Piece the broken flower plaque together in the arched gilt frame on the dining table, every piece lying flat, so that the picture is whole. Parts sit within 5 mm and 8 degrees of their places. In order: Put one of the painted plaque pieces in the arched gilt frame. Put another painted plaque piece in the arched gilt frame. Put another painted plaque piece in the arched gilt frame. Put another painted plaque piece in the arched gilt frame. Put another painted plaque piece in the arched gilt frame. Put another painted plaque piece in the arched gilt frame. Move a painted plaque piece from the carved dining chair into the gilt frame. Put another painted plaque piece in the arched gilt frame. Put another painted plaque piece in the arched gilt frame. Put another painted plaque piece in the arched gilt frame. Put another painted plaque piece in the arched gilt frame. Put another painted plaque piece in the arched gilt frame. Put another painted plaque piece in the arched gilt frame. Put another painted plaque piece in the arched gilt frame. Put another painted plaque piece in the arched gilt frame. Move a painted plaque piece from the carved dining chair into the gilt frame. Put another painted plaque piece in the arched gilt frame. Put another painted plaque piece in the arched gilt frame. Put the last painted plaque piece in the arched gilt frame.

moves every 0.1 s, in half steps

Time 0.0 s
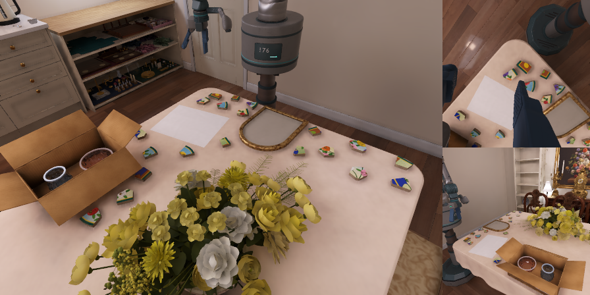C541 R475616557500600500598500478090e520475593

R503498501500500500469
R503482492504506498500
R504456478510516497500
R506448445515526494500
R509456408520536492500
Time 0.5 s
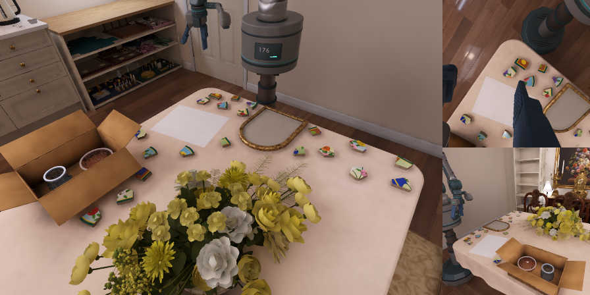C541 R476608549503600508593500464085e522475590

R507466400522536491500
R506468420516528492500
R507476456508516494500
R504486487
hold
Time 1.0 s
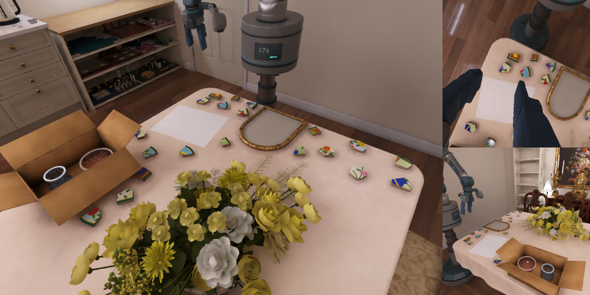C541 R476603535511598518585500448059e521482579

R503498501
hold
hold
hold
R504496503500502500500
hold
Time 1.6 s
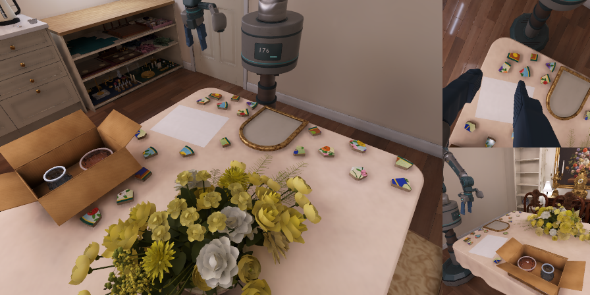C541 R476603534511598518585500447059e521482579

R504496503
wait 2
R503498501
R503504501e498510496
R503514501e498520496
R504524503e498530496
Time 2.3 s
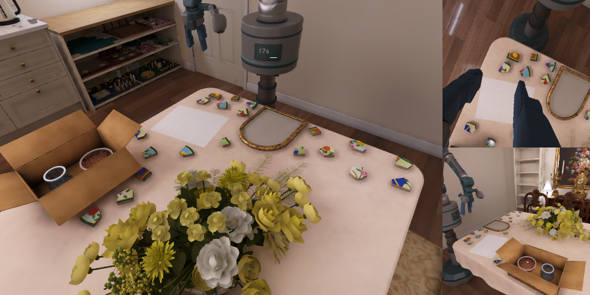C541 R477605534511598517585500447059e521484579

R503534501e498538496
R503542501e497546495
R503548501e497548495
R504546503e497548495
R502540504e498546496
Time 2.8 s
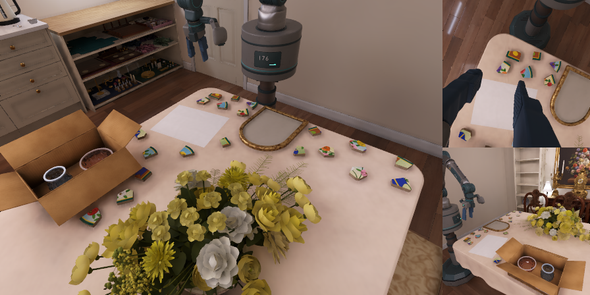C541 R477617534511598518585500447059e520495579

R501536502e499544498
R503538501e498544496
R503536501e498542496
R503534501e499542498
R501536502e499544498
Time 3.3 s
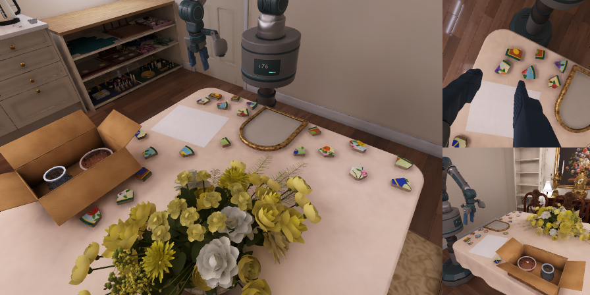C541 R477627534511598518585500447059e520506579

R504540503e498546496
R504542503e498546496
R503540501e498546496
R501538502e498546496
R501540502e498546496
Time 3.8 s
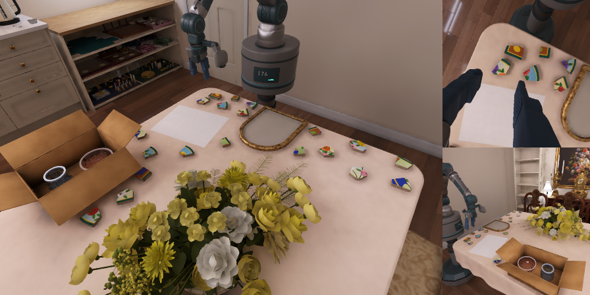C541 R477639534511598518585500447059e520517579

R503542501e498546496
R503540501e498544496
R503534501e499542498
R504536503e499542498
R504536503e499542498
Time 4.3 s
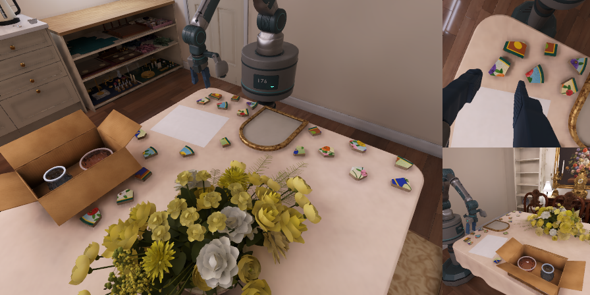C541 R477650534511598518585500447059e520528579

R501528502e502540499
R501516502e503530501
hold
hold
hold
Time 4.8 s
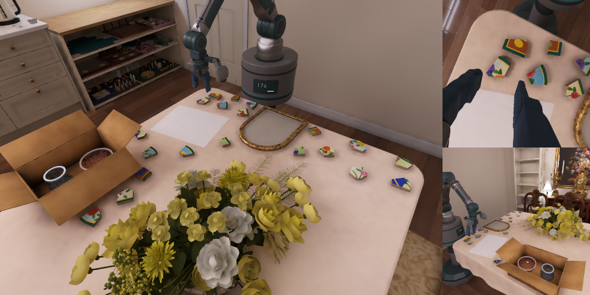C541 R477655535511598517585500447059e521534580

hold
hold
R506502508496520500500
R510506515494542501500
R511508526490564503500
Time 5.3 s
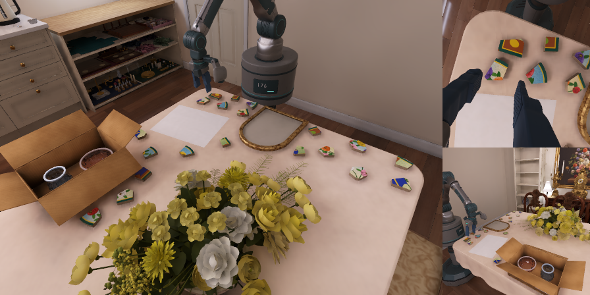C541 R477656536513598513576499435059e521533581

R514510531488580504500
R516506535487588505500
R516504535486588507500
R514504536489588510500
R512506537492588511500
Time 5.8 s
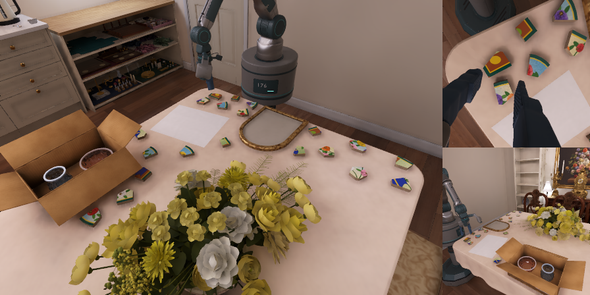C541 R481658545509599491506491401059e524525593

R510514533493588513500
R507522528496584513500
R504522521499568512500
R505516513500550509500
R505506509500526504500
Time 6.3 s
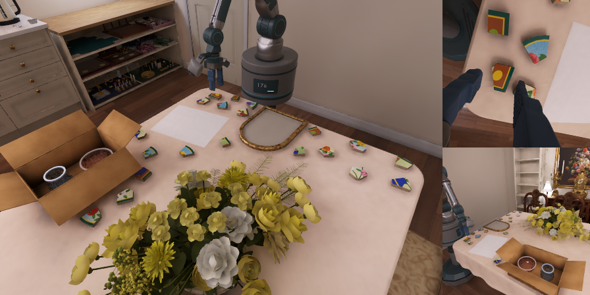C541 R482664551491599487443484420059e529522596

R503500505499508503500
hold
hold
R502530499
R502560499503500501500
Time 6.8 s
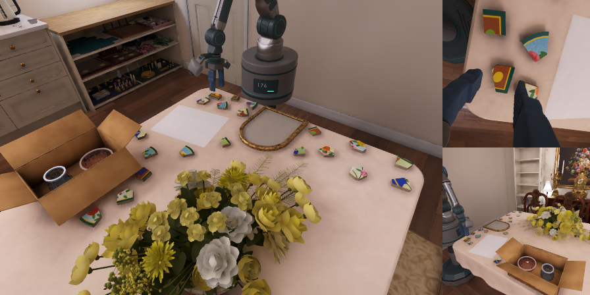C541 R482666551489599486440483422059e527523594

R503560501
R503538501
R504516503
R504504503
hold
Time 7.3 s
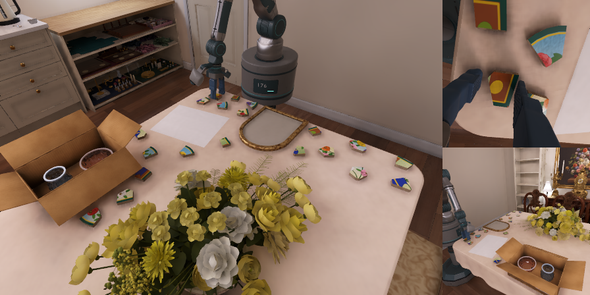C541 R482676551489599488440484422059e522528589

hold
R500498500498500501475
hold
hold
hold
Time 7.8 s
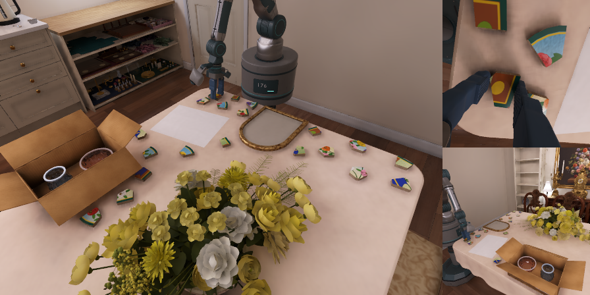C541 R482676551489599487440483422046e522528589

hold
hold
R503482501
R508464498500494500500
R532450484500464500500
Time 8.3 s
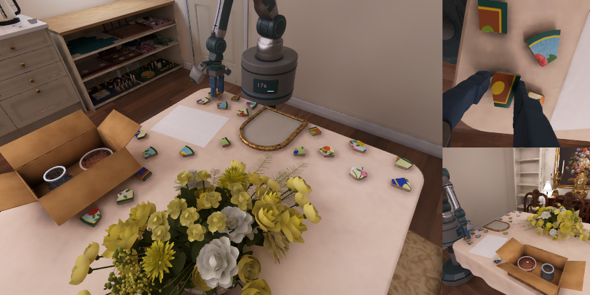C541 R483672550490599487444483419046e524526591

R561444466500432500500
R587448451502412499500
R605458442502402499500
R611472436499400498500
R614482437498400496500
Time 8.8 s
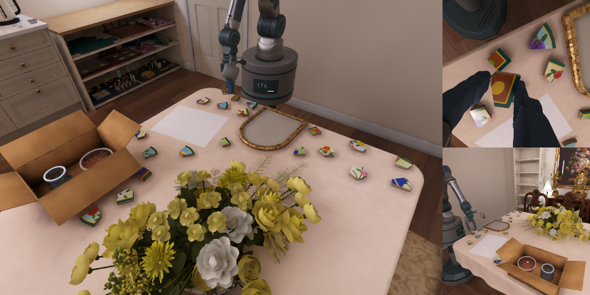C541 R508661536501599484525485404046e538520592

R616490436500400496500
R616494436500400496500
R616498436499400498500
R614498437499400498500
R614498437501400497500
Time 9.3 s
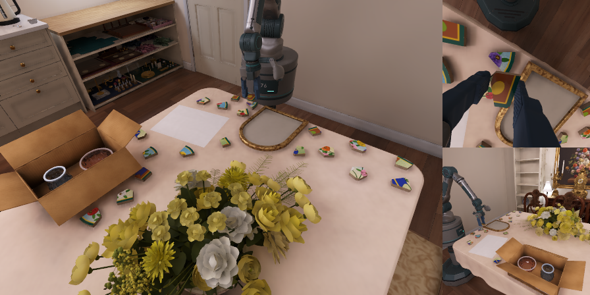C541 R539660518513599493592486463046e549522581

R612500438500400496500
R612506438500400496500
R611512441499402498500
R609522440499402498500
R603528443499404498500
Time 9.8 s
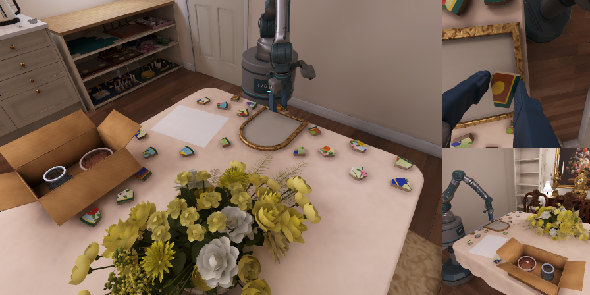C541 R568664502513599507584485551046e561531566

R584528453499420498500
R560522467499444498500
R529510483499470498500
R509502495
hold
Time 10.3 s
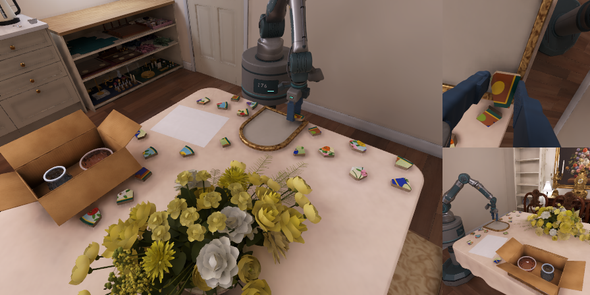C541 R579668495510599512561484578046e569539557

hold
hold
hold
R496496502
R495496503
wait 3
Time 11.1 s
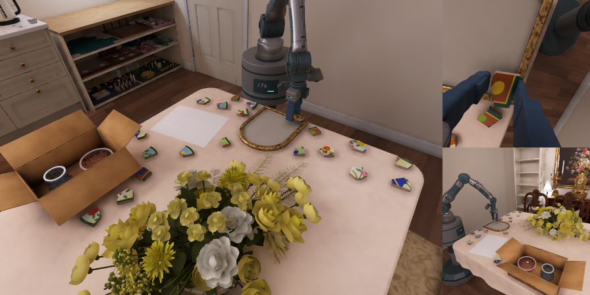C541 R579668495510599512561484578046e569539557

R497506504
R496516505
R496520505
R499520503
R501516502
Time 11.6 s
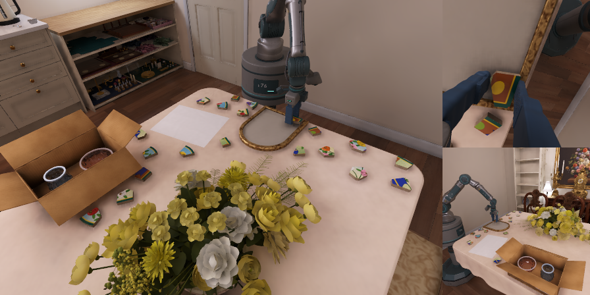C541 R578673496510599512561484578046e569541555

R504510503
R504502503
R502500504501500502510
R501498502500500500506
hold
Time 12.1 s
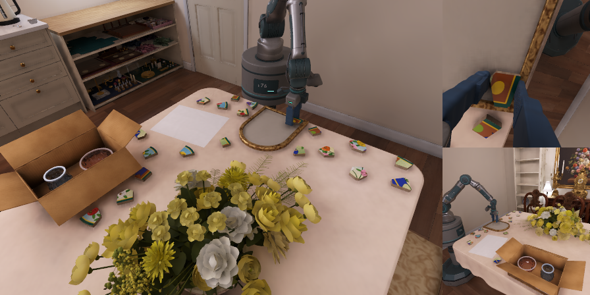C541 R579674496510599512561484578051e569542554

hold
hold
hold
R499482503
R495466507500504500500
R474450524502520499500
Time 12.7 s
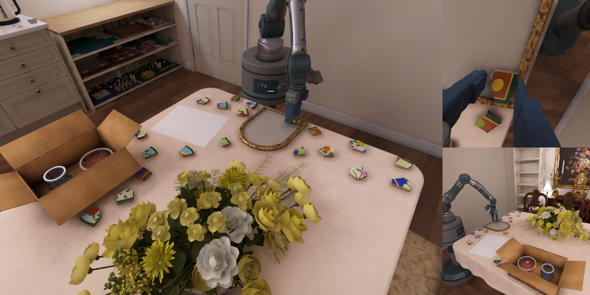C541 R578670497510599512563484576052e569540556

R449448544502538499500
R425456561500548500500
R414470573502552499497
R410484578502556499500
R406492580502556499500
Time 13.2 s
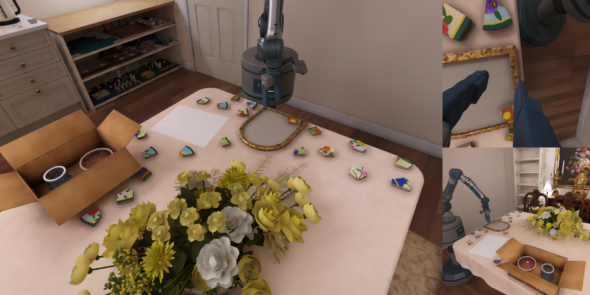C541 R557662514516598506591483538049e558527571

R407496581502554499500
R407498581502554499500
R408498579500554500500
R408500579500554500500
R406504580503554501500
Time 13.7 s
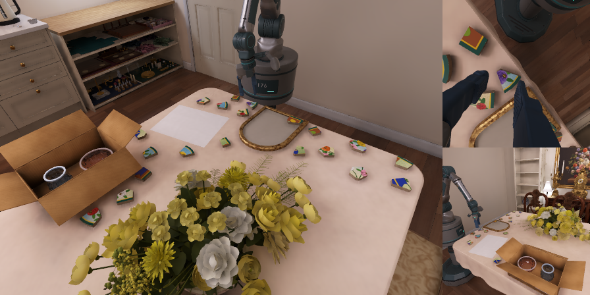C541 R532662536519598496597480488049e545521585

R409508576503554501500
R426510562501544502500
R449508544501530502500
R473504523501514502500
R492500506501504502500
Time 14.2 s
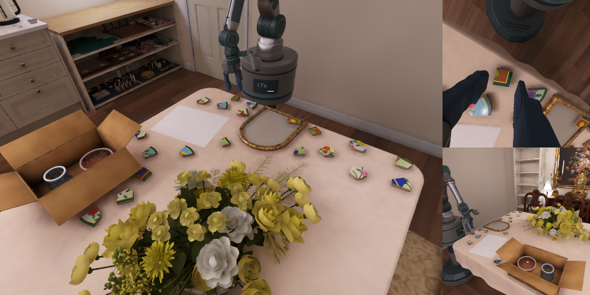C541 R517664548518598491589480460049e537520593

hold
hold
R501498502
hold
R503498501
hold
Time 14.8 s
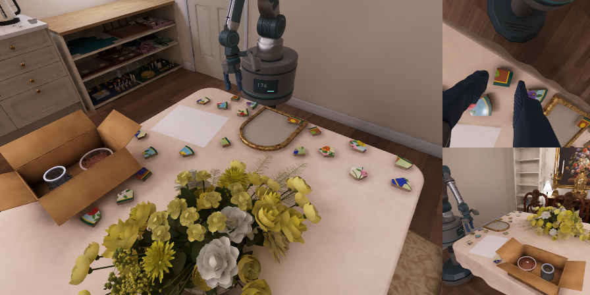C541 R517664548518598492590480460049e537520593

hold
hold
R503532501500496500500
R503562501500494500500
R501558502
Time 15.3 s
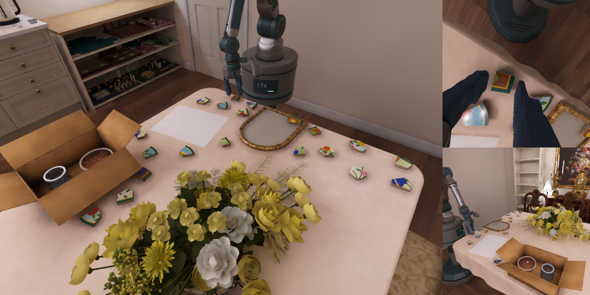C541 R517673547518598493591480463049e533524587

R501534502500498500500
R502516504
hold
hold
hold
R503498501500500500475
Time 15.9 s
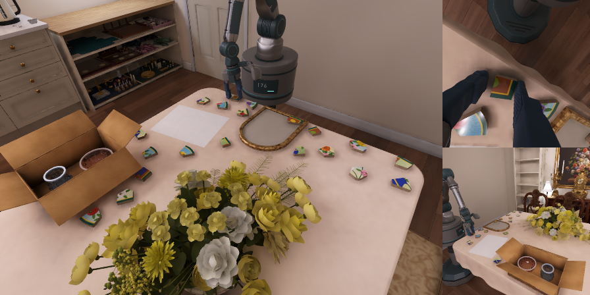C541 R517676548519598493591480463049e530527584

hold
hold
hold
hold
hold
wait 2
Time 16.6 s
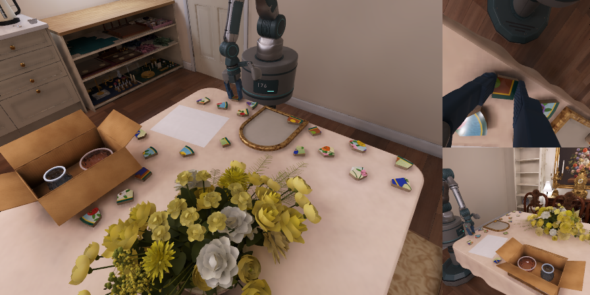C541 R517676548519598493591480463036e530527584

R501482502
R502466499500494500500
R509458495500464500500
R516458487500430500500
R525460478500410500500
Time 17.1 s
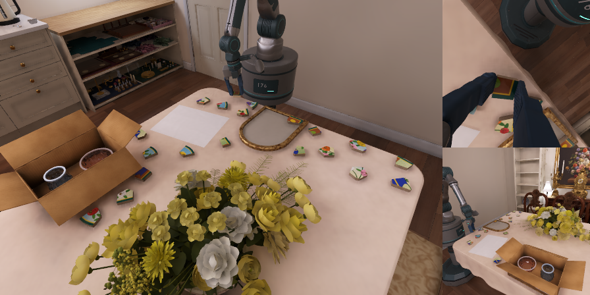C541 R519668546520598499598480497036e535523587

R532464470500404500500
R538474465500400500500
R542484463502400499500
R541494461502400499500
R540498459500400500500
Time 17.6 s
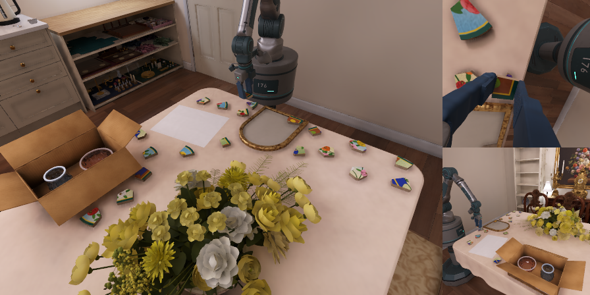C541 R529663535512598517559480578036e544524580

R539498458500402500500
R539496458500402500500
R537500458497402499500
R537506458497400499500
R536512457500400500500
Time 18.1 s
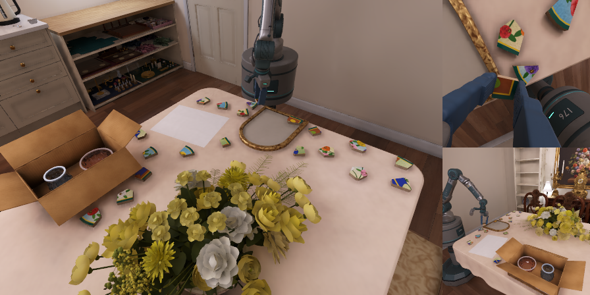C541 R539664523494598519471480594036e554527572

R535518459500404500500
R527518468497422499500
R519514479497444499500
R509506491498470501500
hold
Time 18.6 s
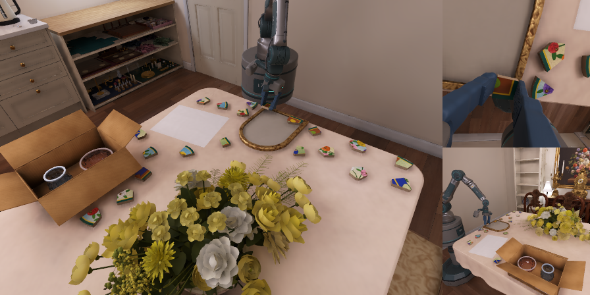C541 R545668517484598513427479565036e560530567

hold
hold
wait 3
R498498501
hold
hold
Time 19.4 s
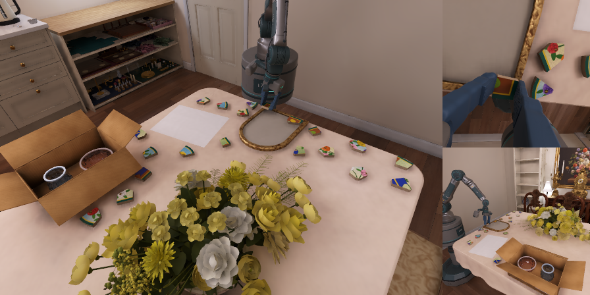C541 R545668516484598513427479565036e560530567

hold
R502506499500498500500
R501514497
R501520497
R501522502
R500518504
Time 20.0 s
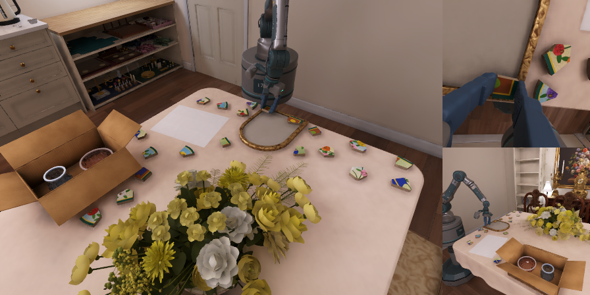C541 R545672516484598513427479565036e560533564

R499510507
hold
R497500504499500498510
R499498503500500500506
R499498503500500500500
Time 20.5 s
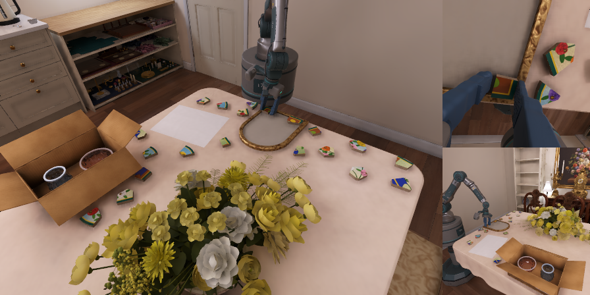C541 R544674517484598513426480565046e560533563

R501498502
hold
hold
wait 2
R501482502
R505466497500502500500
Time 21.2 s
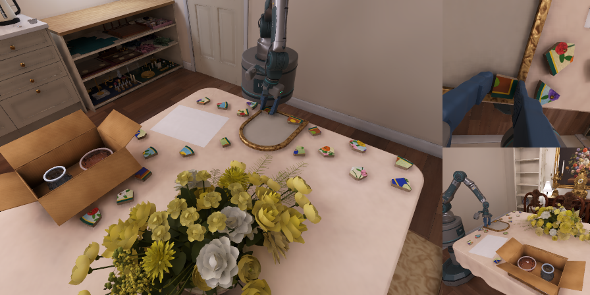C541 R545673517484598513426480565042e560532564

R529450478500512500500
R558448455500524500500
R585462434499532498500
R601480421499534498512
R607492416499536498500
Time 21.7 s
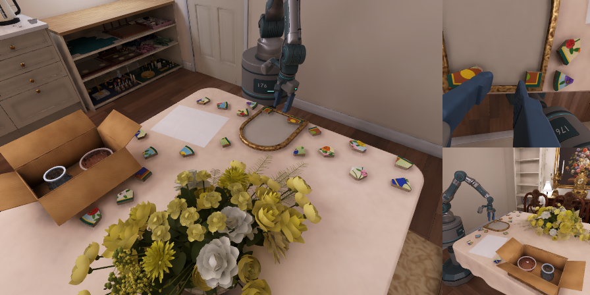C541 R561663503487598515442480579042e568534562

R607498416499536498500
R608500418498536496500
R605504419498534496500
R585504434496528497500
R561506453496520497500
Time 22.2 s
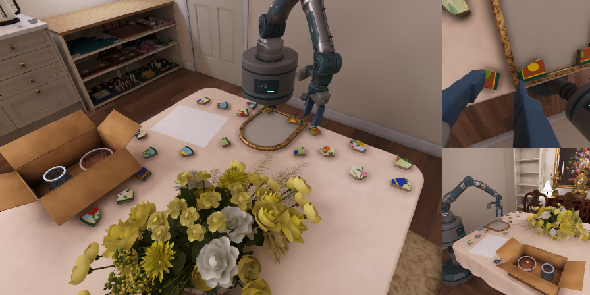C541 R589663481493598518470481593054e580548550

R531502477
hold
hold
hold
R498498501
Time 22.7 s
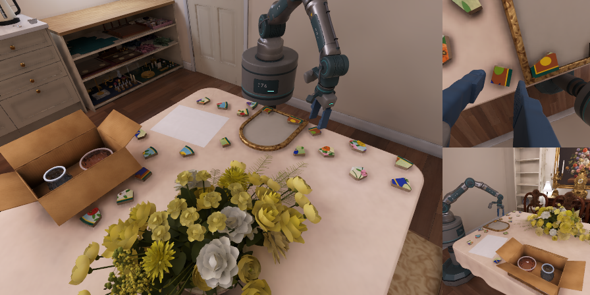C541 R593664478495598517473482595054e581551548

hold
R504506503500494500500
R513522504500484500500
R515534503500482500500
R506538504
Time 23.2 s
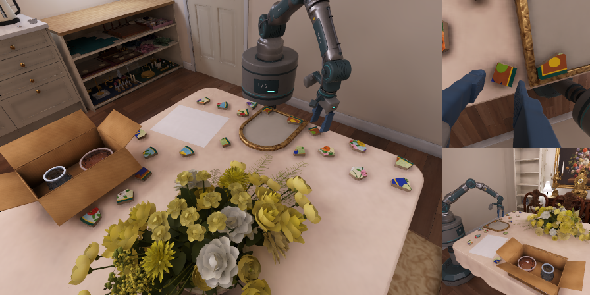C541 R596670478493598517464482592054e583553546

R499536503
R499530503
R499522503
R499510503
hold
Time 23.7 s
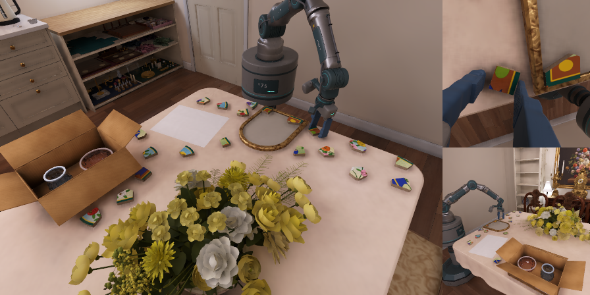C541 R596676479493598516464482592054e584557544

hold
R499496503500500500476
hold
hold
hold
hold
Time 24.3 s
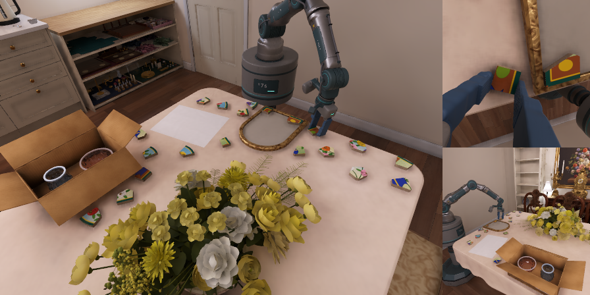C541 R596676479493598517464482592042e584557544

hold
R499482503
R497464504499502498500
R482446518499522498500
R463438537500546500500
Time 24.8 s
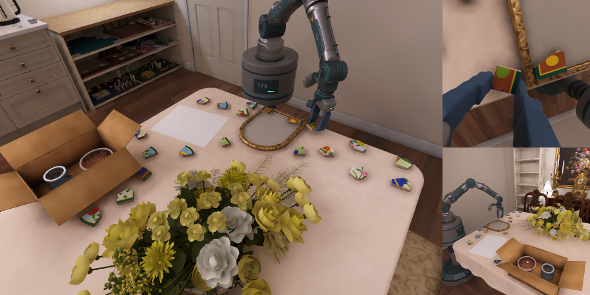C541 R593668481496599516475483595042e582552547

R442448554500560500500
R429468568502566499500
R422486571503566501500
R420494572503566501500
R421506574502566499500
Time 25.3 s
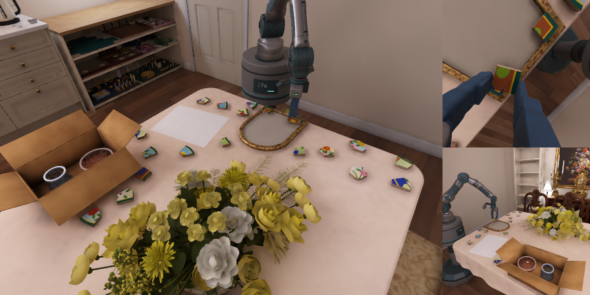C541 R574663499506598516535483592042e569537559

R425514572500564500500
R442520557501552502500
R459520539501538502500
R479512520501520502500
R495502507500506500500
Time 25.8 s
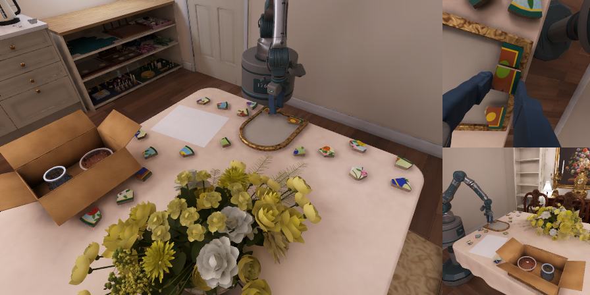C541 R562668510512598513566482573042e560533564

hold
hold
R499506498
R500514496
R501520497
R501522502
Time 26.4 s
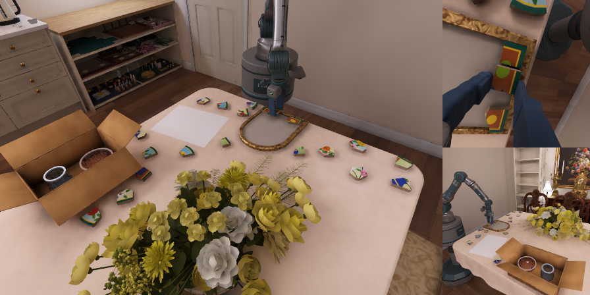C541 R562671509512598513566482573042e560535561

R500516504
R499510507
R499504507
R498500505500498500510
R499498503500498500506
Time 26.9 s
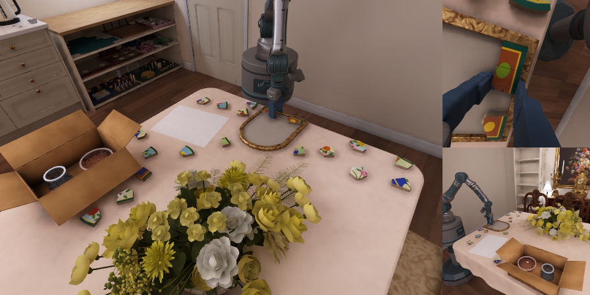C541 R562674510512598513565482574042e560536560

R499498503500500500500
hold
hold
hold
R501482502
R496464497
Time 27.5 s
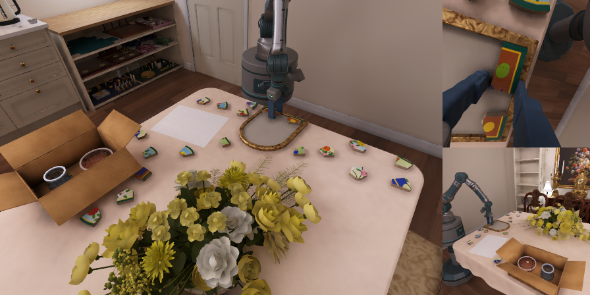C541 R562673510512598513565482574048e560535561

R471450479500508500500
R440446457500514500500
R412458437502518499500
R398474424502520499503
R391488419502520499500
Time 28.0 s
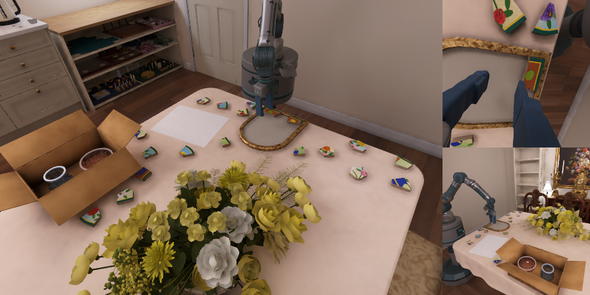C541 R545662497514598512574481565050e551537560

R389494420500520500500
R389498420500520500500
R391500419500520500500
R391506419500520500500
R395508421498520501500
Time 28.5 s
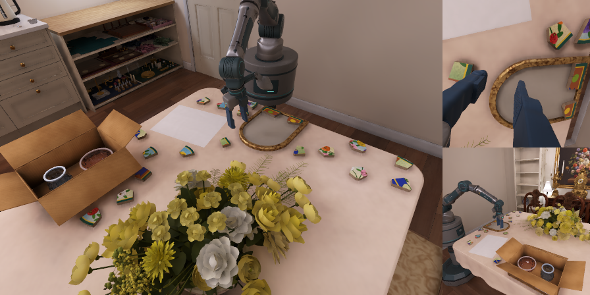C541 R515662474518598511585479549051e535558548

R414510438498516501500
R441510456498510501500
R470506477498506501500
hold
hold
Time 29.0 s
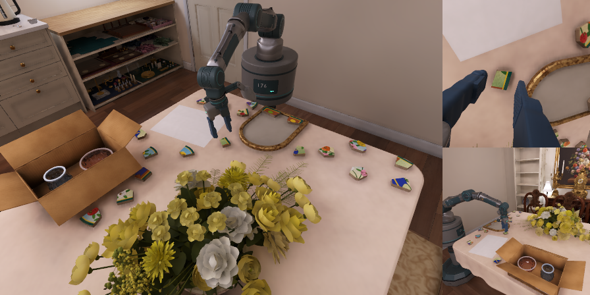C541 R501664464519598510589479541051e526575542

hold
hold
hold
R503498501
R504496500
hold
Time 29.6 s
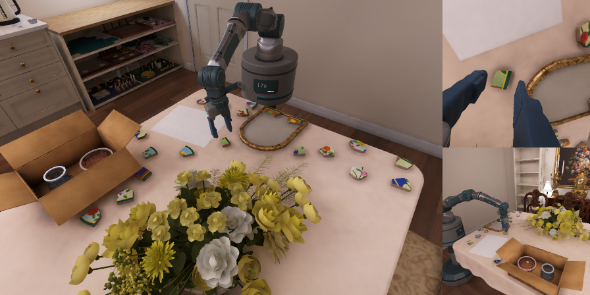C541 R501664464519598509589479541051e527575542

hold
hold
R502516499500510500495
R502532495500518500500
R501540497500514500500
R502536499
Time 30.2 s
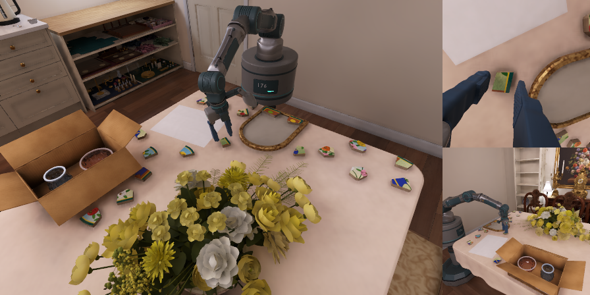C541 R501670463519598508592479534046e526578541

R502534504
R501528502
R501514502
R504504503
R504498503
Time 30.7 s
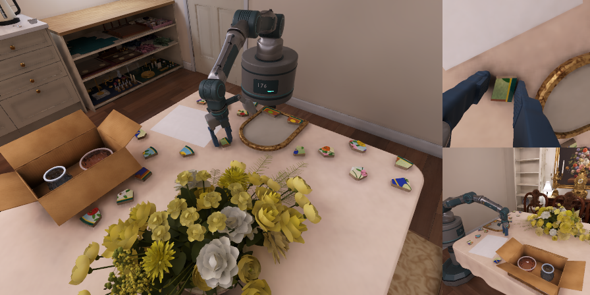C541 R501676463519598507592479533046e526581540

hold
R501498502500500500475
hold
hold
hold
hold
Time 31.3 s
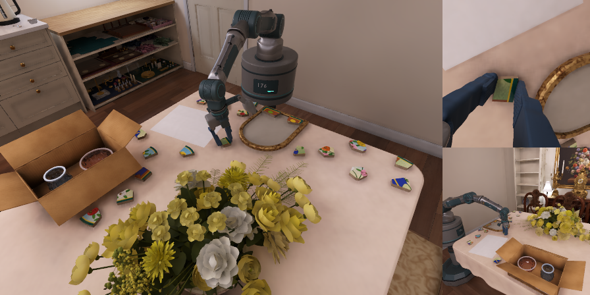C541 R501676463520598508592479533034e526581540

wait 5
R502496504
hold
R502496504
hold
hold
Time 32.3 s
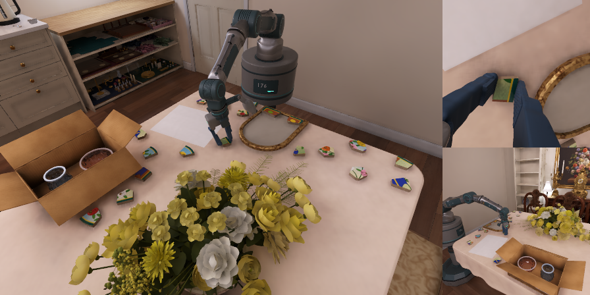C541 R501676463520598508592479533034e526581540

R501482502
R505464504500496500500
R518446522500466500500
R534438544500432500500
R552444566500412500500
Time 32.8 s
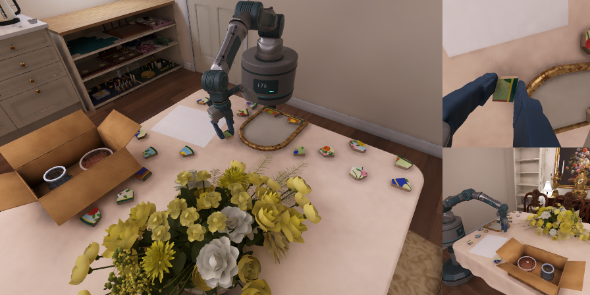C541 R504667467517598512581479555034e529571543

R563460580501402502500
R570478588501400502500
R570490588503400501500
R570496588503400501500
R570500588503400501500
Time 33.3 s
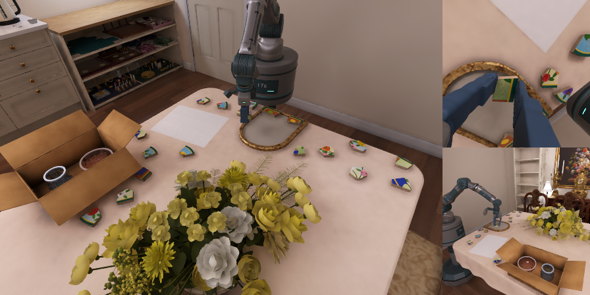C541 R522662489500598520504480598034e544546553

R569510586503400501500
R563520580503404501500
R551526564502422499500
R536522544500444500500
R519512524500472500500
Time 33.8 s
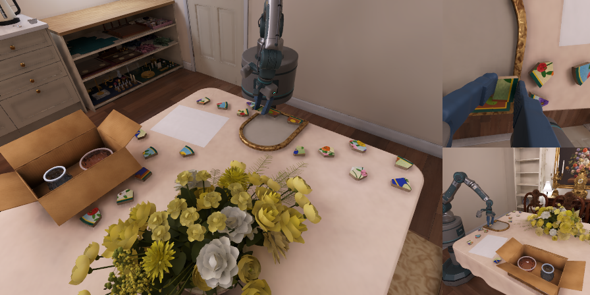C541 R537667507485598515434479572034e556535562

R506502508500492500500
hold
hold
hold
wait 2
R498498501
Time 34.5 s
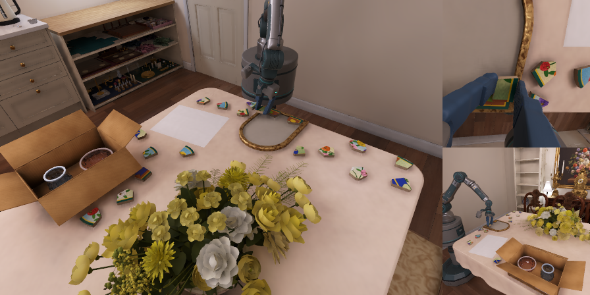C541 R537668508484598515431478569034e557534562

hold
hold
hold
R500506500
R500514500
R500520500
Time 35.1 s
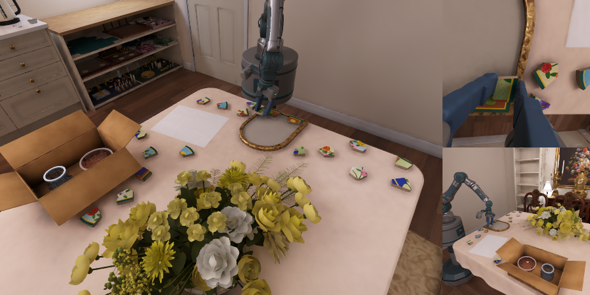C541 R537670508484598515431478569034e556536561

R500522500
R500516504
R499510507
hold
R500500504500500500510
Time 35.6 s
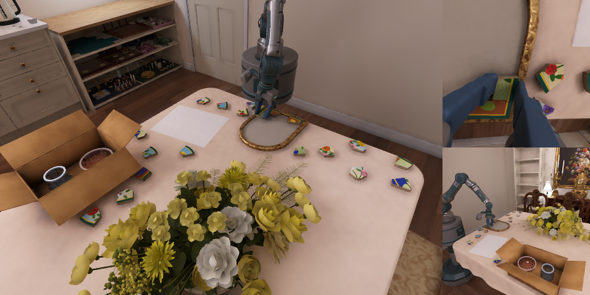C541 R537674508484598515431479569034e556537559

R500498504500500500506
hold
hold
R500498500
hold
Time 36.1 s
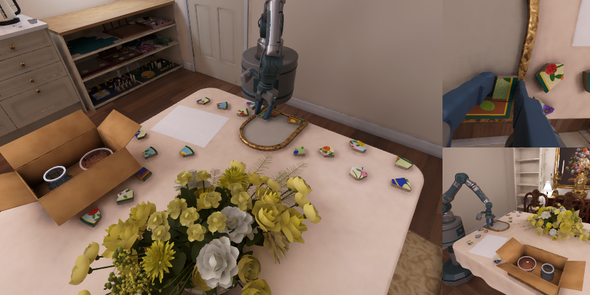C541 R537674508484598515431479569040e556537559

hold
hold
R501482502
R501468502500506500500
R502466504500534500500
R500474504499564498500
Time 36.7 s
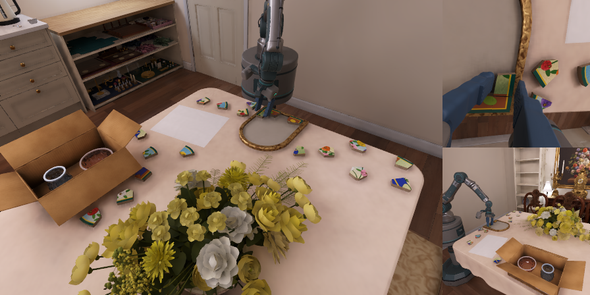C541 R537669509486598516439479576040e556535561

R494480505499584498500
R488484508497592499529
R486488512497594499500
R484492513497594499500
R481494512497594499500
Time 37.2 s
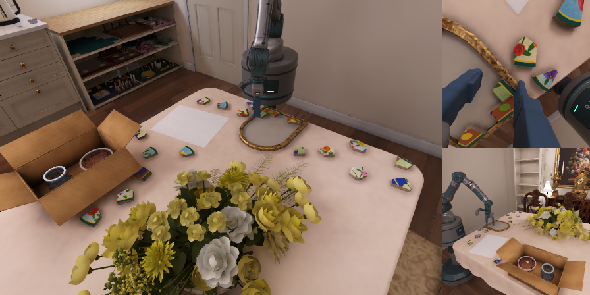C541 R534666511502598518517481597069e549535563

R481496512497594499500
R481494512498594501500
R483494511498594501500
R482492509498594501500
R482490509498590501500
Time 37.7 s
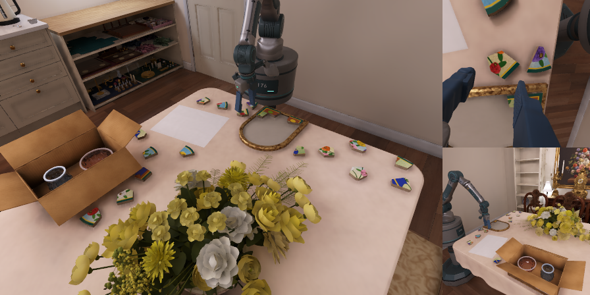C541 R529665513514599508587484547069e543532569

R486490507499574503500
R490492507499554503500
R495494503498528501500
hold
hold
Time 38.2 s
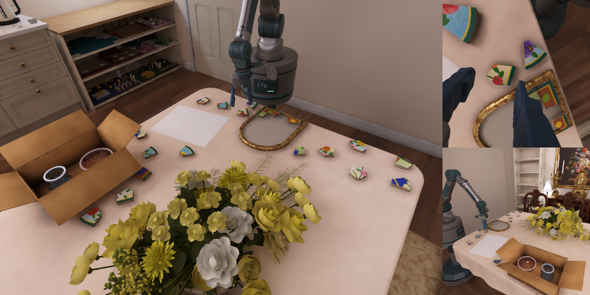C541 R527664514515599501599485507069e542529573

hold
hold
hold
R501532502
R502562504
R503560501
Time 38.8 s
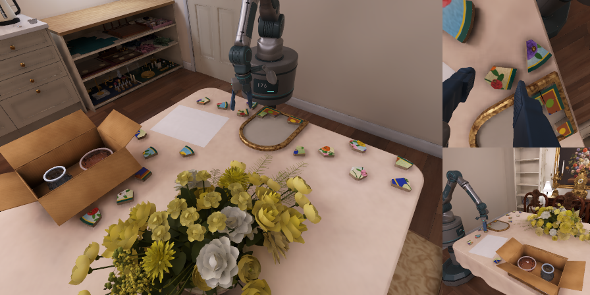C541 R527671514516599501598484508069e540533569

R501536502500500500500
R502514504
R501504502
hold
hold
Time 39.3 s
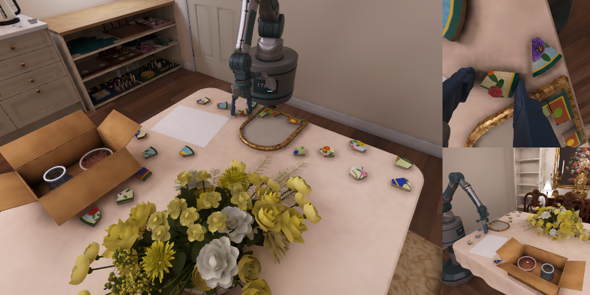C541 R527676514516599501598484508069e539536566

R501498502500500500475
hold
hold
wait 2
R501496502
hold
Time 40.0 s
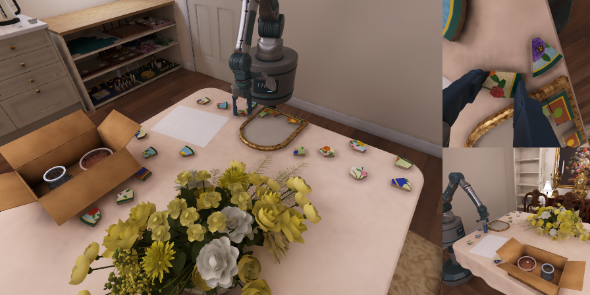C541 R527676514516599501598484508056e539536565

hold
hold
R501482502
R501468502500494500500
R501464502500466500500
R502468499500432500500
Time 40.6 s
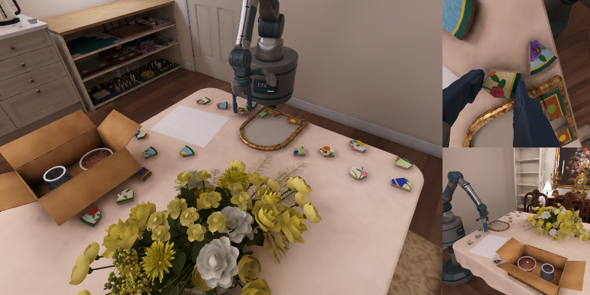C541 R527671514516599502597484519056e540533568

R504472495501412502500
R505474493501406502500
R508476485501404502500
R508482480500402500500
R509490478500402500500
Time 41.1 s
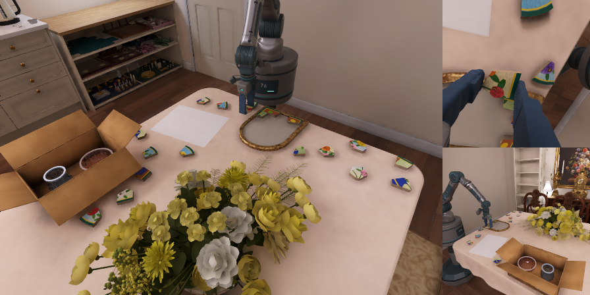C541 R528665511507599513547485587056e545534566

R508494476501404502500
R509496473501404502500
R510500475500404500500
R510506475498404501500
R508510476498406501500
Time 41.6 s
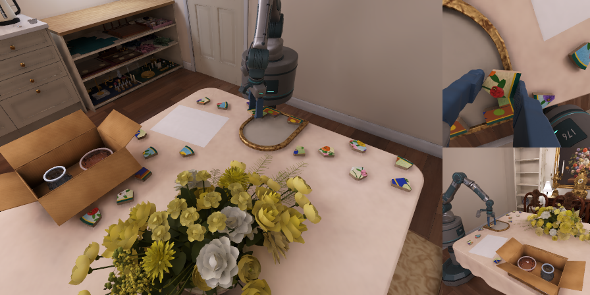C541 R530666504493599515460484590056e550536561

R506510481498424501500
R503508489498446501500
R502504495498470501500
hold
hold
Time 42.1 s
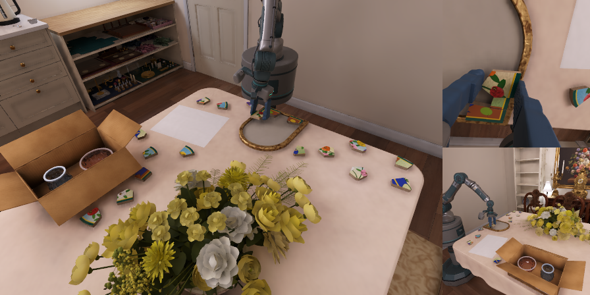C541 R531668500487599510425484564056e552537560

R499496503
R499496503500500500500
hold
R501502502
R502510499
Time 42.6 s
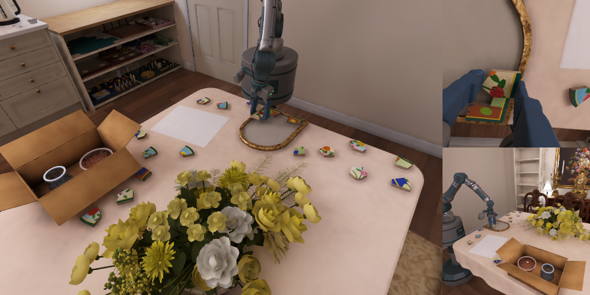C541 R531668500487599510425484565056e552537560

R502518499
R500522500
R499518503
R499512507
R499506507
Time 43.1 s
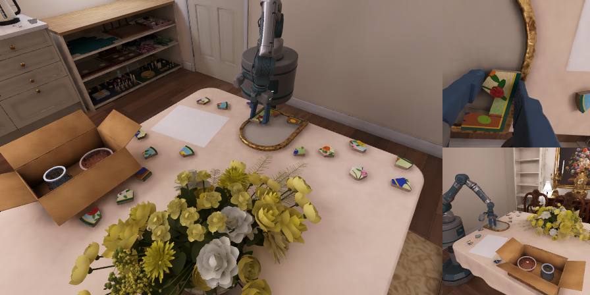C541 R531674500487599510425484565056e552540557

R500502504
R500500504502500499510
R500498504502500499506
hold
hold
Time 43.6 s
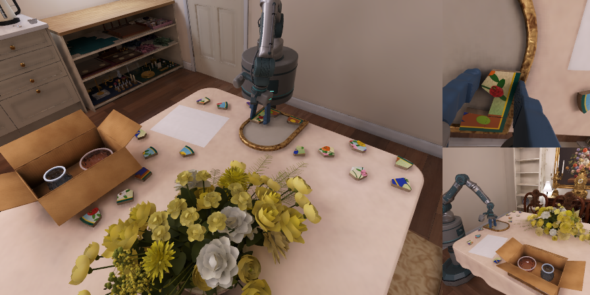C541 R531674501488599511425484564062e552540557

hold
hold
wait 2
R501482502
R502466499500506500500
R512456485500532500500
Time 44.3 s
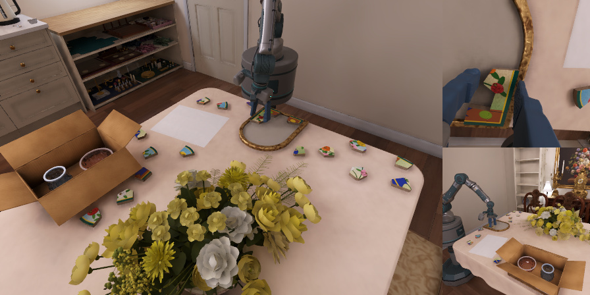C541 R531670500488599511429484568062e552538559

R528456468500564500500
R542462450501584502500
R550470439502590499497
R555480431502592499500
R557488431500592500500
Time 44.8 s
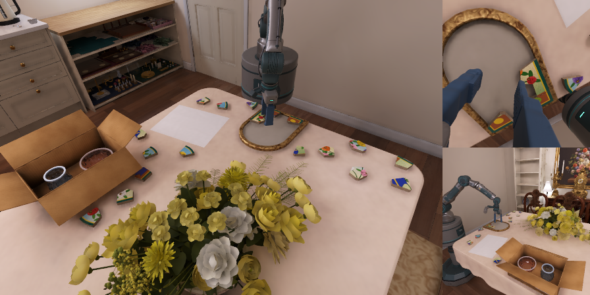C541 R544662485499598517499483598059e555544553

R557494431499592498500
R557496431499594498500
R556498429499594498500
R555500427499592498500
R555500427499592498500
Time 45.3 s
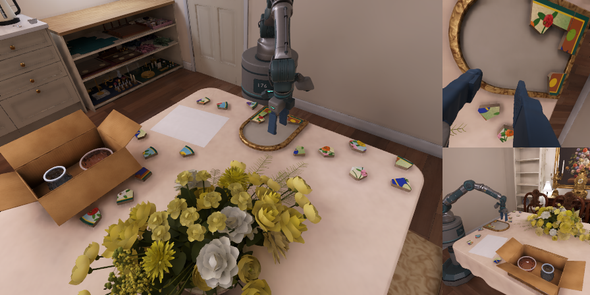C541 R559661465512598512575483563059e558555544

R555498427496594497500
R555500427496594497500
R554500425497592499500
R552506426497592499500
R549508430496590497500
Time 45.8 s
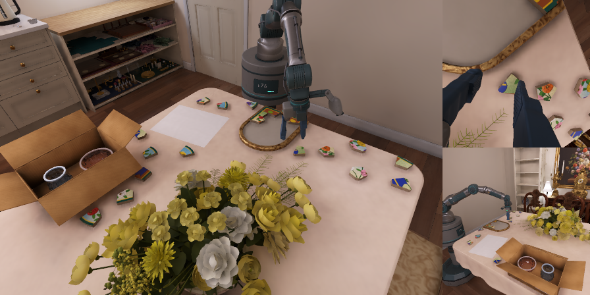C541 R574662445517598498597483483059e564566537

R540508441496574497500
R527504457496552500500
R514500479496528500500
hold
hold
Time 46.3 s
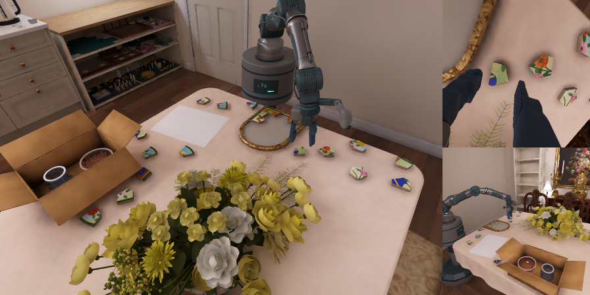C541 R579664437516598490586481452059e567572535

R498498501
R498498501500500500500
hold
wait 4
R497496504
hold
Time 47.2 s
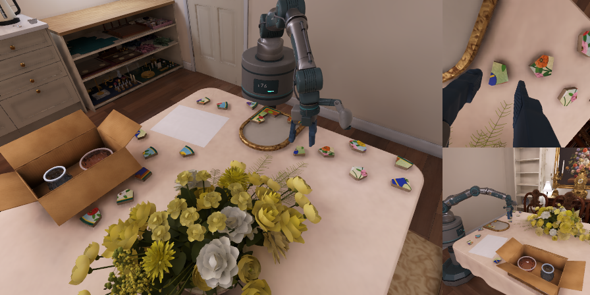C541 R579664437516598490586481452059e567572535

hold
hold
R496532502500500500496
R491562500
R494562501500502500500
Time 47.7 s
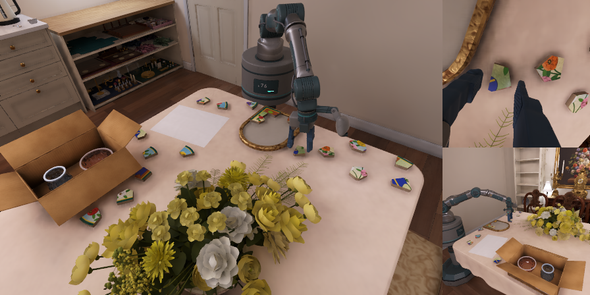C541 R578673437516598491586482452055e567576533

R496534502
R500514504
hold
hold
R496496502500500500475
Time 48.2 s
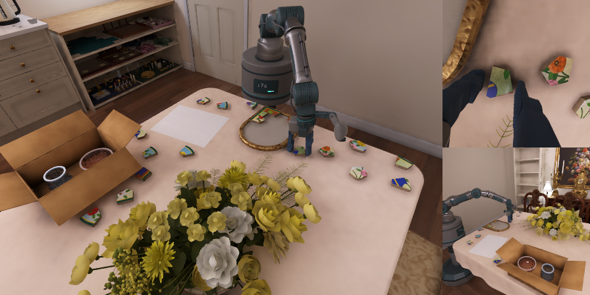C541 R578676437516598490585482451055e567578532

hold
R499498503
hold
hold
hold
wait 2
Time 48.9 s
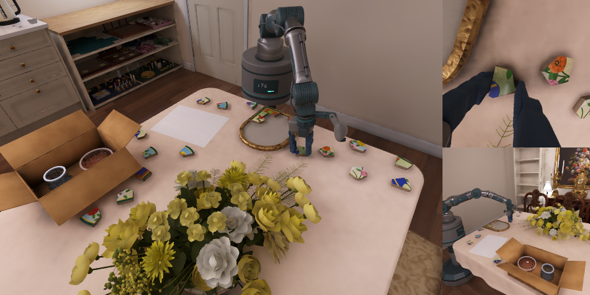C541 R578676437516598490585482451042e567578532

R499480503
R496464506500494500500
R488446529500464500500
R477440557500430500500
R466442583500410500500
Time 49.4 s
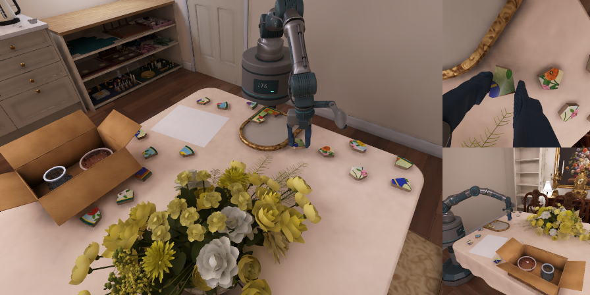C541 R576667442517598494595482476042e565569536

R460456601502402499500
R455474610503398501500
R452486612503398501500
R450494613503398501500
R450496613503398501500
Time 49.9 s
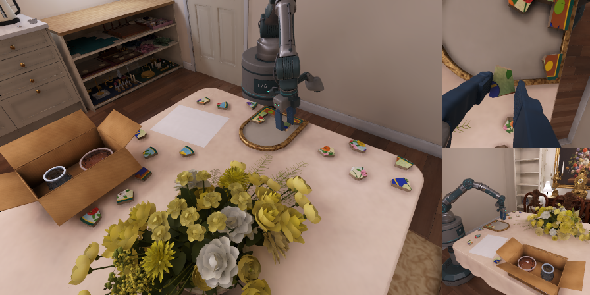C541 R564661470515598510576482563042e560550547

R450500613504398503500
R449504611504398503500
R450516609504398503500
R454526602501402502500
R463528582501420502500
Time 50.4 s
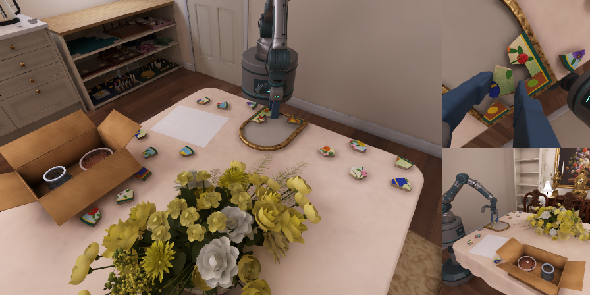C541 R551665499500598518494482598042e559538558

R474522558502442504500
R485512532502468504500
R495502512501488502500
hold
hold
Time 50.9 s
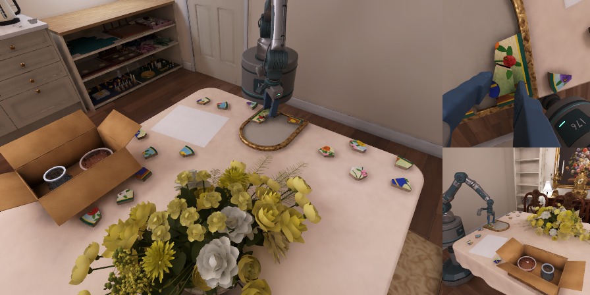C541 R547668506493598518467481593042e559536560

hold
hold
R501498502
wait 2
R503498496508500503500
R505500493516500505500
R504504495513500504500
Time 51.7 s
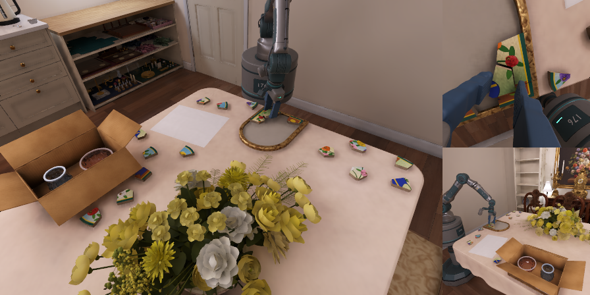C541 R548668505491596525468473591042e560538557

R502508499
R499514503
R500518504
R496516506
R494510510
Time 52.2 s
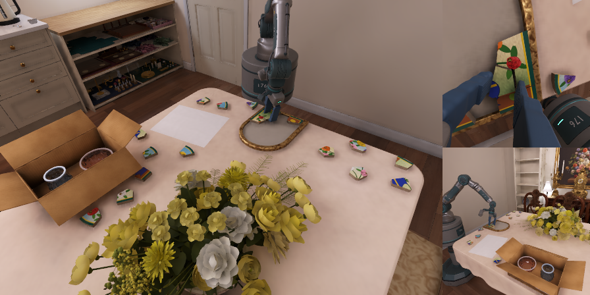C541 R548673505491596526468473591042e560541555

hold
R498500505500500500510
R499500503500500500506
hold
hold
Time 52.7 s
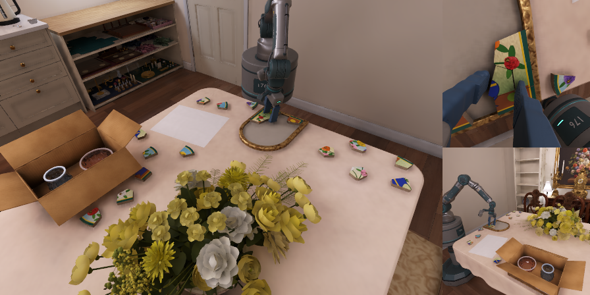C541 R547673506491596525468473591048e559541555

hold
hold
R499484503
R505468502
R533454494497494499500
R569452485497486499500
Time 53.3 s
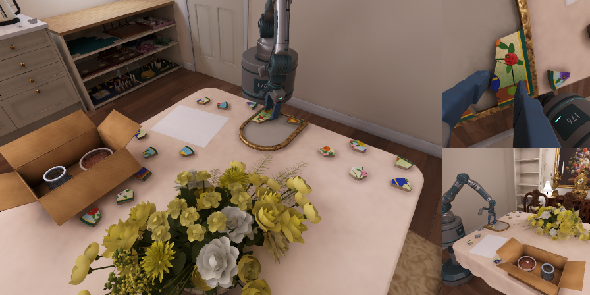C541 R550668506491596525466474590048e561538557

R601460478497480499500
R617472474496480497522
R623484473496480497500
R623490473495478496500
R626496474495478496500
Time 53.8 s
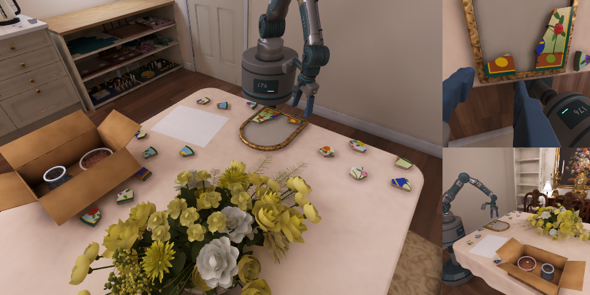C541 R581661498487597519449477583070e577538559

R624498475495480496500
R623500473495480496500
R623500473495480496500
R625500472495480496500
R625502472495478496500
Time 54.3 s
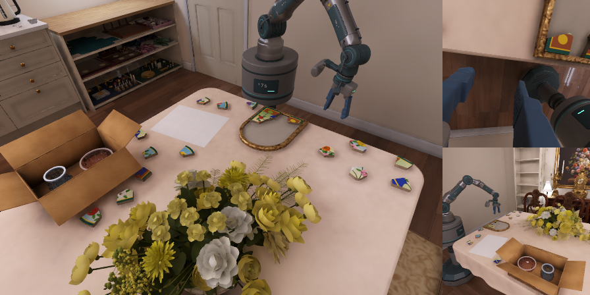C541 R615661491486598514434481572070e595545556

R623506473495478494500
R620510475496480493500
R597510479497484495500
R569508485498488496500
R534502492498494496500
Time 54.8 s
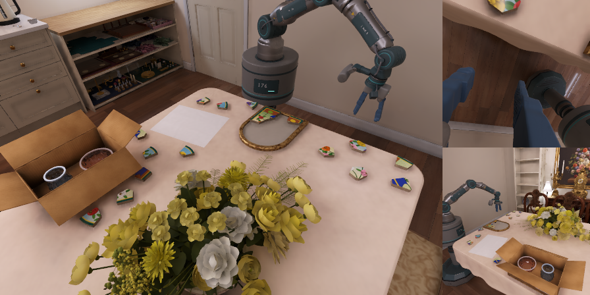C541 R643664484487599509422484560070e609558553

hold
hold
hold
R499498503
hold
B503501500
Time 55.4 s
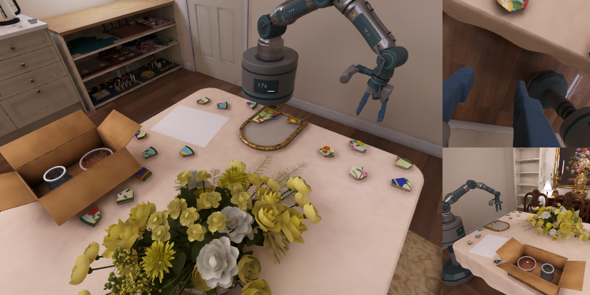C541 R645664484488599509421485560070e610559553

B511505500
B523511500
B534516500
B544520500
B551524499
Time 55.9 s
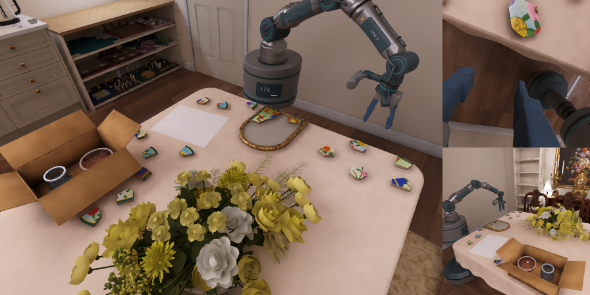C541 R648664469488599509421485560070e613559538

B555526499
B557527500
B556526500
B552524500
B545521500
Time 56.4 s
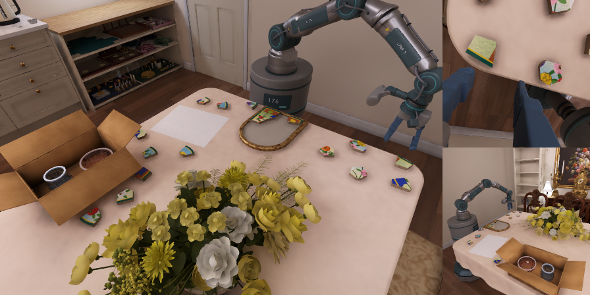C541 R655664437488599509421485560070e619559506

B536517500
B525512500
B513506500
hold
hold
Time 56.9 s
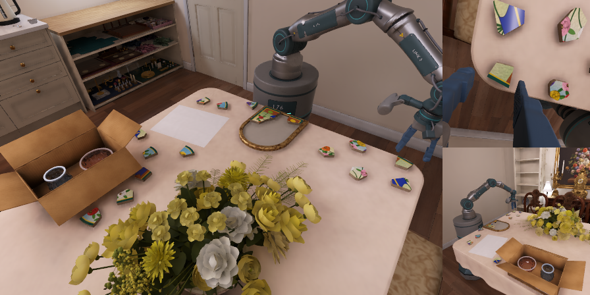C541 R657664424488599509421485560070e622558494

hold
hold
hold
hold
R498502501500500500495
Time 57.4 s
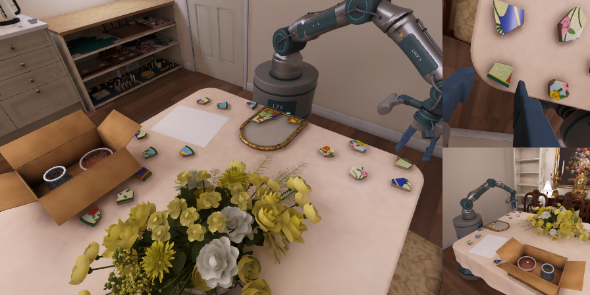C541 R657664424488599509421485560070e622559494

R499530498500494500500
R502556495498490501500
R503554496
R500534500
R496514502499498498500
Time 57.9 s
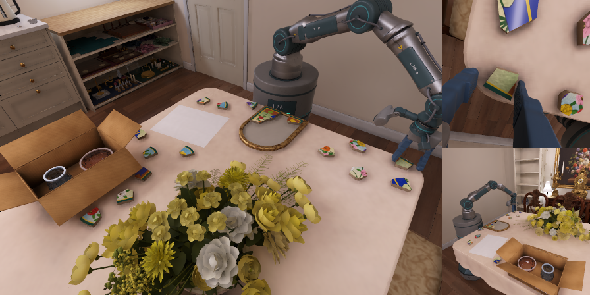C541 R658676423487599508419485556065e624565491

R497502504
hold
hold
R500498500500500500475
hold
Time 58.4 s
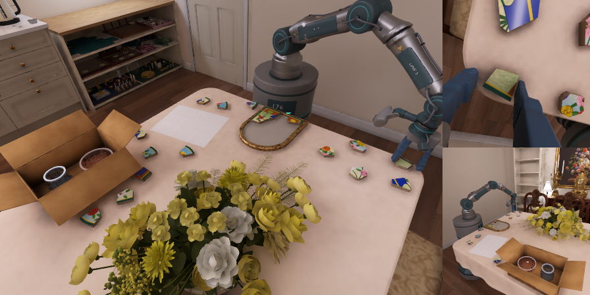C541 R658676423488599508418485556065e624565491

hold
R497496504
hold
hold
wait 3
R499482503
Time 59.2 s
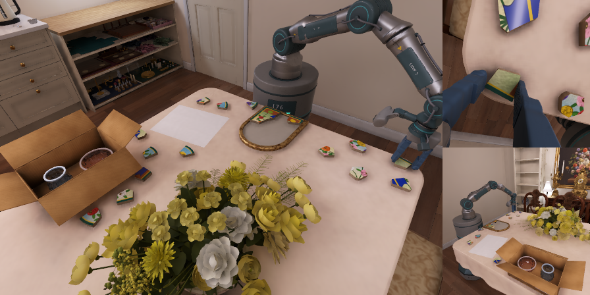C541 R657676423488599508418485556052e624565491

R494464505500504500500
R470446524500518500500
R441438546500532500500
R417442565500542500500
R401456578500546500500
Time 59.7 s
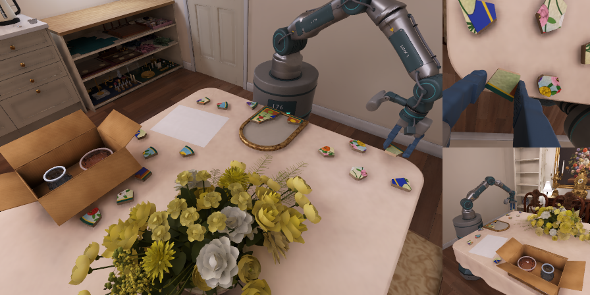C541 R647664432490599509432486572052e616549498

R393474582503546501500
R392484582503548501500
R390494583503548501500
R391496585503548501500
R391496585503546501500
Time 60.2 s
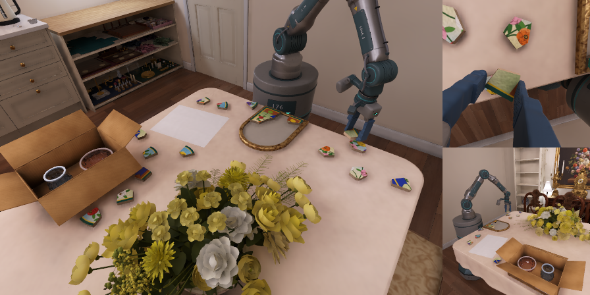C541 R618661453496599513469487594052e599530510

R391498585501546502500
R390502583501548502500
R392506582503548501500
R392518582503546501500
R397528580501544502500
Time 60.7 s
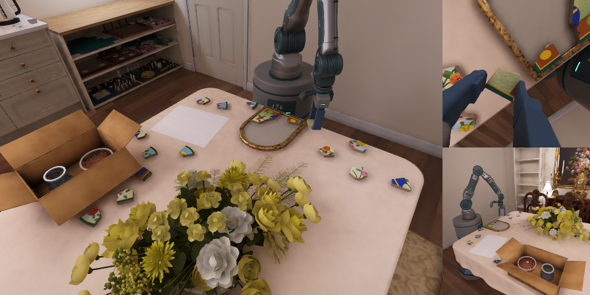C541 R589663475503599514512486598052e583521521

R416528563501538502500
R441522546501528502500
R470512524
R491502509501504502500
hold
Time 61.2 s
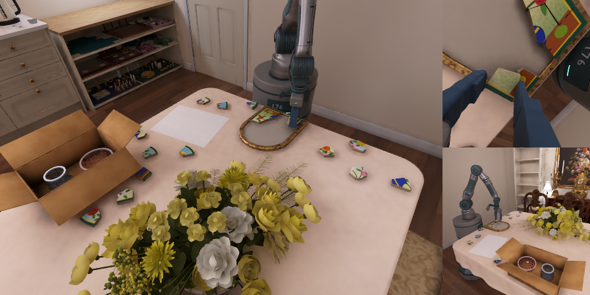C541 R575668486505599513533486593052e575520522

R500498500
hold
hold
R496508500
R493518499
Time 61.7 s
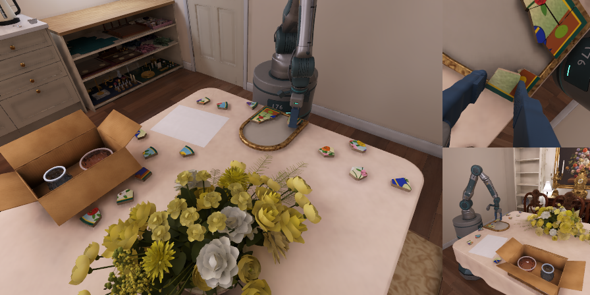C541 R575669485505599514533486593052e575521521

R495522498
R500520500
R505512504
R507502505498500501500
R505498504
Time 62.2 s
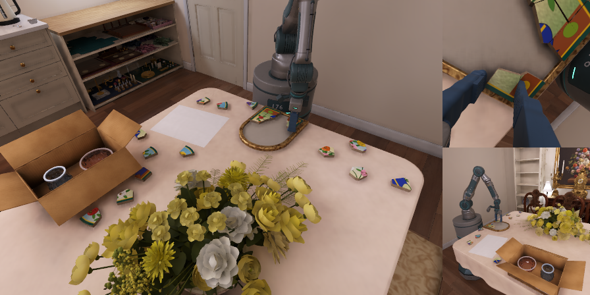C541 R575673485505599513533486593052e575523517

R504498503500500500510
R501498502500500500506
hold
hold
hold
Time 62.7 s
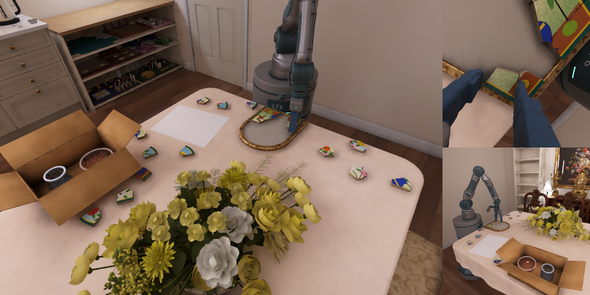C541 R576673485505599513533486593058e575523517

hold
R500484500
R500466500
R499442503
R499430503500500500460
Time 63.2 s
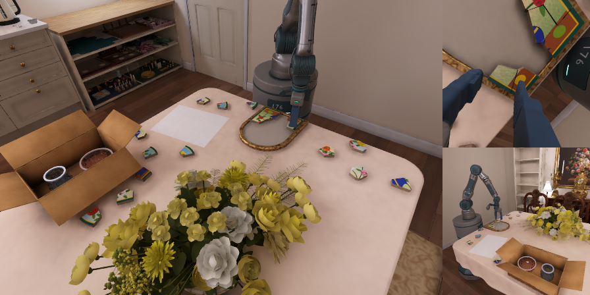C541 R576664485505599513533486593058e576520524

R499434503500500500460
R501450502502500499460
R501472502502500499460
R500490500500500500470
hold
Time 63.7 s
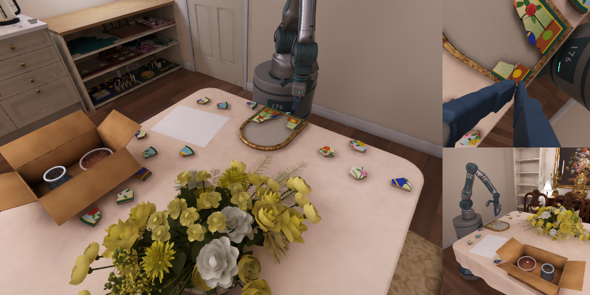C541 R576656485505599513533486593003e576515534

hold
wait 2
R499498503 B499499501
B496494504
B492488508
B487482512
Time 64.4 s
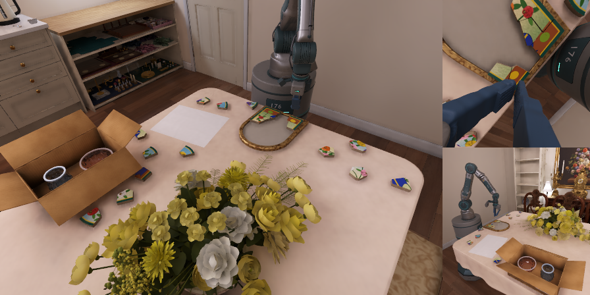C541 R574656488504599513532486594003e575515536

B482475517
B478469521
B475464524
B472459527
B469454531
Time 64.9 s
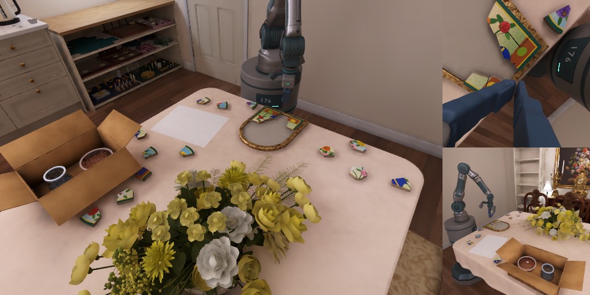C541 R566656505503599514523486596003e564515551

B466450534
B463447536
B462444537
B461442538
B460440539
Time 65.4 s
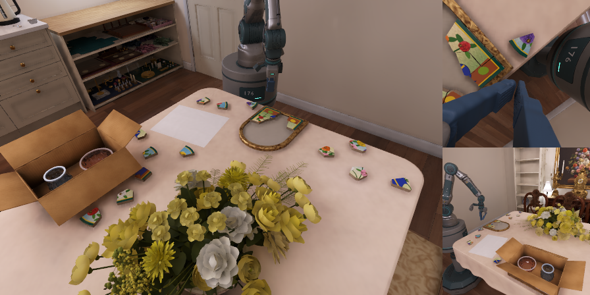C541 R551656529501599514510486599003e543515574

B460440540
B460441540
B461442539
B462443538
B463446536
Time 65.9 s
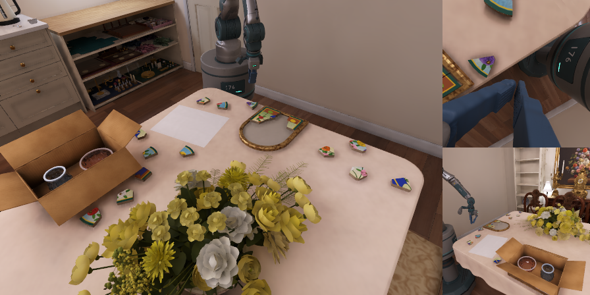C541 R531656552499599514495486599003e516515595

B465449534
B468453531
B471458528
B474463525
B478468522
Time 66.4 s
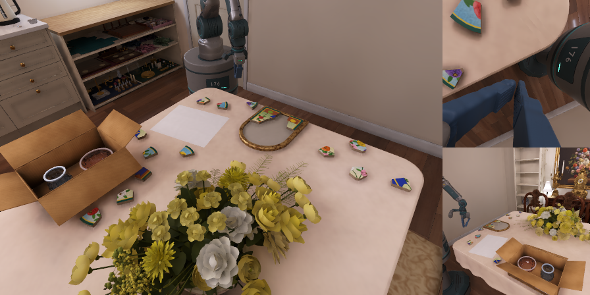C541 R515656567498599514485486598003e494516609

B482473518
B486480514
B490486509
B495493505
B499496503
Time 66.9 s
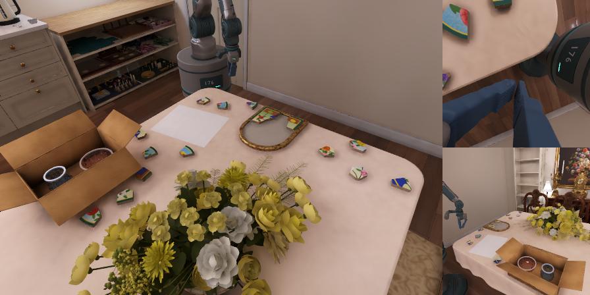C541 R508656572498599514481486597003e485516613

B501492507
B503482514
B504472521
B506463528
B507455535
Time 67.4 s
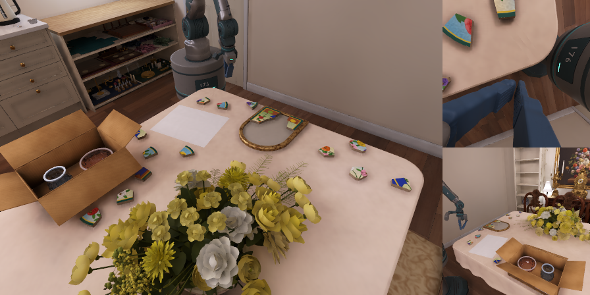C541 R502656569496599513474486595003e477515610

B509448541
B510442545
B511437549
B512434551
B512433553
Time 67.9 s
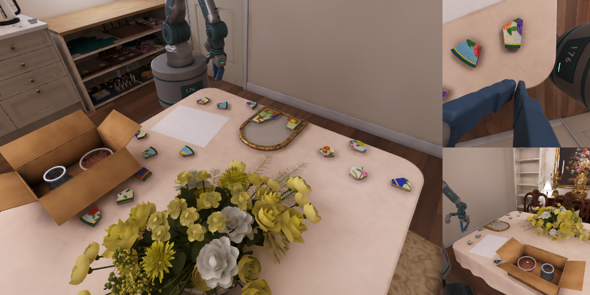C541 R488656560494599513457486589003e456515596

B512432553
B512433552
B512435550
B511439547
B510445543
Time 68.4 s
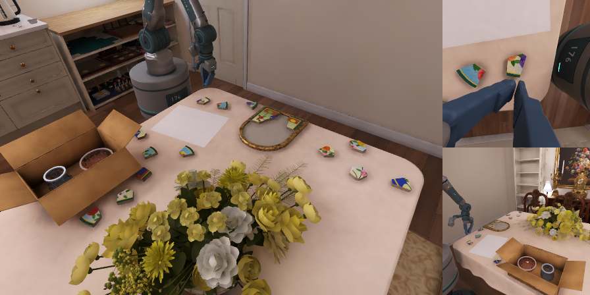C541 R474656547492599511441486580003e437515577

B508451538
B507459533
B505467526
B504476518
B502486511
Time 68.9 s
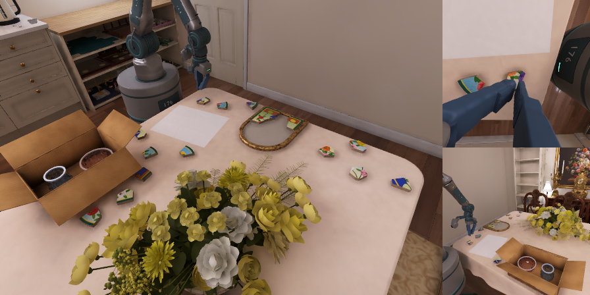C541 R468656540491599511433486573003e427515564

hold
hold
hold
hold
R488498472501490502500
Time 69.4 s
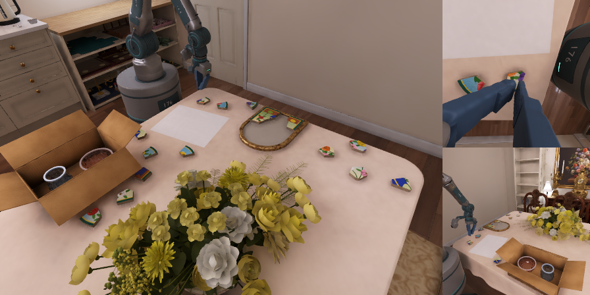C541 R468656540490599510432486572003e426515563

R477498442503480505500
R466500412504470507500
R457500394503462510500
R451500383504458512500
R452498381502458513500
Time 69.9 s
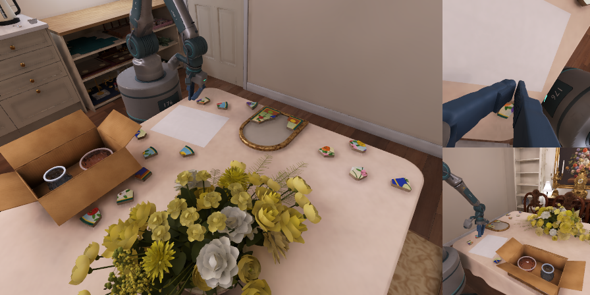C541 R458656513479597510415477547003e428519551

R452498381500458513500
R452498381497456513500
R454498380497456513500
R454496380496458513500
R454496380494458514500
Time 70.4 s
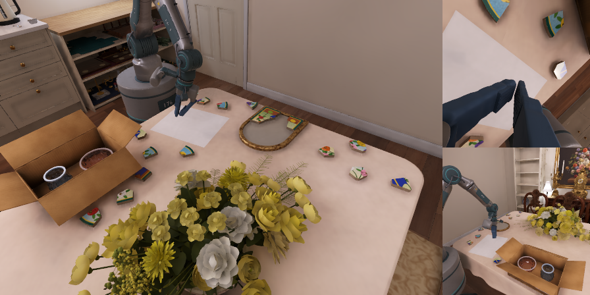C541 R446656480467594500406467511003e429526536

R456496379493456513500
R456498379493456513500
R456502379493456513500
R459510380492456511500
R460518381490456512500
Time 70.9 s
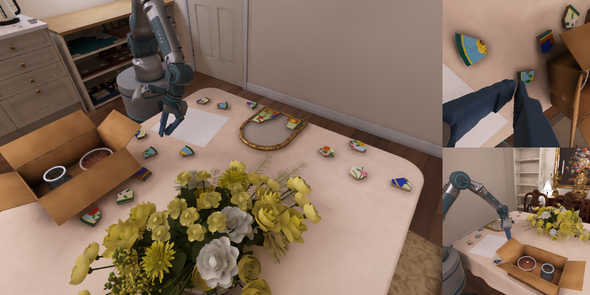C541 R434658448460590482413457475003e427534523

R460530383489456510500
R464538390488458508500
R471536412490466507500
R480526438492474506500
R491510469
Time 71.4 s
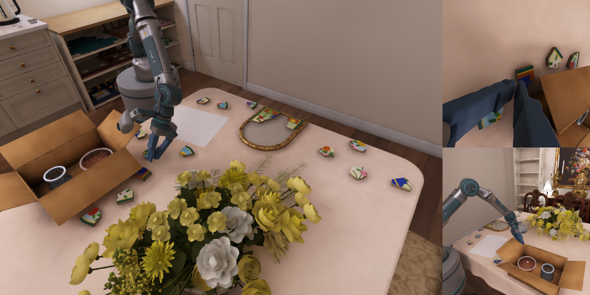C541 R426667424462586465428449454003e425544511

R498500492496494500500
hold
hold
hold
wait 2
R502496504
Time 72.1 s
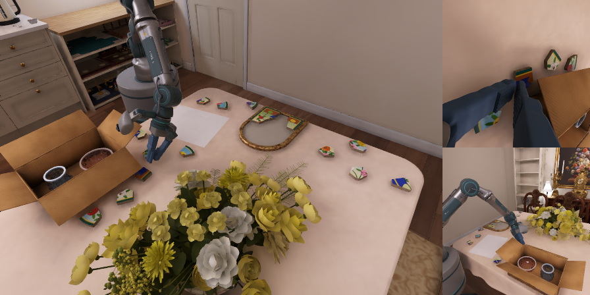C541 R426667424463585463428449453003e425545511

hold
hold
hold
R490510485
R484524468
R480532461
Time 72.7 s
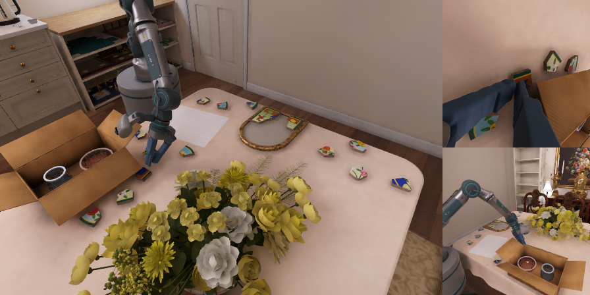C541 R425670420463585463428449453003e424548508

R483528466
R490522480
R500514496
R514506509
R528504519
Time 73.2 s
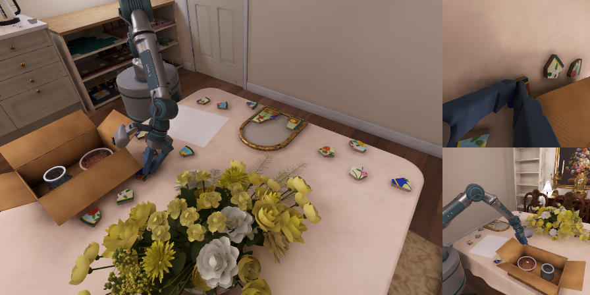C541 R423674415462585463428448453003e424553503

R541504528
R549504534
R543504532
R534504527
R520504517
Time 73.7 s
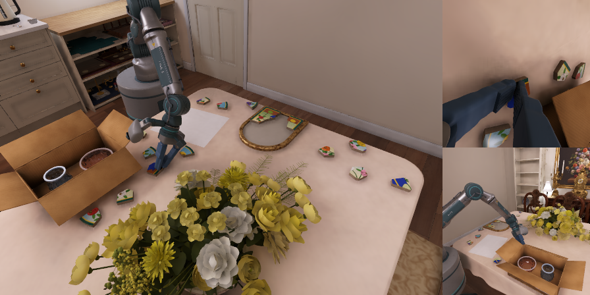C541 R433675422462585463429448453003e430552507

hold
hold
R503492505
R503480505501506497500
R507470505501536497500
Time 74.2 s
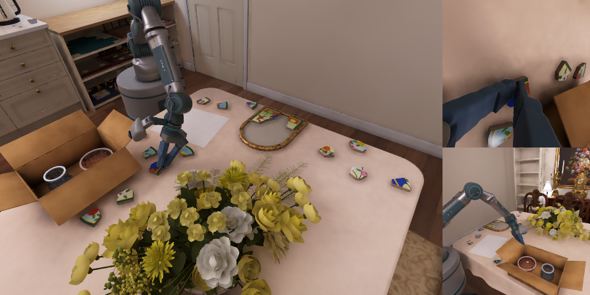C541 R435673423462585464427449454003e430551508

R518470509504568494500
R533480512504588491500
R543488514504598491540
R550492515503600492540
R554494513503600492540
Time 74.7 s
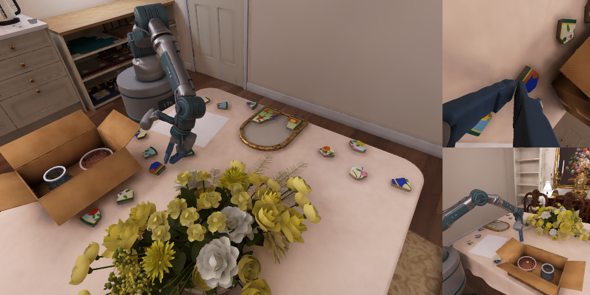C541 R444669425455589500413455520004e436566500

R554494513500600491540
R555496510497600490540
R556496505495600491530
R554496499495600491500
R541496497494600492500
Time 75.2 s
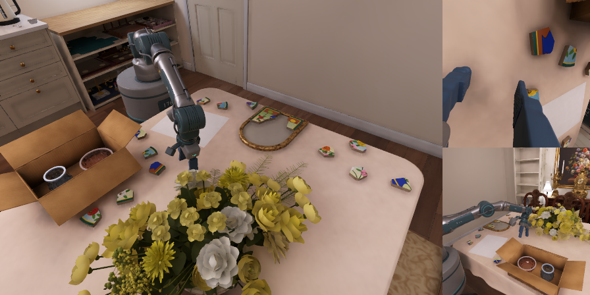C541 R459668426478593530462464585074e435587492

R525494501493598495500
R510490515494594496500
R499488532492588497500
R486486539490588498500
R476486537491592500500
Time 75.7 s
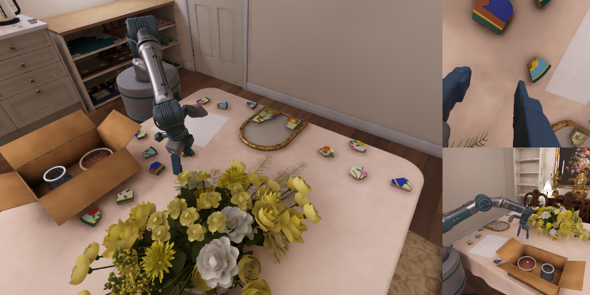C541 R461667431507596528540471587074e426568495

R465488520492596502500
R457488500491598505500
R451490483492598506500
R448492473494598505500
R444492466495598507500
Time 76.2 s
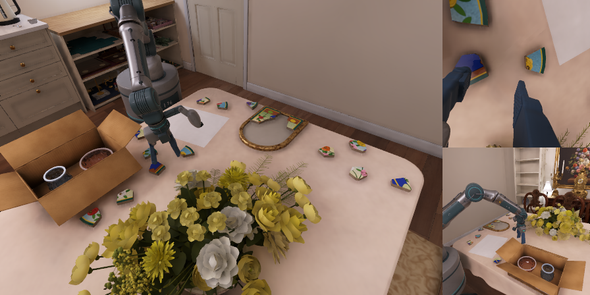C541 R449665429521598507595479521074e416550503

R441492460496596509500
R448492464497584508500
R460494471499564507500
R476494483498540505500
R488496495499516503500
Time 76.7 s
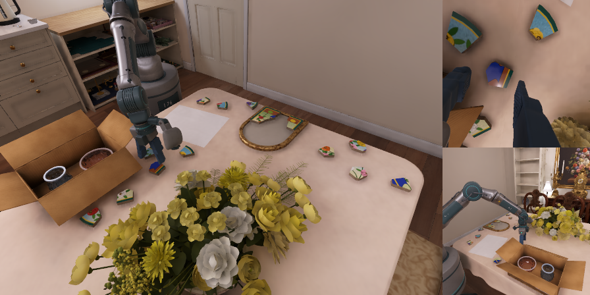C541 R437664420514599493589484456074e412548504

hold
hold
R501502502498500501494
R499530503498506501500
R497558504500510500500
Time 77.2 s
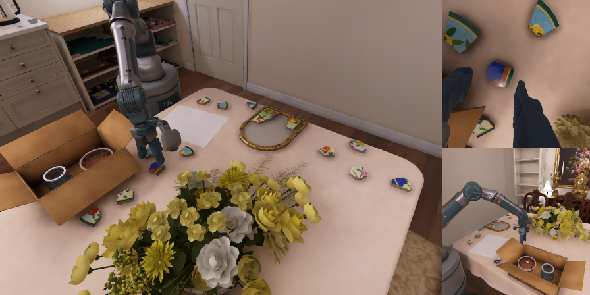C541 R437666420513599492587484453068e412549503

R497558504500508500500
R497538504
R500516504
hold
hold
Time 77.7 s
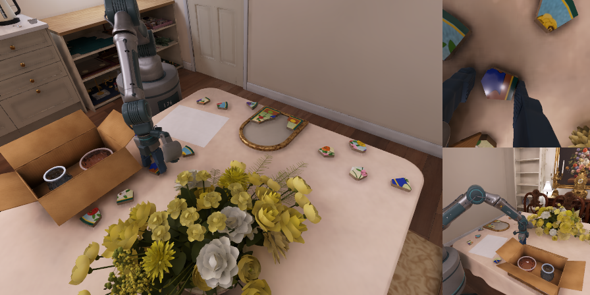C541 R437676420513599492585484450068e413554500

R499496503500500500475
hold
hold
hold
R501498502
hold
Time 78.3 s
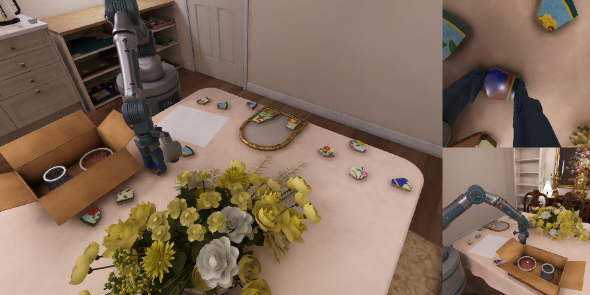C541 R437676420513599492585485450055e413554500

hold
hold
R501482502
R505466504500498500500
R532452522500488500500
R562448542500478500500
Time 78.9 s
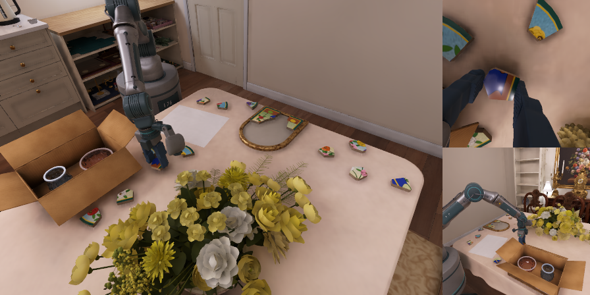C541 R441669423514599493588484456055e414550502

R588452558498472501500
R600462568500468500500
R606472571502466499500
R608478571502466499500
R611484571502468499500
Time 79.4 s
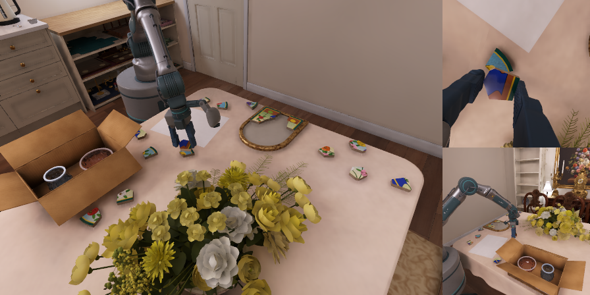C541 R469661441515599496598485484055e426543513

R611488571502468499500
R609492572502466499500
R608496571499466498500
R611498571499468498500
R611498571502468499500
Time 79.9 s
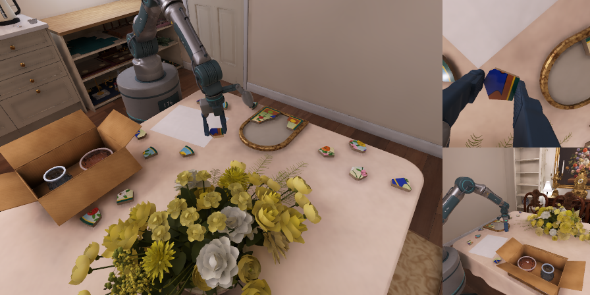C541 R499661460515599501598485515055e440543521

R609496572502468499500
R609496572501466497500
R609496572501466497500
R610498570501468497500
R610500570502468499500
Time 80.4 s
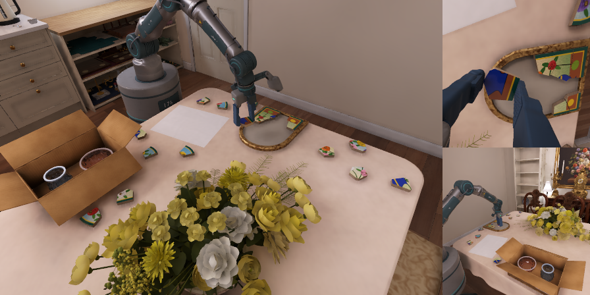C541 R529661479514599506589485544055e456549528

R608504571500468500500
R608510571499466498500
R606514571501468497500
R605520570501468497500
R601522565501468497500
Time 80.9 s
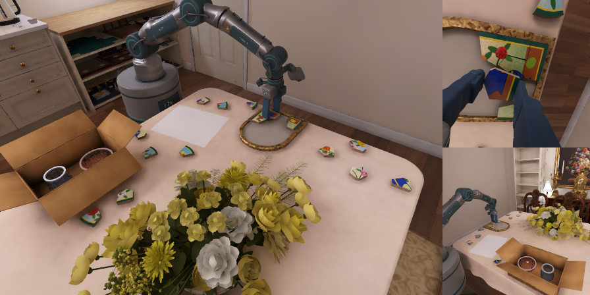C541 R559665498511599510571486569055e473564535

R582520555501474497500
R558514538501482497500
R528504519501490497500
hold
R497496499
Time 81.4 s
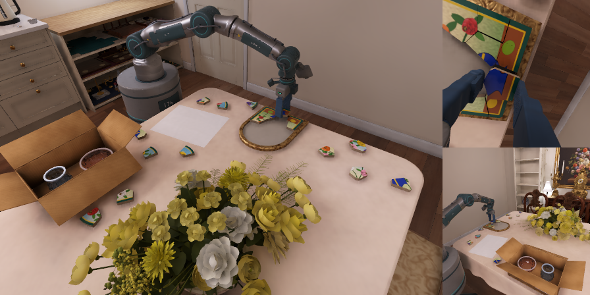C541 R570668505510599512562485577055e481577539

hold
hold
R496506497
R498514496498502501500
R498520496
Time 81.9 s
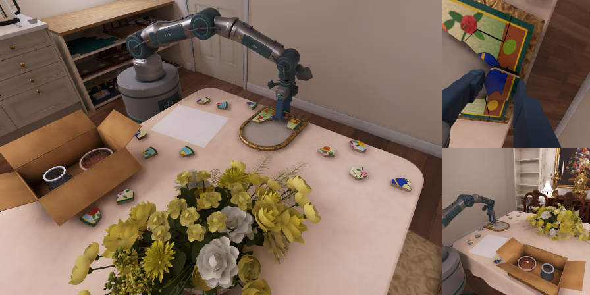C541 R570670504510599511563485576055e482578538

R497520499500500500500
R496514500
R496508500
R496504500
R496500502500500500510
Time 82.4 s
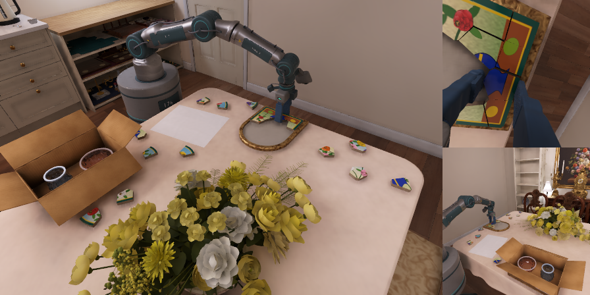C541 R570674504510599511563485576055e482581538

R496498502500500500506
hold
hold
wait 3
R496496500
R493498499
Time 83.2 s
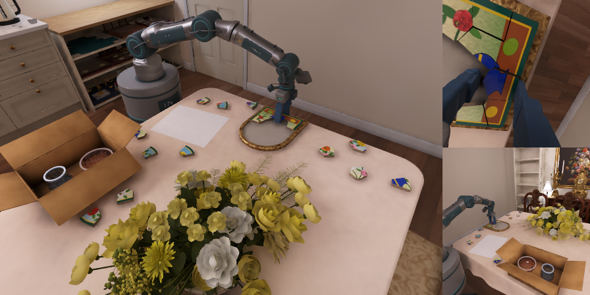C541 R570674504510599511563485576061e482581538

hold
R495496498
hold
hold
R496482502
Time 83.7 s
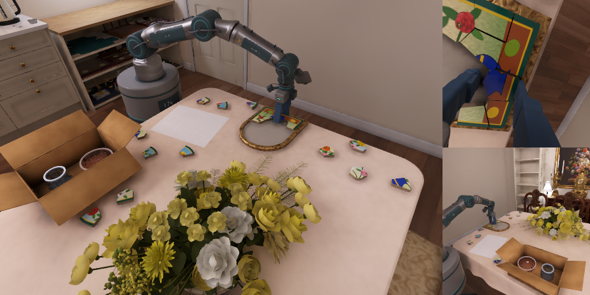C541 R569674504510599511563485576061e482580538

R491466500500502500500
R461456493496512500500
R423458486491524500500
R392464479489530501500
R375476476489534501460
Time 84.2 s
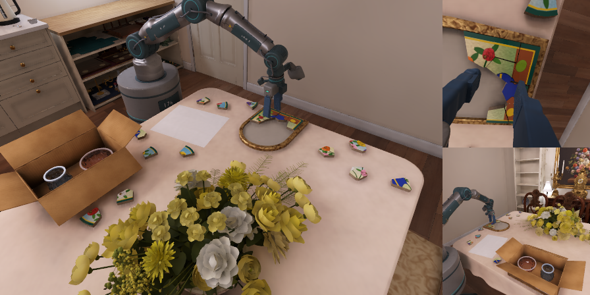C541 R555665501511599504574489567061e472559540

R371484476490534503460
R371486476489534505460
R371490476489534505464
R369492477489534505500
R368494475488534508500
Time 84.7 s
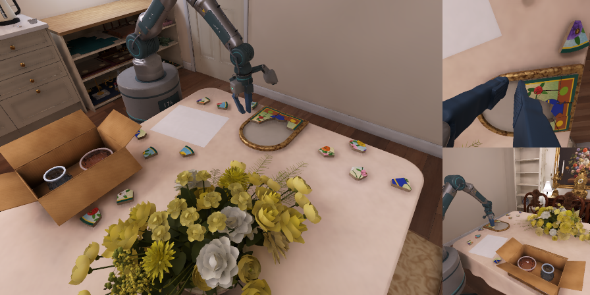C541 R521663494509599492591495541005e454538542

R368496475488534508500
R369498477489532510500
R369498477491532509500
R368498475491534509500
R368498475492534511500
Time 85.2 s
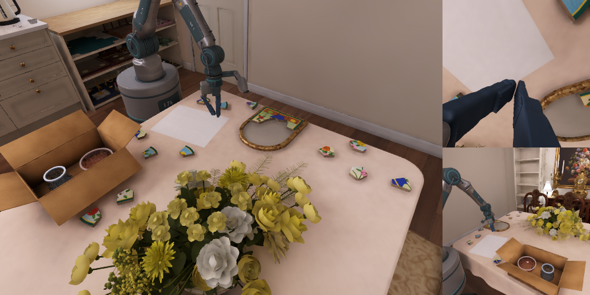C541 R485662488499598482599503511003e439528542

R369498477490534512500
R369498477490534512500
R367498478493532513500
R366498476494532514500
R366498476494534514500
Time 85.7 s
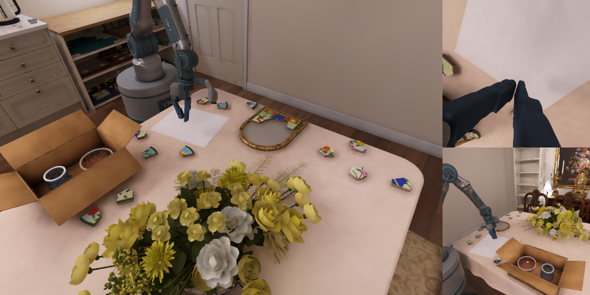C541 R450663482484596478597512480003e427523540

R369500477494534514500
R369502477496532513500
R369504477496532513500
R368506480496532513500
R373508480497532515500
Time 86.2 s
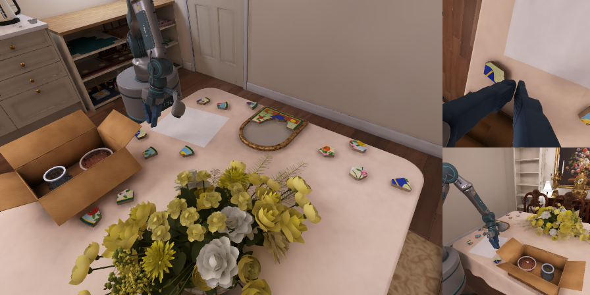C541 R415664476468593483585520451003e416523534

R395506484497526513500
R424504487498518510500
R461500493
R487498496
R499496498499502503500
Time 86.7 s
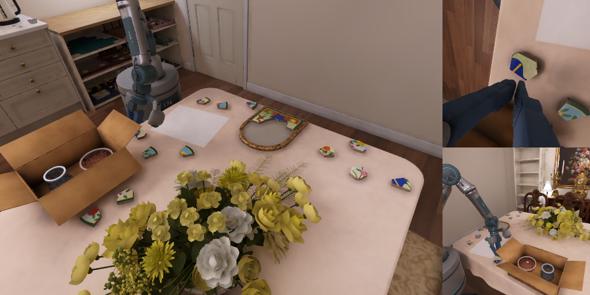C541 R397666473460591487576524440003e410525529

hold
hold
R499498503
hold
R502498504
hold
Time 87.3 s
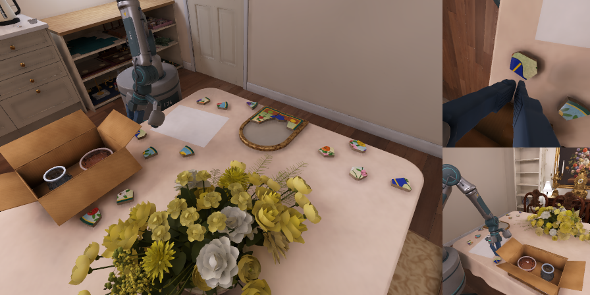C541 R398665473460591487575525439003e411525529

R502498504
hold
hold
hold
R505512509
R510524515
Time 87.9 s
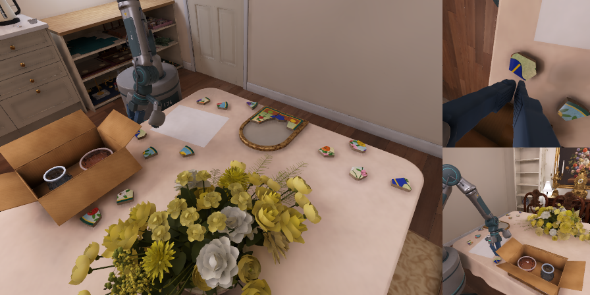C541 R398667474460591487575525439003e411526528

R513530516
R512528514499498498500
R507524510
R505516504499500498500
R518508500503502492500
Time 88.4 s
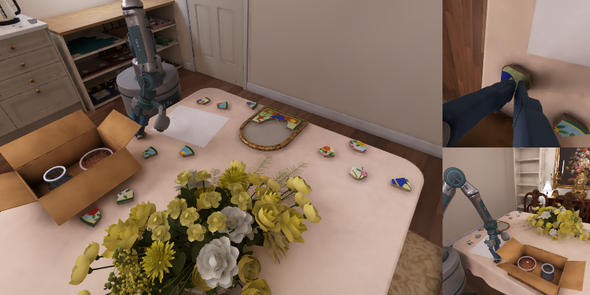C541 R401674476460591487576524440003e414529524

R536508495506504481500
R553508489508504471500
R564510485509504464500
R562508486508504467500
R548508489505502475500
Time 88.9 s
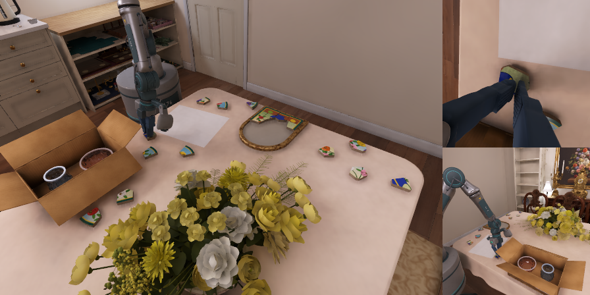C541 R414675474483598495578510438003e412529523

R529506494502502486500
hold
R503504501
hold
R501502502
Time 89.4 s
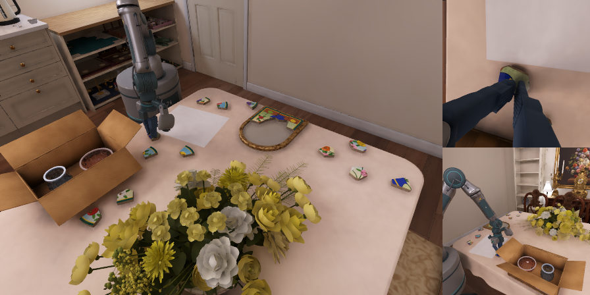C541 R417675473489599496578506438003e412530523

R501492502
R503478501499494498500
R513468498499468494500
R527466495499438489500
R544474493500420487500
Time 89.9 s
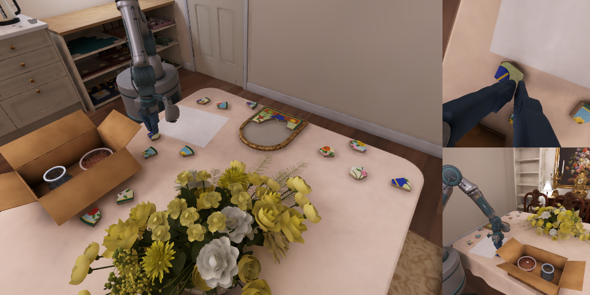C541 R422669472496600494594502466003e410526527

R554482495501412484540
R542484512505410484540
R520482530508410485540
R488482538510410484539
R465484536512412487500
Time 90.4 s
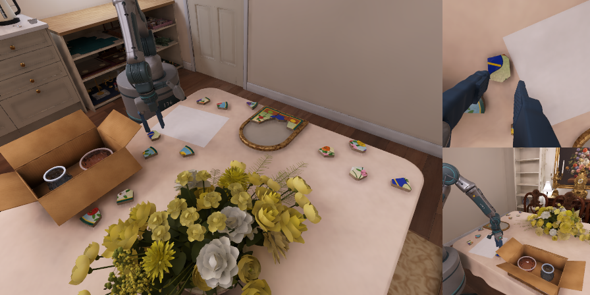C541 R426665477512599503588488547056e408524530

R461488529511428490500
R472492521509448495500
R484496513506472499500
hold
R499498503500500500500
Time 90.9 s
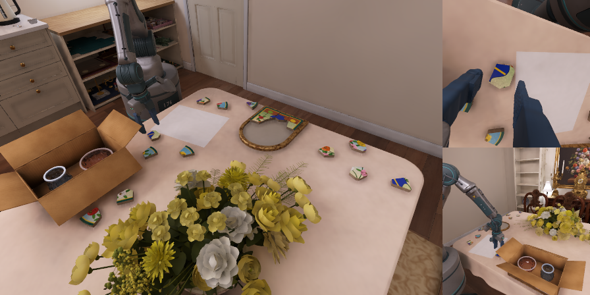C541 R421664480512598513567482572058e404525529

hold
hold
R496532509500506500500
R494562514501510502500
R494558510
R497534504
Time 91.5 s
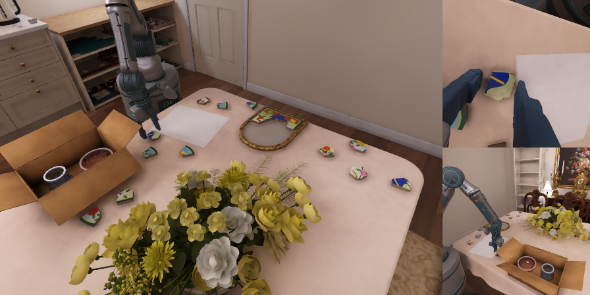C541 R420674482512598513571482568058e405529522

R500516504
hold
hold
R498498501499500498474
hold
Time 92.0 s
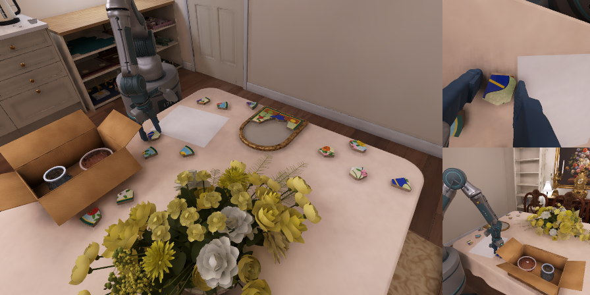C541 R420676482513598512571482568058e405530521

R499498503
hold
hold
hold
R501480502
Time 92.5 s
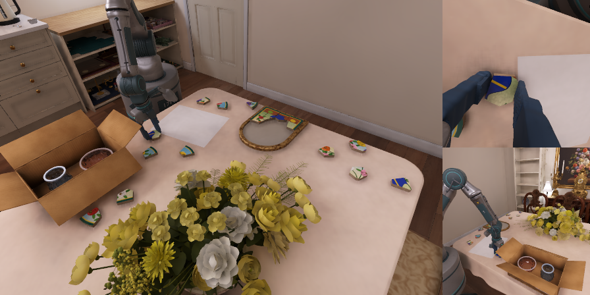C541 R420676482513598512571482568045e405530520

R505464502500502500500
R538452503500512500500
R576450504500520500500
R610454504500526500500
R625462503500528500500
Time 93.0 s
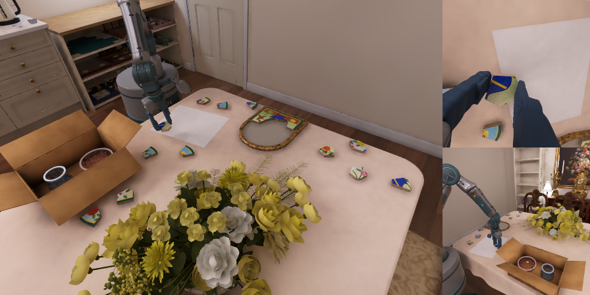C541 R438665482514599510581483556045e411525529

R632470502499528498500
R634478503498530496500
R635486505500530496500
R635492505501530497500
R637496504499530498500
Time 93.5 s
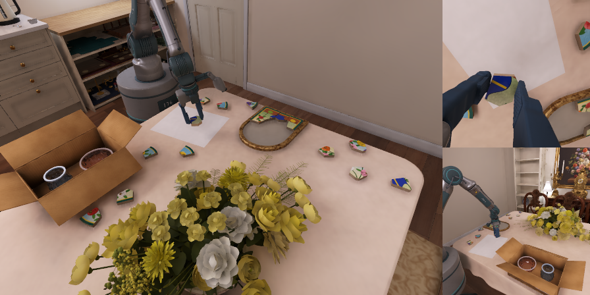C541 R475661483516599506594483531045e426527533

R637496504499530498500
R637498504498530496500
R634498503498528496500
R636498502498528496500
R636498502499530498500
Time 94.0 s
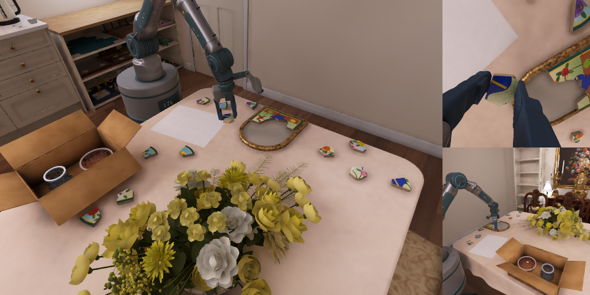C541 R512660484517599500598483505045e445536534

R637500504501530497500
R634504503500530496500
R633508501498530496500
R633514501498530496500
R633522501499530498500
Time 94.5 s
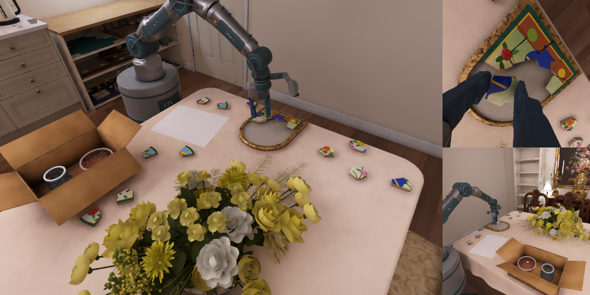C541 R548663484517599496596483477045e465553535

R627526502499528498500
R604524501498522496500
R572518501498516496500
R536508500498508496500
hold
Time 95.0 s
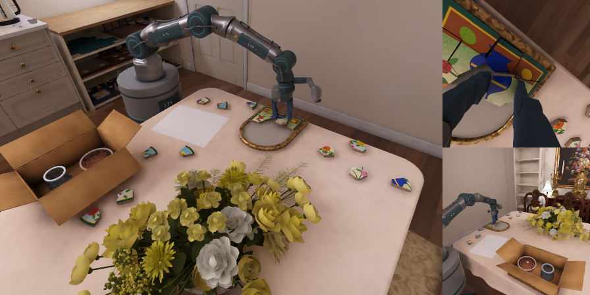C541 R569668485516598492591482462045e479575535

hold
hold
hold
R497498499
R496500497498502496500
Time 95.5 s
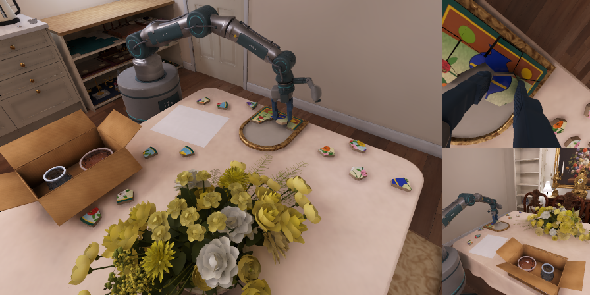C541 R569668485517598492591481462045e479575535

R493504495494502488500
R491508496493500486500
R493514499
R498518501499500498500
R504514503
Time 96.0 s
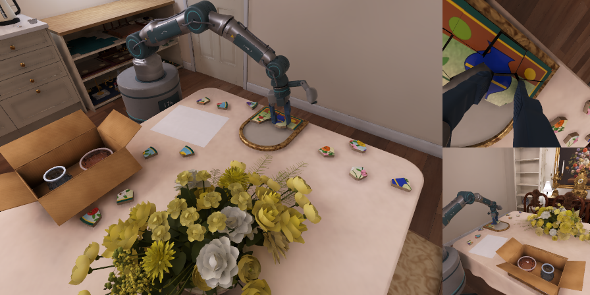C541 R568672484524596489589473463045e477571535

R505504504
hold
R498500501502500499510
R498500501502500499506
R498498501500500500500
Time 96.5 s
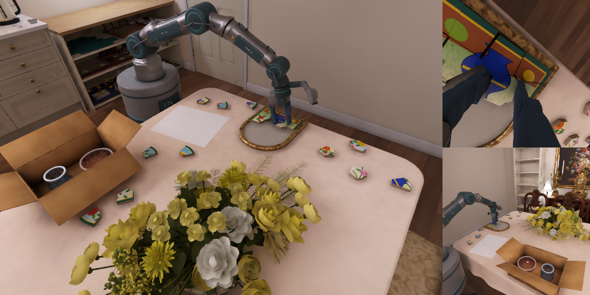C541 R569673485524596489589473462051e477572535

hold
hold
hold
R497484499
R492468497500498500500
R465458480501492502500
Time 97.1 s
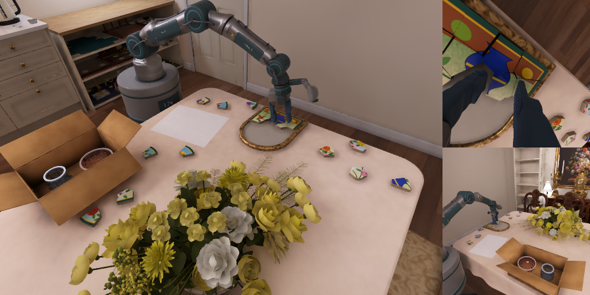C541 R568669484524597489589474464051e477570535

R434460459501484506500
R409470441502478508500
R397480431503476510460
R391486428503476510460
R390488430501476511460
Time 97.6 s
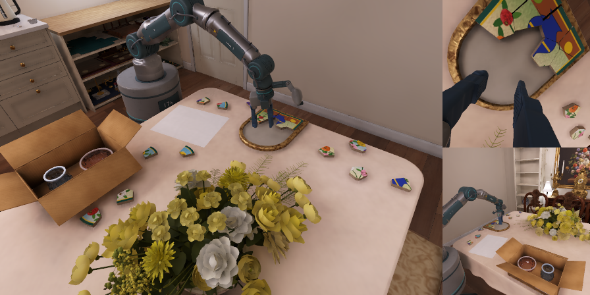C541 R543663467518598495597481483043e465561527

R392490429499478512500
R391494428500478513475
R391496428499476512500
R391496428499476512500
R390496430499476512500
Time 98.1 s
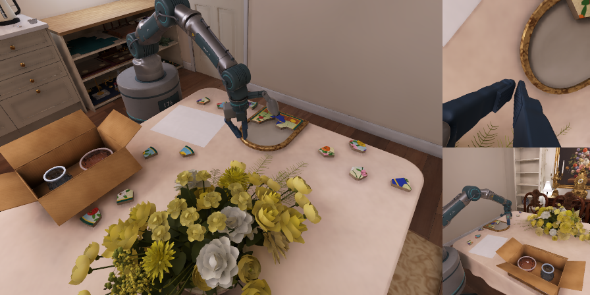C541 R513662447508600498600492505004e453559516

R392498429498476510500
R392498429497478511500
R392496429497478511500
R394496429497476511500
R394498429495476512500
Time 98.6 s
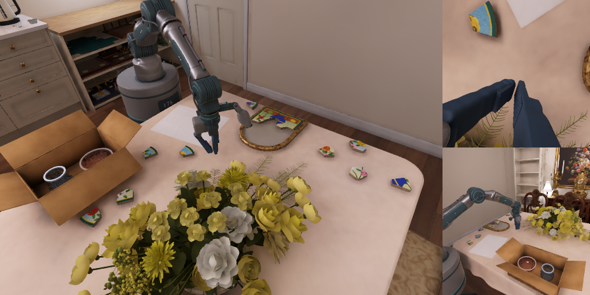C541 R484662427500600497596501528004e441560506

R394500429495476512500
R394498429494476510500
R394496429494478510500
R392498429494478510500
R392500429494476510500
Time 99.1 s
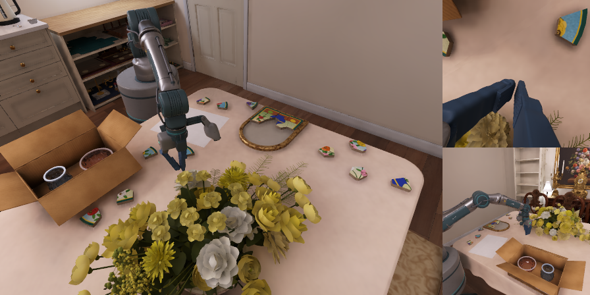C541 R455663407492599492587511548004e429565497

R394502429493476508500
R396504428491476509500
R396506428491476509500
R396508429490476507500
R398510433490478507500
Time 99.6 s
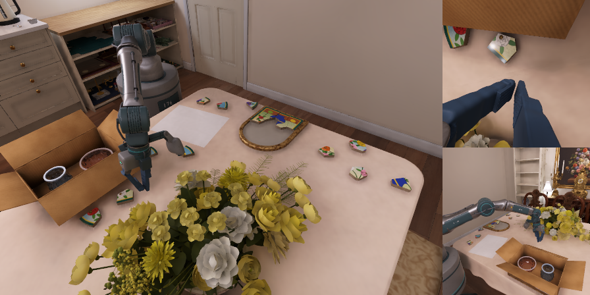C541 R426665387489598483573520566004e416576489

R417506444492482506500
R441504460494486505500
R470500482
hold
hold
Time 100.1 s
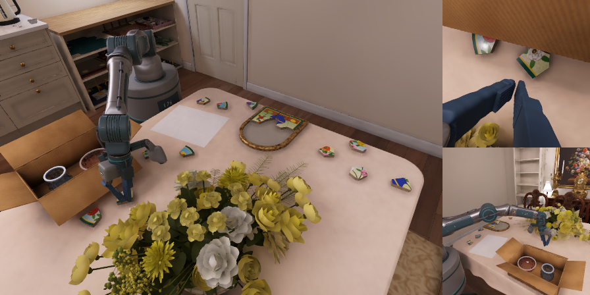C541 R415666379487597479566524571004e410583485

hold
R493510517
R488524533
R485528541
R487528540
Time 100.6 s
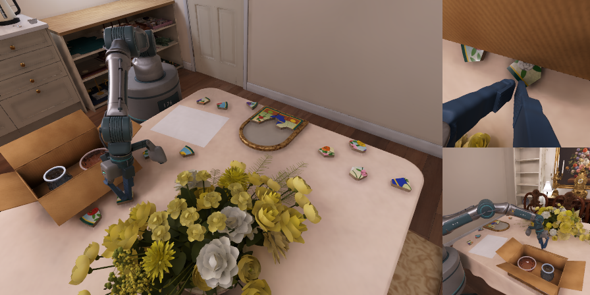C541 R413672385487597479566524571004e409576487

R491522527
R499514512
R518506504504500495500
R539506505510500493500
R558506504516500492500
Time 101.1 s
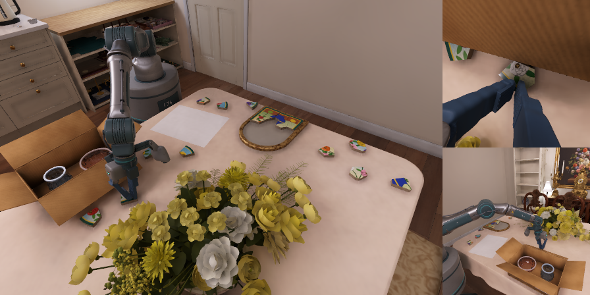C541 R417674388490598483567519571004e410577487

R567506504518500491500
R563506504515500490500
R551504508513500491500
R530504507
hold
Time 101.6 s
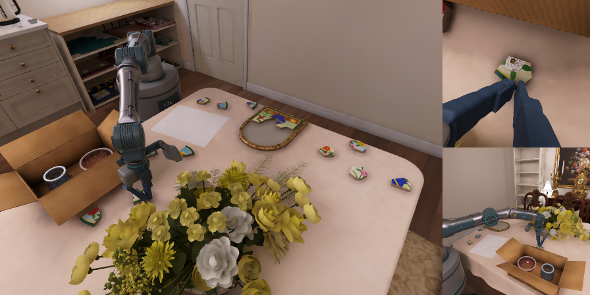C541 R429675388496600494568507573004e414593484

hold
hold
R503490505
R503478505501504497500
R505464504498524487500
R506460508498546479500
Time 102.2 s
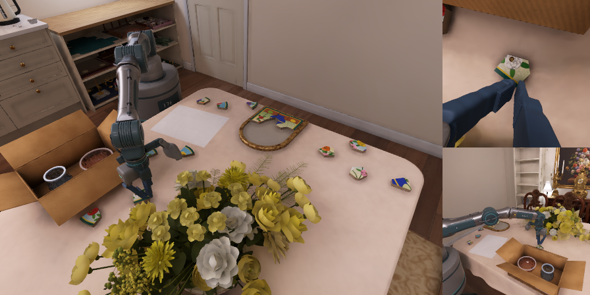C541 R430672388499600494574504568004e413590484

R512460514495558473500
R518466518492562471540
R515468517490554476540
R508474512492538484540
R505486506495520491540
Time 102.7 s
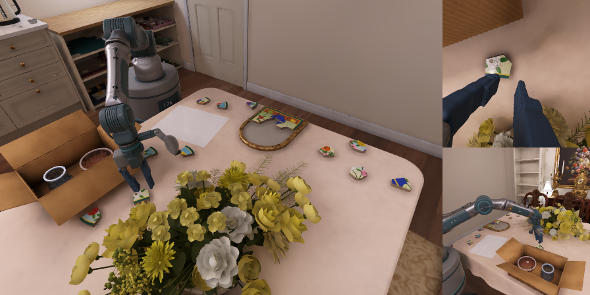C541 R434664391516597483596488525044e410569491

R502494504498506496522
hold
hold
hold
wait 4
R501494502
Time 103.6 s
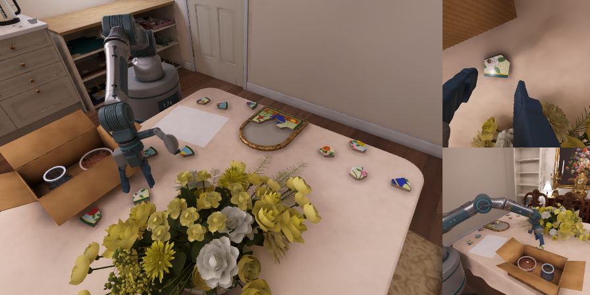C541 R434663391517597482597487523065e409568491

hold
hold
hold
R485516506500488500500
R474532507498478501500
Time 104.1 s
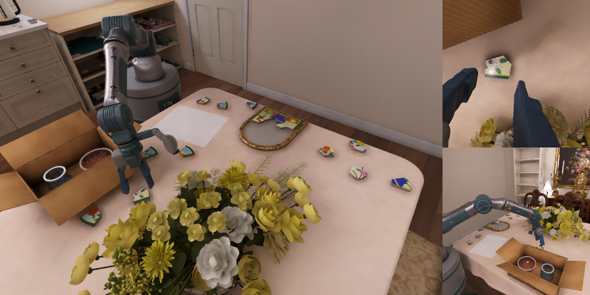C541 R432666391518597483595487528065e409568491

R479540504500484500500
R496538505500494500500
R500536504
R500530504
R499518503
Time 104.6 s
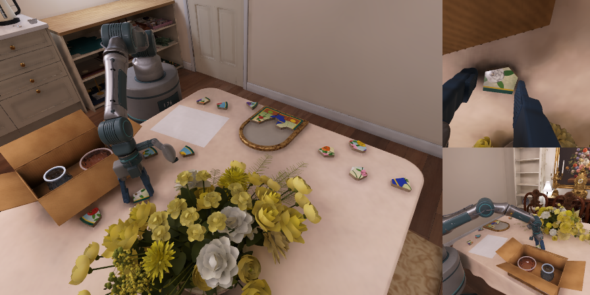C541 R431676391519597484593487533065e407574488

hold
hold
R499496503500500500474
hold
hold
hold
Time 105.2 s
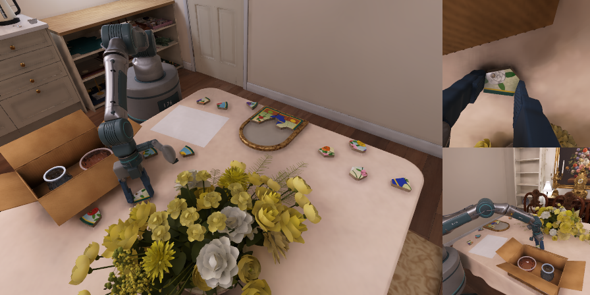C541 R430676391519597484594487533052e407574488

hold
hold
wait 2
R501482502
R505464506
R534450523500496500500
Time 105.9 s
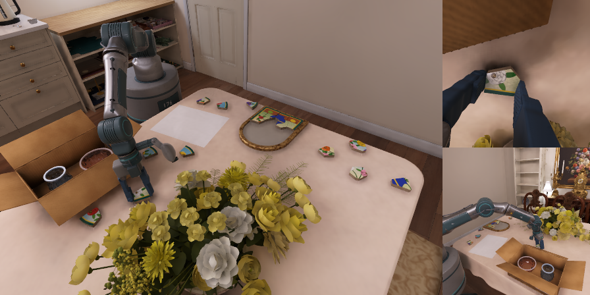C541 R431673391519597484594487533052e407572489

R567448542500492500500
R593452558498490501500
R603460566500488500500
R610470570500488500500
R612478570502488499500
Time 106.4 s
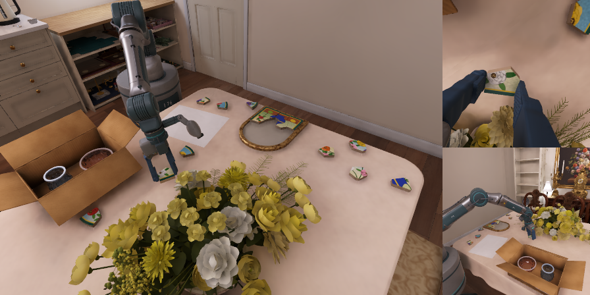C541 R455663406520597485590488542052e419558498

R615484571502488499500
R615488571502490499500
R615492571500488500500
R613496572500488500500
R612496570499488498500
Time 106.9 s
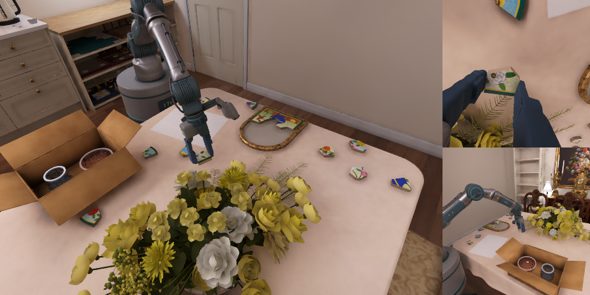C541 R487661425521597488585488551052e434553508

R612496570501488497500
R615496571502488499500
R615496571500490500500
R615496571499490498500
R613498572499488498500
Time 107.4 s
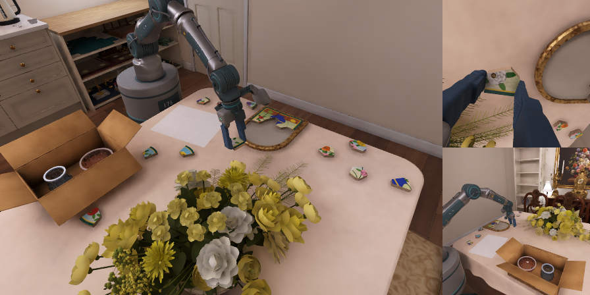C541 R518660443522597490580488559052e449555516

R613500572501488497500
R614504570502488499500
R612508570500488500500
R612514570499488498500
R612518570499490498500
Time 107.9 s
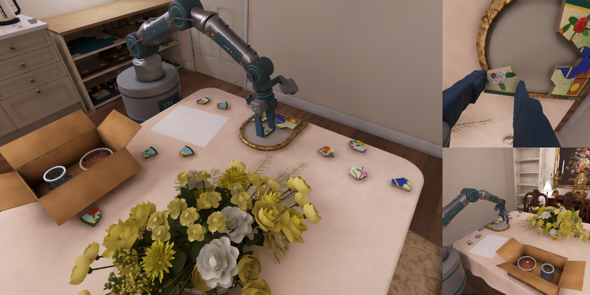C541 R549663462523597493573488568052e466566524

R608522566501490497500
R586520555501490497500
R559514537499492498500
R530504518
hold
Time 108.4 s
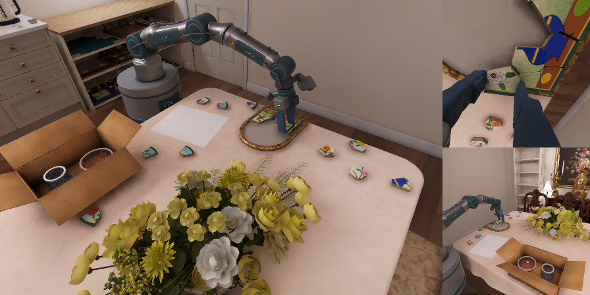C541 R570668475523597494568488573052e477581529

hold
hold
hold
hold
R496498500
R493498499
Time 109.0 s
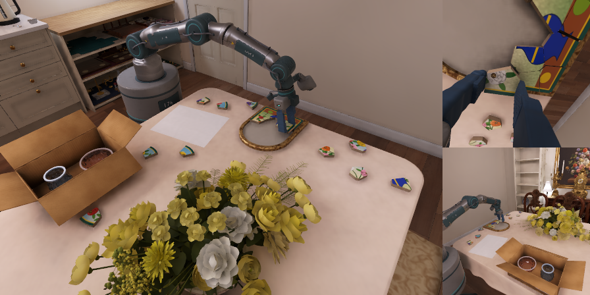C541 R570668475524597494568488573052e477581529

hold
hold
hold
R495500498507500492500
R491506496513500486500
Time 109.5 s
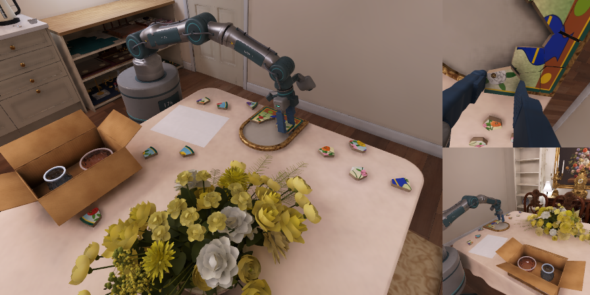C541 R569668474525597496567485572051e476580528

R491512496511500490500
R496516500
R503512505
R506506508500500500500
R504500507
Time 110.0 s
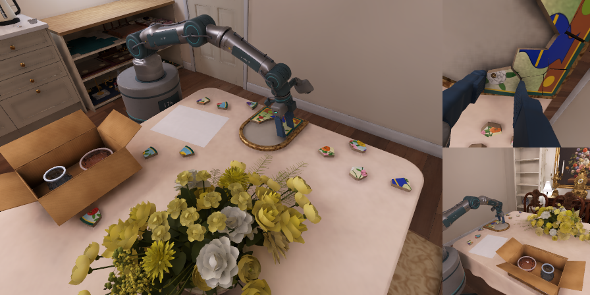C541 R569672474529596501566479572052e475582526

R500498504500500500510
R498498501500500500506
hold
hold
hold
hold
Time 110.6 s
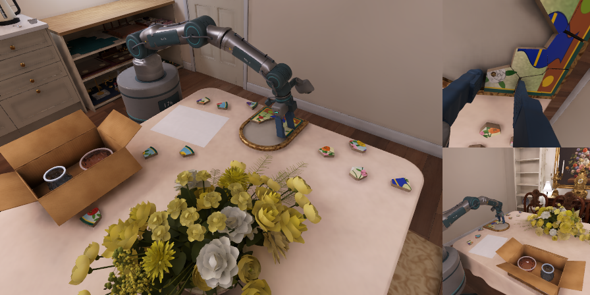C541 R570672475529596501567479572058e476583526

R496482502
R491466500500506500500
R461448498501536506500
R423448494502570517500
R390460491506590521500
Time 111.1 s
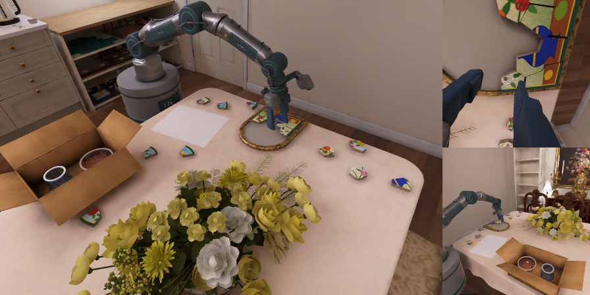C541 R559663474521597493588484544058e472570529

R369482491509598522460
R360494491514602522460
R365496495516600519460
R387496495515582512460
R418496497512560510476
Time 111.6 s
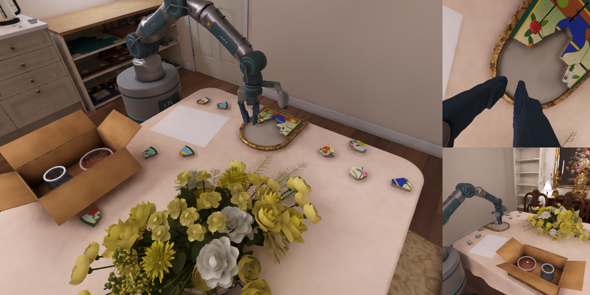C541 R526661471502600497592497461015e461554528

R457498500508532507500
hold
hold
R499496503
hold
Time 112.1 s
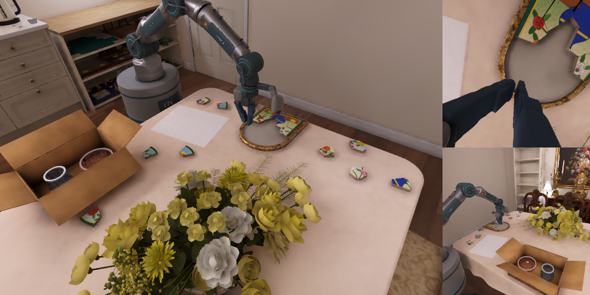C541 R523661471500600500588500453004e459553527

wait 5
R501498502
hold
hold
hold
B500496500
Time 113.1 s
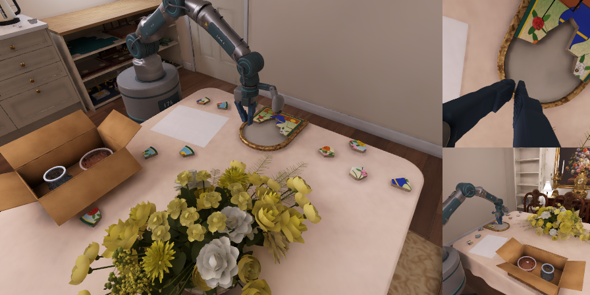C541 R523661471500600500588500453004e459553527

B501485500
B502470500
B503457500
B504448500
B504444500
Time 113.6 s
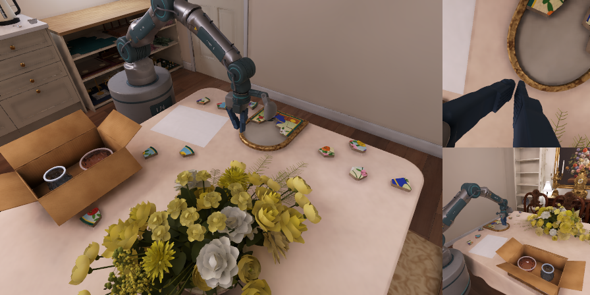C541 R515661460499600499588500453004e449553513

B504445501
B503452500
B502463500
B502478500
hold
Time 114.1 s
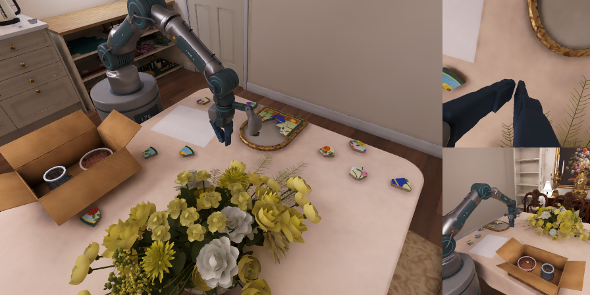C541 R499661439500600500588500453004e435553496

hold
hold
hold
hold
hold
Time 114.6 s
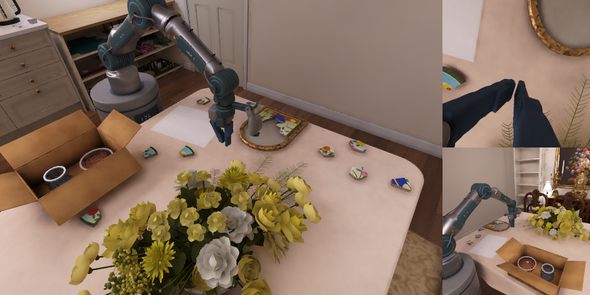C541 R500661439500600500588500453004e435553495

R470494490502522499500
R439490477502546499500
R407486462504568498500
R390484455504582498500
R382486446505588497500
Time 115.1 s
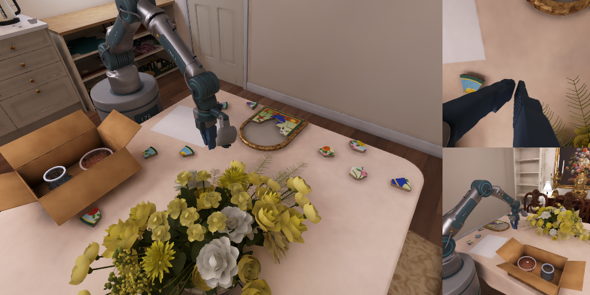C541 R482659432502600502557500418004e425547492

R385490442505588497500
R388496434504584498500
R390500430502580499500
R393504427502574499500
R396506425501568497500
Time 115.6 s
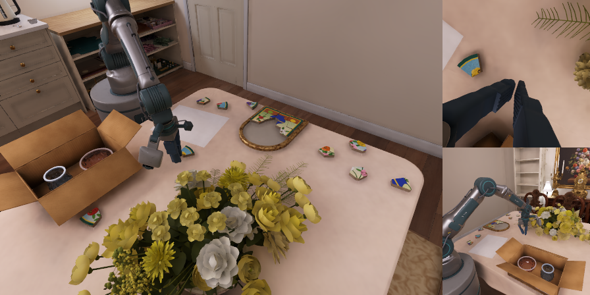C541 R452659414507600502483503402004e408544483

R397506422499560498500
R397508422499552498500
R401510420499544498500
R400512419497536499500
R399512421498530501500
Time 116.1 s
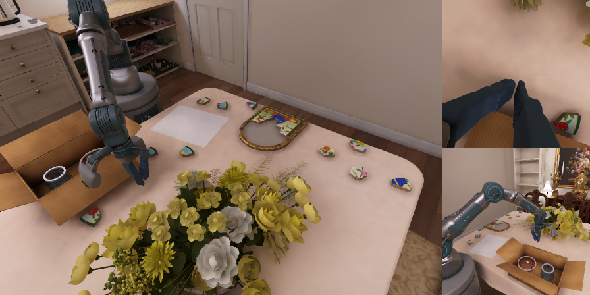C541 R424662391510599498440505420004e394550472

R397512422498524501500
R396512425498518501500
R398512429498512501500
R417508444498508501500
R441504460498506501500
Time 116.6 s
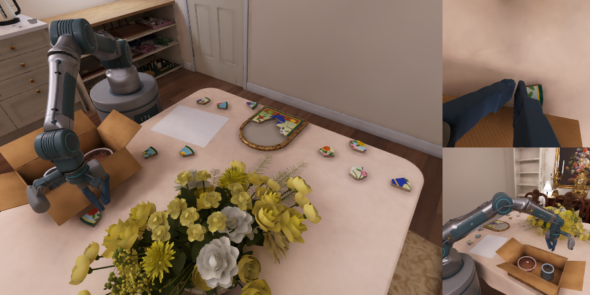C541 R397666372510599497428505431004e381563461

R469500480
hold
R499498503498500501500
hold
R501502502
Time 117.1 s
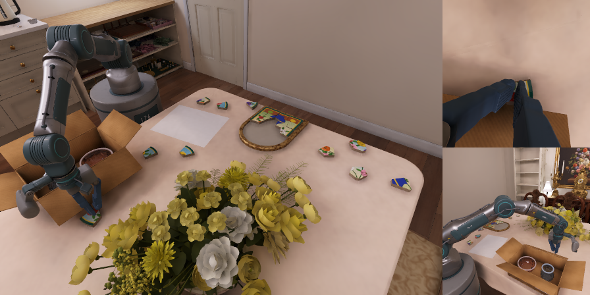C541 R393667369510599496427505432004e379566459

R497524495
R495546489
R494542492
R501520497
R513504495498502501500
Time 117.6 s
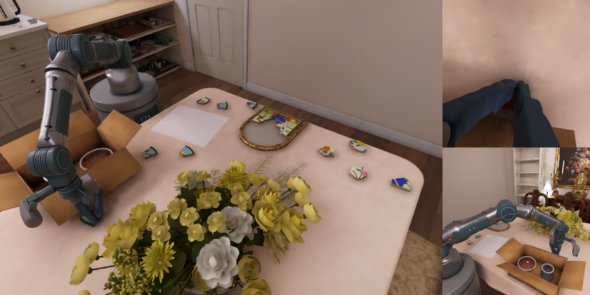C541 R392675367509599497427505432004e379572456

R529504490500500504500
R545506482502500508500
R553506477502500508500
R547504478502500508500
R537504484
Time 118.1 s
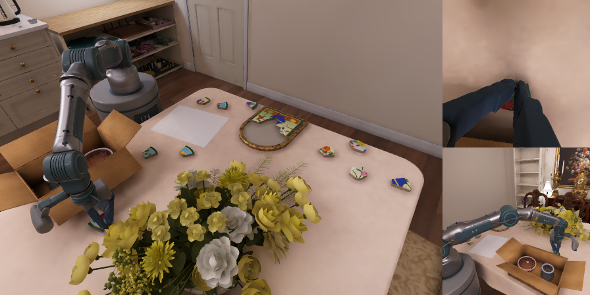C541 R403675361503600498426501433004e387584453

R521504494501500502500
hold
hold
hold
hold
R502492504
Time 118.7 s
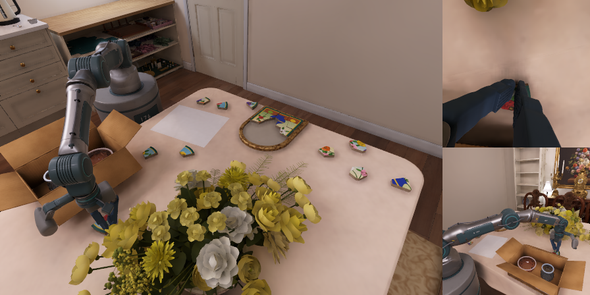C541 R405675360501600499426500433004e388588452

R499478503497500499500
R475460499486508498500
R447448498472516498540
R435448500469516500540
R439460500473514500540
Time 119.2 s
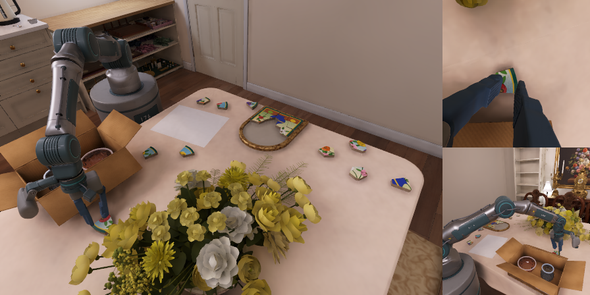C541 R394665359501598480420489441039e384568459

R459476499482510500540
R479486499492504502531
hold
R501496502500500500500
hold
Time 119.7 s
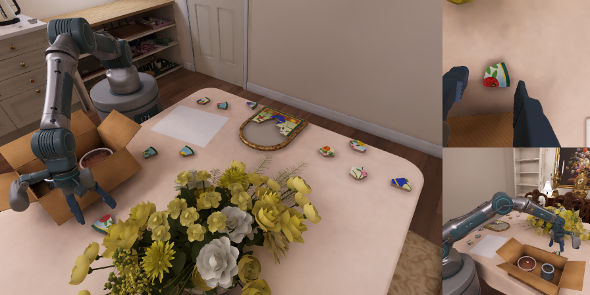C541 R391663358500597475418486444077e381562462

R500496504500500500496
R498518505
R496550506
R495562507
R498548505500502500500
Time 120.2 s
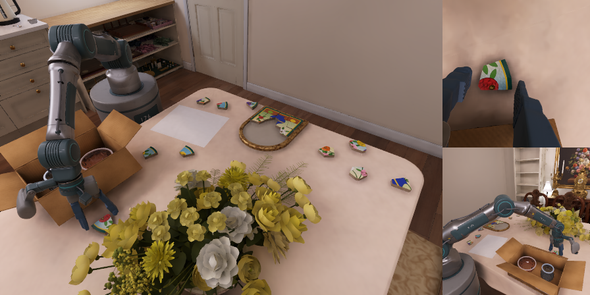C541 R390673359500597475418486444073e381565460

R500524504
R502510504
R499500503
hold
R499496503500500500475
R501496502
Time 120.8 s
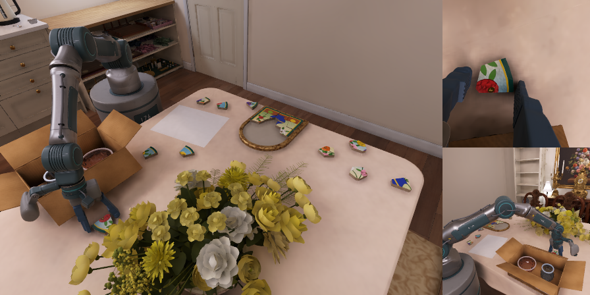C541 R390676359500597475418486445073e381567459

hold
hold
hold
R499496503
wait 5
R500494504
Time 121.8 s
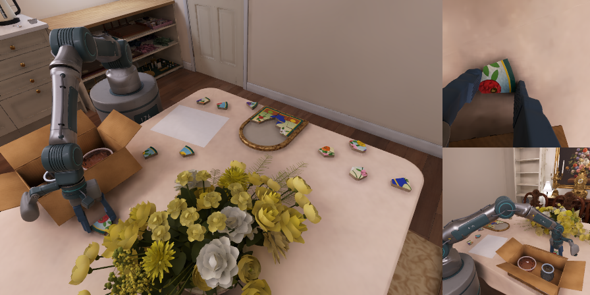C541 R390676359500597475418486445060e381567459

hold
hold
hold
R501482502
R505466506499498498500
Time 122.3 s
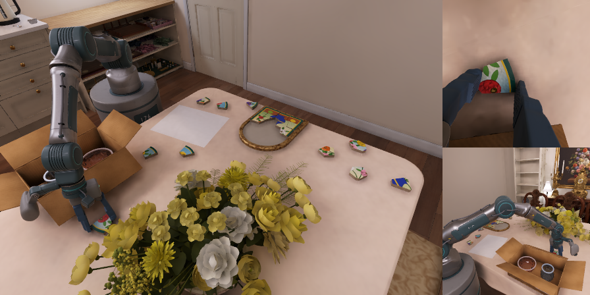C541 R390675359500597475418486445060e381567459

R534456523499492498500
R567458542500484500500
R594464555501480502500
R607472564500478500500
R612478569500476500500
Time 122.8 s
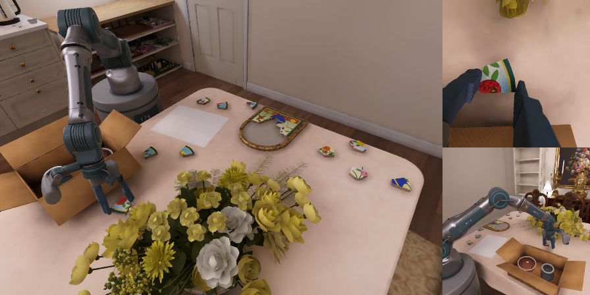C541 R409666370503597475427485434060e389555467

R611478571502476499500
R610478570502478499500
R610478570502478499500
R612478570502476499500
R612478570501476497500
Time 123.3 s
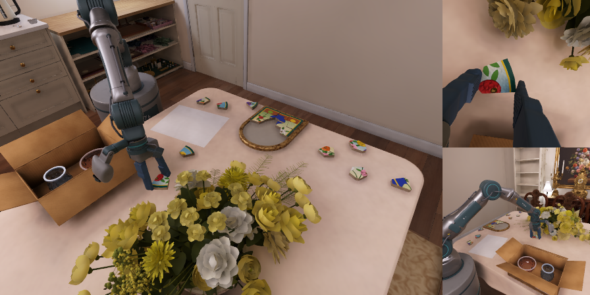C541 R439661389508597477443485419060e403546478

R611482571501478497500
R610482570499478498500
R612486570500478500500
R614490570502478499500
R615494567502478499500
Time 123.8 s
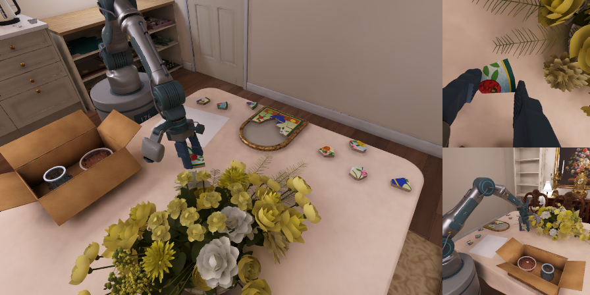C541 R470657407513597479461485409059e416544487

R614498565501476497500
R614504565501476497500
R614508565500478500500
R615510562500478500500
R615512562501476497500
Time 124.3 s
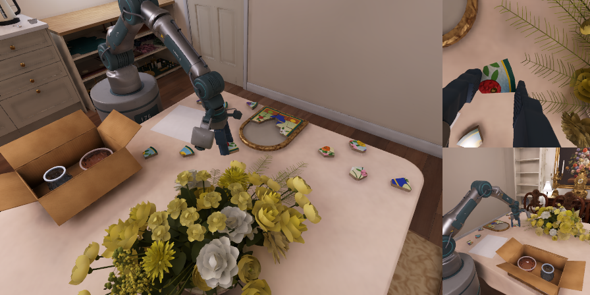C541 R502659424516597482481485403059e431550494

R615512562501476497500
R615514562501478497500
R615514562499478498500
R614514561499476498500
R614514561501476497500
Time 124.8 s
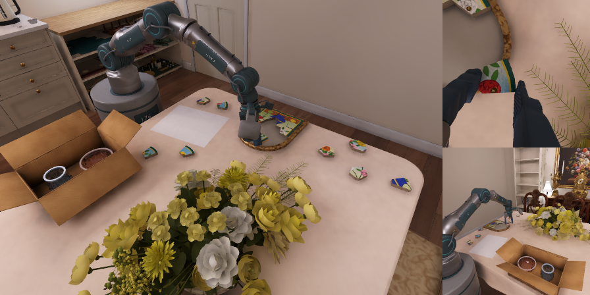C541 R533664441520597486503485401060e447565499

R609516559501478497500
R588514549501482497500
R561508536499488498500
R529502517501494497500
R507498505501498497500
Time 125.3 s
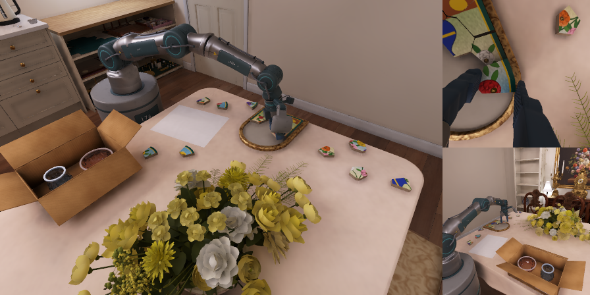C541 R554667452522597490517486402059e458584504

hold
R496496500
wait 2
R495496498
R494496496
hold
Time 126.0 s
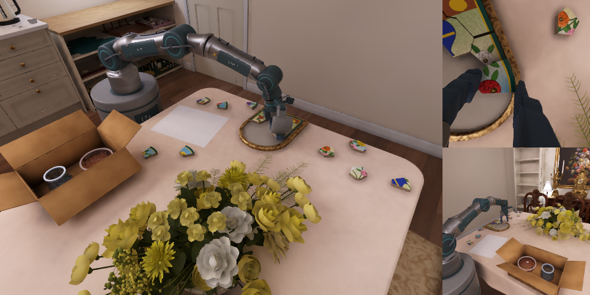C541 R554667452522597490517486402059e458583503

hold
hold
R492506502
R488516504
R490522503
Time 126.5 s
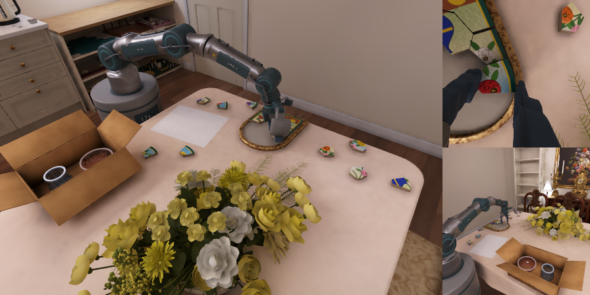C541 R553670452522597490517486402059e457583503

R496520500
R502514499
R505506497
R503502501
R500498500499500498510
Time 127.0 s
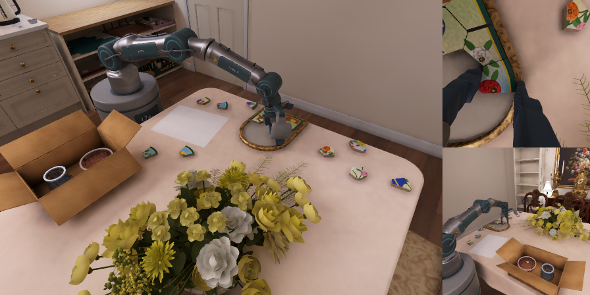C541 R554673452522597490517486402059e458587503

R498498501499500498506
R498498501500500500500
hold
hold
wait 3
R496484500
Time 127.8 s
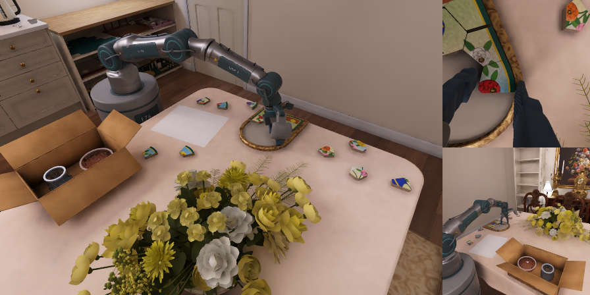C541 R554673452522597490517486402066e459587503

R494466505500496500500
R477452530499480503500
R459448561497462504500
R444456585496450505500
R436468598496444506500
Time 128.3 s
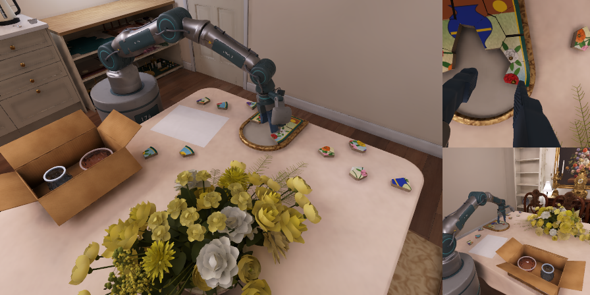C541 R547663463522597493540484410066e453566508

R432482604497444508500
R431490607497444508500
R430496605496444506500
R430496605496442505500
R430498605496442505500
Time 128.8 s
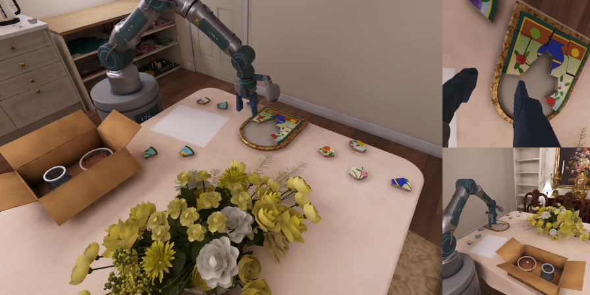C541 R529661491519598499581484444066e443544522

R432498604494444505500
R432500604493444504500
R432500604495444503500
R432504604495444503500
R435508601495444503500
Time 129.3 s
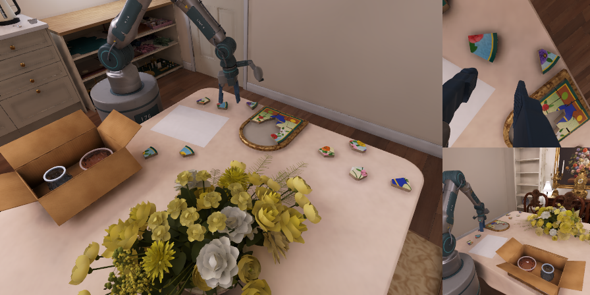C541 R512662520516599501599484495066e434532535

R446508584496454502500
R460506559498468501500
R480502531500484500500
hold
R498498501
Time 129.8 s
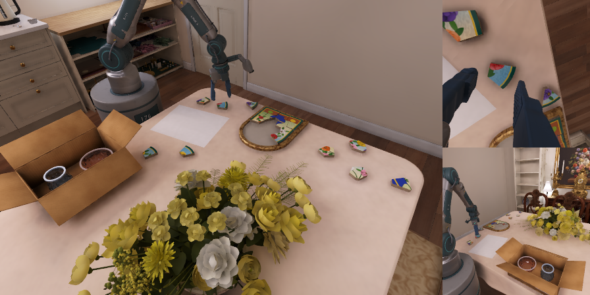C541 R503664533516599502597484520066e431528541

hold
R497502499
R499530498
R501558497502502499500
R500558500
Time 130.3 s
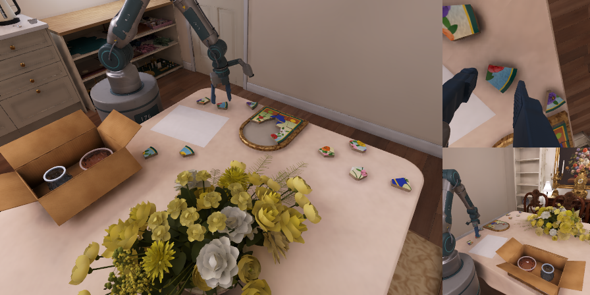C541 R503671533515599503597484520066e435532540

R497536499
R496516500
R497504499
hold
R498498501500500500476
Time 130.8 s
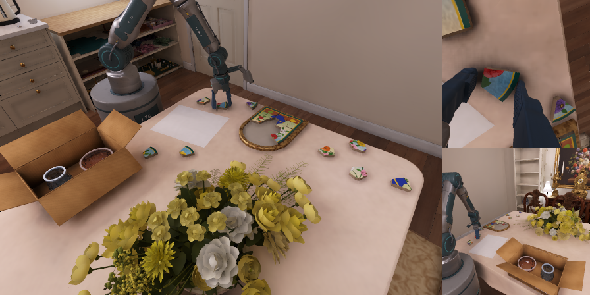C541 R503676533516599503597484519066e439535540

hold
hold
R497496499
hold
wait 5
R500496500
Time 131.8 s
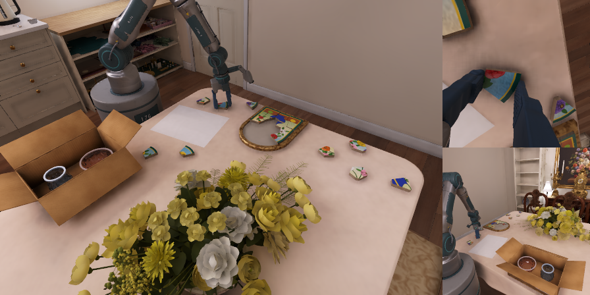C541 R503677533516599503597484519054e439535540

hold
hold
hold
R497482499
R500464496500502500500
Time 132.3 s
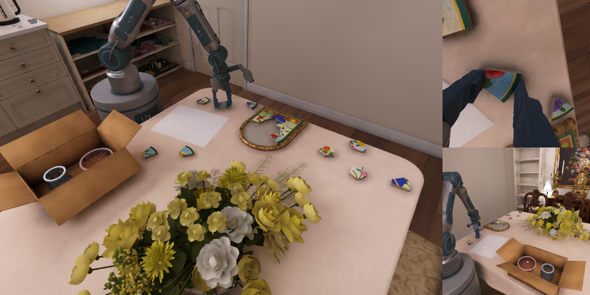C541 R504674533516599503597484519054e438534540

R512448471500518500500
R527442443500536500500
R540446416500548500500
R548456401500552500500
R553472392500552500500
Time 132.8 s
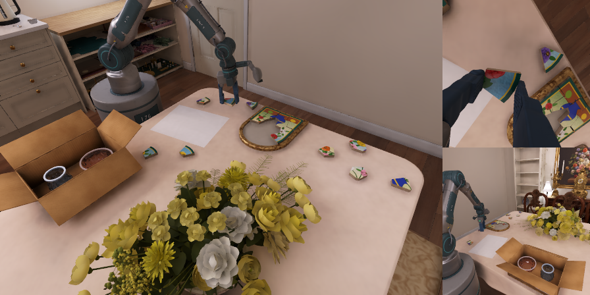C541 R514662513515599498597485482054e435533534

R554484389497552499500
R554494389497552499500
R554496389497552499500
R554498387497552499500
R554498387497552499500
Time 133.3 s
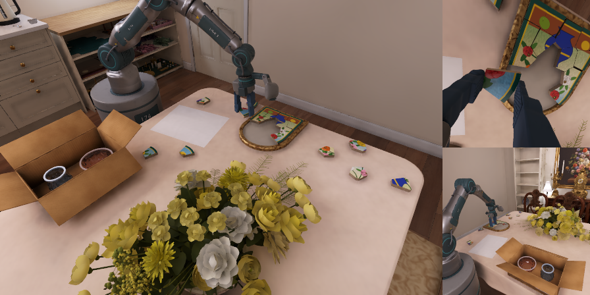C541 R529660483512599491577485438054e444545521

R554502389497552499500
R553508392496552497500
R551518398496550497500
R547526404499548498500
R539528419499540498500
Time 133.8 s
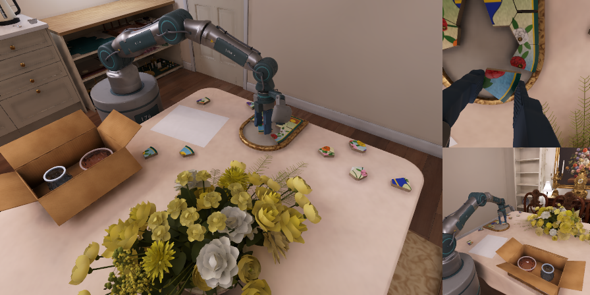C541 R542665455506599486540485409054e455571508

R529526438497530499500
R514514466497518499500
R503504489
hold
hold
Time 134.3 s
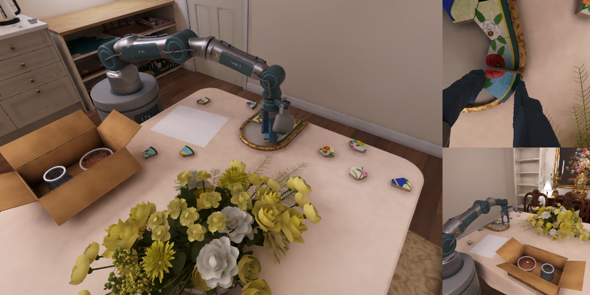C541 R545668449505599484529484406054e459588503

hold
hold
R495498503
hold
R495498503
hold
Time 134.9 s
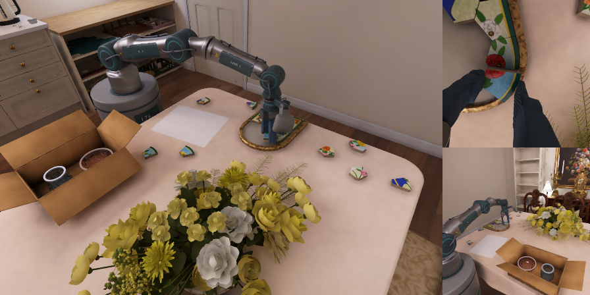C541 R545668449505599484529484406054e459588503

hold
hold
R490504503
R487512505
R491518505
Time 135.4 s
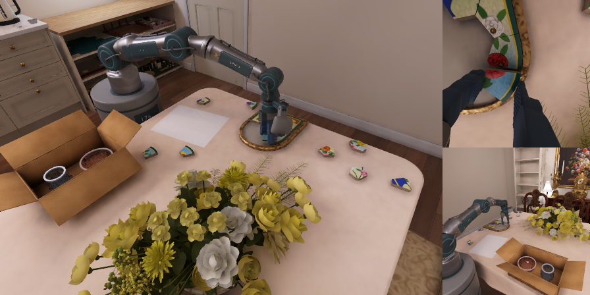C541 R544670450505599484529484406054e459586504

R496518502
R499516498
R502510495
R503504496
R500498500499500498510
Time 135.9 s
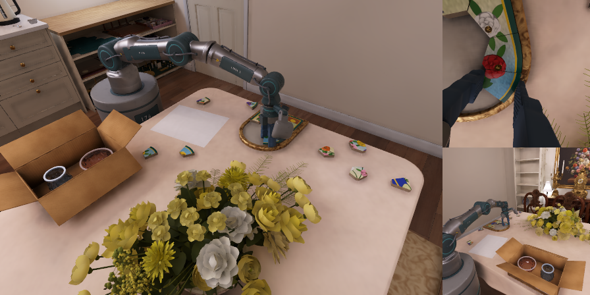C541 R545674449505599485529484406054e460591503

R498498501499500498506
hold
hold
hold
hold
R496482500
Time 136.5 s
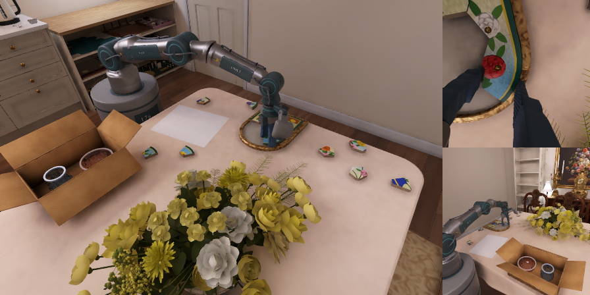C541 R545674449505599484529483406061e460590503

R491466500500498500500
R470454499500478500500
R446450501500458500500
R419454499500444500500
R394466500500434500504
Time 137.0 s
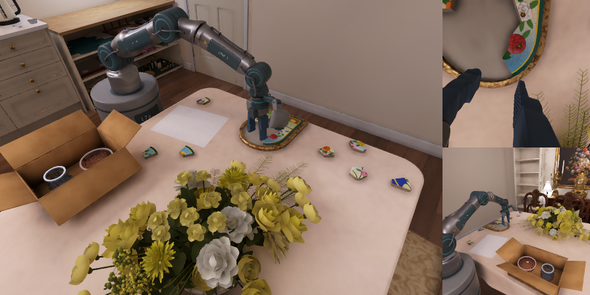C541 R533663448510599486559483421061e452569503

R380478498502428499500
R376488499502426499500
R376496499501426502500
R377498500501426502500
R377498500501426502500
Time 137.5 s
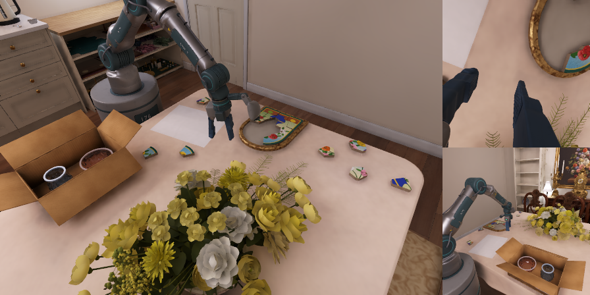C541 R500662448517598496596483478065e431544502

R376498499501426502500
R377502500501426502500
R377506500501426502500
R393508501501434502500
R418508502501450502500
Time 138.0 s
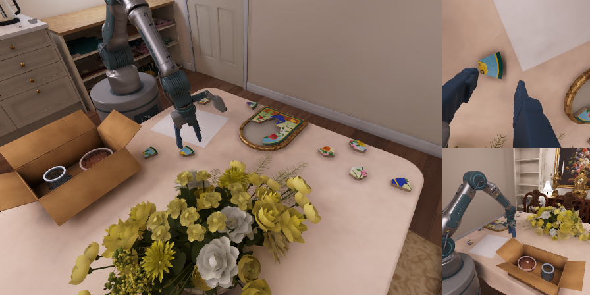C541 R469663448516599506590483541065e415535498

R451506500502470504500
R480502501502488504500
hold
hold
hold
hold
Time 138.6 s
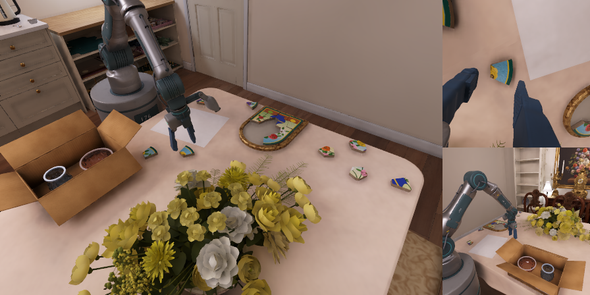C541 R465664448514599508586484548065e413535497

hold
R503496501
hold
hold
R499498503500496500505
R495500507500480500500
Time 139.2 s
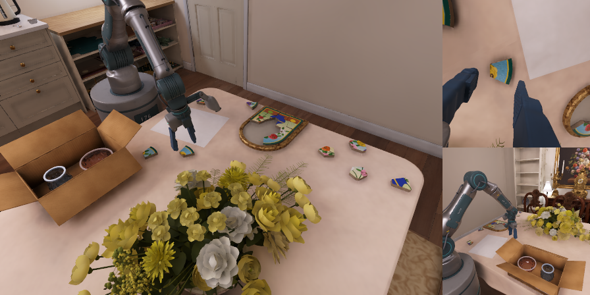C541 R465664448514599508585484549065e413535497

R488502513499458498500
R482504518499436498500
R479504520500420500500
R478502523500412500500
R476502523500412500500
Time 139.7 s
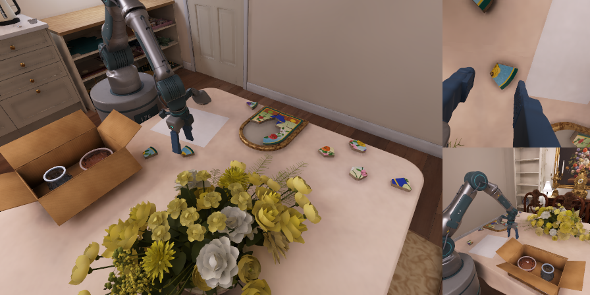C541 R461665452507599515541484590070e414535496

R476506523500412500500
R479510520501416502500
R484512513501430502500
R488512508501450502500
R494522505500474500500
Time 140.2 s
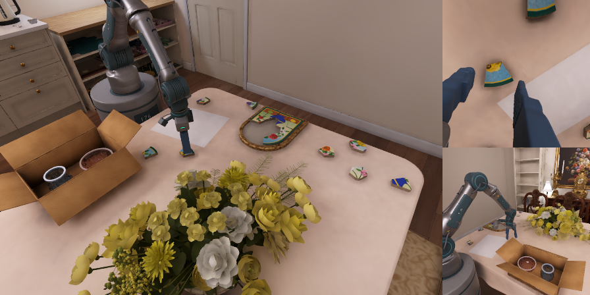C541 R456668456496599516474483595070e416536497

R497532504
R499532503
R501526502
R501514502
R498506501500500500475
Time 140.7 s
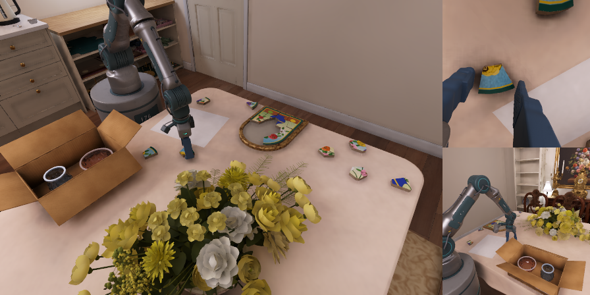C541 R456676456495599516471483594070e419540494

hold
hold
hold
hold
hold
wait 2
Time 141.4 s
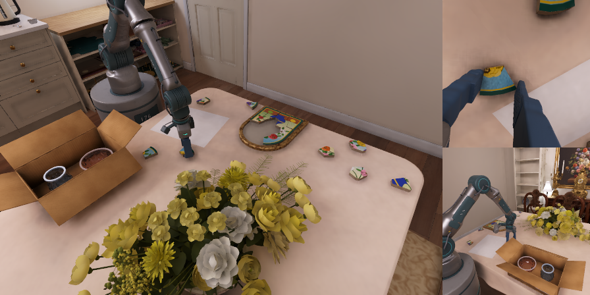C541 R456676456495599516471483594056e419541493

R501482502
R505464502498506501500
R525450501498536501500
R552444500500570500500
R579448496502590499500
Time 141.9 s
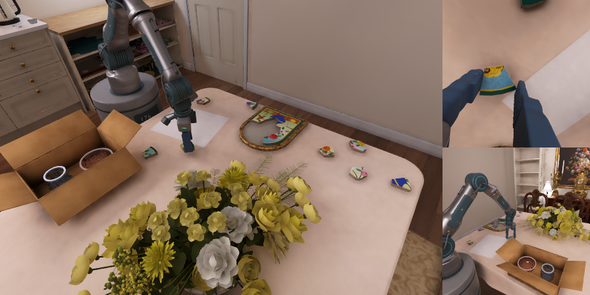C541 R462667456499599516498484599056e418537497

R595458496501598497500
R604472496499600498500
R607482494499600498500
R609492494499602498500
R609496494498602496500
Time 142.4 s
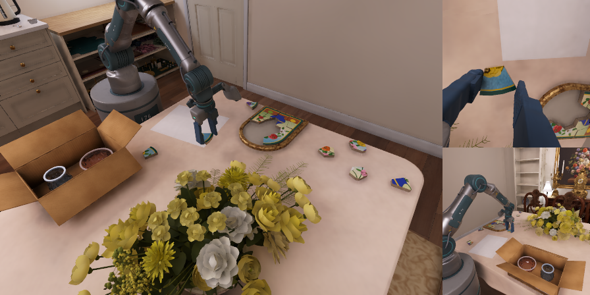C541 R489660454512599510578484560056e425540500

R608498492498602496500
R608498492496602497500
R606504493497600499500
R606510493497600499500
R603520490497602499500
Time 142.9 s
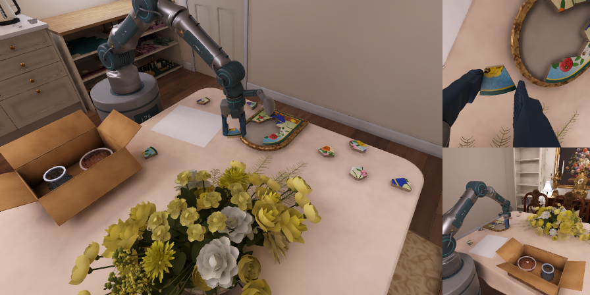C541 R519661452515599495594484470056e440552503

R595528492496598497500
R576528495496580497500
R553522498497558499500
R526512498497530499500
R506502499499510498500
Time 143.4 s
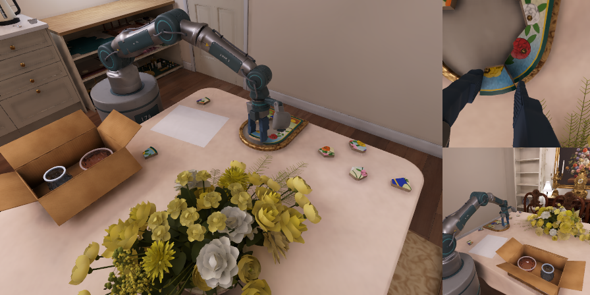C541 R537668450509599485557483420056e453570504

hold
hold
hold
hold
R496498500
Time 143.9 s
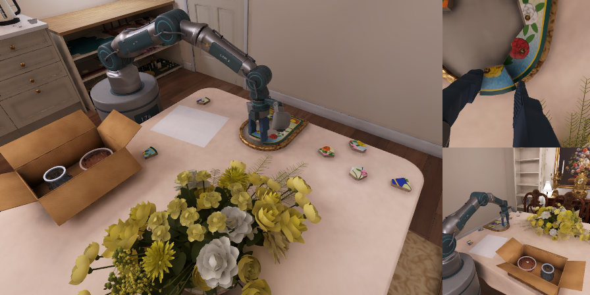C541 R537668450510598485557482420056e453570504

R495498498
hold
hold
hold
R496500506494500496500
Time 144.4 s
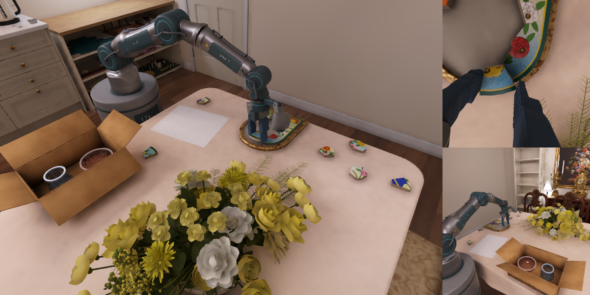C541 R536668450510598485557482420056e453570504

R497506511487500493500
R496512509489500492500
R496518502
R499516494500500500500
R500510491
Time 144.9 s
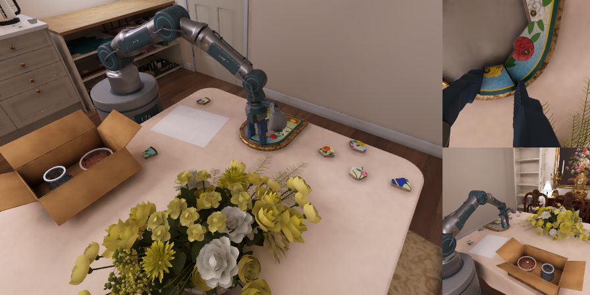C541 R536673450513597479556475421056e452568506

R499502494
R499498498500500500510
R499500498500500500506
hold
hold
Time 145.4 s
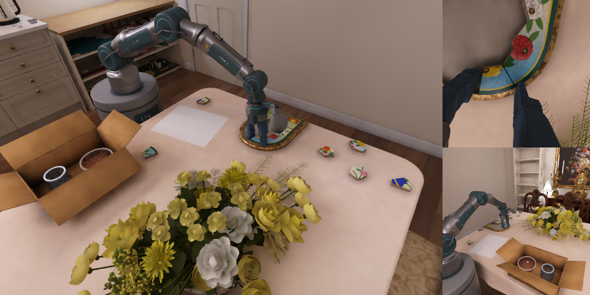C541 R537673450513597479556475421062e453569505

hold
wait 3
R496484500
R494468501500494500500
R472458503504466495500
R449458506508436494500
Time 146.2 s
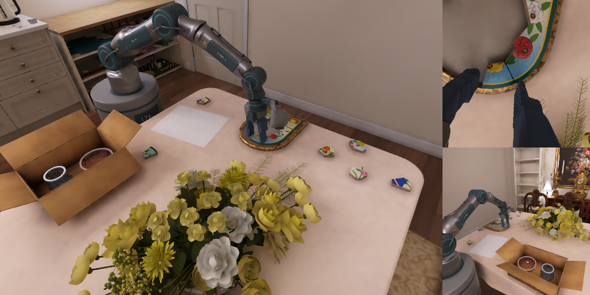C541 R536669450515597480560476424062e450563505

R430466504512420492500
R422478506512418494460
R413488506515416494460
R406490510517408498460
R399492509519404502500
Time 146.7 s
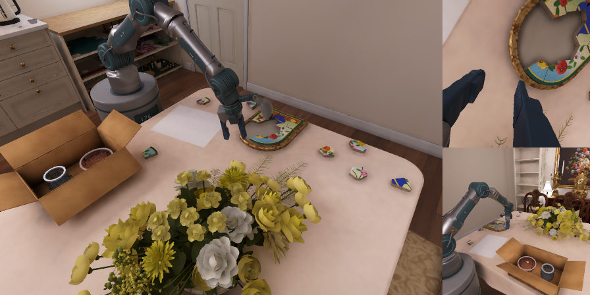C541 R514663452524597510597477491044e435551497

R397492510518402504463
R395494509517402507500
R394496507516404510500
R391498506515404512500
R392498504513402516500
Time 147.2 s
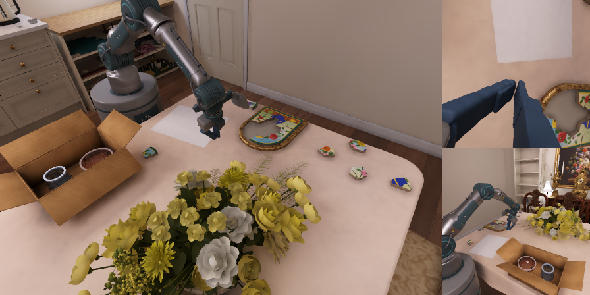C541 R486662453496594534569478569003e431553490

R391496502509402518500
R392496499505404518500
R391498497503404519500
R393502497499402521500
R398506494497402520500
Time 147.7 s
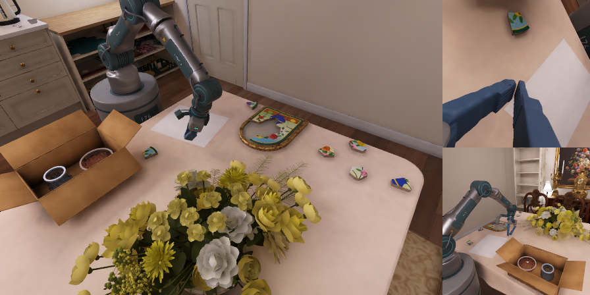C541 R457663453457589515492480598003e430548495

R400510493493402517500
R403520491490404516500
R407528489488404515500
R424528492488414511500
R445522497490434507500
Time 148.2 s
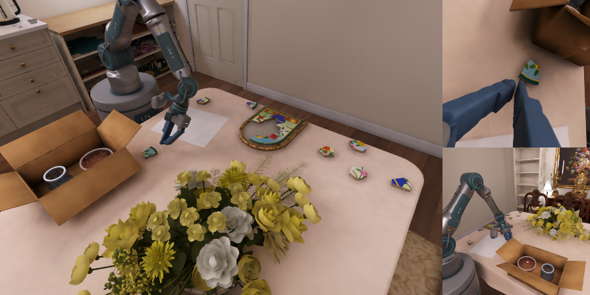C541 R433669450454582465422481560003e424536505

R469512500493460504500
R487504502496484502500
hold
R498498501
hold
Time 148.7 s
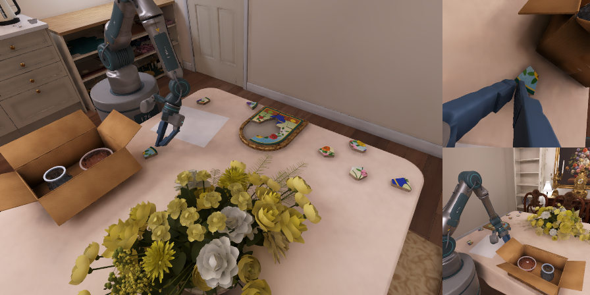C541 R429671449460580455413481545003e423534506

R489500497
R476502488
R466504482
R461504482
R472506490
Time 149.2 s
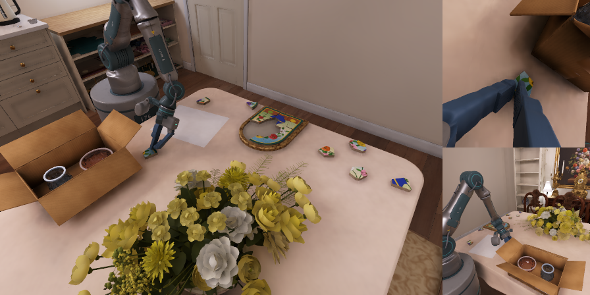C541 R423672446459580455413481545003e420535503

R489508497
R505508504504500498500
R514508511510502493500
R524510517515504486500
R534510523519504479500
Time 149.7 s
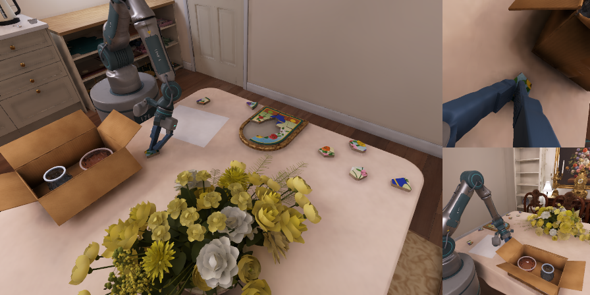C541 R424673447463584461413483546003e418534503

R538510526521504476500
R539510527522504477500
R541510526522504477500
R542510526523504475500
R537508524519502477500
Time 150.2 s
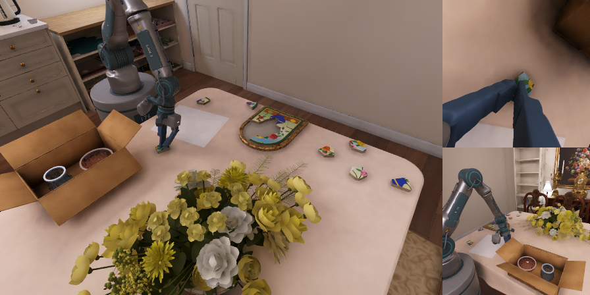C541 R434674453480596480412491546003e414531503

R531508520515502481500
R521506514512502487500
R511506508
hold
hold
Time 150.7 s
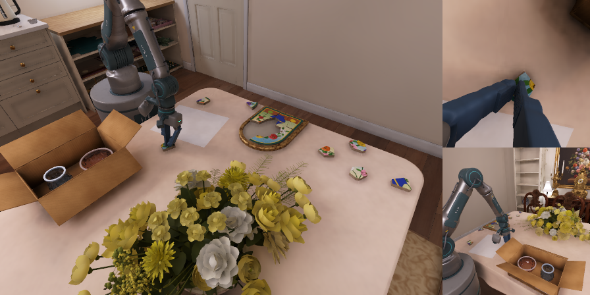C541 R438675456488599488412495546003e413531502

R502502504
R500492504
R500480504500504500500
R498470505503534501500
R498468505506566499500
R499470503508586498500
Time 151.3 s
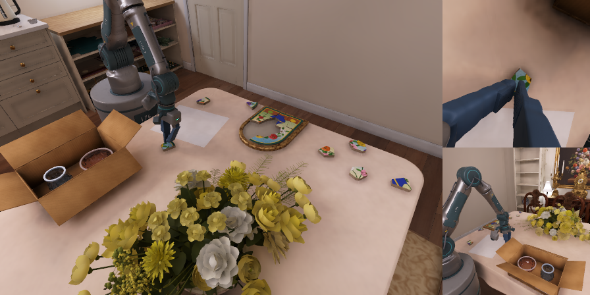C541 R438670456486599494426494567003e411529504

R500468504509594495540
R504468507509596495540
R506470512508594494540
R515476517507594492540
R519482519504596491530
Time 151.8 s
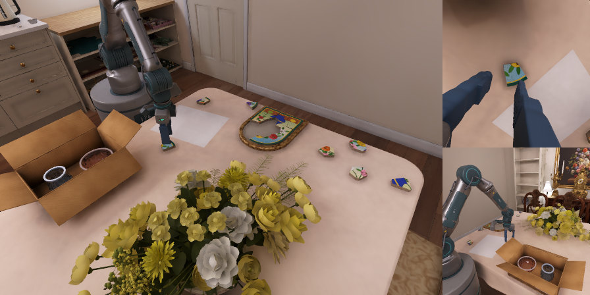C541 R439662459494599511505489599043e406527503

R518494518504596491500
R513504512502592490500
R507510505500576491500
R502510504499554494500
R499506503500528496500
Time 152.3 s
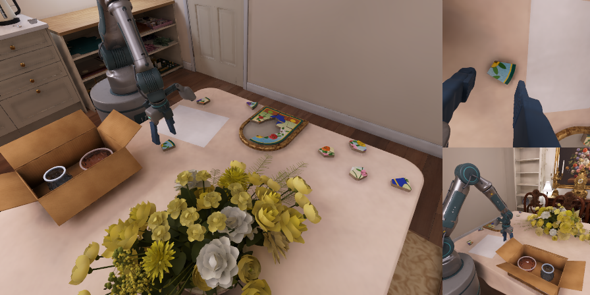C541 R443664461511599511571485569068e403526504

R499502503499508498500
hold
hold
hold
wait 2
R502496504
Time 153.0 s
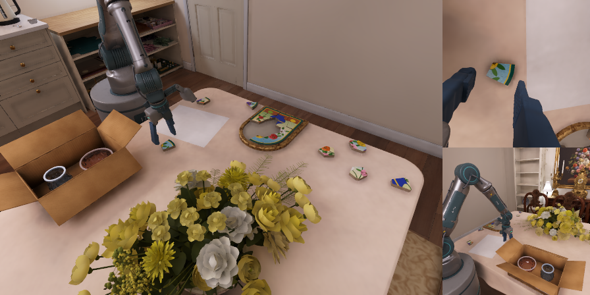C541 R443664461512599510573484566068e402526504

hold
R499498503
hold
hold
R504514491500530500497
R507532483500554500500
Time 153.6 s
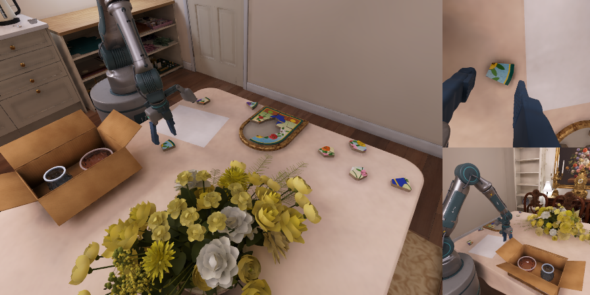C541 R443665461513599509579484560068e403526503

R505540488500540500500
R503536496
R501532502
R499528503
R498516501
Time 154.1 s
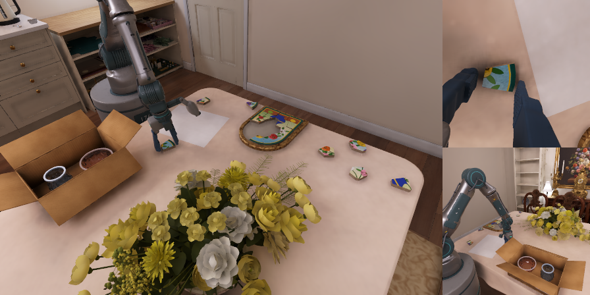C541 R444676459514599507588484545065e407531497

R498506501499500498476
hold
R499498503
hold
hold
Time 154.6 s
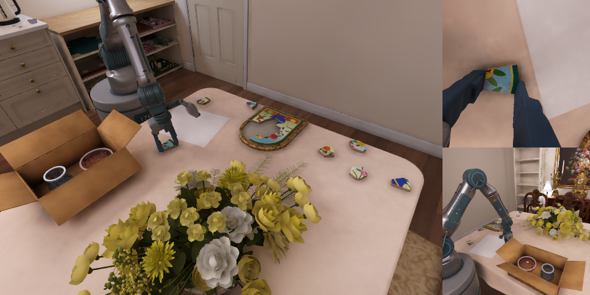C541 R444677459515599507588484545053e407532496

hold
R499482503
R504464503500494500500
R523450506500464500500
R546444510500430500500
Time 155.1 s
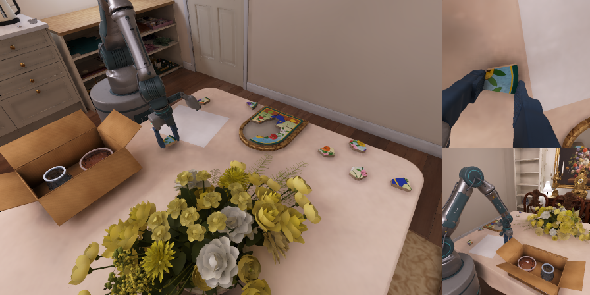C541 R447669459513599509578484560053e406529500

R570448514501410502500
R586458514501402502500
R593472515500398500500
R596484516502398499500
R599492517502400499500
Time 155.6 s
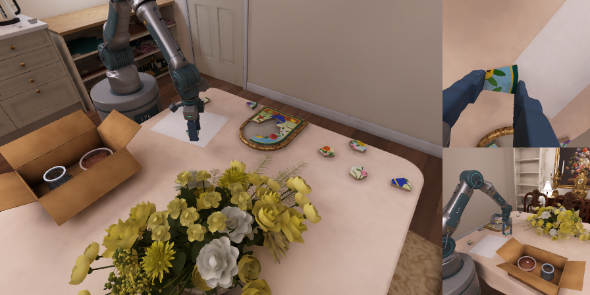C541 R471661463499599516497484599053e418533503

R598498515502400499500
R598498515499398498500
R597498513499398498500
R599502512499400498500
R598508511499400498500
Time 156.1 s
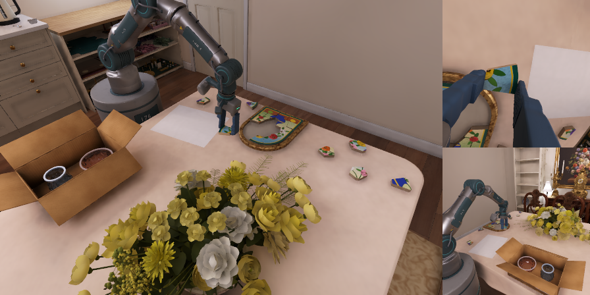C541 R498661466486599509418483554053e437547505

R596520512499398498500
R589528511499402498500
R572528508499420498500
R550520506499442498500
R524510503499470498500
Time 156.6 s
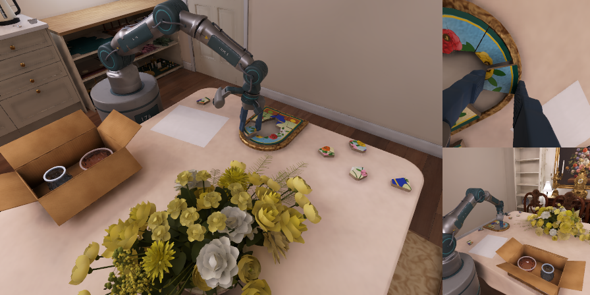C541 R518668469483598497403482485053e452563509

hold
R497498499
hold
hold
hold
R496496497
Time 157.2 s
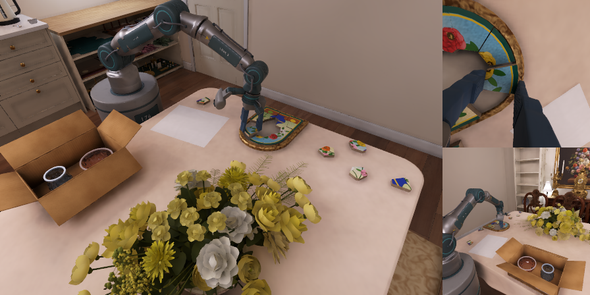C541 R518668469483599497403483484053e452563510

hold
hold
hold
R497506504
R499514507499498498500
R499520507
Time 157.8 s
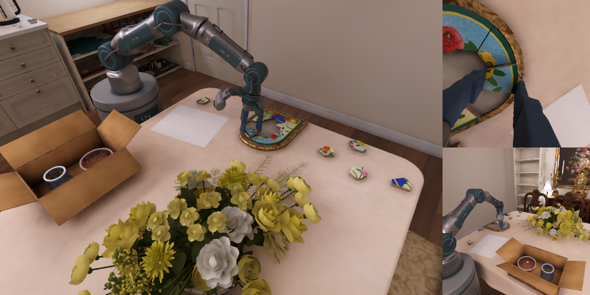C541 R518670469483599497403483484053e452564510

R499518503
R495516496
R495508491
R495502494
R496500497500500500510
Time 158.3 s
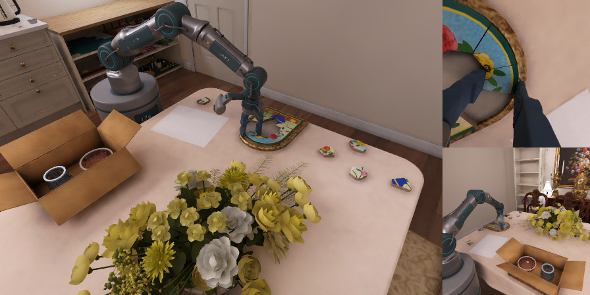C541 R518674468484599497403483484053e453566509

R497498499500500500506
hold
hold
hold
hold
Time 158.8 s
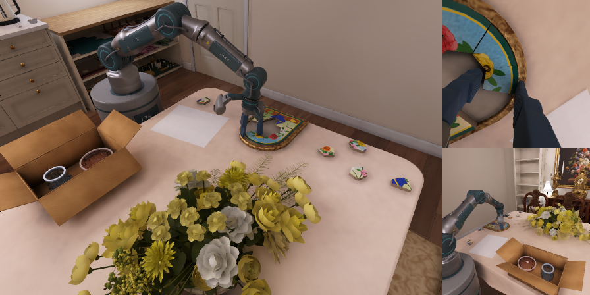C541 R518674468484599497403483484059e453566509

R496484500
R496468502500506500500
R501458511500536500500
R506460524500568500500
R509468540500588500500
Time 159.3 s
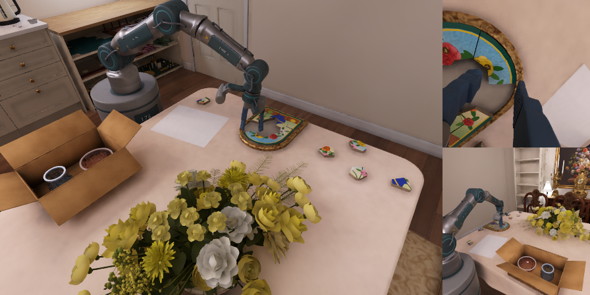C541 R519666472484599502403484518059e452563510

R512476550500596500510
R515482555502598499500
R518484556502600499500
R518488556502600499500
R518494556502598499500
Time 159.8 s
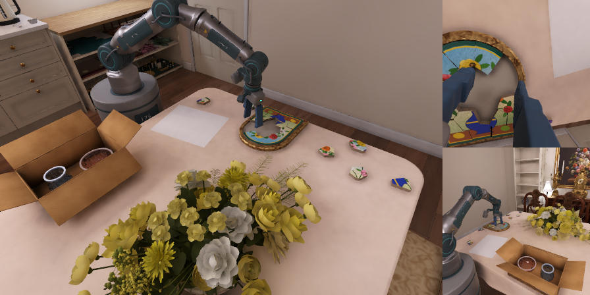C541 R524663487492599514457484589069e451558513

R518496556499598498500
R518496556500600500500
R517494554502600499500
R518496553501598497500
R517496552499598498500
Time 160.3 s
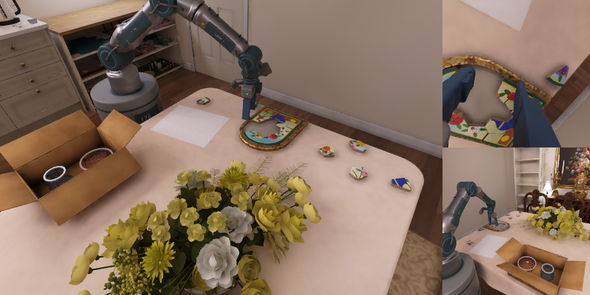C541 R530663502507599513545485588069e448551521

R518496553499598498500
R516498553499600498500
R516498553502600499500
R515498551502598499500
R517498550499598498500
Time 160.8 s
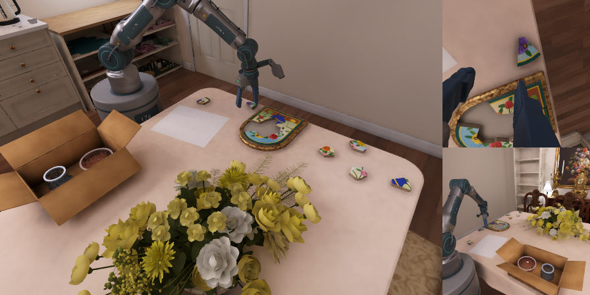C541 R535663516515599502598485515069e448546531

R516500553497600499500
R513500552500596500500
R509500540500578500500
R507498528500556500500
R503498514500530500500
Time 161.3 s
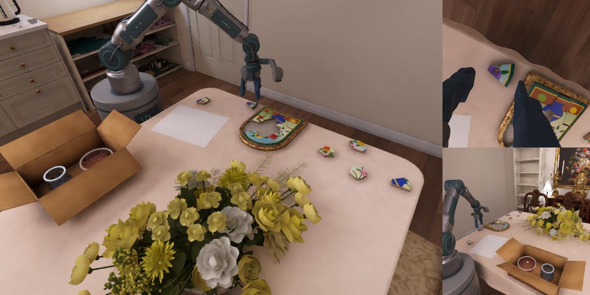C541 R538664527513599491584484448069e450547541

R498498505500510500500
hold
R497498499
R497502499
R498530501499496498500
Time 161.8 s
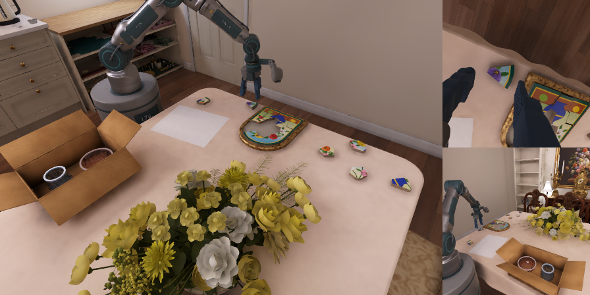C541 R538665527513599491583484447069e451547541

R500558500499494498500
R498558501500494500500
R497536499
R497514499
R497504499
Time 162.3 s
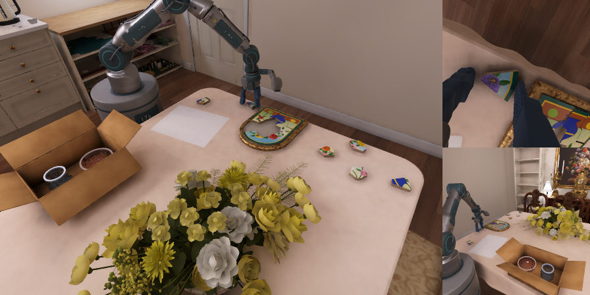C541 R539676527514599491585484450069e455553541

hold
R498496501500500500475
hold
hold
hold
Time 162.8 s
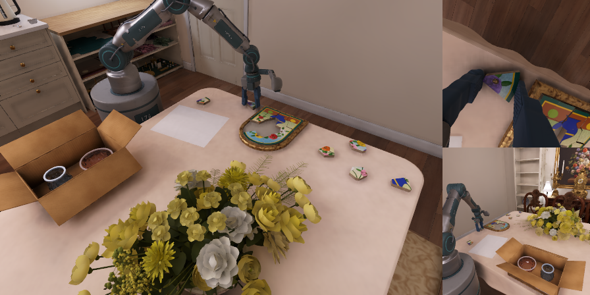C541 R539676527513599491585484450056e455553541

hold
hold
R497482499
R496466497500494500500
R494456492500466500500
R490458485500432500500
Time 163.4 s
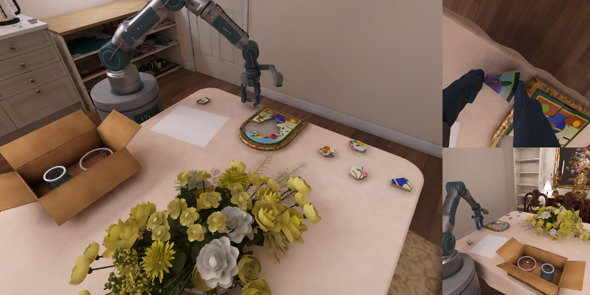C541 R538670526515599494593484466056e453550540

R486460473502412499500
R484466463502404499500
R480472456502402499500
R478480453500400500500
R477484451500400500500
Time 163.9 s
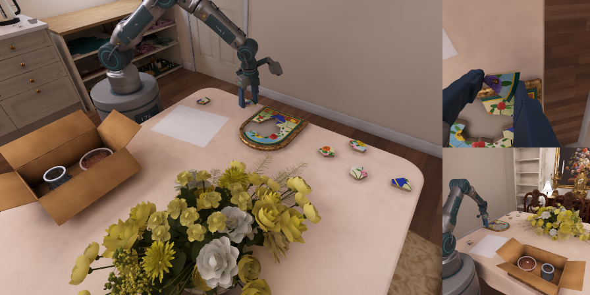C541 R534663515514599507584484552056e448546531

R477490451500400500500
R474496450501400502500
R474498448501400502500
R474498448500400500500
R474496448500400500500
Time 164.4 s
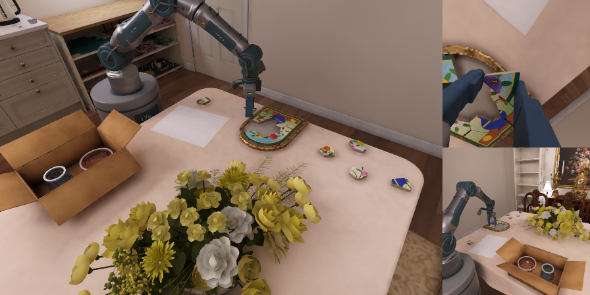C541 R527663501502599515507485599056e449550522

R475498447500402500500
R475500447498402501500
R474504446498400501500
R475508447498400501500
R475516447498400501500
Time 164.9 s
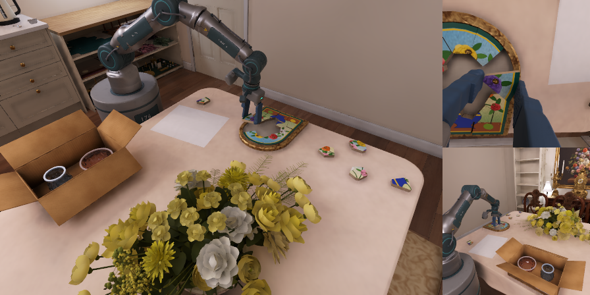C541 R521664487488599510425484564056e451557515

R477518451498404501500
R482516460498422501500
R488510472499444498500
R493504486499470498500
hold
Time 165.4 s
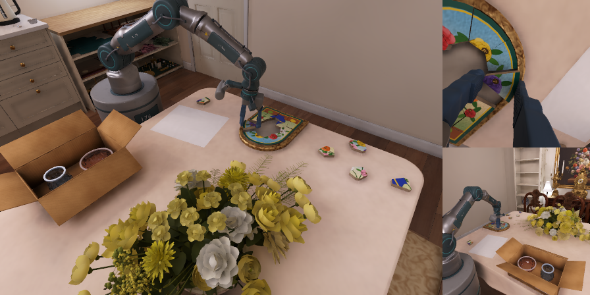C541 R518668479485599502403484516056e451560513

hold
hold
R500506504
R504514507
R503520505
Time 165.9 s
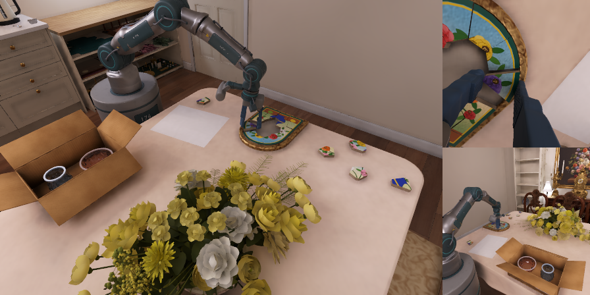C541 R519671480484599502403484516056e452561513

R498520501
R494516496
R491508496
R491502496
R495498498500500500510
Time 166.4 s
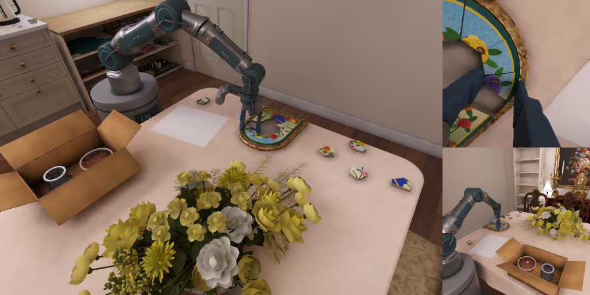C541 R518674479485599502403485516056e453562513

R497498499500500500506
hold
hold
hold
hold
R497482499
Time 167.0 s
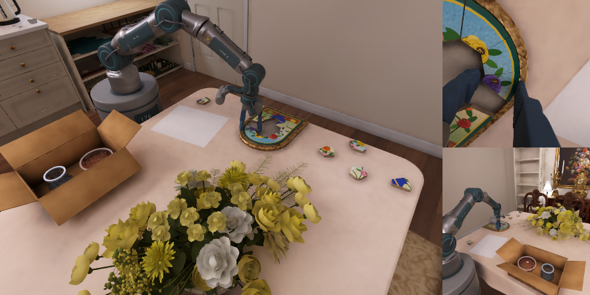C541 R518674479484599502403484516062e453562512

R498466505500498500500
R499454534500488500500
R503452568500476500500
R508458595498468501500
R509470610498466501505
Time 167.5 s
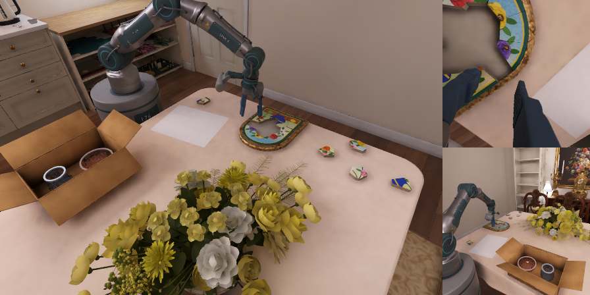C541 R520663495484599498401484498062e451554521

R509482619501466502500
R509486619503466501500
R509492619502466499500
R509496619500466500500
R507498620501466502500
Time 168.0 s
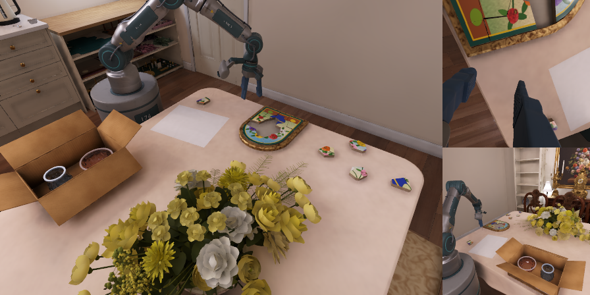C541 R523662527485599493407483466067e452548539

R509496619503466501500
R509496619502466499500
R509496619500466500500
R510498621500466500500
R511502618502466499500
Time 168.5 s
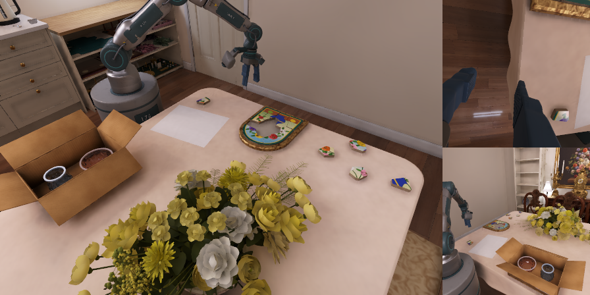C541 R526662560487598488423483439067e453549557

R509504619502466499500
R509506614502468499500
R508506595500474500500
R504506565500480500500
R501502533502490499500
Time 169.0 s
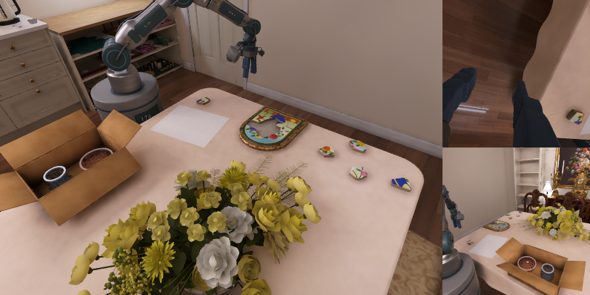C541 R529664585490598485441482422067e454555572

R498498510
hold
hold
B500501498
B498506494
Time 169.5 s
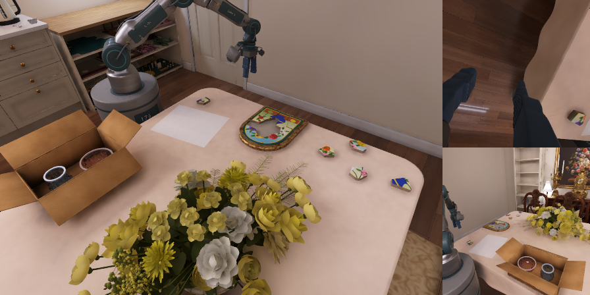C541 R529664585490599486440483422067e454555573

B496512488
B494519481
B493525475
B491532469
B489538463
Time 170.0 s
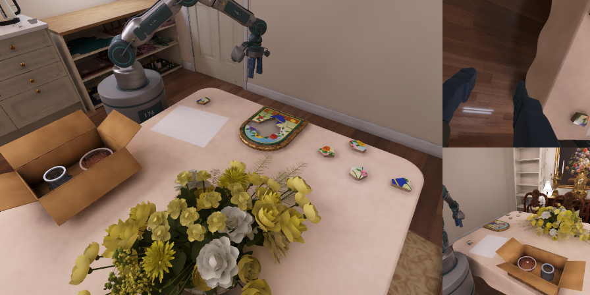C541 R537664582489599487433483427067e460555576

B488543457
B487548452
B486553448
B485557444
B485561440
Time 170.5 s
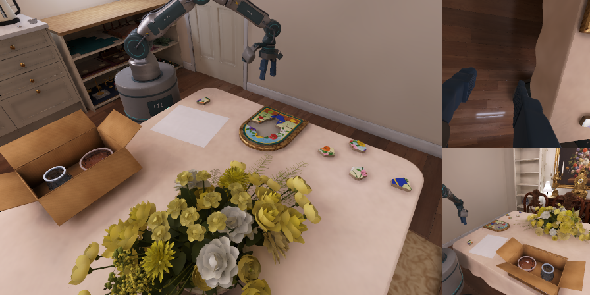C541 R553664574487599489421483442067e476555583

B484565437
B483567435
B483569433
B483570431
B482571430
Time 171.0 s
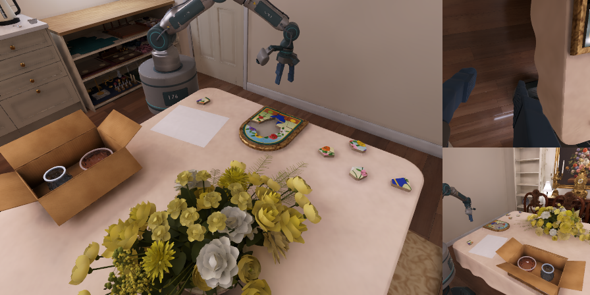C541 R571664560484599493409483463067e498555587

B482571430
B483570431
B483569433
B483567434
B484565436
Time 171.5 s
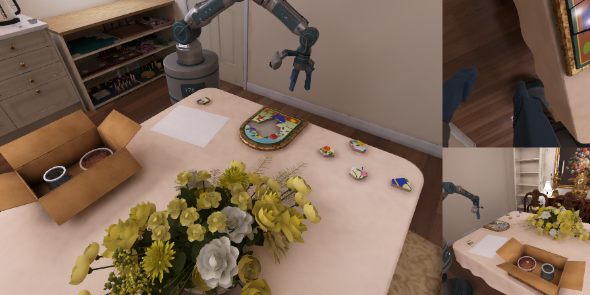C541 R585664541483599497402483488067e522555586

B484562440
B485558444
B486553447
B487549451
B488544457
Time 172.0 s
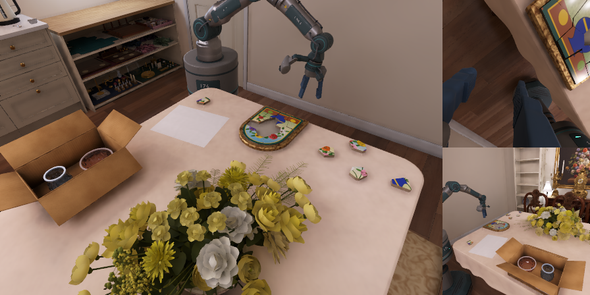C541 R593664523483599501402483507067e540555580

B490538463
B491532468
B492527474
R499496503 B494520480
B496513486
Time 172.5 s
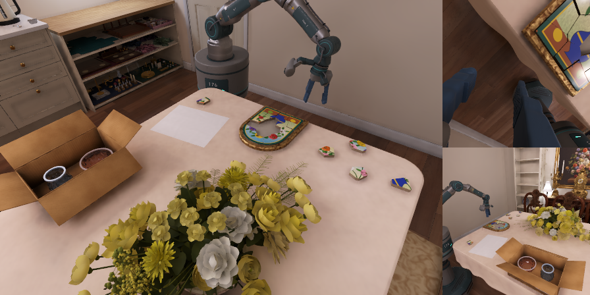C541 R595664514483598502403483517067e549555575

B498507493
B500505497
B502509495
B505517489
B507526483
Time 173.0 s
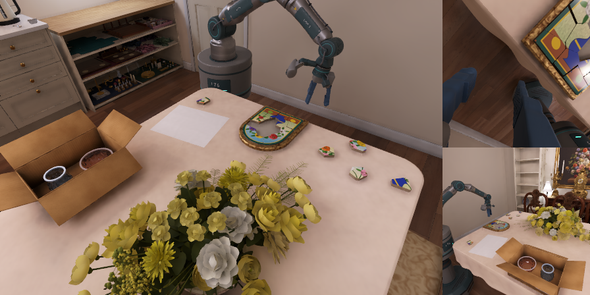C541 R597664509483599503404483520067e553555572

B509535478
B512543473
B514549469
B515555465
B517560462
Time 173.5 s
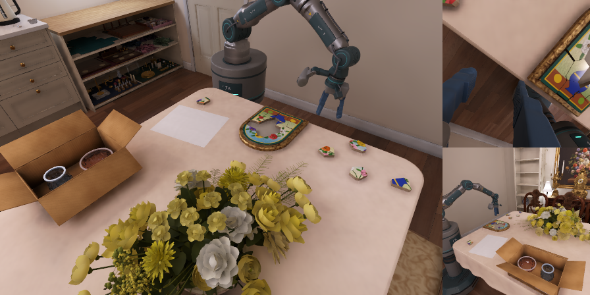C541 R604664484484599505407483531067e566555554

B518564459
B519566458
B519567457
B519567458
B519566459
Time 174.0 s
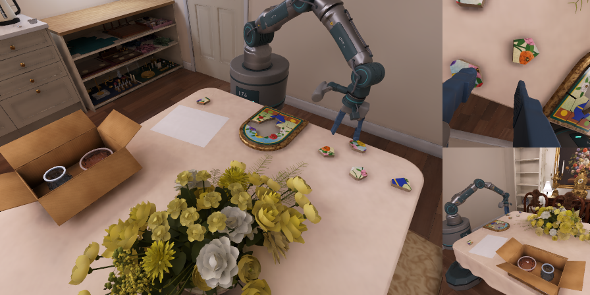C541 R608664449484599507413483545067e582555524

B518563460
B517559462
B515554465
B513548469
B511541474
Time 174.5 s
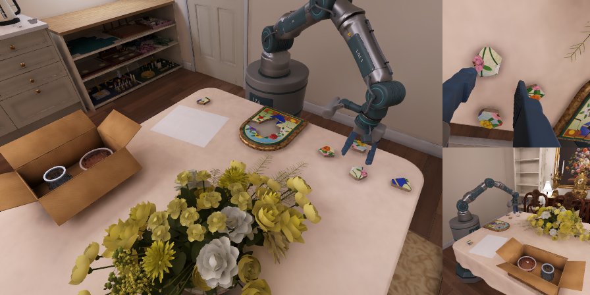C541 R607664420485599509419483557067e591555497

B509534479
B507526484
B504517489
B502508495
hold
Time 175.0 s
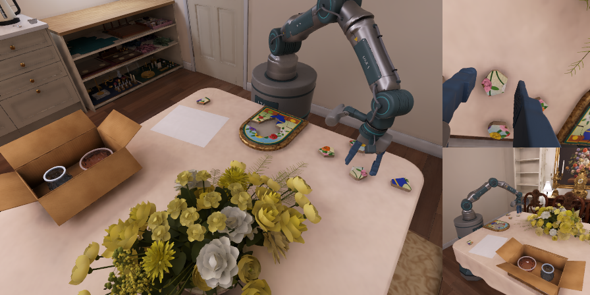C541 R606664410486599510422483560067e594555486

hold
hold
hold
R515504512
R529510521
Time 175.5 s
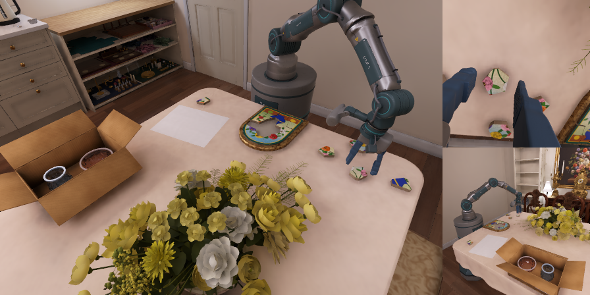C541 R609665412486599510422483560067e595555486

R532516524500498500500
R523522519
R513530512
R503534505
R501532502
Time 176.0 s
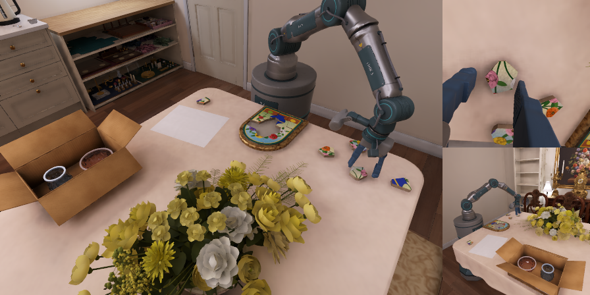C541 R613673415486598510421483559067e598557485

R499526503
R499516503
R499504503
hold
R499496503500500500474
hold
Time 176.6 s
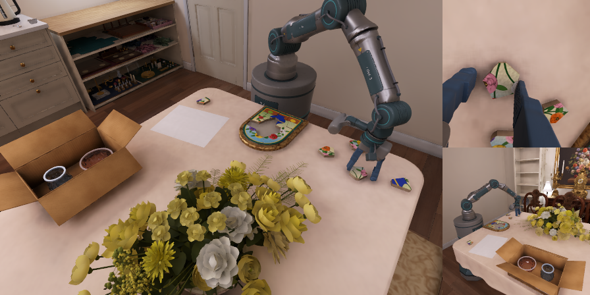C541 R613676415486598510421483559067e599559484

hold
hold
hold
hold
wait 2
R501482502
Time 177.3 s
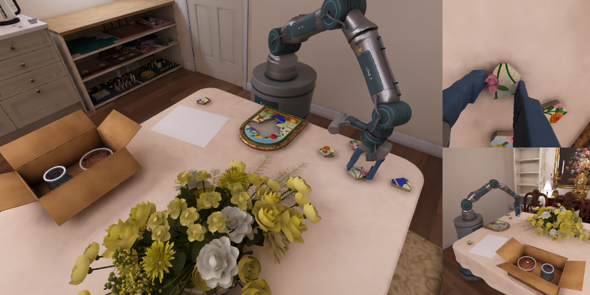C541 R613676415486598510421483559053e599559484

R498464505499506498500
R484448522499536498500
R463442542500568500500
R447446559500588500500
R436456569502598499500
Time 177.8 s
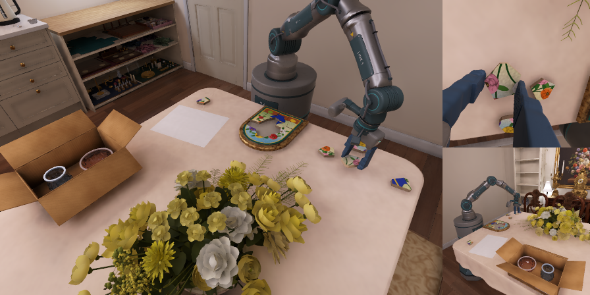C541 R606665422492599513454484587053e592547490

R431470576502600499500
R427482578503600501500
R426492579503600501500
R427496578502600499500
R427496578502598499500
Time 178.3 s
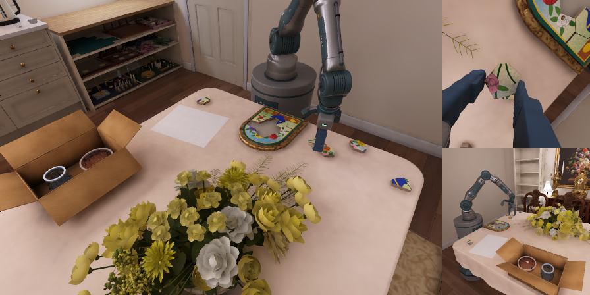C541 R587661442507599515544484588053e577532503

R425496577502598499500
R424500575500598500500
R426506574501598502500
R429518572501600502500
R432526569500596500500
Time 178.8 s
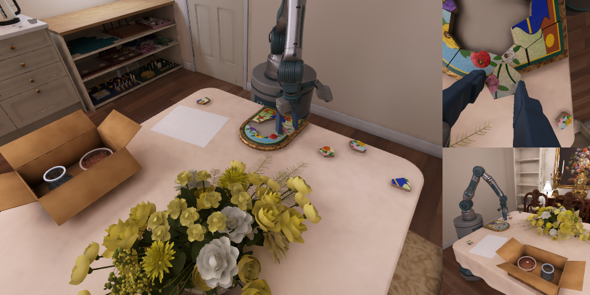C541 R566663462517598503597483516053e564523516

R443526556501578502500
R460520541501556502500
R480512522501528502500
hold
hold
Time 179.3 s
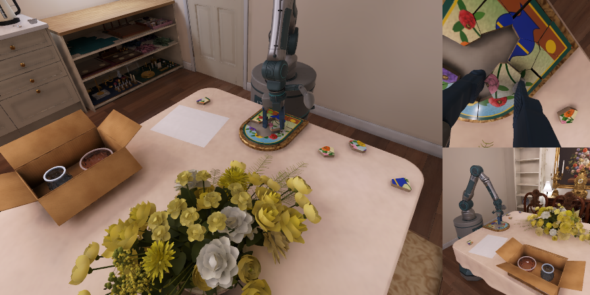C541 R557668471517598495594482472053e559522519

R501496502
hold
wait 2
R500498500
hold
hold
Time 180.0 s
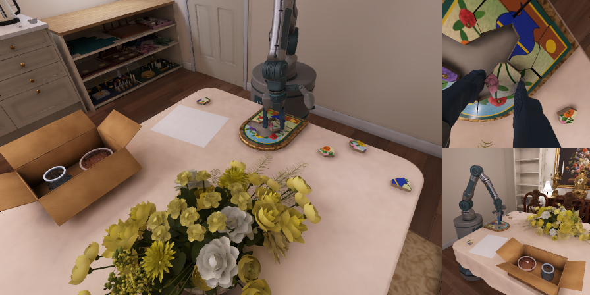C541 R557668470517598495595483473053e559522519

hold
R496502505496502493500
R492506506494502485500
R494514505
R499518503
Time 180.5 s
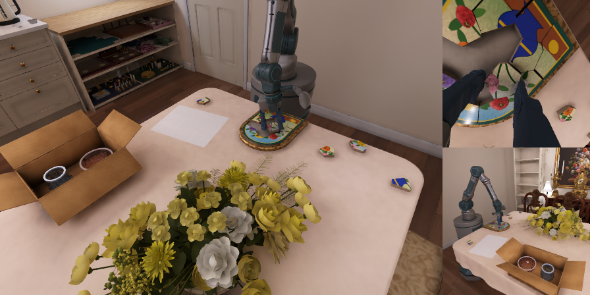C541 R556671471524597493593475473053e555524518

R504516500
R509510500
hold
R505500502497500499510
R501498502497500499506
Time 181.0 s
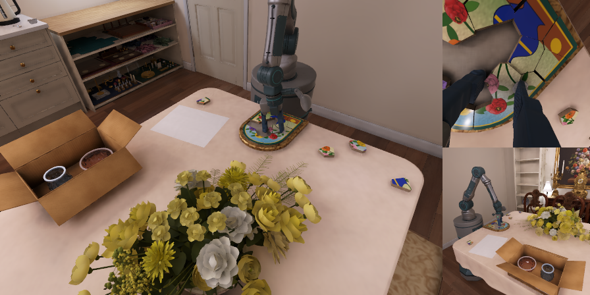C541 R558673470524597492593475473056e555525515

R501498502500500500500
hold
hold
hold
R501482502
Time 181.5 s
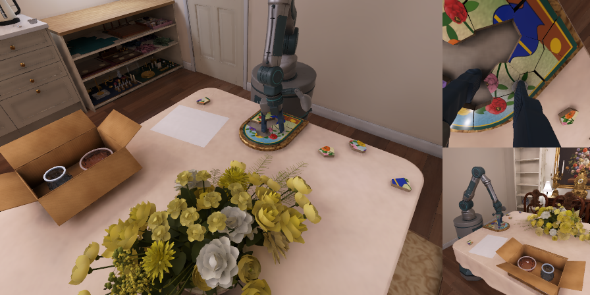C541 R558673470523597493593475473060e555525515

R504466500500494500500
R528456481500466500500
R555456458501432502500
R576462438499412503500
R587472429499404503508
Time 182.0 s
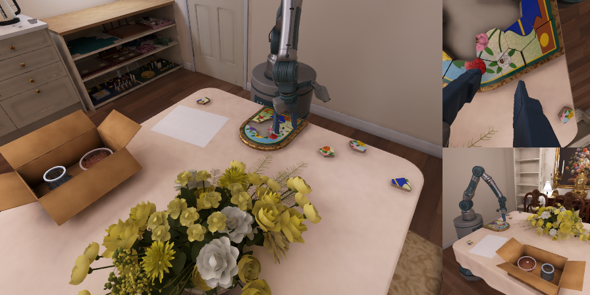C541 R570663460522597504595478523060e563524516

R591484424500402500500
R593490423500402500500
R593494423498402501500
R593496423497402499500
R592498421497402499500
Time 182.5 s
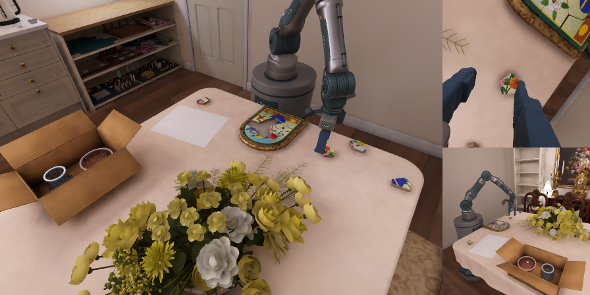C541 R596661439508598520538479590068e579535500

R590498420497402499500
R591500420496404500500
R591500420495404498500
R591500420496402497500
R590502418496402497500
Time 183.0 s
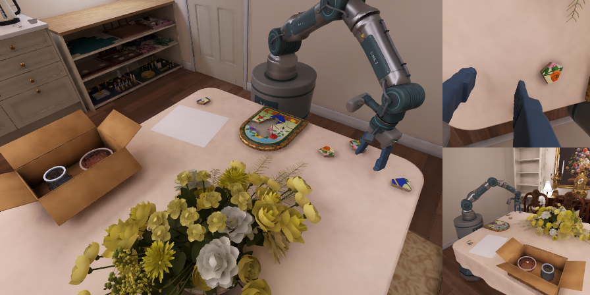C541 R620661416490598517450480584068e598554487

R592508417495402498500
R590510420495406498500
R573510436496424497500
R551508454496444497500
R526502476496470497500
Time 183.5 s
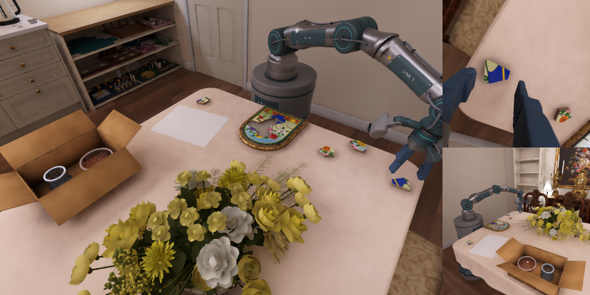C541 R640664399483598506407482531068e612578480

hold
hold
hold
R504514507497506499497
R506532512497512499500
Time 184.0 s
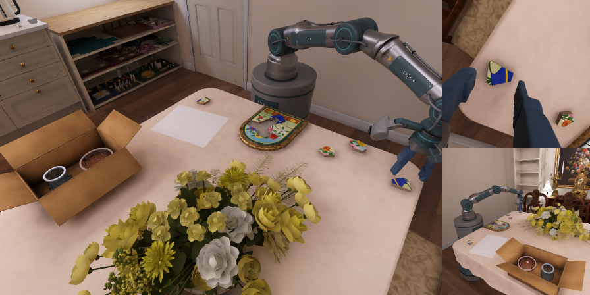C541 R641666399484599505407483533065e613579480

R505538511
R503536505
R500532504
R499528503500500500500
R499514503
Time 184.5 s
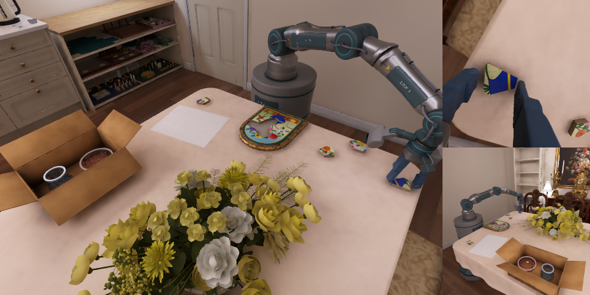C541 R641676400484599505408483536065e613583479

R499504503
hold
hold
R499496503500500500475
hold
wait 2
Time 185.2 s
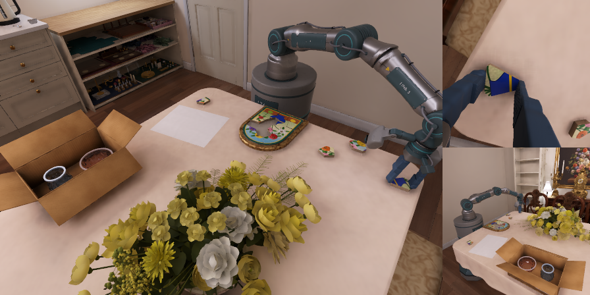C541 R641676399484599505408483536052e613584479

hold
hold
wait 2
R500482504
R496466509500504500500
R477450530500522500500
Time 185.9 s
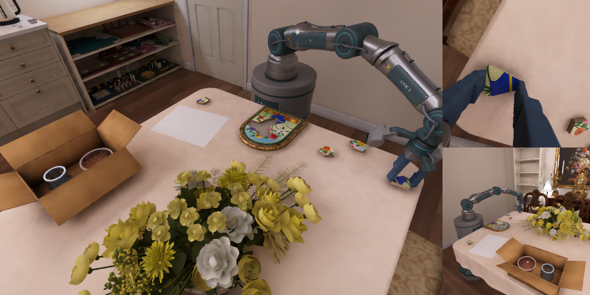C541 R641673400484599506409483537052e613581479

R452444556500542500500
R432446578500556500500
R423456591502560499500
R420470597502562499500
R416478599503562501500
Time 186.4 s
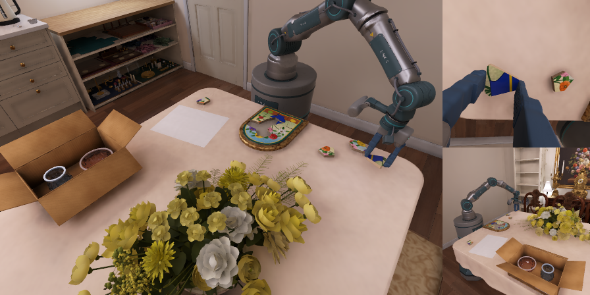C541 R624662420490599511437485576052e601551491

R416488599503562501500
R416492599503562501500
R416496599503562501500
R415496597503562501500
R415498597503562501500
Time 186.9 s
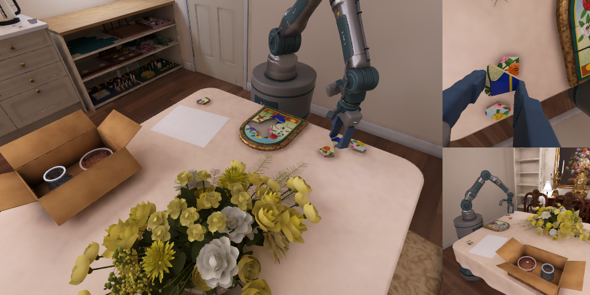C541 R601661446498599515489485598052e587532504

R415498597502562499500
R415498597500560500500
R417498597501560502500
R417504597503562501500
R416512595503562501500
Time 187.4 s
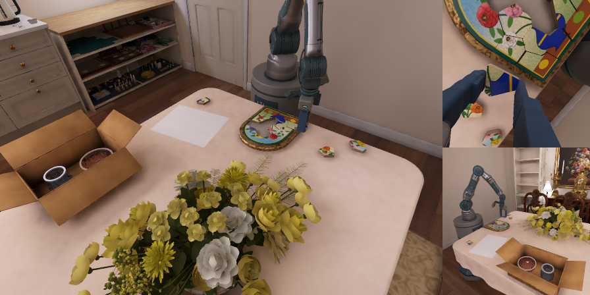C541 R578662472508599514545484588052e573521519

R418520594501560502500
R422524589501558502500
R436522573501548502500
R453518553501534502500
R476508528501518502500
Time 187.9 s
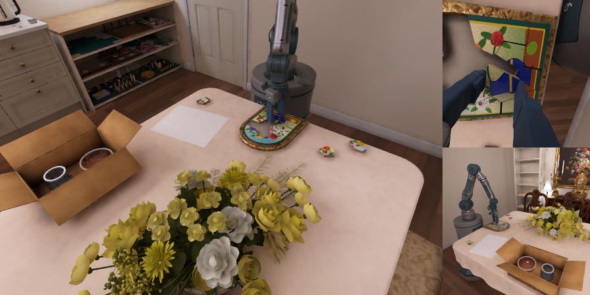C541 R559668492514599509581483557052e561518526

R491502509
hold
hold
hold
hold
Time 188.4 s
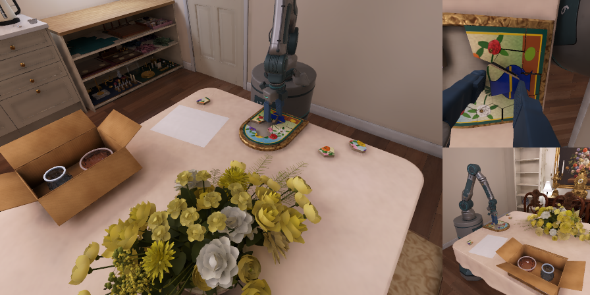C541 R558668493514599509582484555052e561518526

R501502502509500513500
R499506503518500522500
R500508500514498518500
R498508501
R499508503
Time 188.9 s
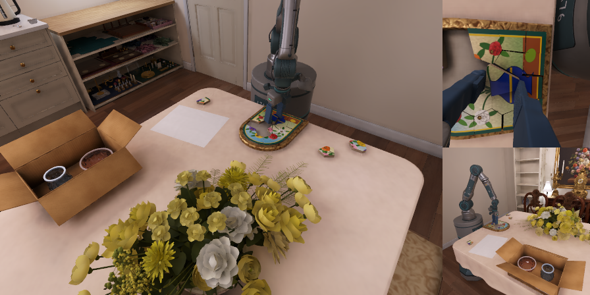C541 R558670493502598518583488554052e564520521

R499506503
R504504500
R508500498
R504498500496500497500
R501498502494500492500
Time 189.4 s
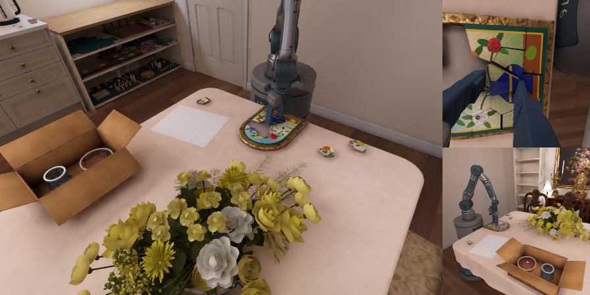C541 R559672493504599516583488554052e564521520

R499500503488500486500
R499500503486500482500
R497500504490502489500
hold
hold
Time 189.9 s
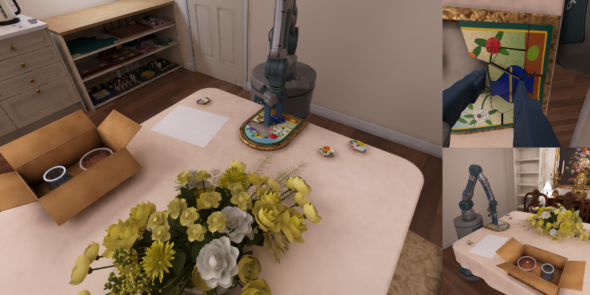C541 R559672493513599509582484555052e560521522

hold
hold
R499498503
R499502503
R499506503
hold
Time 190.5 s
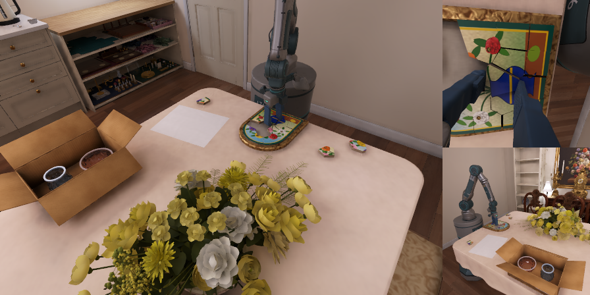C541 R559673493513599509582484555052e560521521

R501500502499500498510
R501498502499500498506
R499498503500500500500
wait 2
R501498502
hold
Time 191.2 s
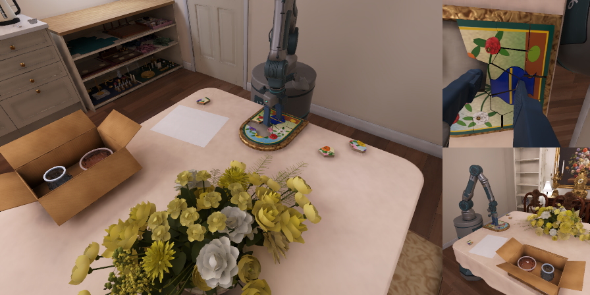C541 R559673493513599509582484555058e559521521

hold
R501482502
R504466500500498500500
R529454487500486500500
R559452470500472500500
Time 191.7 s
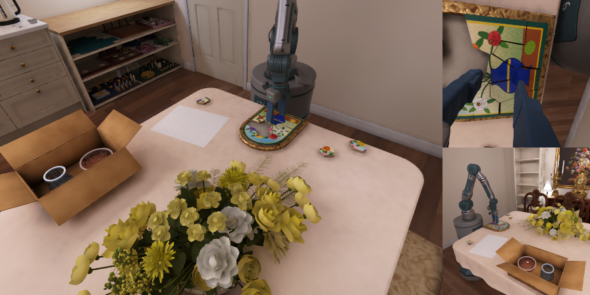C541 R563666491513599510578484561058e563518526

R586460454500464500500
R601474446500462500518
R608486443499462498500
R609494442501462497500
R610498443501460497500
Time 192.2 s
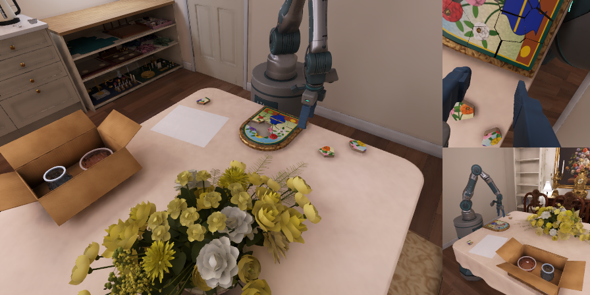C541 R591661476507599514552484584076e577519523

R610498443499460498500
R610498443498462496500
R609502442500462496500
R607508441501462497500
R604512444499462498500
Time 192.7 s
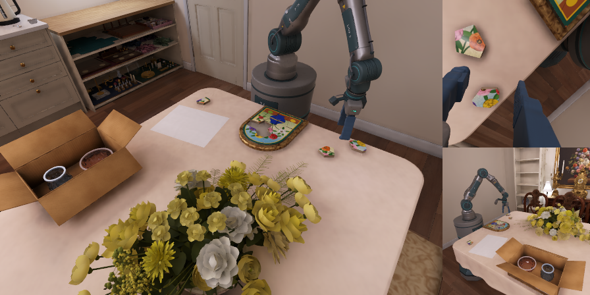C541 R620662460502599517518483597076e593528512

R587512455499468498500
R561510469499478498500
R530504485498490496500
R509500495
R501498502499500498500
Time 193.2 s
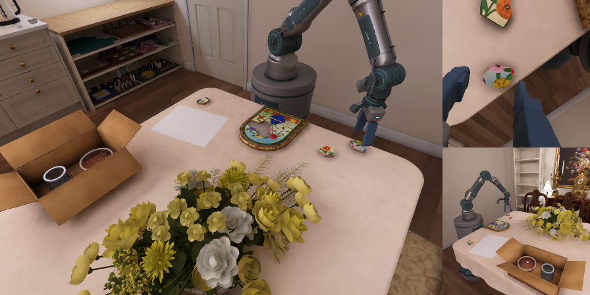C541 R631664454500599516505484599076e601535506

hold
R501504502
R501532502
R499560503500502500500
R499558503
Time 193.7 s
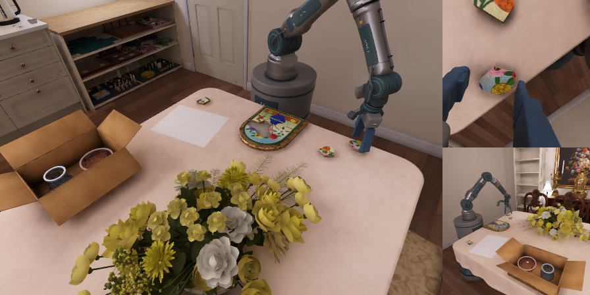C541 R631673454500599517506483598076e603539503

R499536503
R499516503
hold
hold
R501496502500500500475
hold
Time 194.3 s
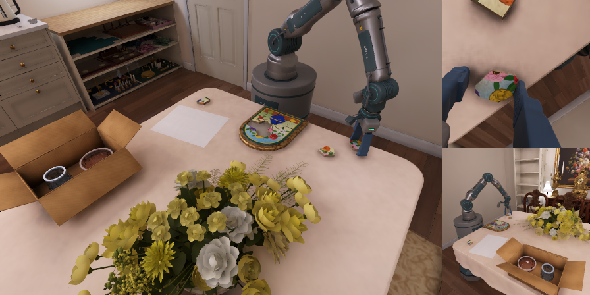C541 R631676454501599517506483598076e604541500

hold
R499498503
hold
hold
R499482503
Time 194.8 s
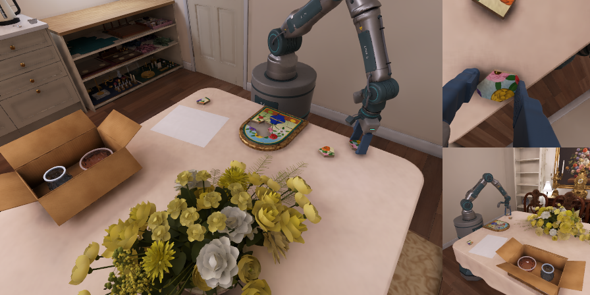C541 R631676454501599517505483598063e604541500

R495466503500506500500
R471448506498536501500
R442442510500570500500
R414444512499590498500
R396458513500596500500
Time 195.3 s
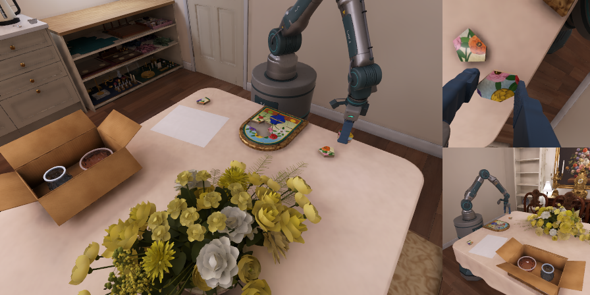C541 R617663455510599513556484581063e593531508

R390472514500598500500
R386484514501598502500
R384492515501598502500
R383498513501598502500
R381498514499600503500
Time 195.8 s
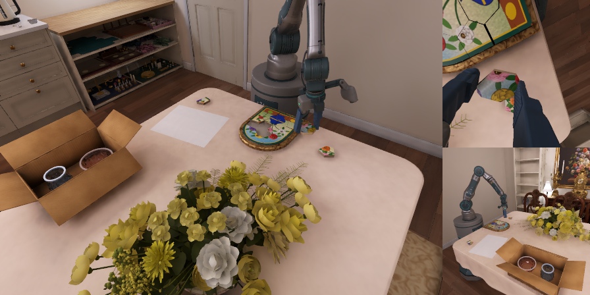C541 R586661458518598501598482503063e575523516

R381498514499600503500
R381502514499598503500
R380508512500598504500
R381518514500600504500
R387528513499596503500
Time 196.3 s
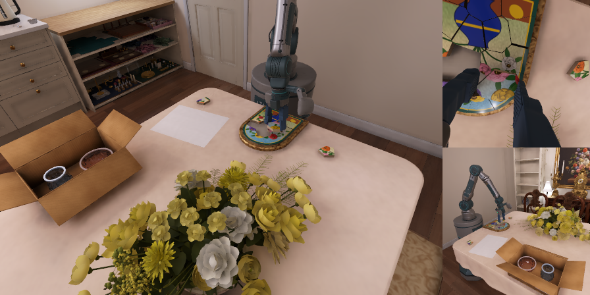C541 R554664461511598486560482422063e561521521

R409528511499578503500
R435522509502556504500
R467512506502530504500
hold
hold
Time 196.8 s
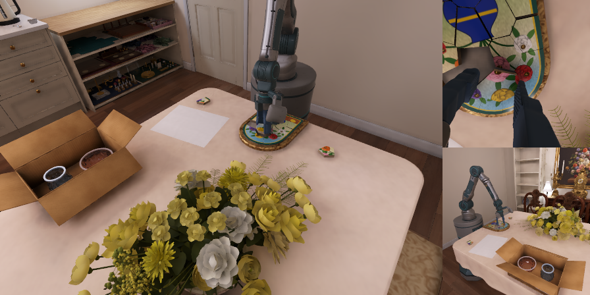C541 R542668463505599484529483406063e555523519

R501498502
R498498501501498497500
R500500500507498487500
R501502502513498478500
R501506502511498483500
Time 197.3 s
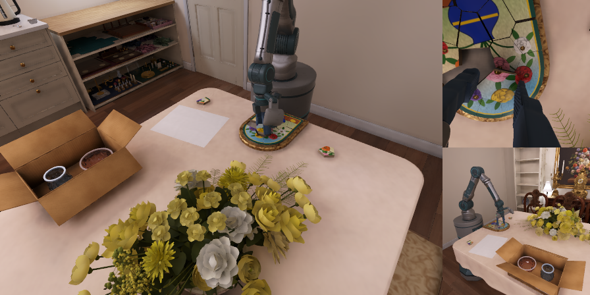C541 R542669463515598491529487405063e552525517

R501506502
R502506504
R501506502
R496504502
R496500500
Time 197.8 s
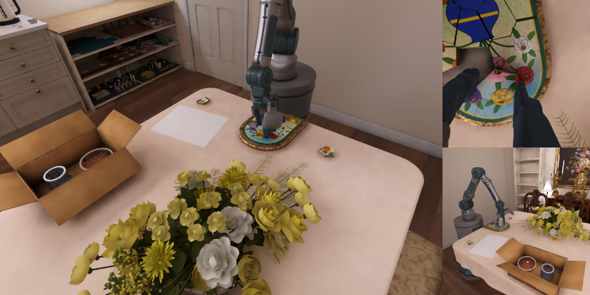C541 R542671463516598492529487405063e550527515

R496498502497500504500
R499498503493500508500
R502500504489500514500
R502502504489500517500
R502502504491500514500
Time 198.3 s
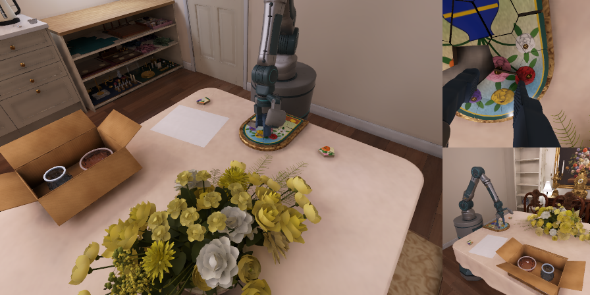C541 R542672463506599484531483406063e553525516

hold
hold
hold
R501498502
R501500502
R501502502
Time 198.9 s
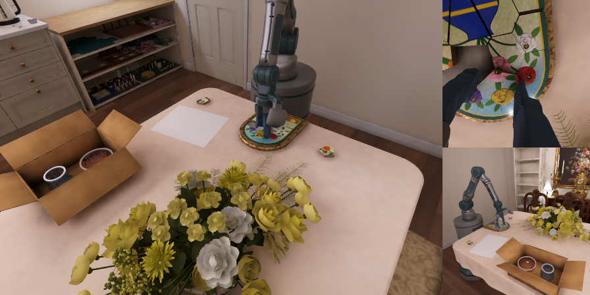C541 R542672463505598483531483407063e554525516

R501504502
hold
R501500502500500500510
R501500502500500500506
hold
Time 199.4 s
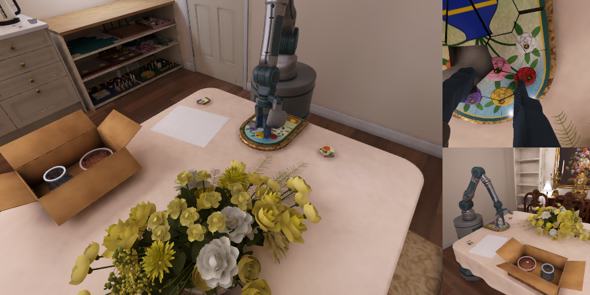C541 R542673462505598483531483406073e554525515

hold
hold
hold
R499484503
R504466500500498500500
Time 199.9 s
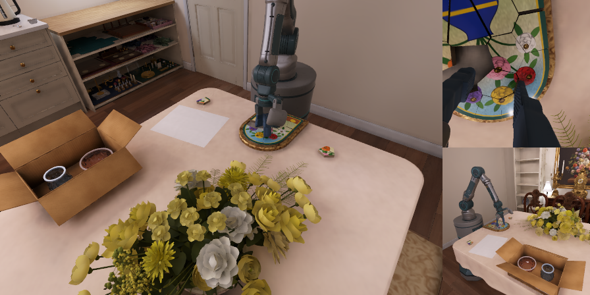C541 R542671462505599483531483406069e554525516

R529452487500496500500
R559450470500494500500
R585462454500492500500
R601478446502490499500
R608490443499490498500
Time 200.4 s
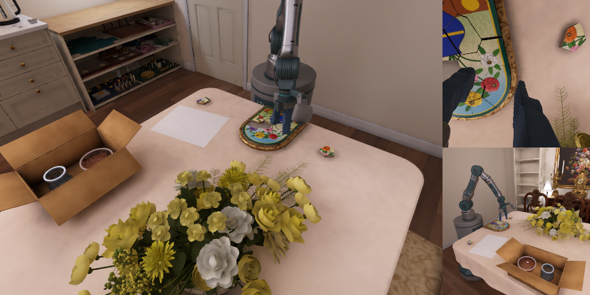C541 R562662452505599485538484409069e564522519

R610494443499490498500
R610496443499490498500
R609498444499490498500
R609504444499490498500
R605506446498492496500
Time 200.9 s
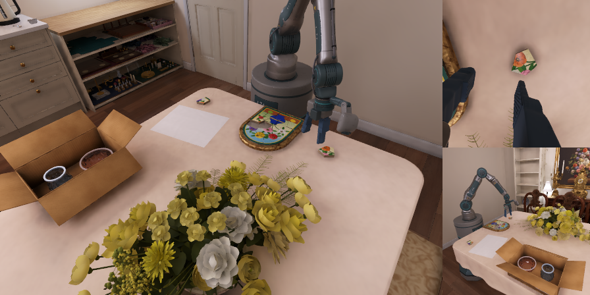C541 R591663436506599485546484412069e578527510

R586508454498494496500
R561508469499494498500
R531504486
R510500497
hold
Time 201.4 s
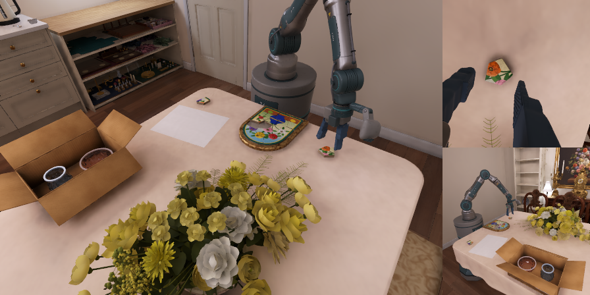C541 R602664430507599485548484414069e585532505

hold
R499530503499502498500
R499560503
R500558500
R500534500
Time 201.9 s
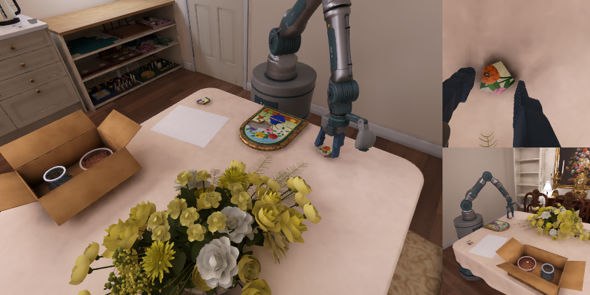C541 R602675430508599485547483414069e586537499

R499514503
R500504504
hold
hold
R499498503500500500474
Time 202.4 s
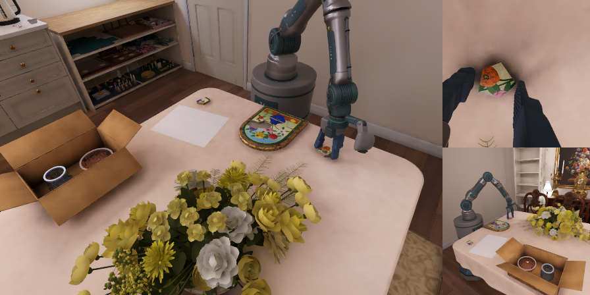C541 R602676430508599485547483414069e586538498

hold
hold
hold
R501496502
hold
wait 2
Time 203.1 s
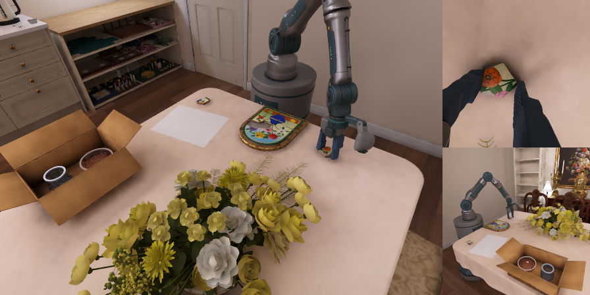C541 R602676430508599485547483414056e586538498

R499480503
R494464505500498500500
R475444526500484500500
R451434550499470498500
R427442573499460498500
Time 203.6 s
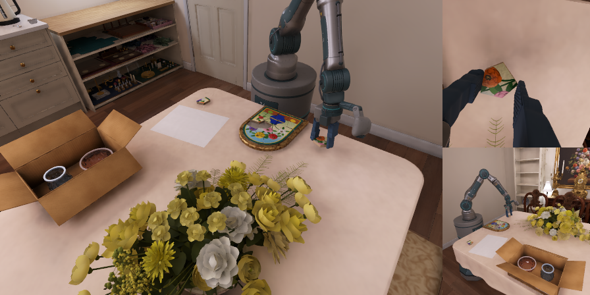C541 R595664437511598485560482422056e581530506

R411460586502458499500
R405480591503456501500
R403494595503456501500
R403500597501456502500
R402502598501456502500
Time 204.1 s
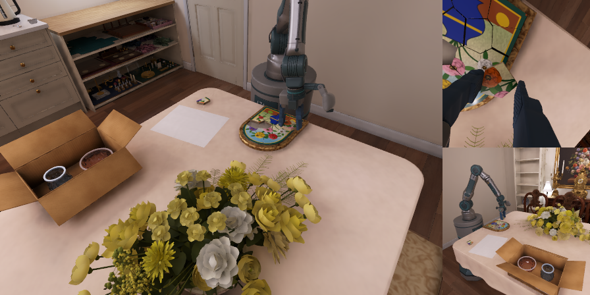C541 R569661461516598490586481453056e567520521

R403514597504456503500
R407526590504458503500
R426532574504466503500
R449528553501474502500
R474518529502486504500
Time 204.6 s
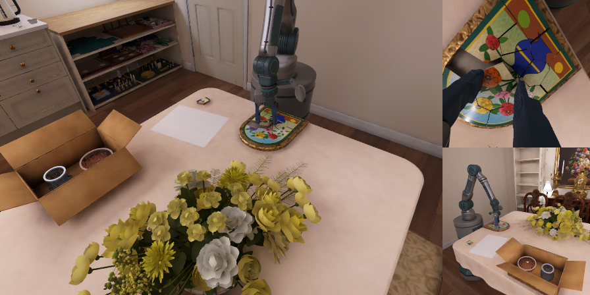C541 R550668480518598496597482483056e555520524

R489506510
R499500503
hold
hold
hold
R500502500490500512500
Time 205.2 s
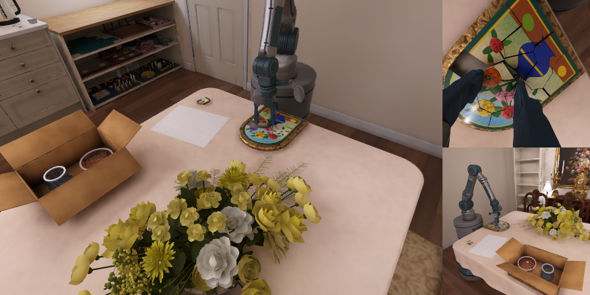C541 R549668480516599497597483483056e555521524

R502508499482498523500
R504508503487498518500
R501508502
R498508501
R500506500
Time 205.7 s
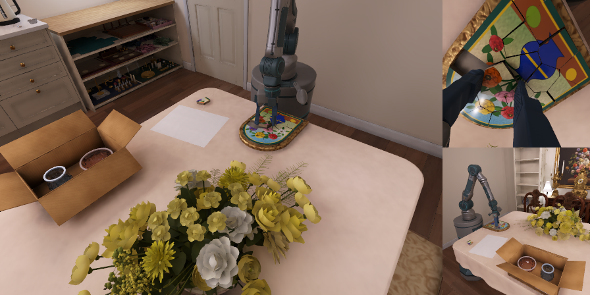C541 R549671480506599489599492484056e558520524

R503502505
R502498508
R501496506503500496500
R499498503505500493500
R498500501509500486500
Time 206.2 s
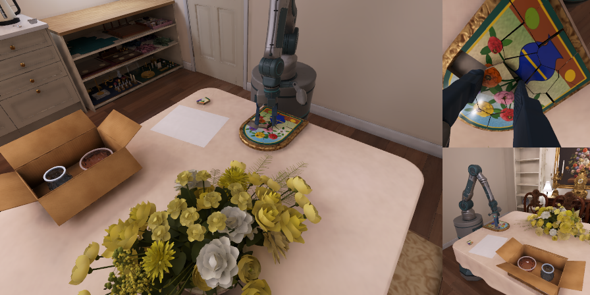C541 R550672481508599491598490484056e557521523

R499502503511500483500
R500500500509500486500
hold
hold
R500498504
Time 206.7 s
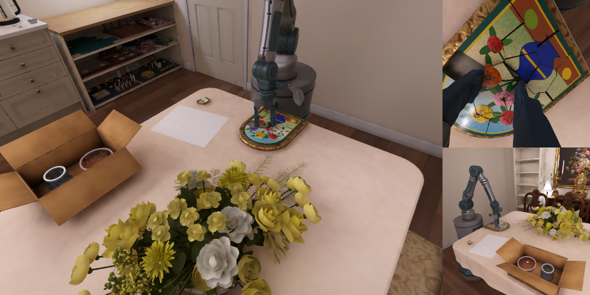C541 R550672481517598497597483484056e553523520

hold
hold
R500498500
hold
R501502502
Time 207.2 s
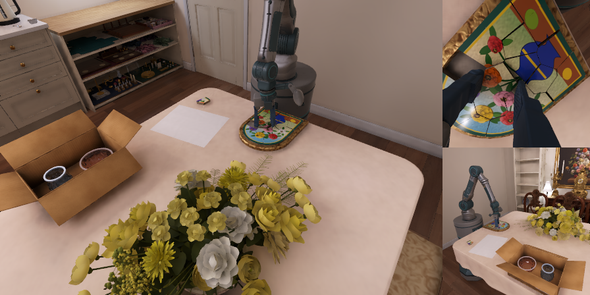C541 R549672480517598497597483484056e553523520

R501504502
hold
R501500502500500500510
R501500502500500500506
hold
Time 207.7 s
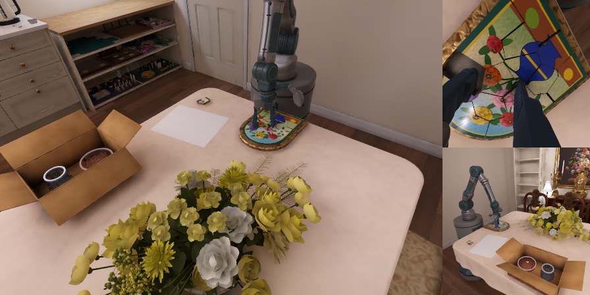C541 R550673481517598497597483484062e553523519

hold
hold
hold
R501484502
R494466505500506500500
R467454524500530500500
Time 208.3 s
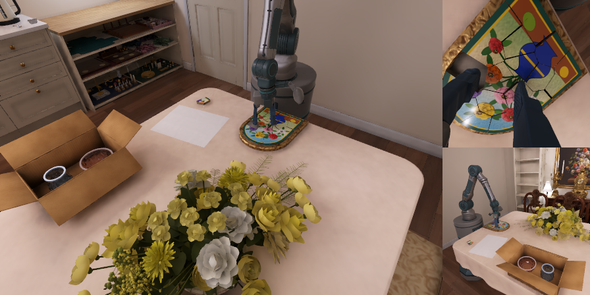C541 R548669481517598497596483479062e554521522

R437452544501558502500
R410462562501574502500
R393474573501582502516
R386484576501584502500
R384492577501584502500
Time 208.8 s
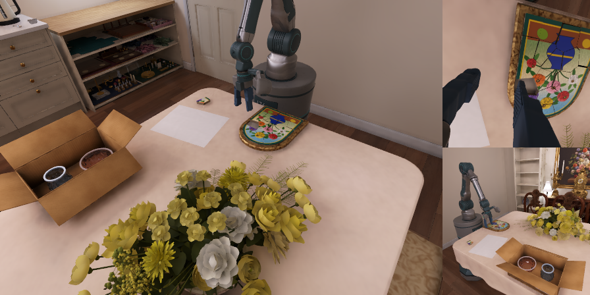C541 R522661499511598486559482421062e549515541

R385498579501584502500
R385500579504586503500
R385500579504586503500
R385500579504584503500
R384502580504584503500
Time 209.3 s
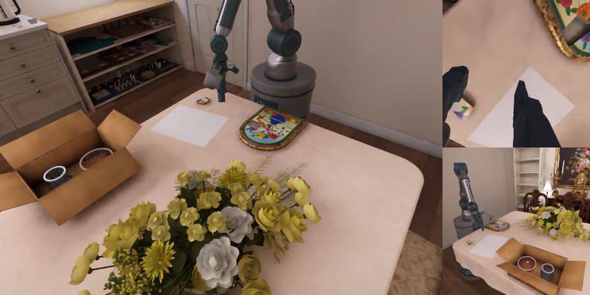C541 R491661520499599483485483403078e538516551

R384504580504584503500
R385508579504584503500
R389510577504582503500
R409510564504568503500
R436508546504548503500
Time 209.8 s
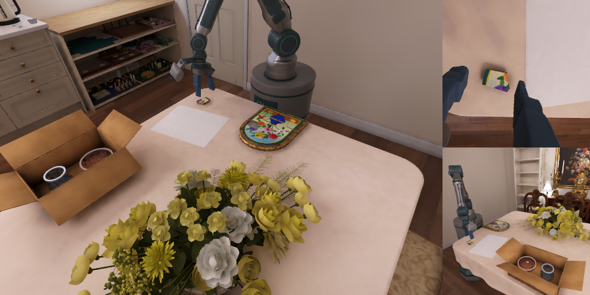C541 R463664539489599489425485435078e524521557

R468504525504526503500
hold
hold
hold
hold
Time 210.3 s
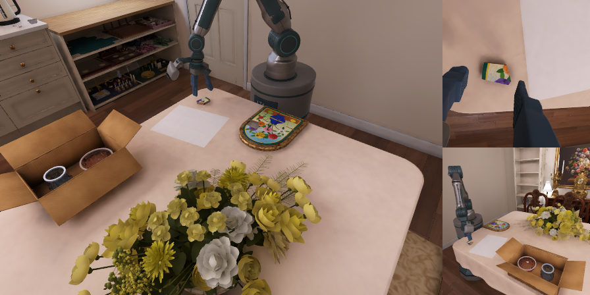C541 R460664541488599491421485441078e522523558

hold
R504498498
hold
hold
hold
R503532501
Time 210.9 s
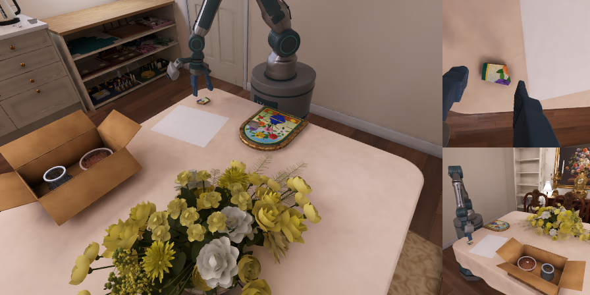C541 R460665540487599491421484441078e522523558

R503562501
R503558501
R503534501
R504514500
R503504501
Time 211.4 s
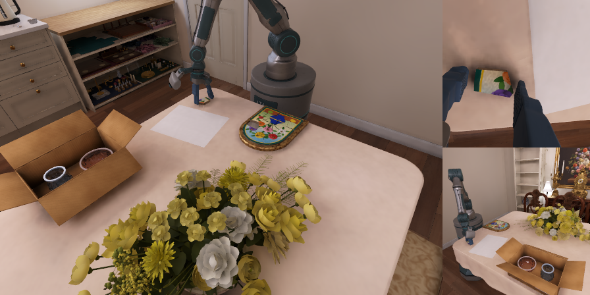C541 R461676540488599491421485441078e513529556

hold
hold
hold
R502498499501500502475
hold
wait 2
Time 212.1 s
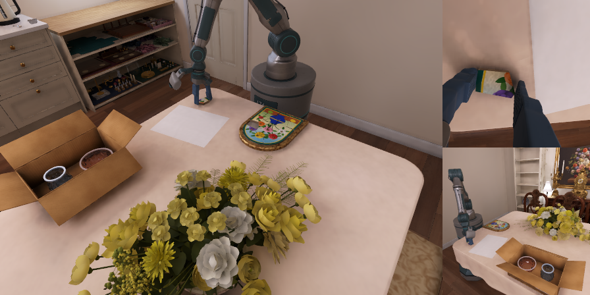C541 R461677540487599491421484441065e513529555

hold
hold
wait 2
R503482501
R505464497498496501500
R528448479500478500500
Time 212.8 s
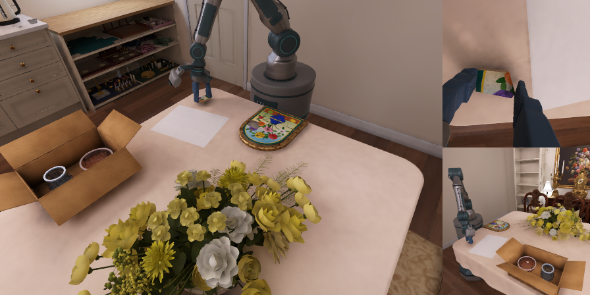C541 R461672540487599490423484438065e516527556

R553442459500456500500
R576446438500442500500
R591458427499436498500
R597474421499434498500
R600484419498434496500
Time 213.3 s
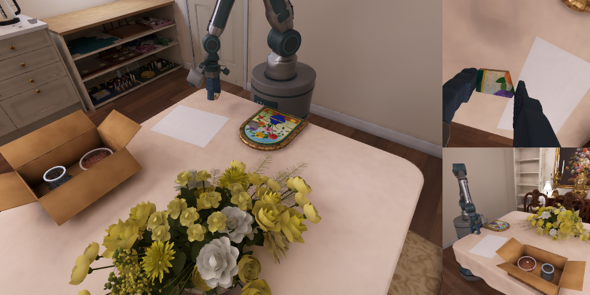C541 R483661522493599486468485407065e533518552

R602492419498436496500
R603496420499434498500
R603498420499434498500
R600498419496434497500
R601502421496434497500
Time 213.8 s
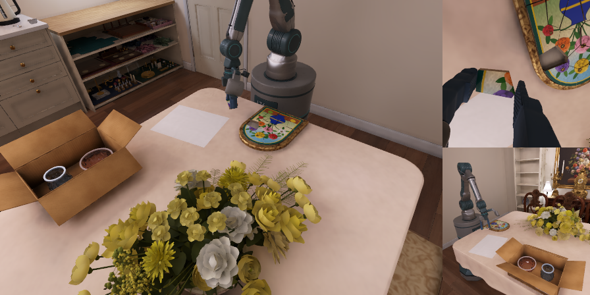C541 R510661500502599485527485405065e544516544

R601508421498436496500
R599518422498436496500
R595528427498436496500
R575528441499448498500
R553522459499462498500
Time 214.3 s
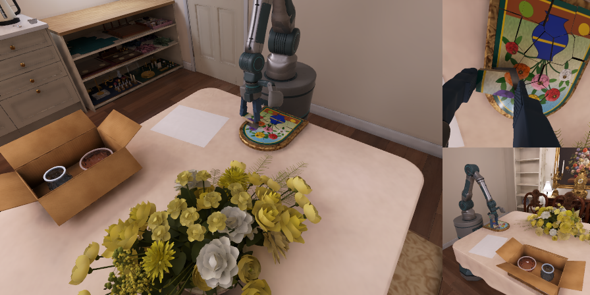C541 R533667481510599490572486432065e549519529

R530510480498480496500
R510502493
hold
hold
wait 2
R499498503
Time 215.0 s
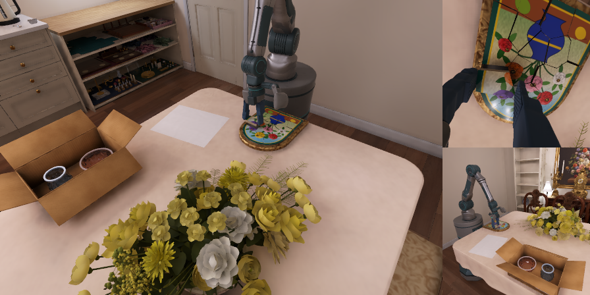C541 R536668479512599489576484437065e549521526

hold
R499498503
hold
hold
R500494504490500489500
R501492506481500481500
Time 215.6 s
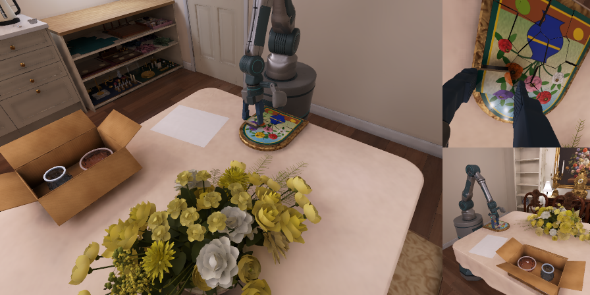C541 R536668480517597485575477438065e548521527

R497498504486500485500
R499504503
R501508502
R501506502
hold
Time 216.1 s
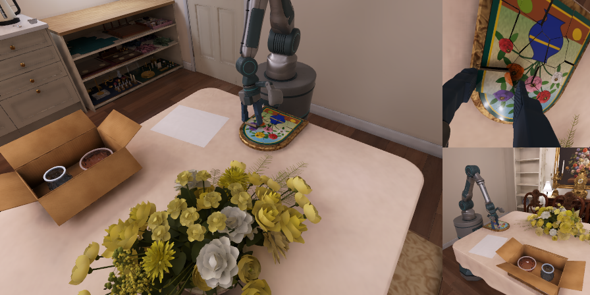C541 R535670480522596481574471439065e544522527

R498500501
R499500503502500504500
R501504502506500508500
R503510501512500514500
R502514499514500518500
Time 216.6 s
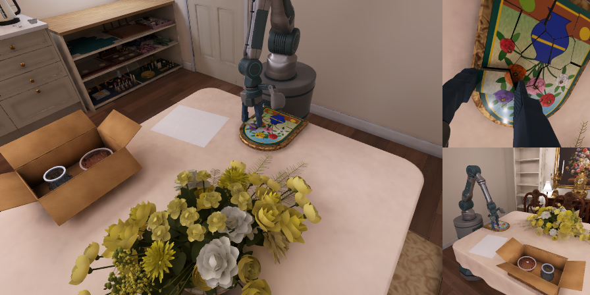C541 R535672480515598487575481437065e546522525

R502508499508500512500
hold
hold
hold
hold
R503498501
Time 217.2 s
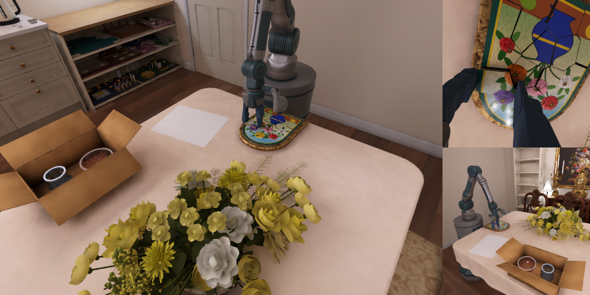C541 R535672480511599489576484437065e548523523

hold
R502502499
R502504499
hold
R501500502500500500510
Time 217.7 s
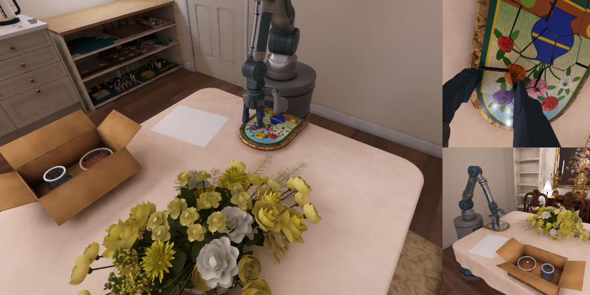C541 R536673479511599489576485437065e548523522

R501500502500500500506
hold
hold
hold
hold
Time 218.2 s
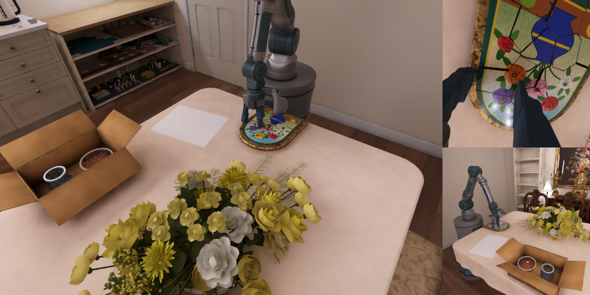C541 R536673479511599489576485437071e547523522

R501484502
R502464504
R505430509503500505500
R506406520507500510500
R514396540511500512500
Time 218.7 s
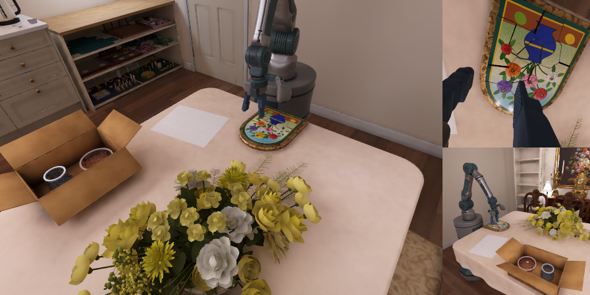C541 R537657482506600493577490436071e555516533

R520402557513500512509
R520418553512500510500
R514436536508500507500
R506464517
hold
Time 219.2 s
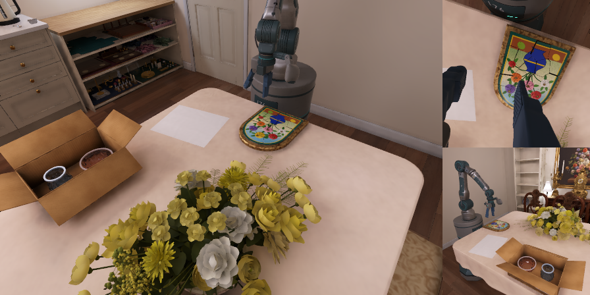C541 R540641492499600499577500436080e567510555

hold
hold
hold
hold
hold
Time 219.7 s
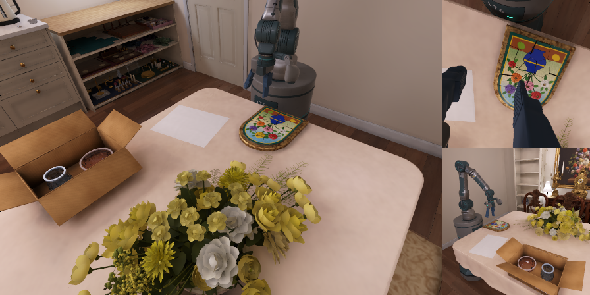C541 R540641491499600499577500436080e567510554

hold
hold
hold
hold
hold
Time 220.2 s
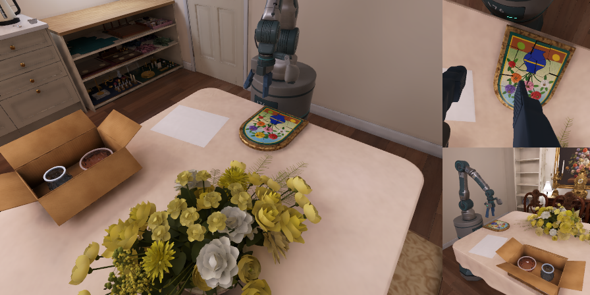C541 R540641491499600499577500436080e567510554

done
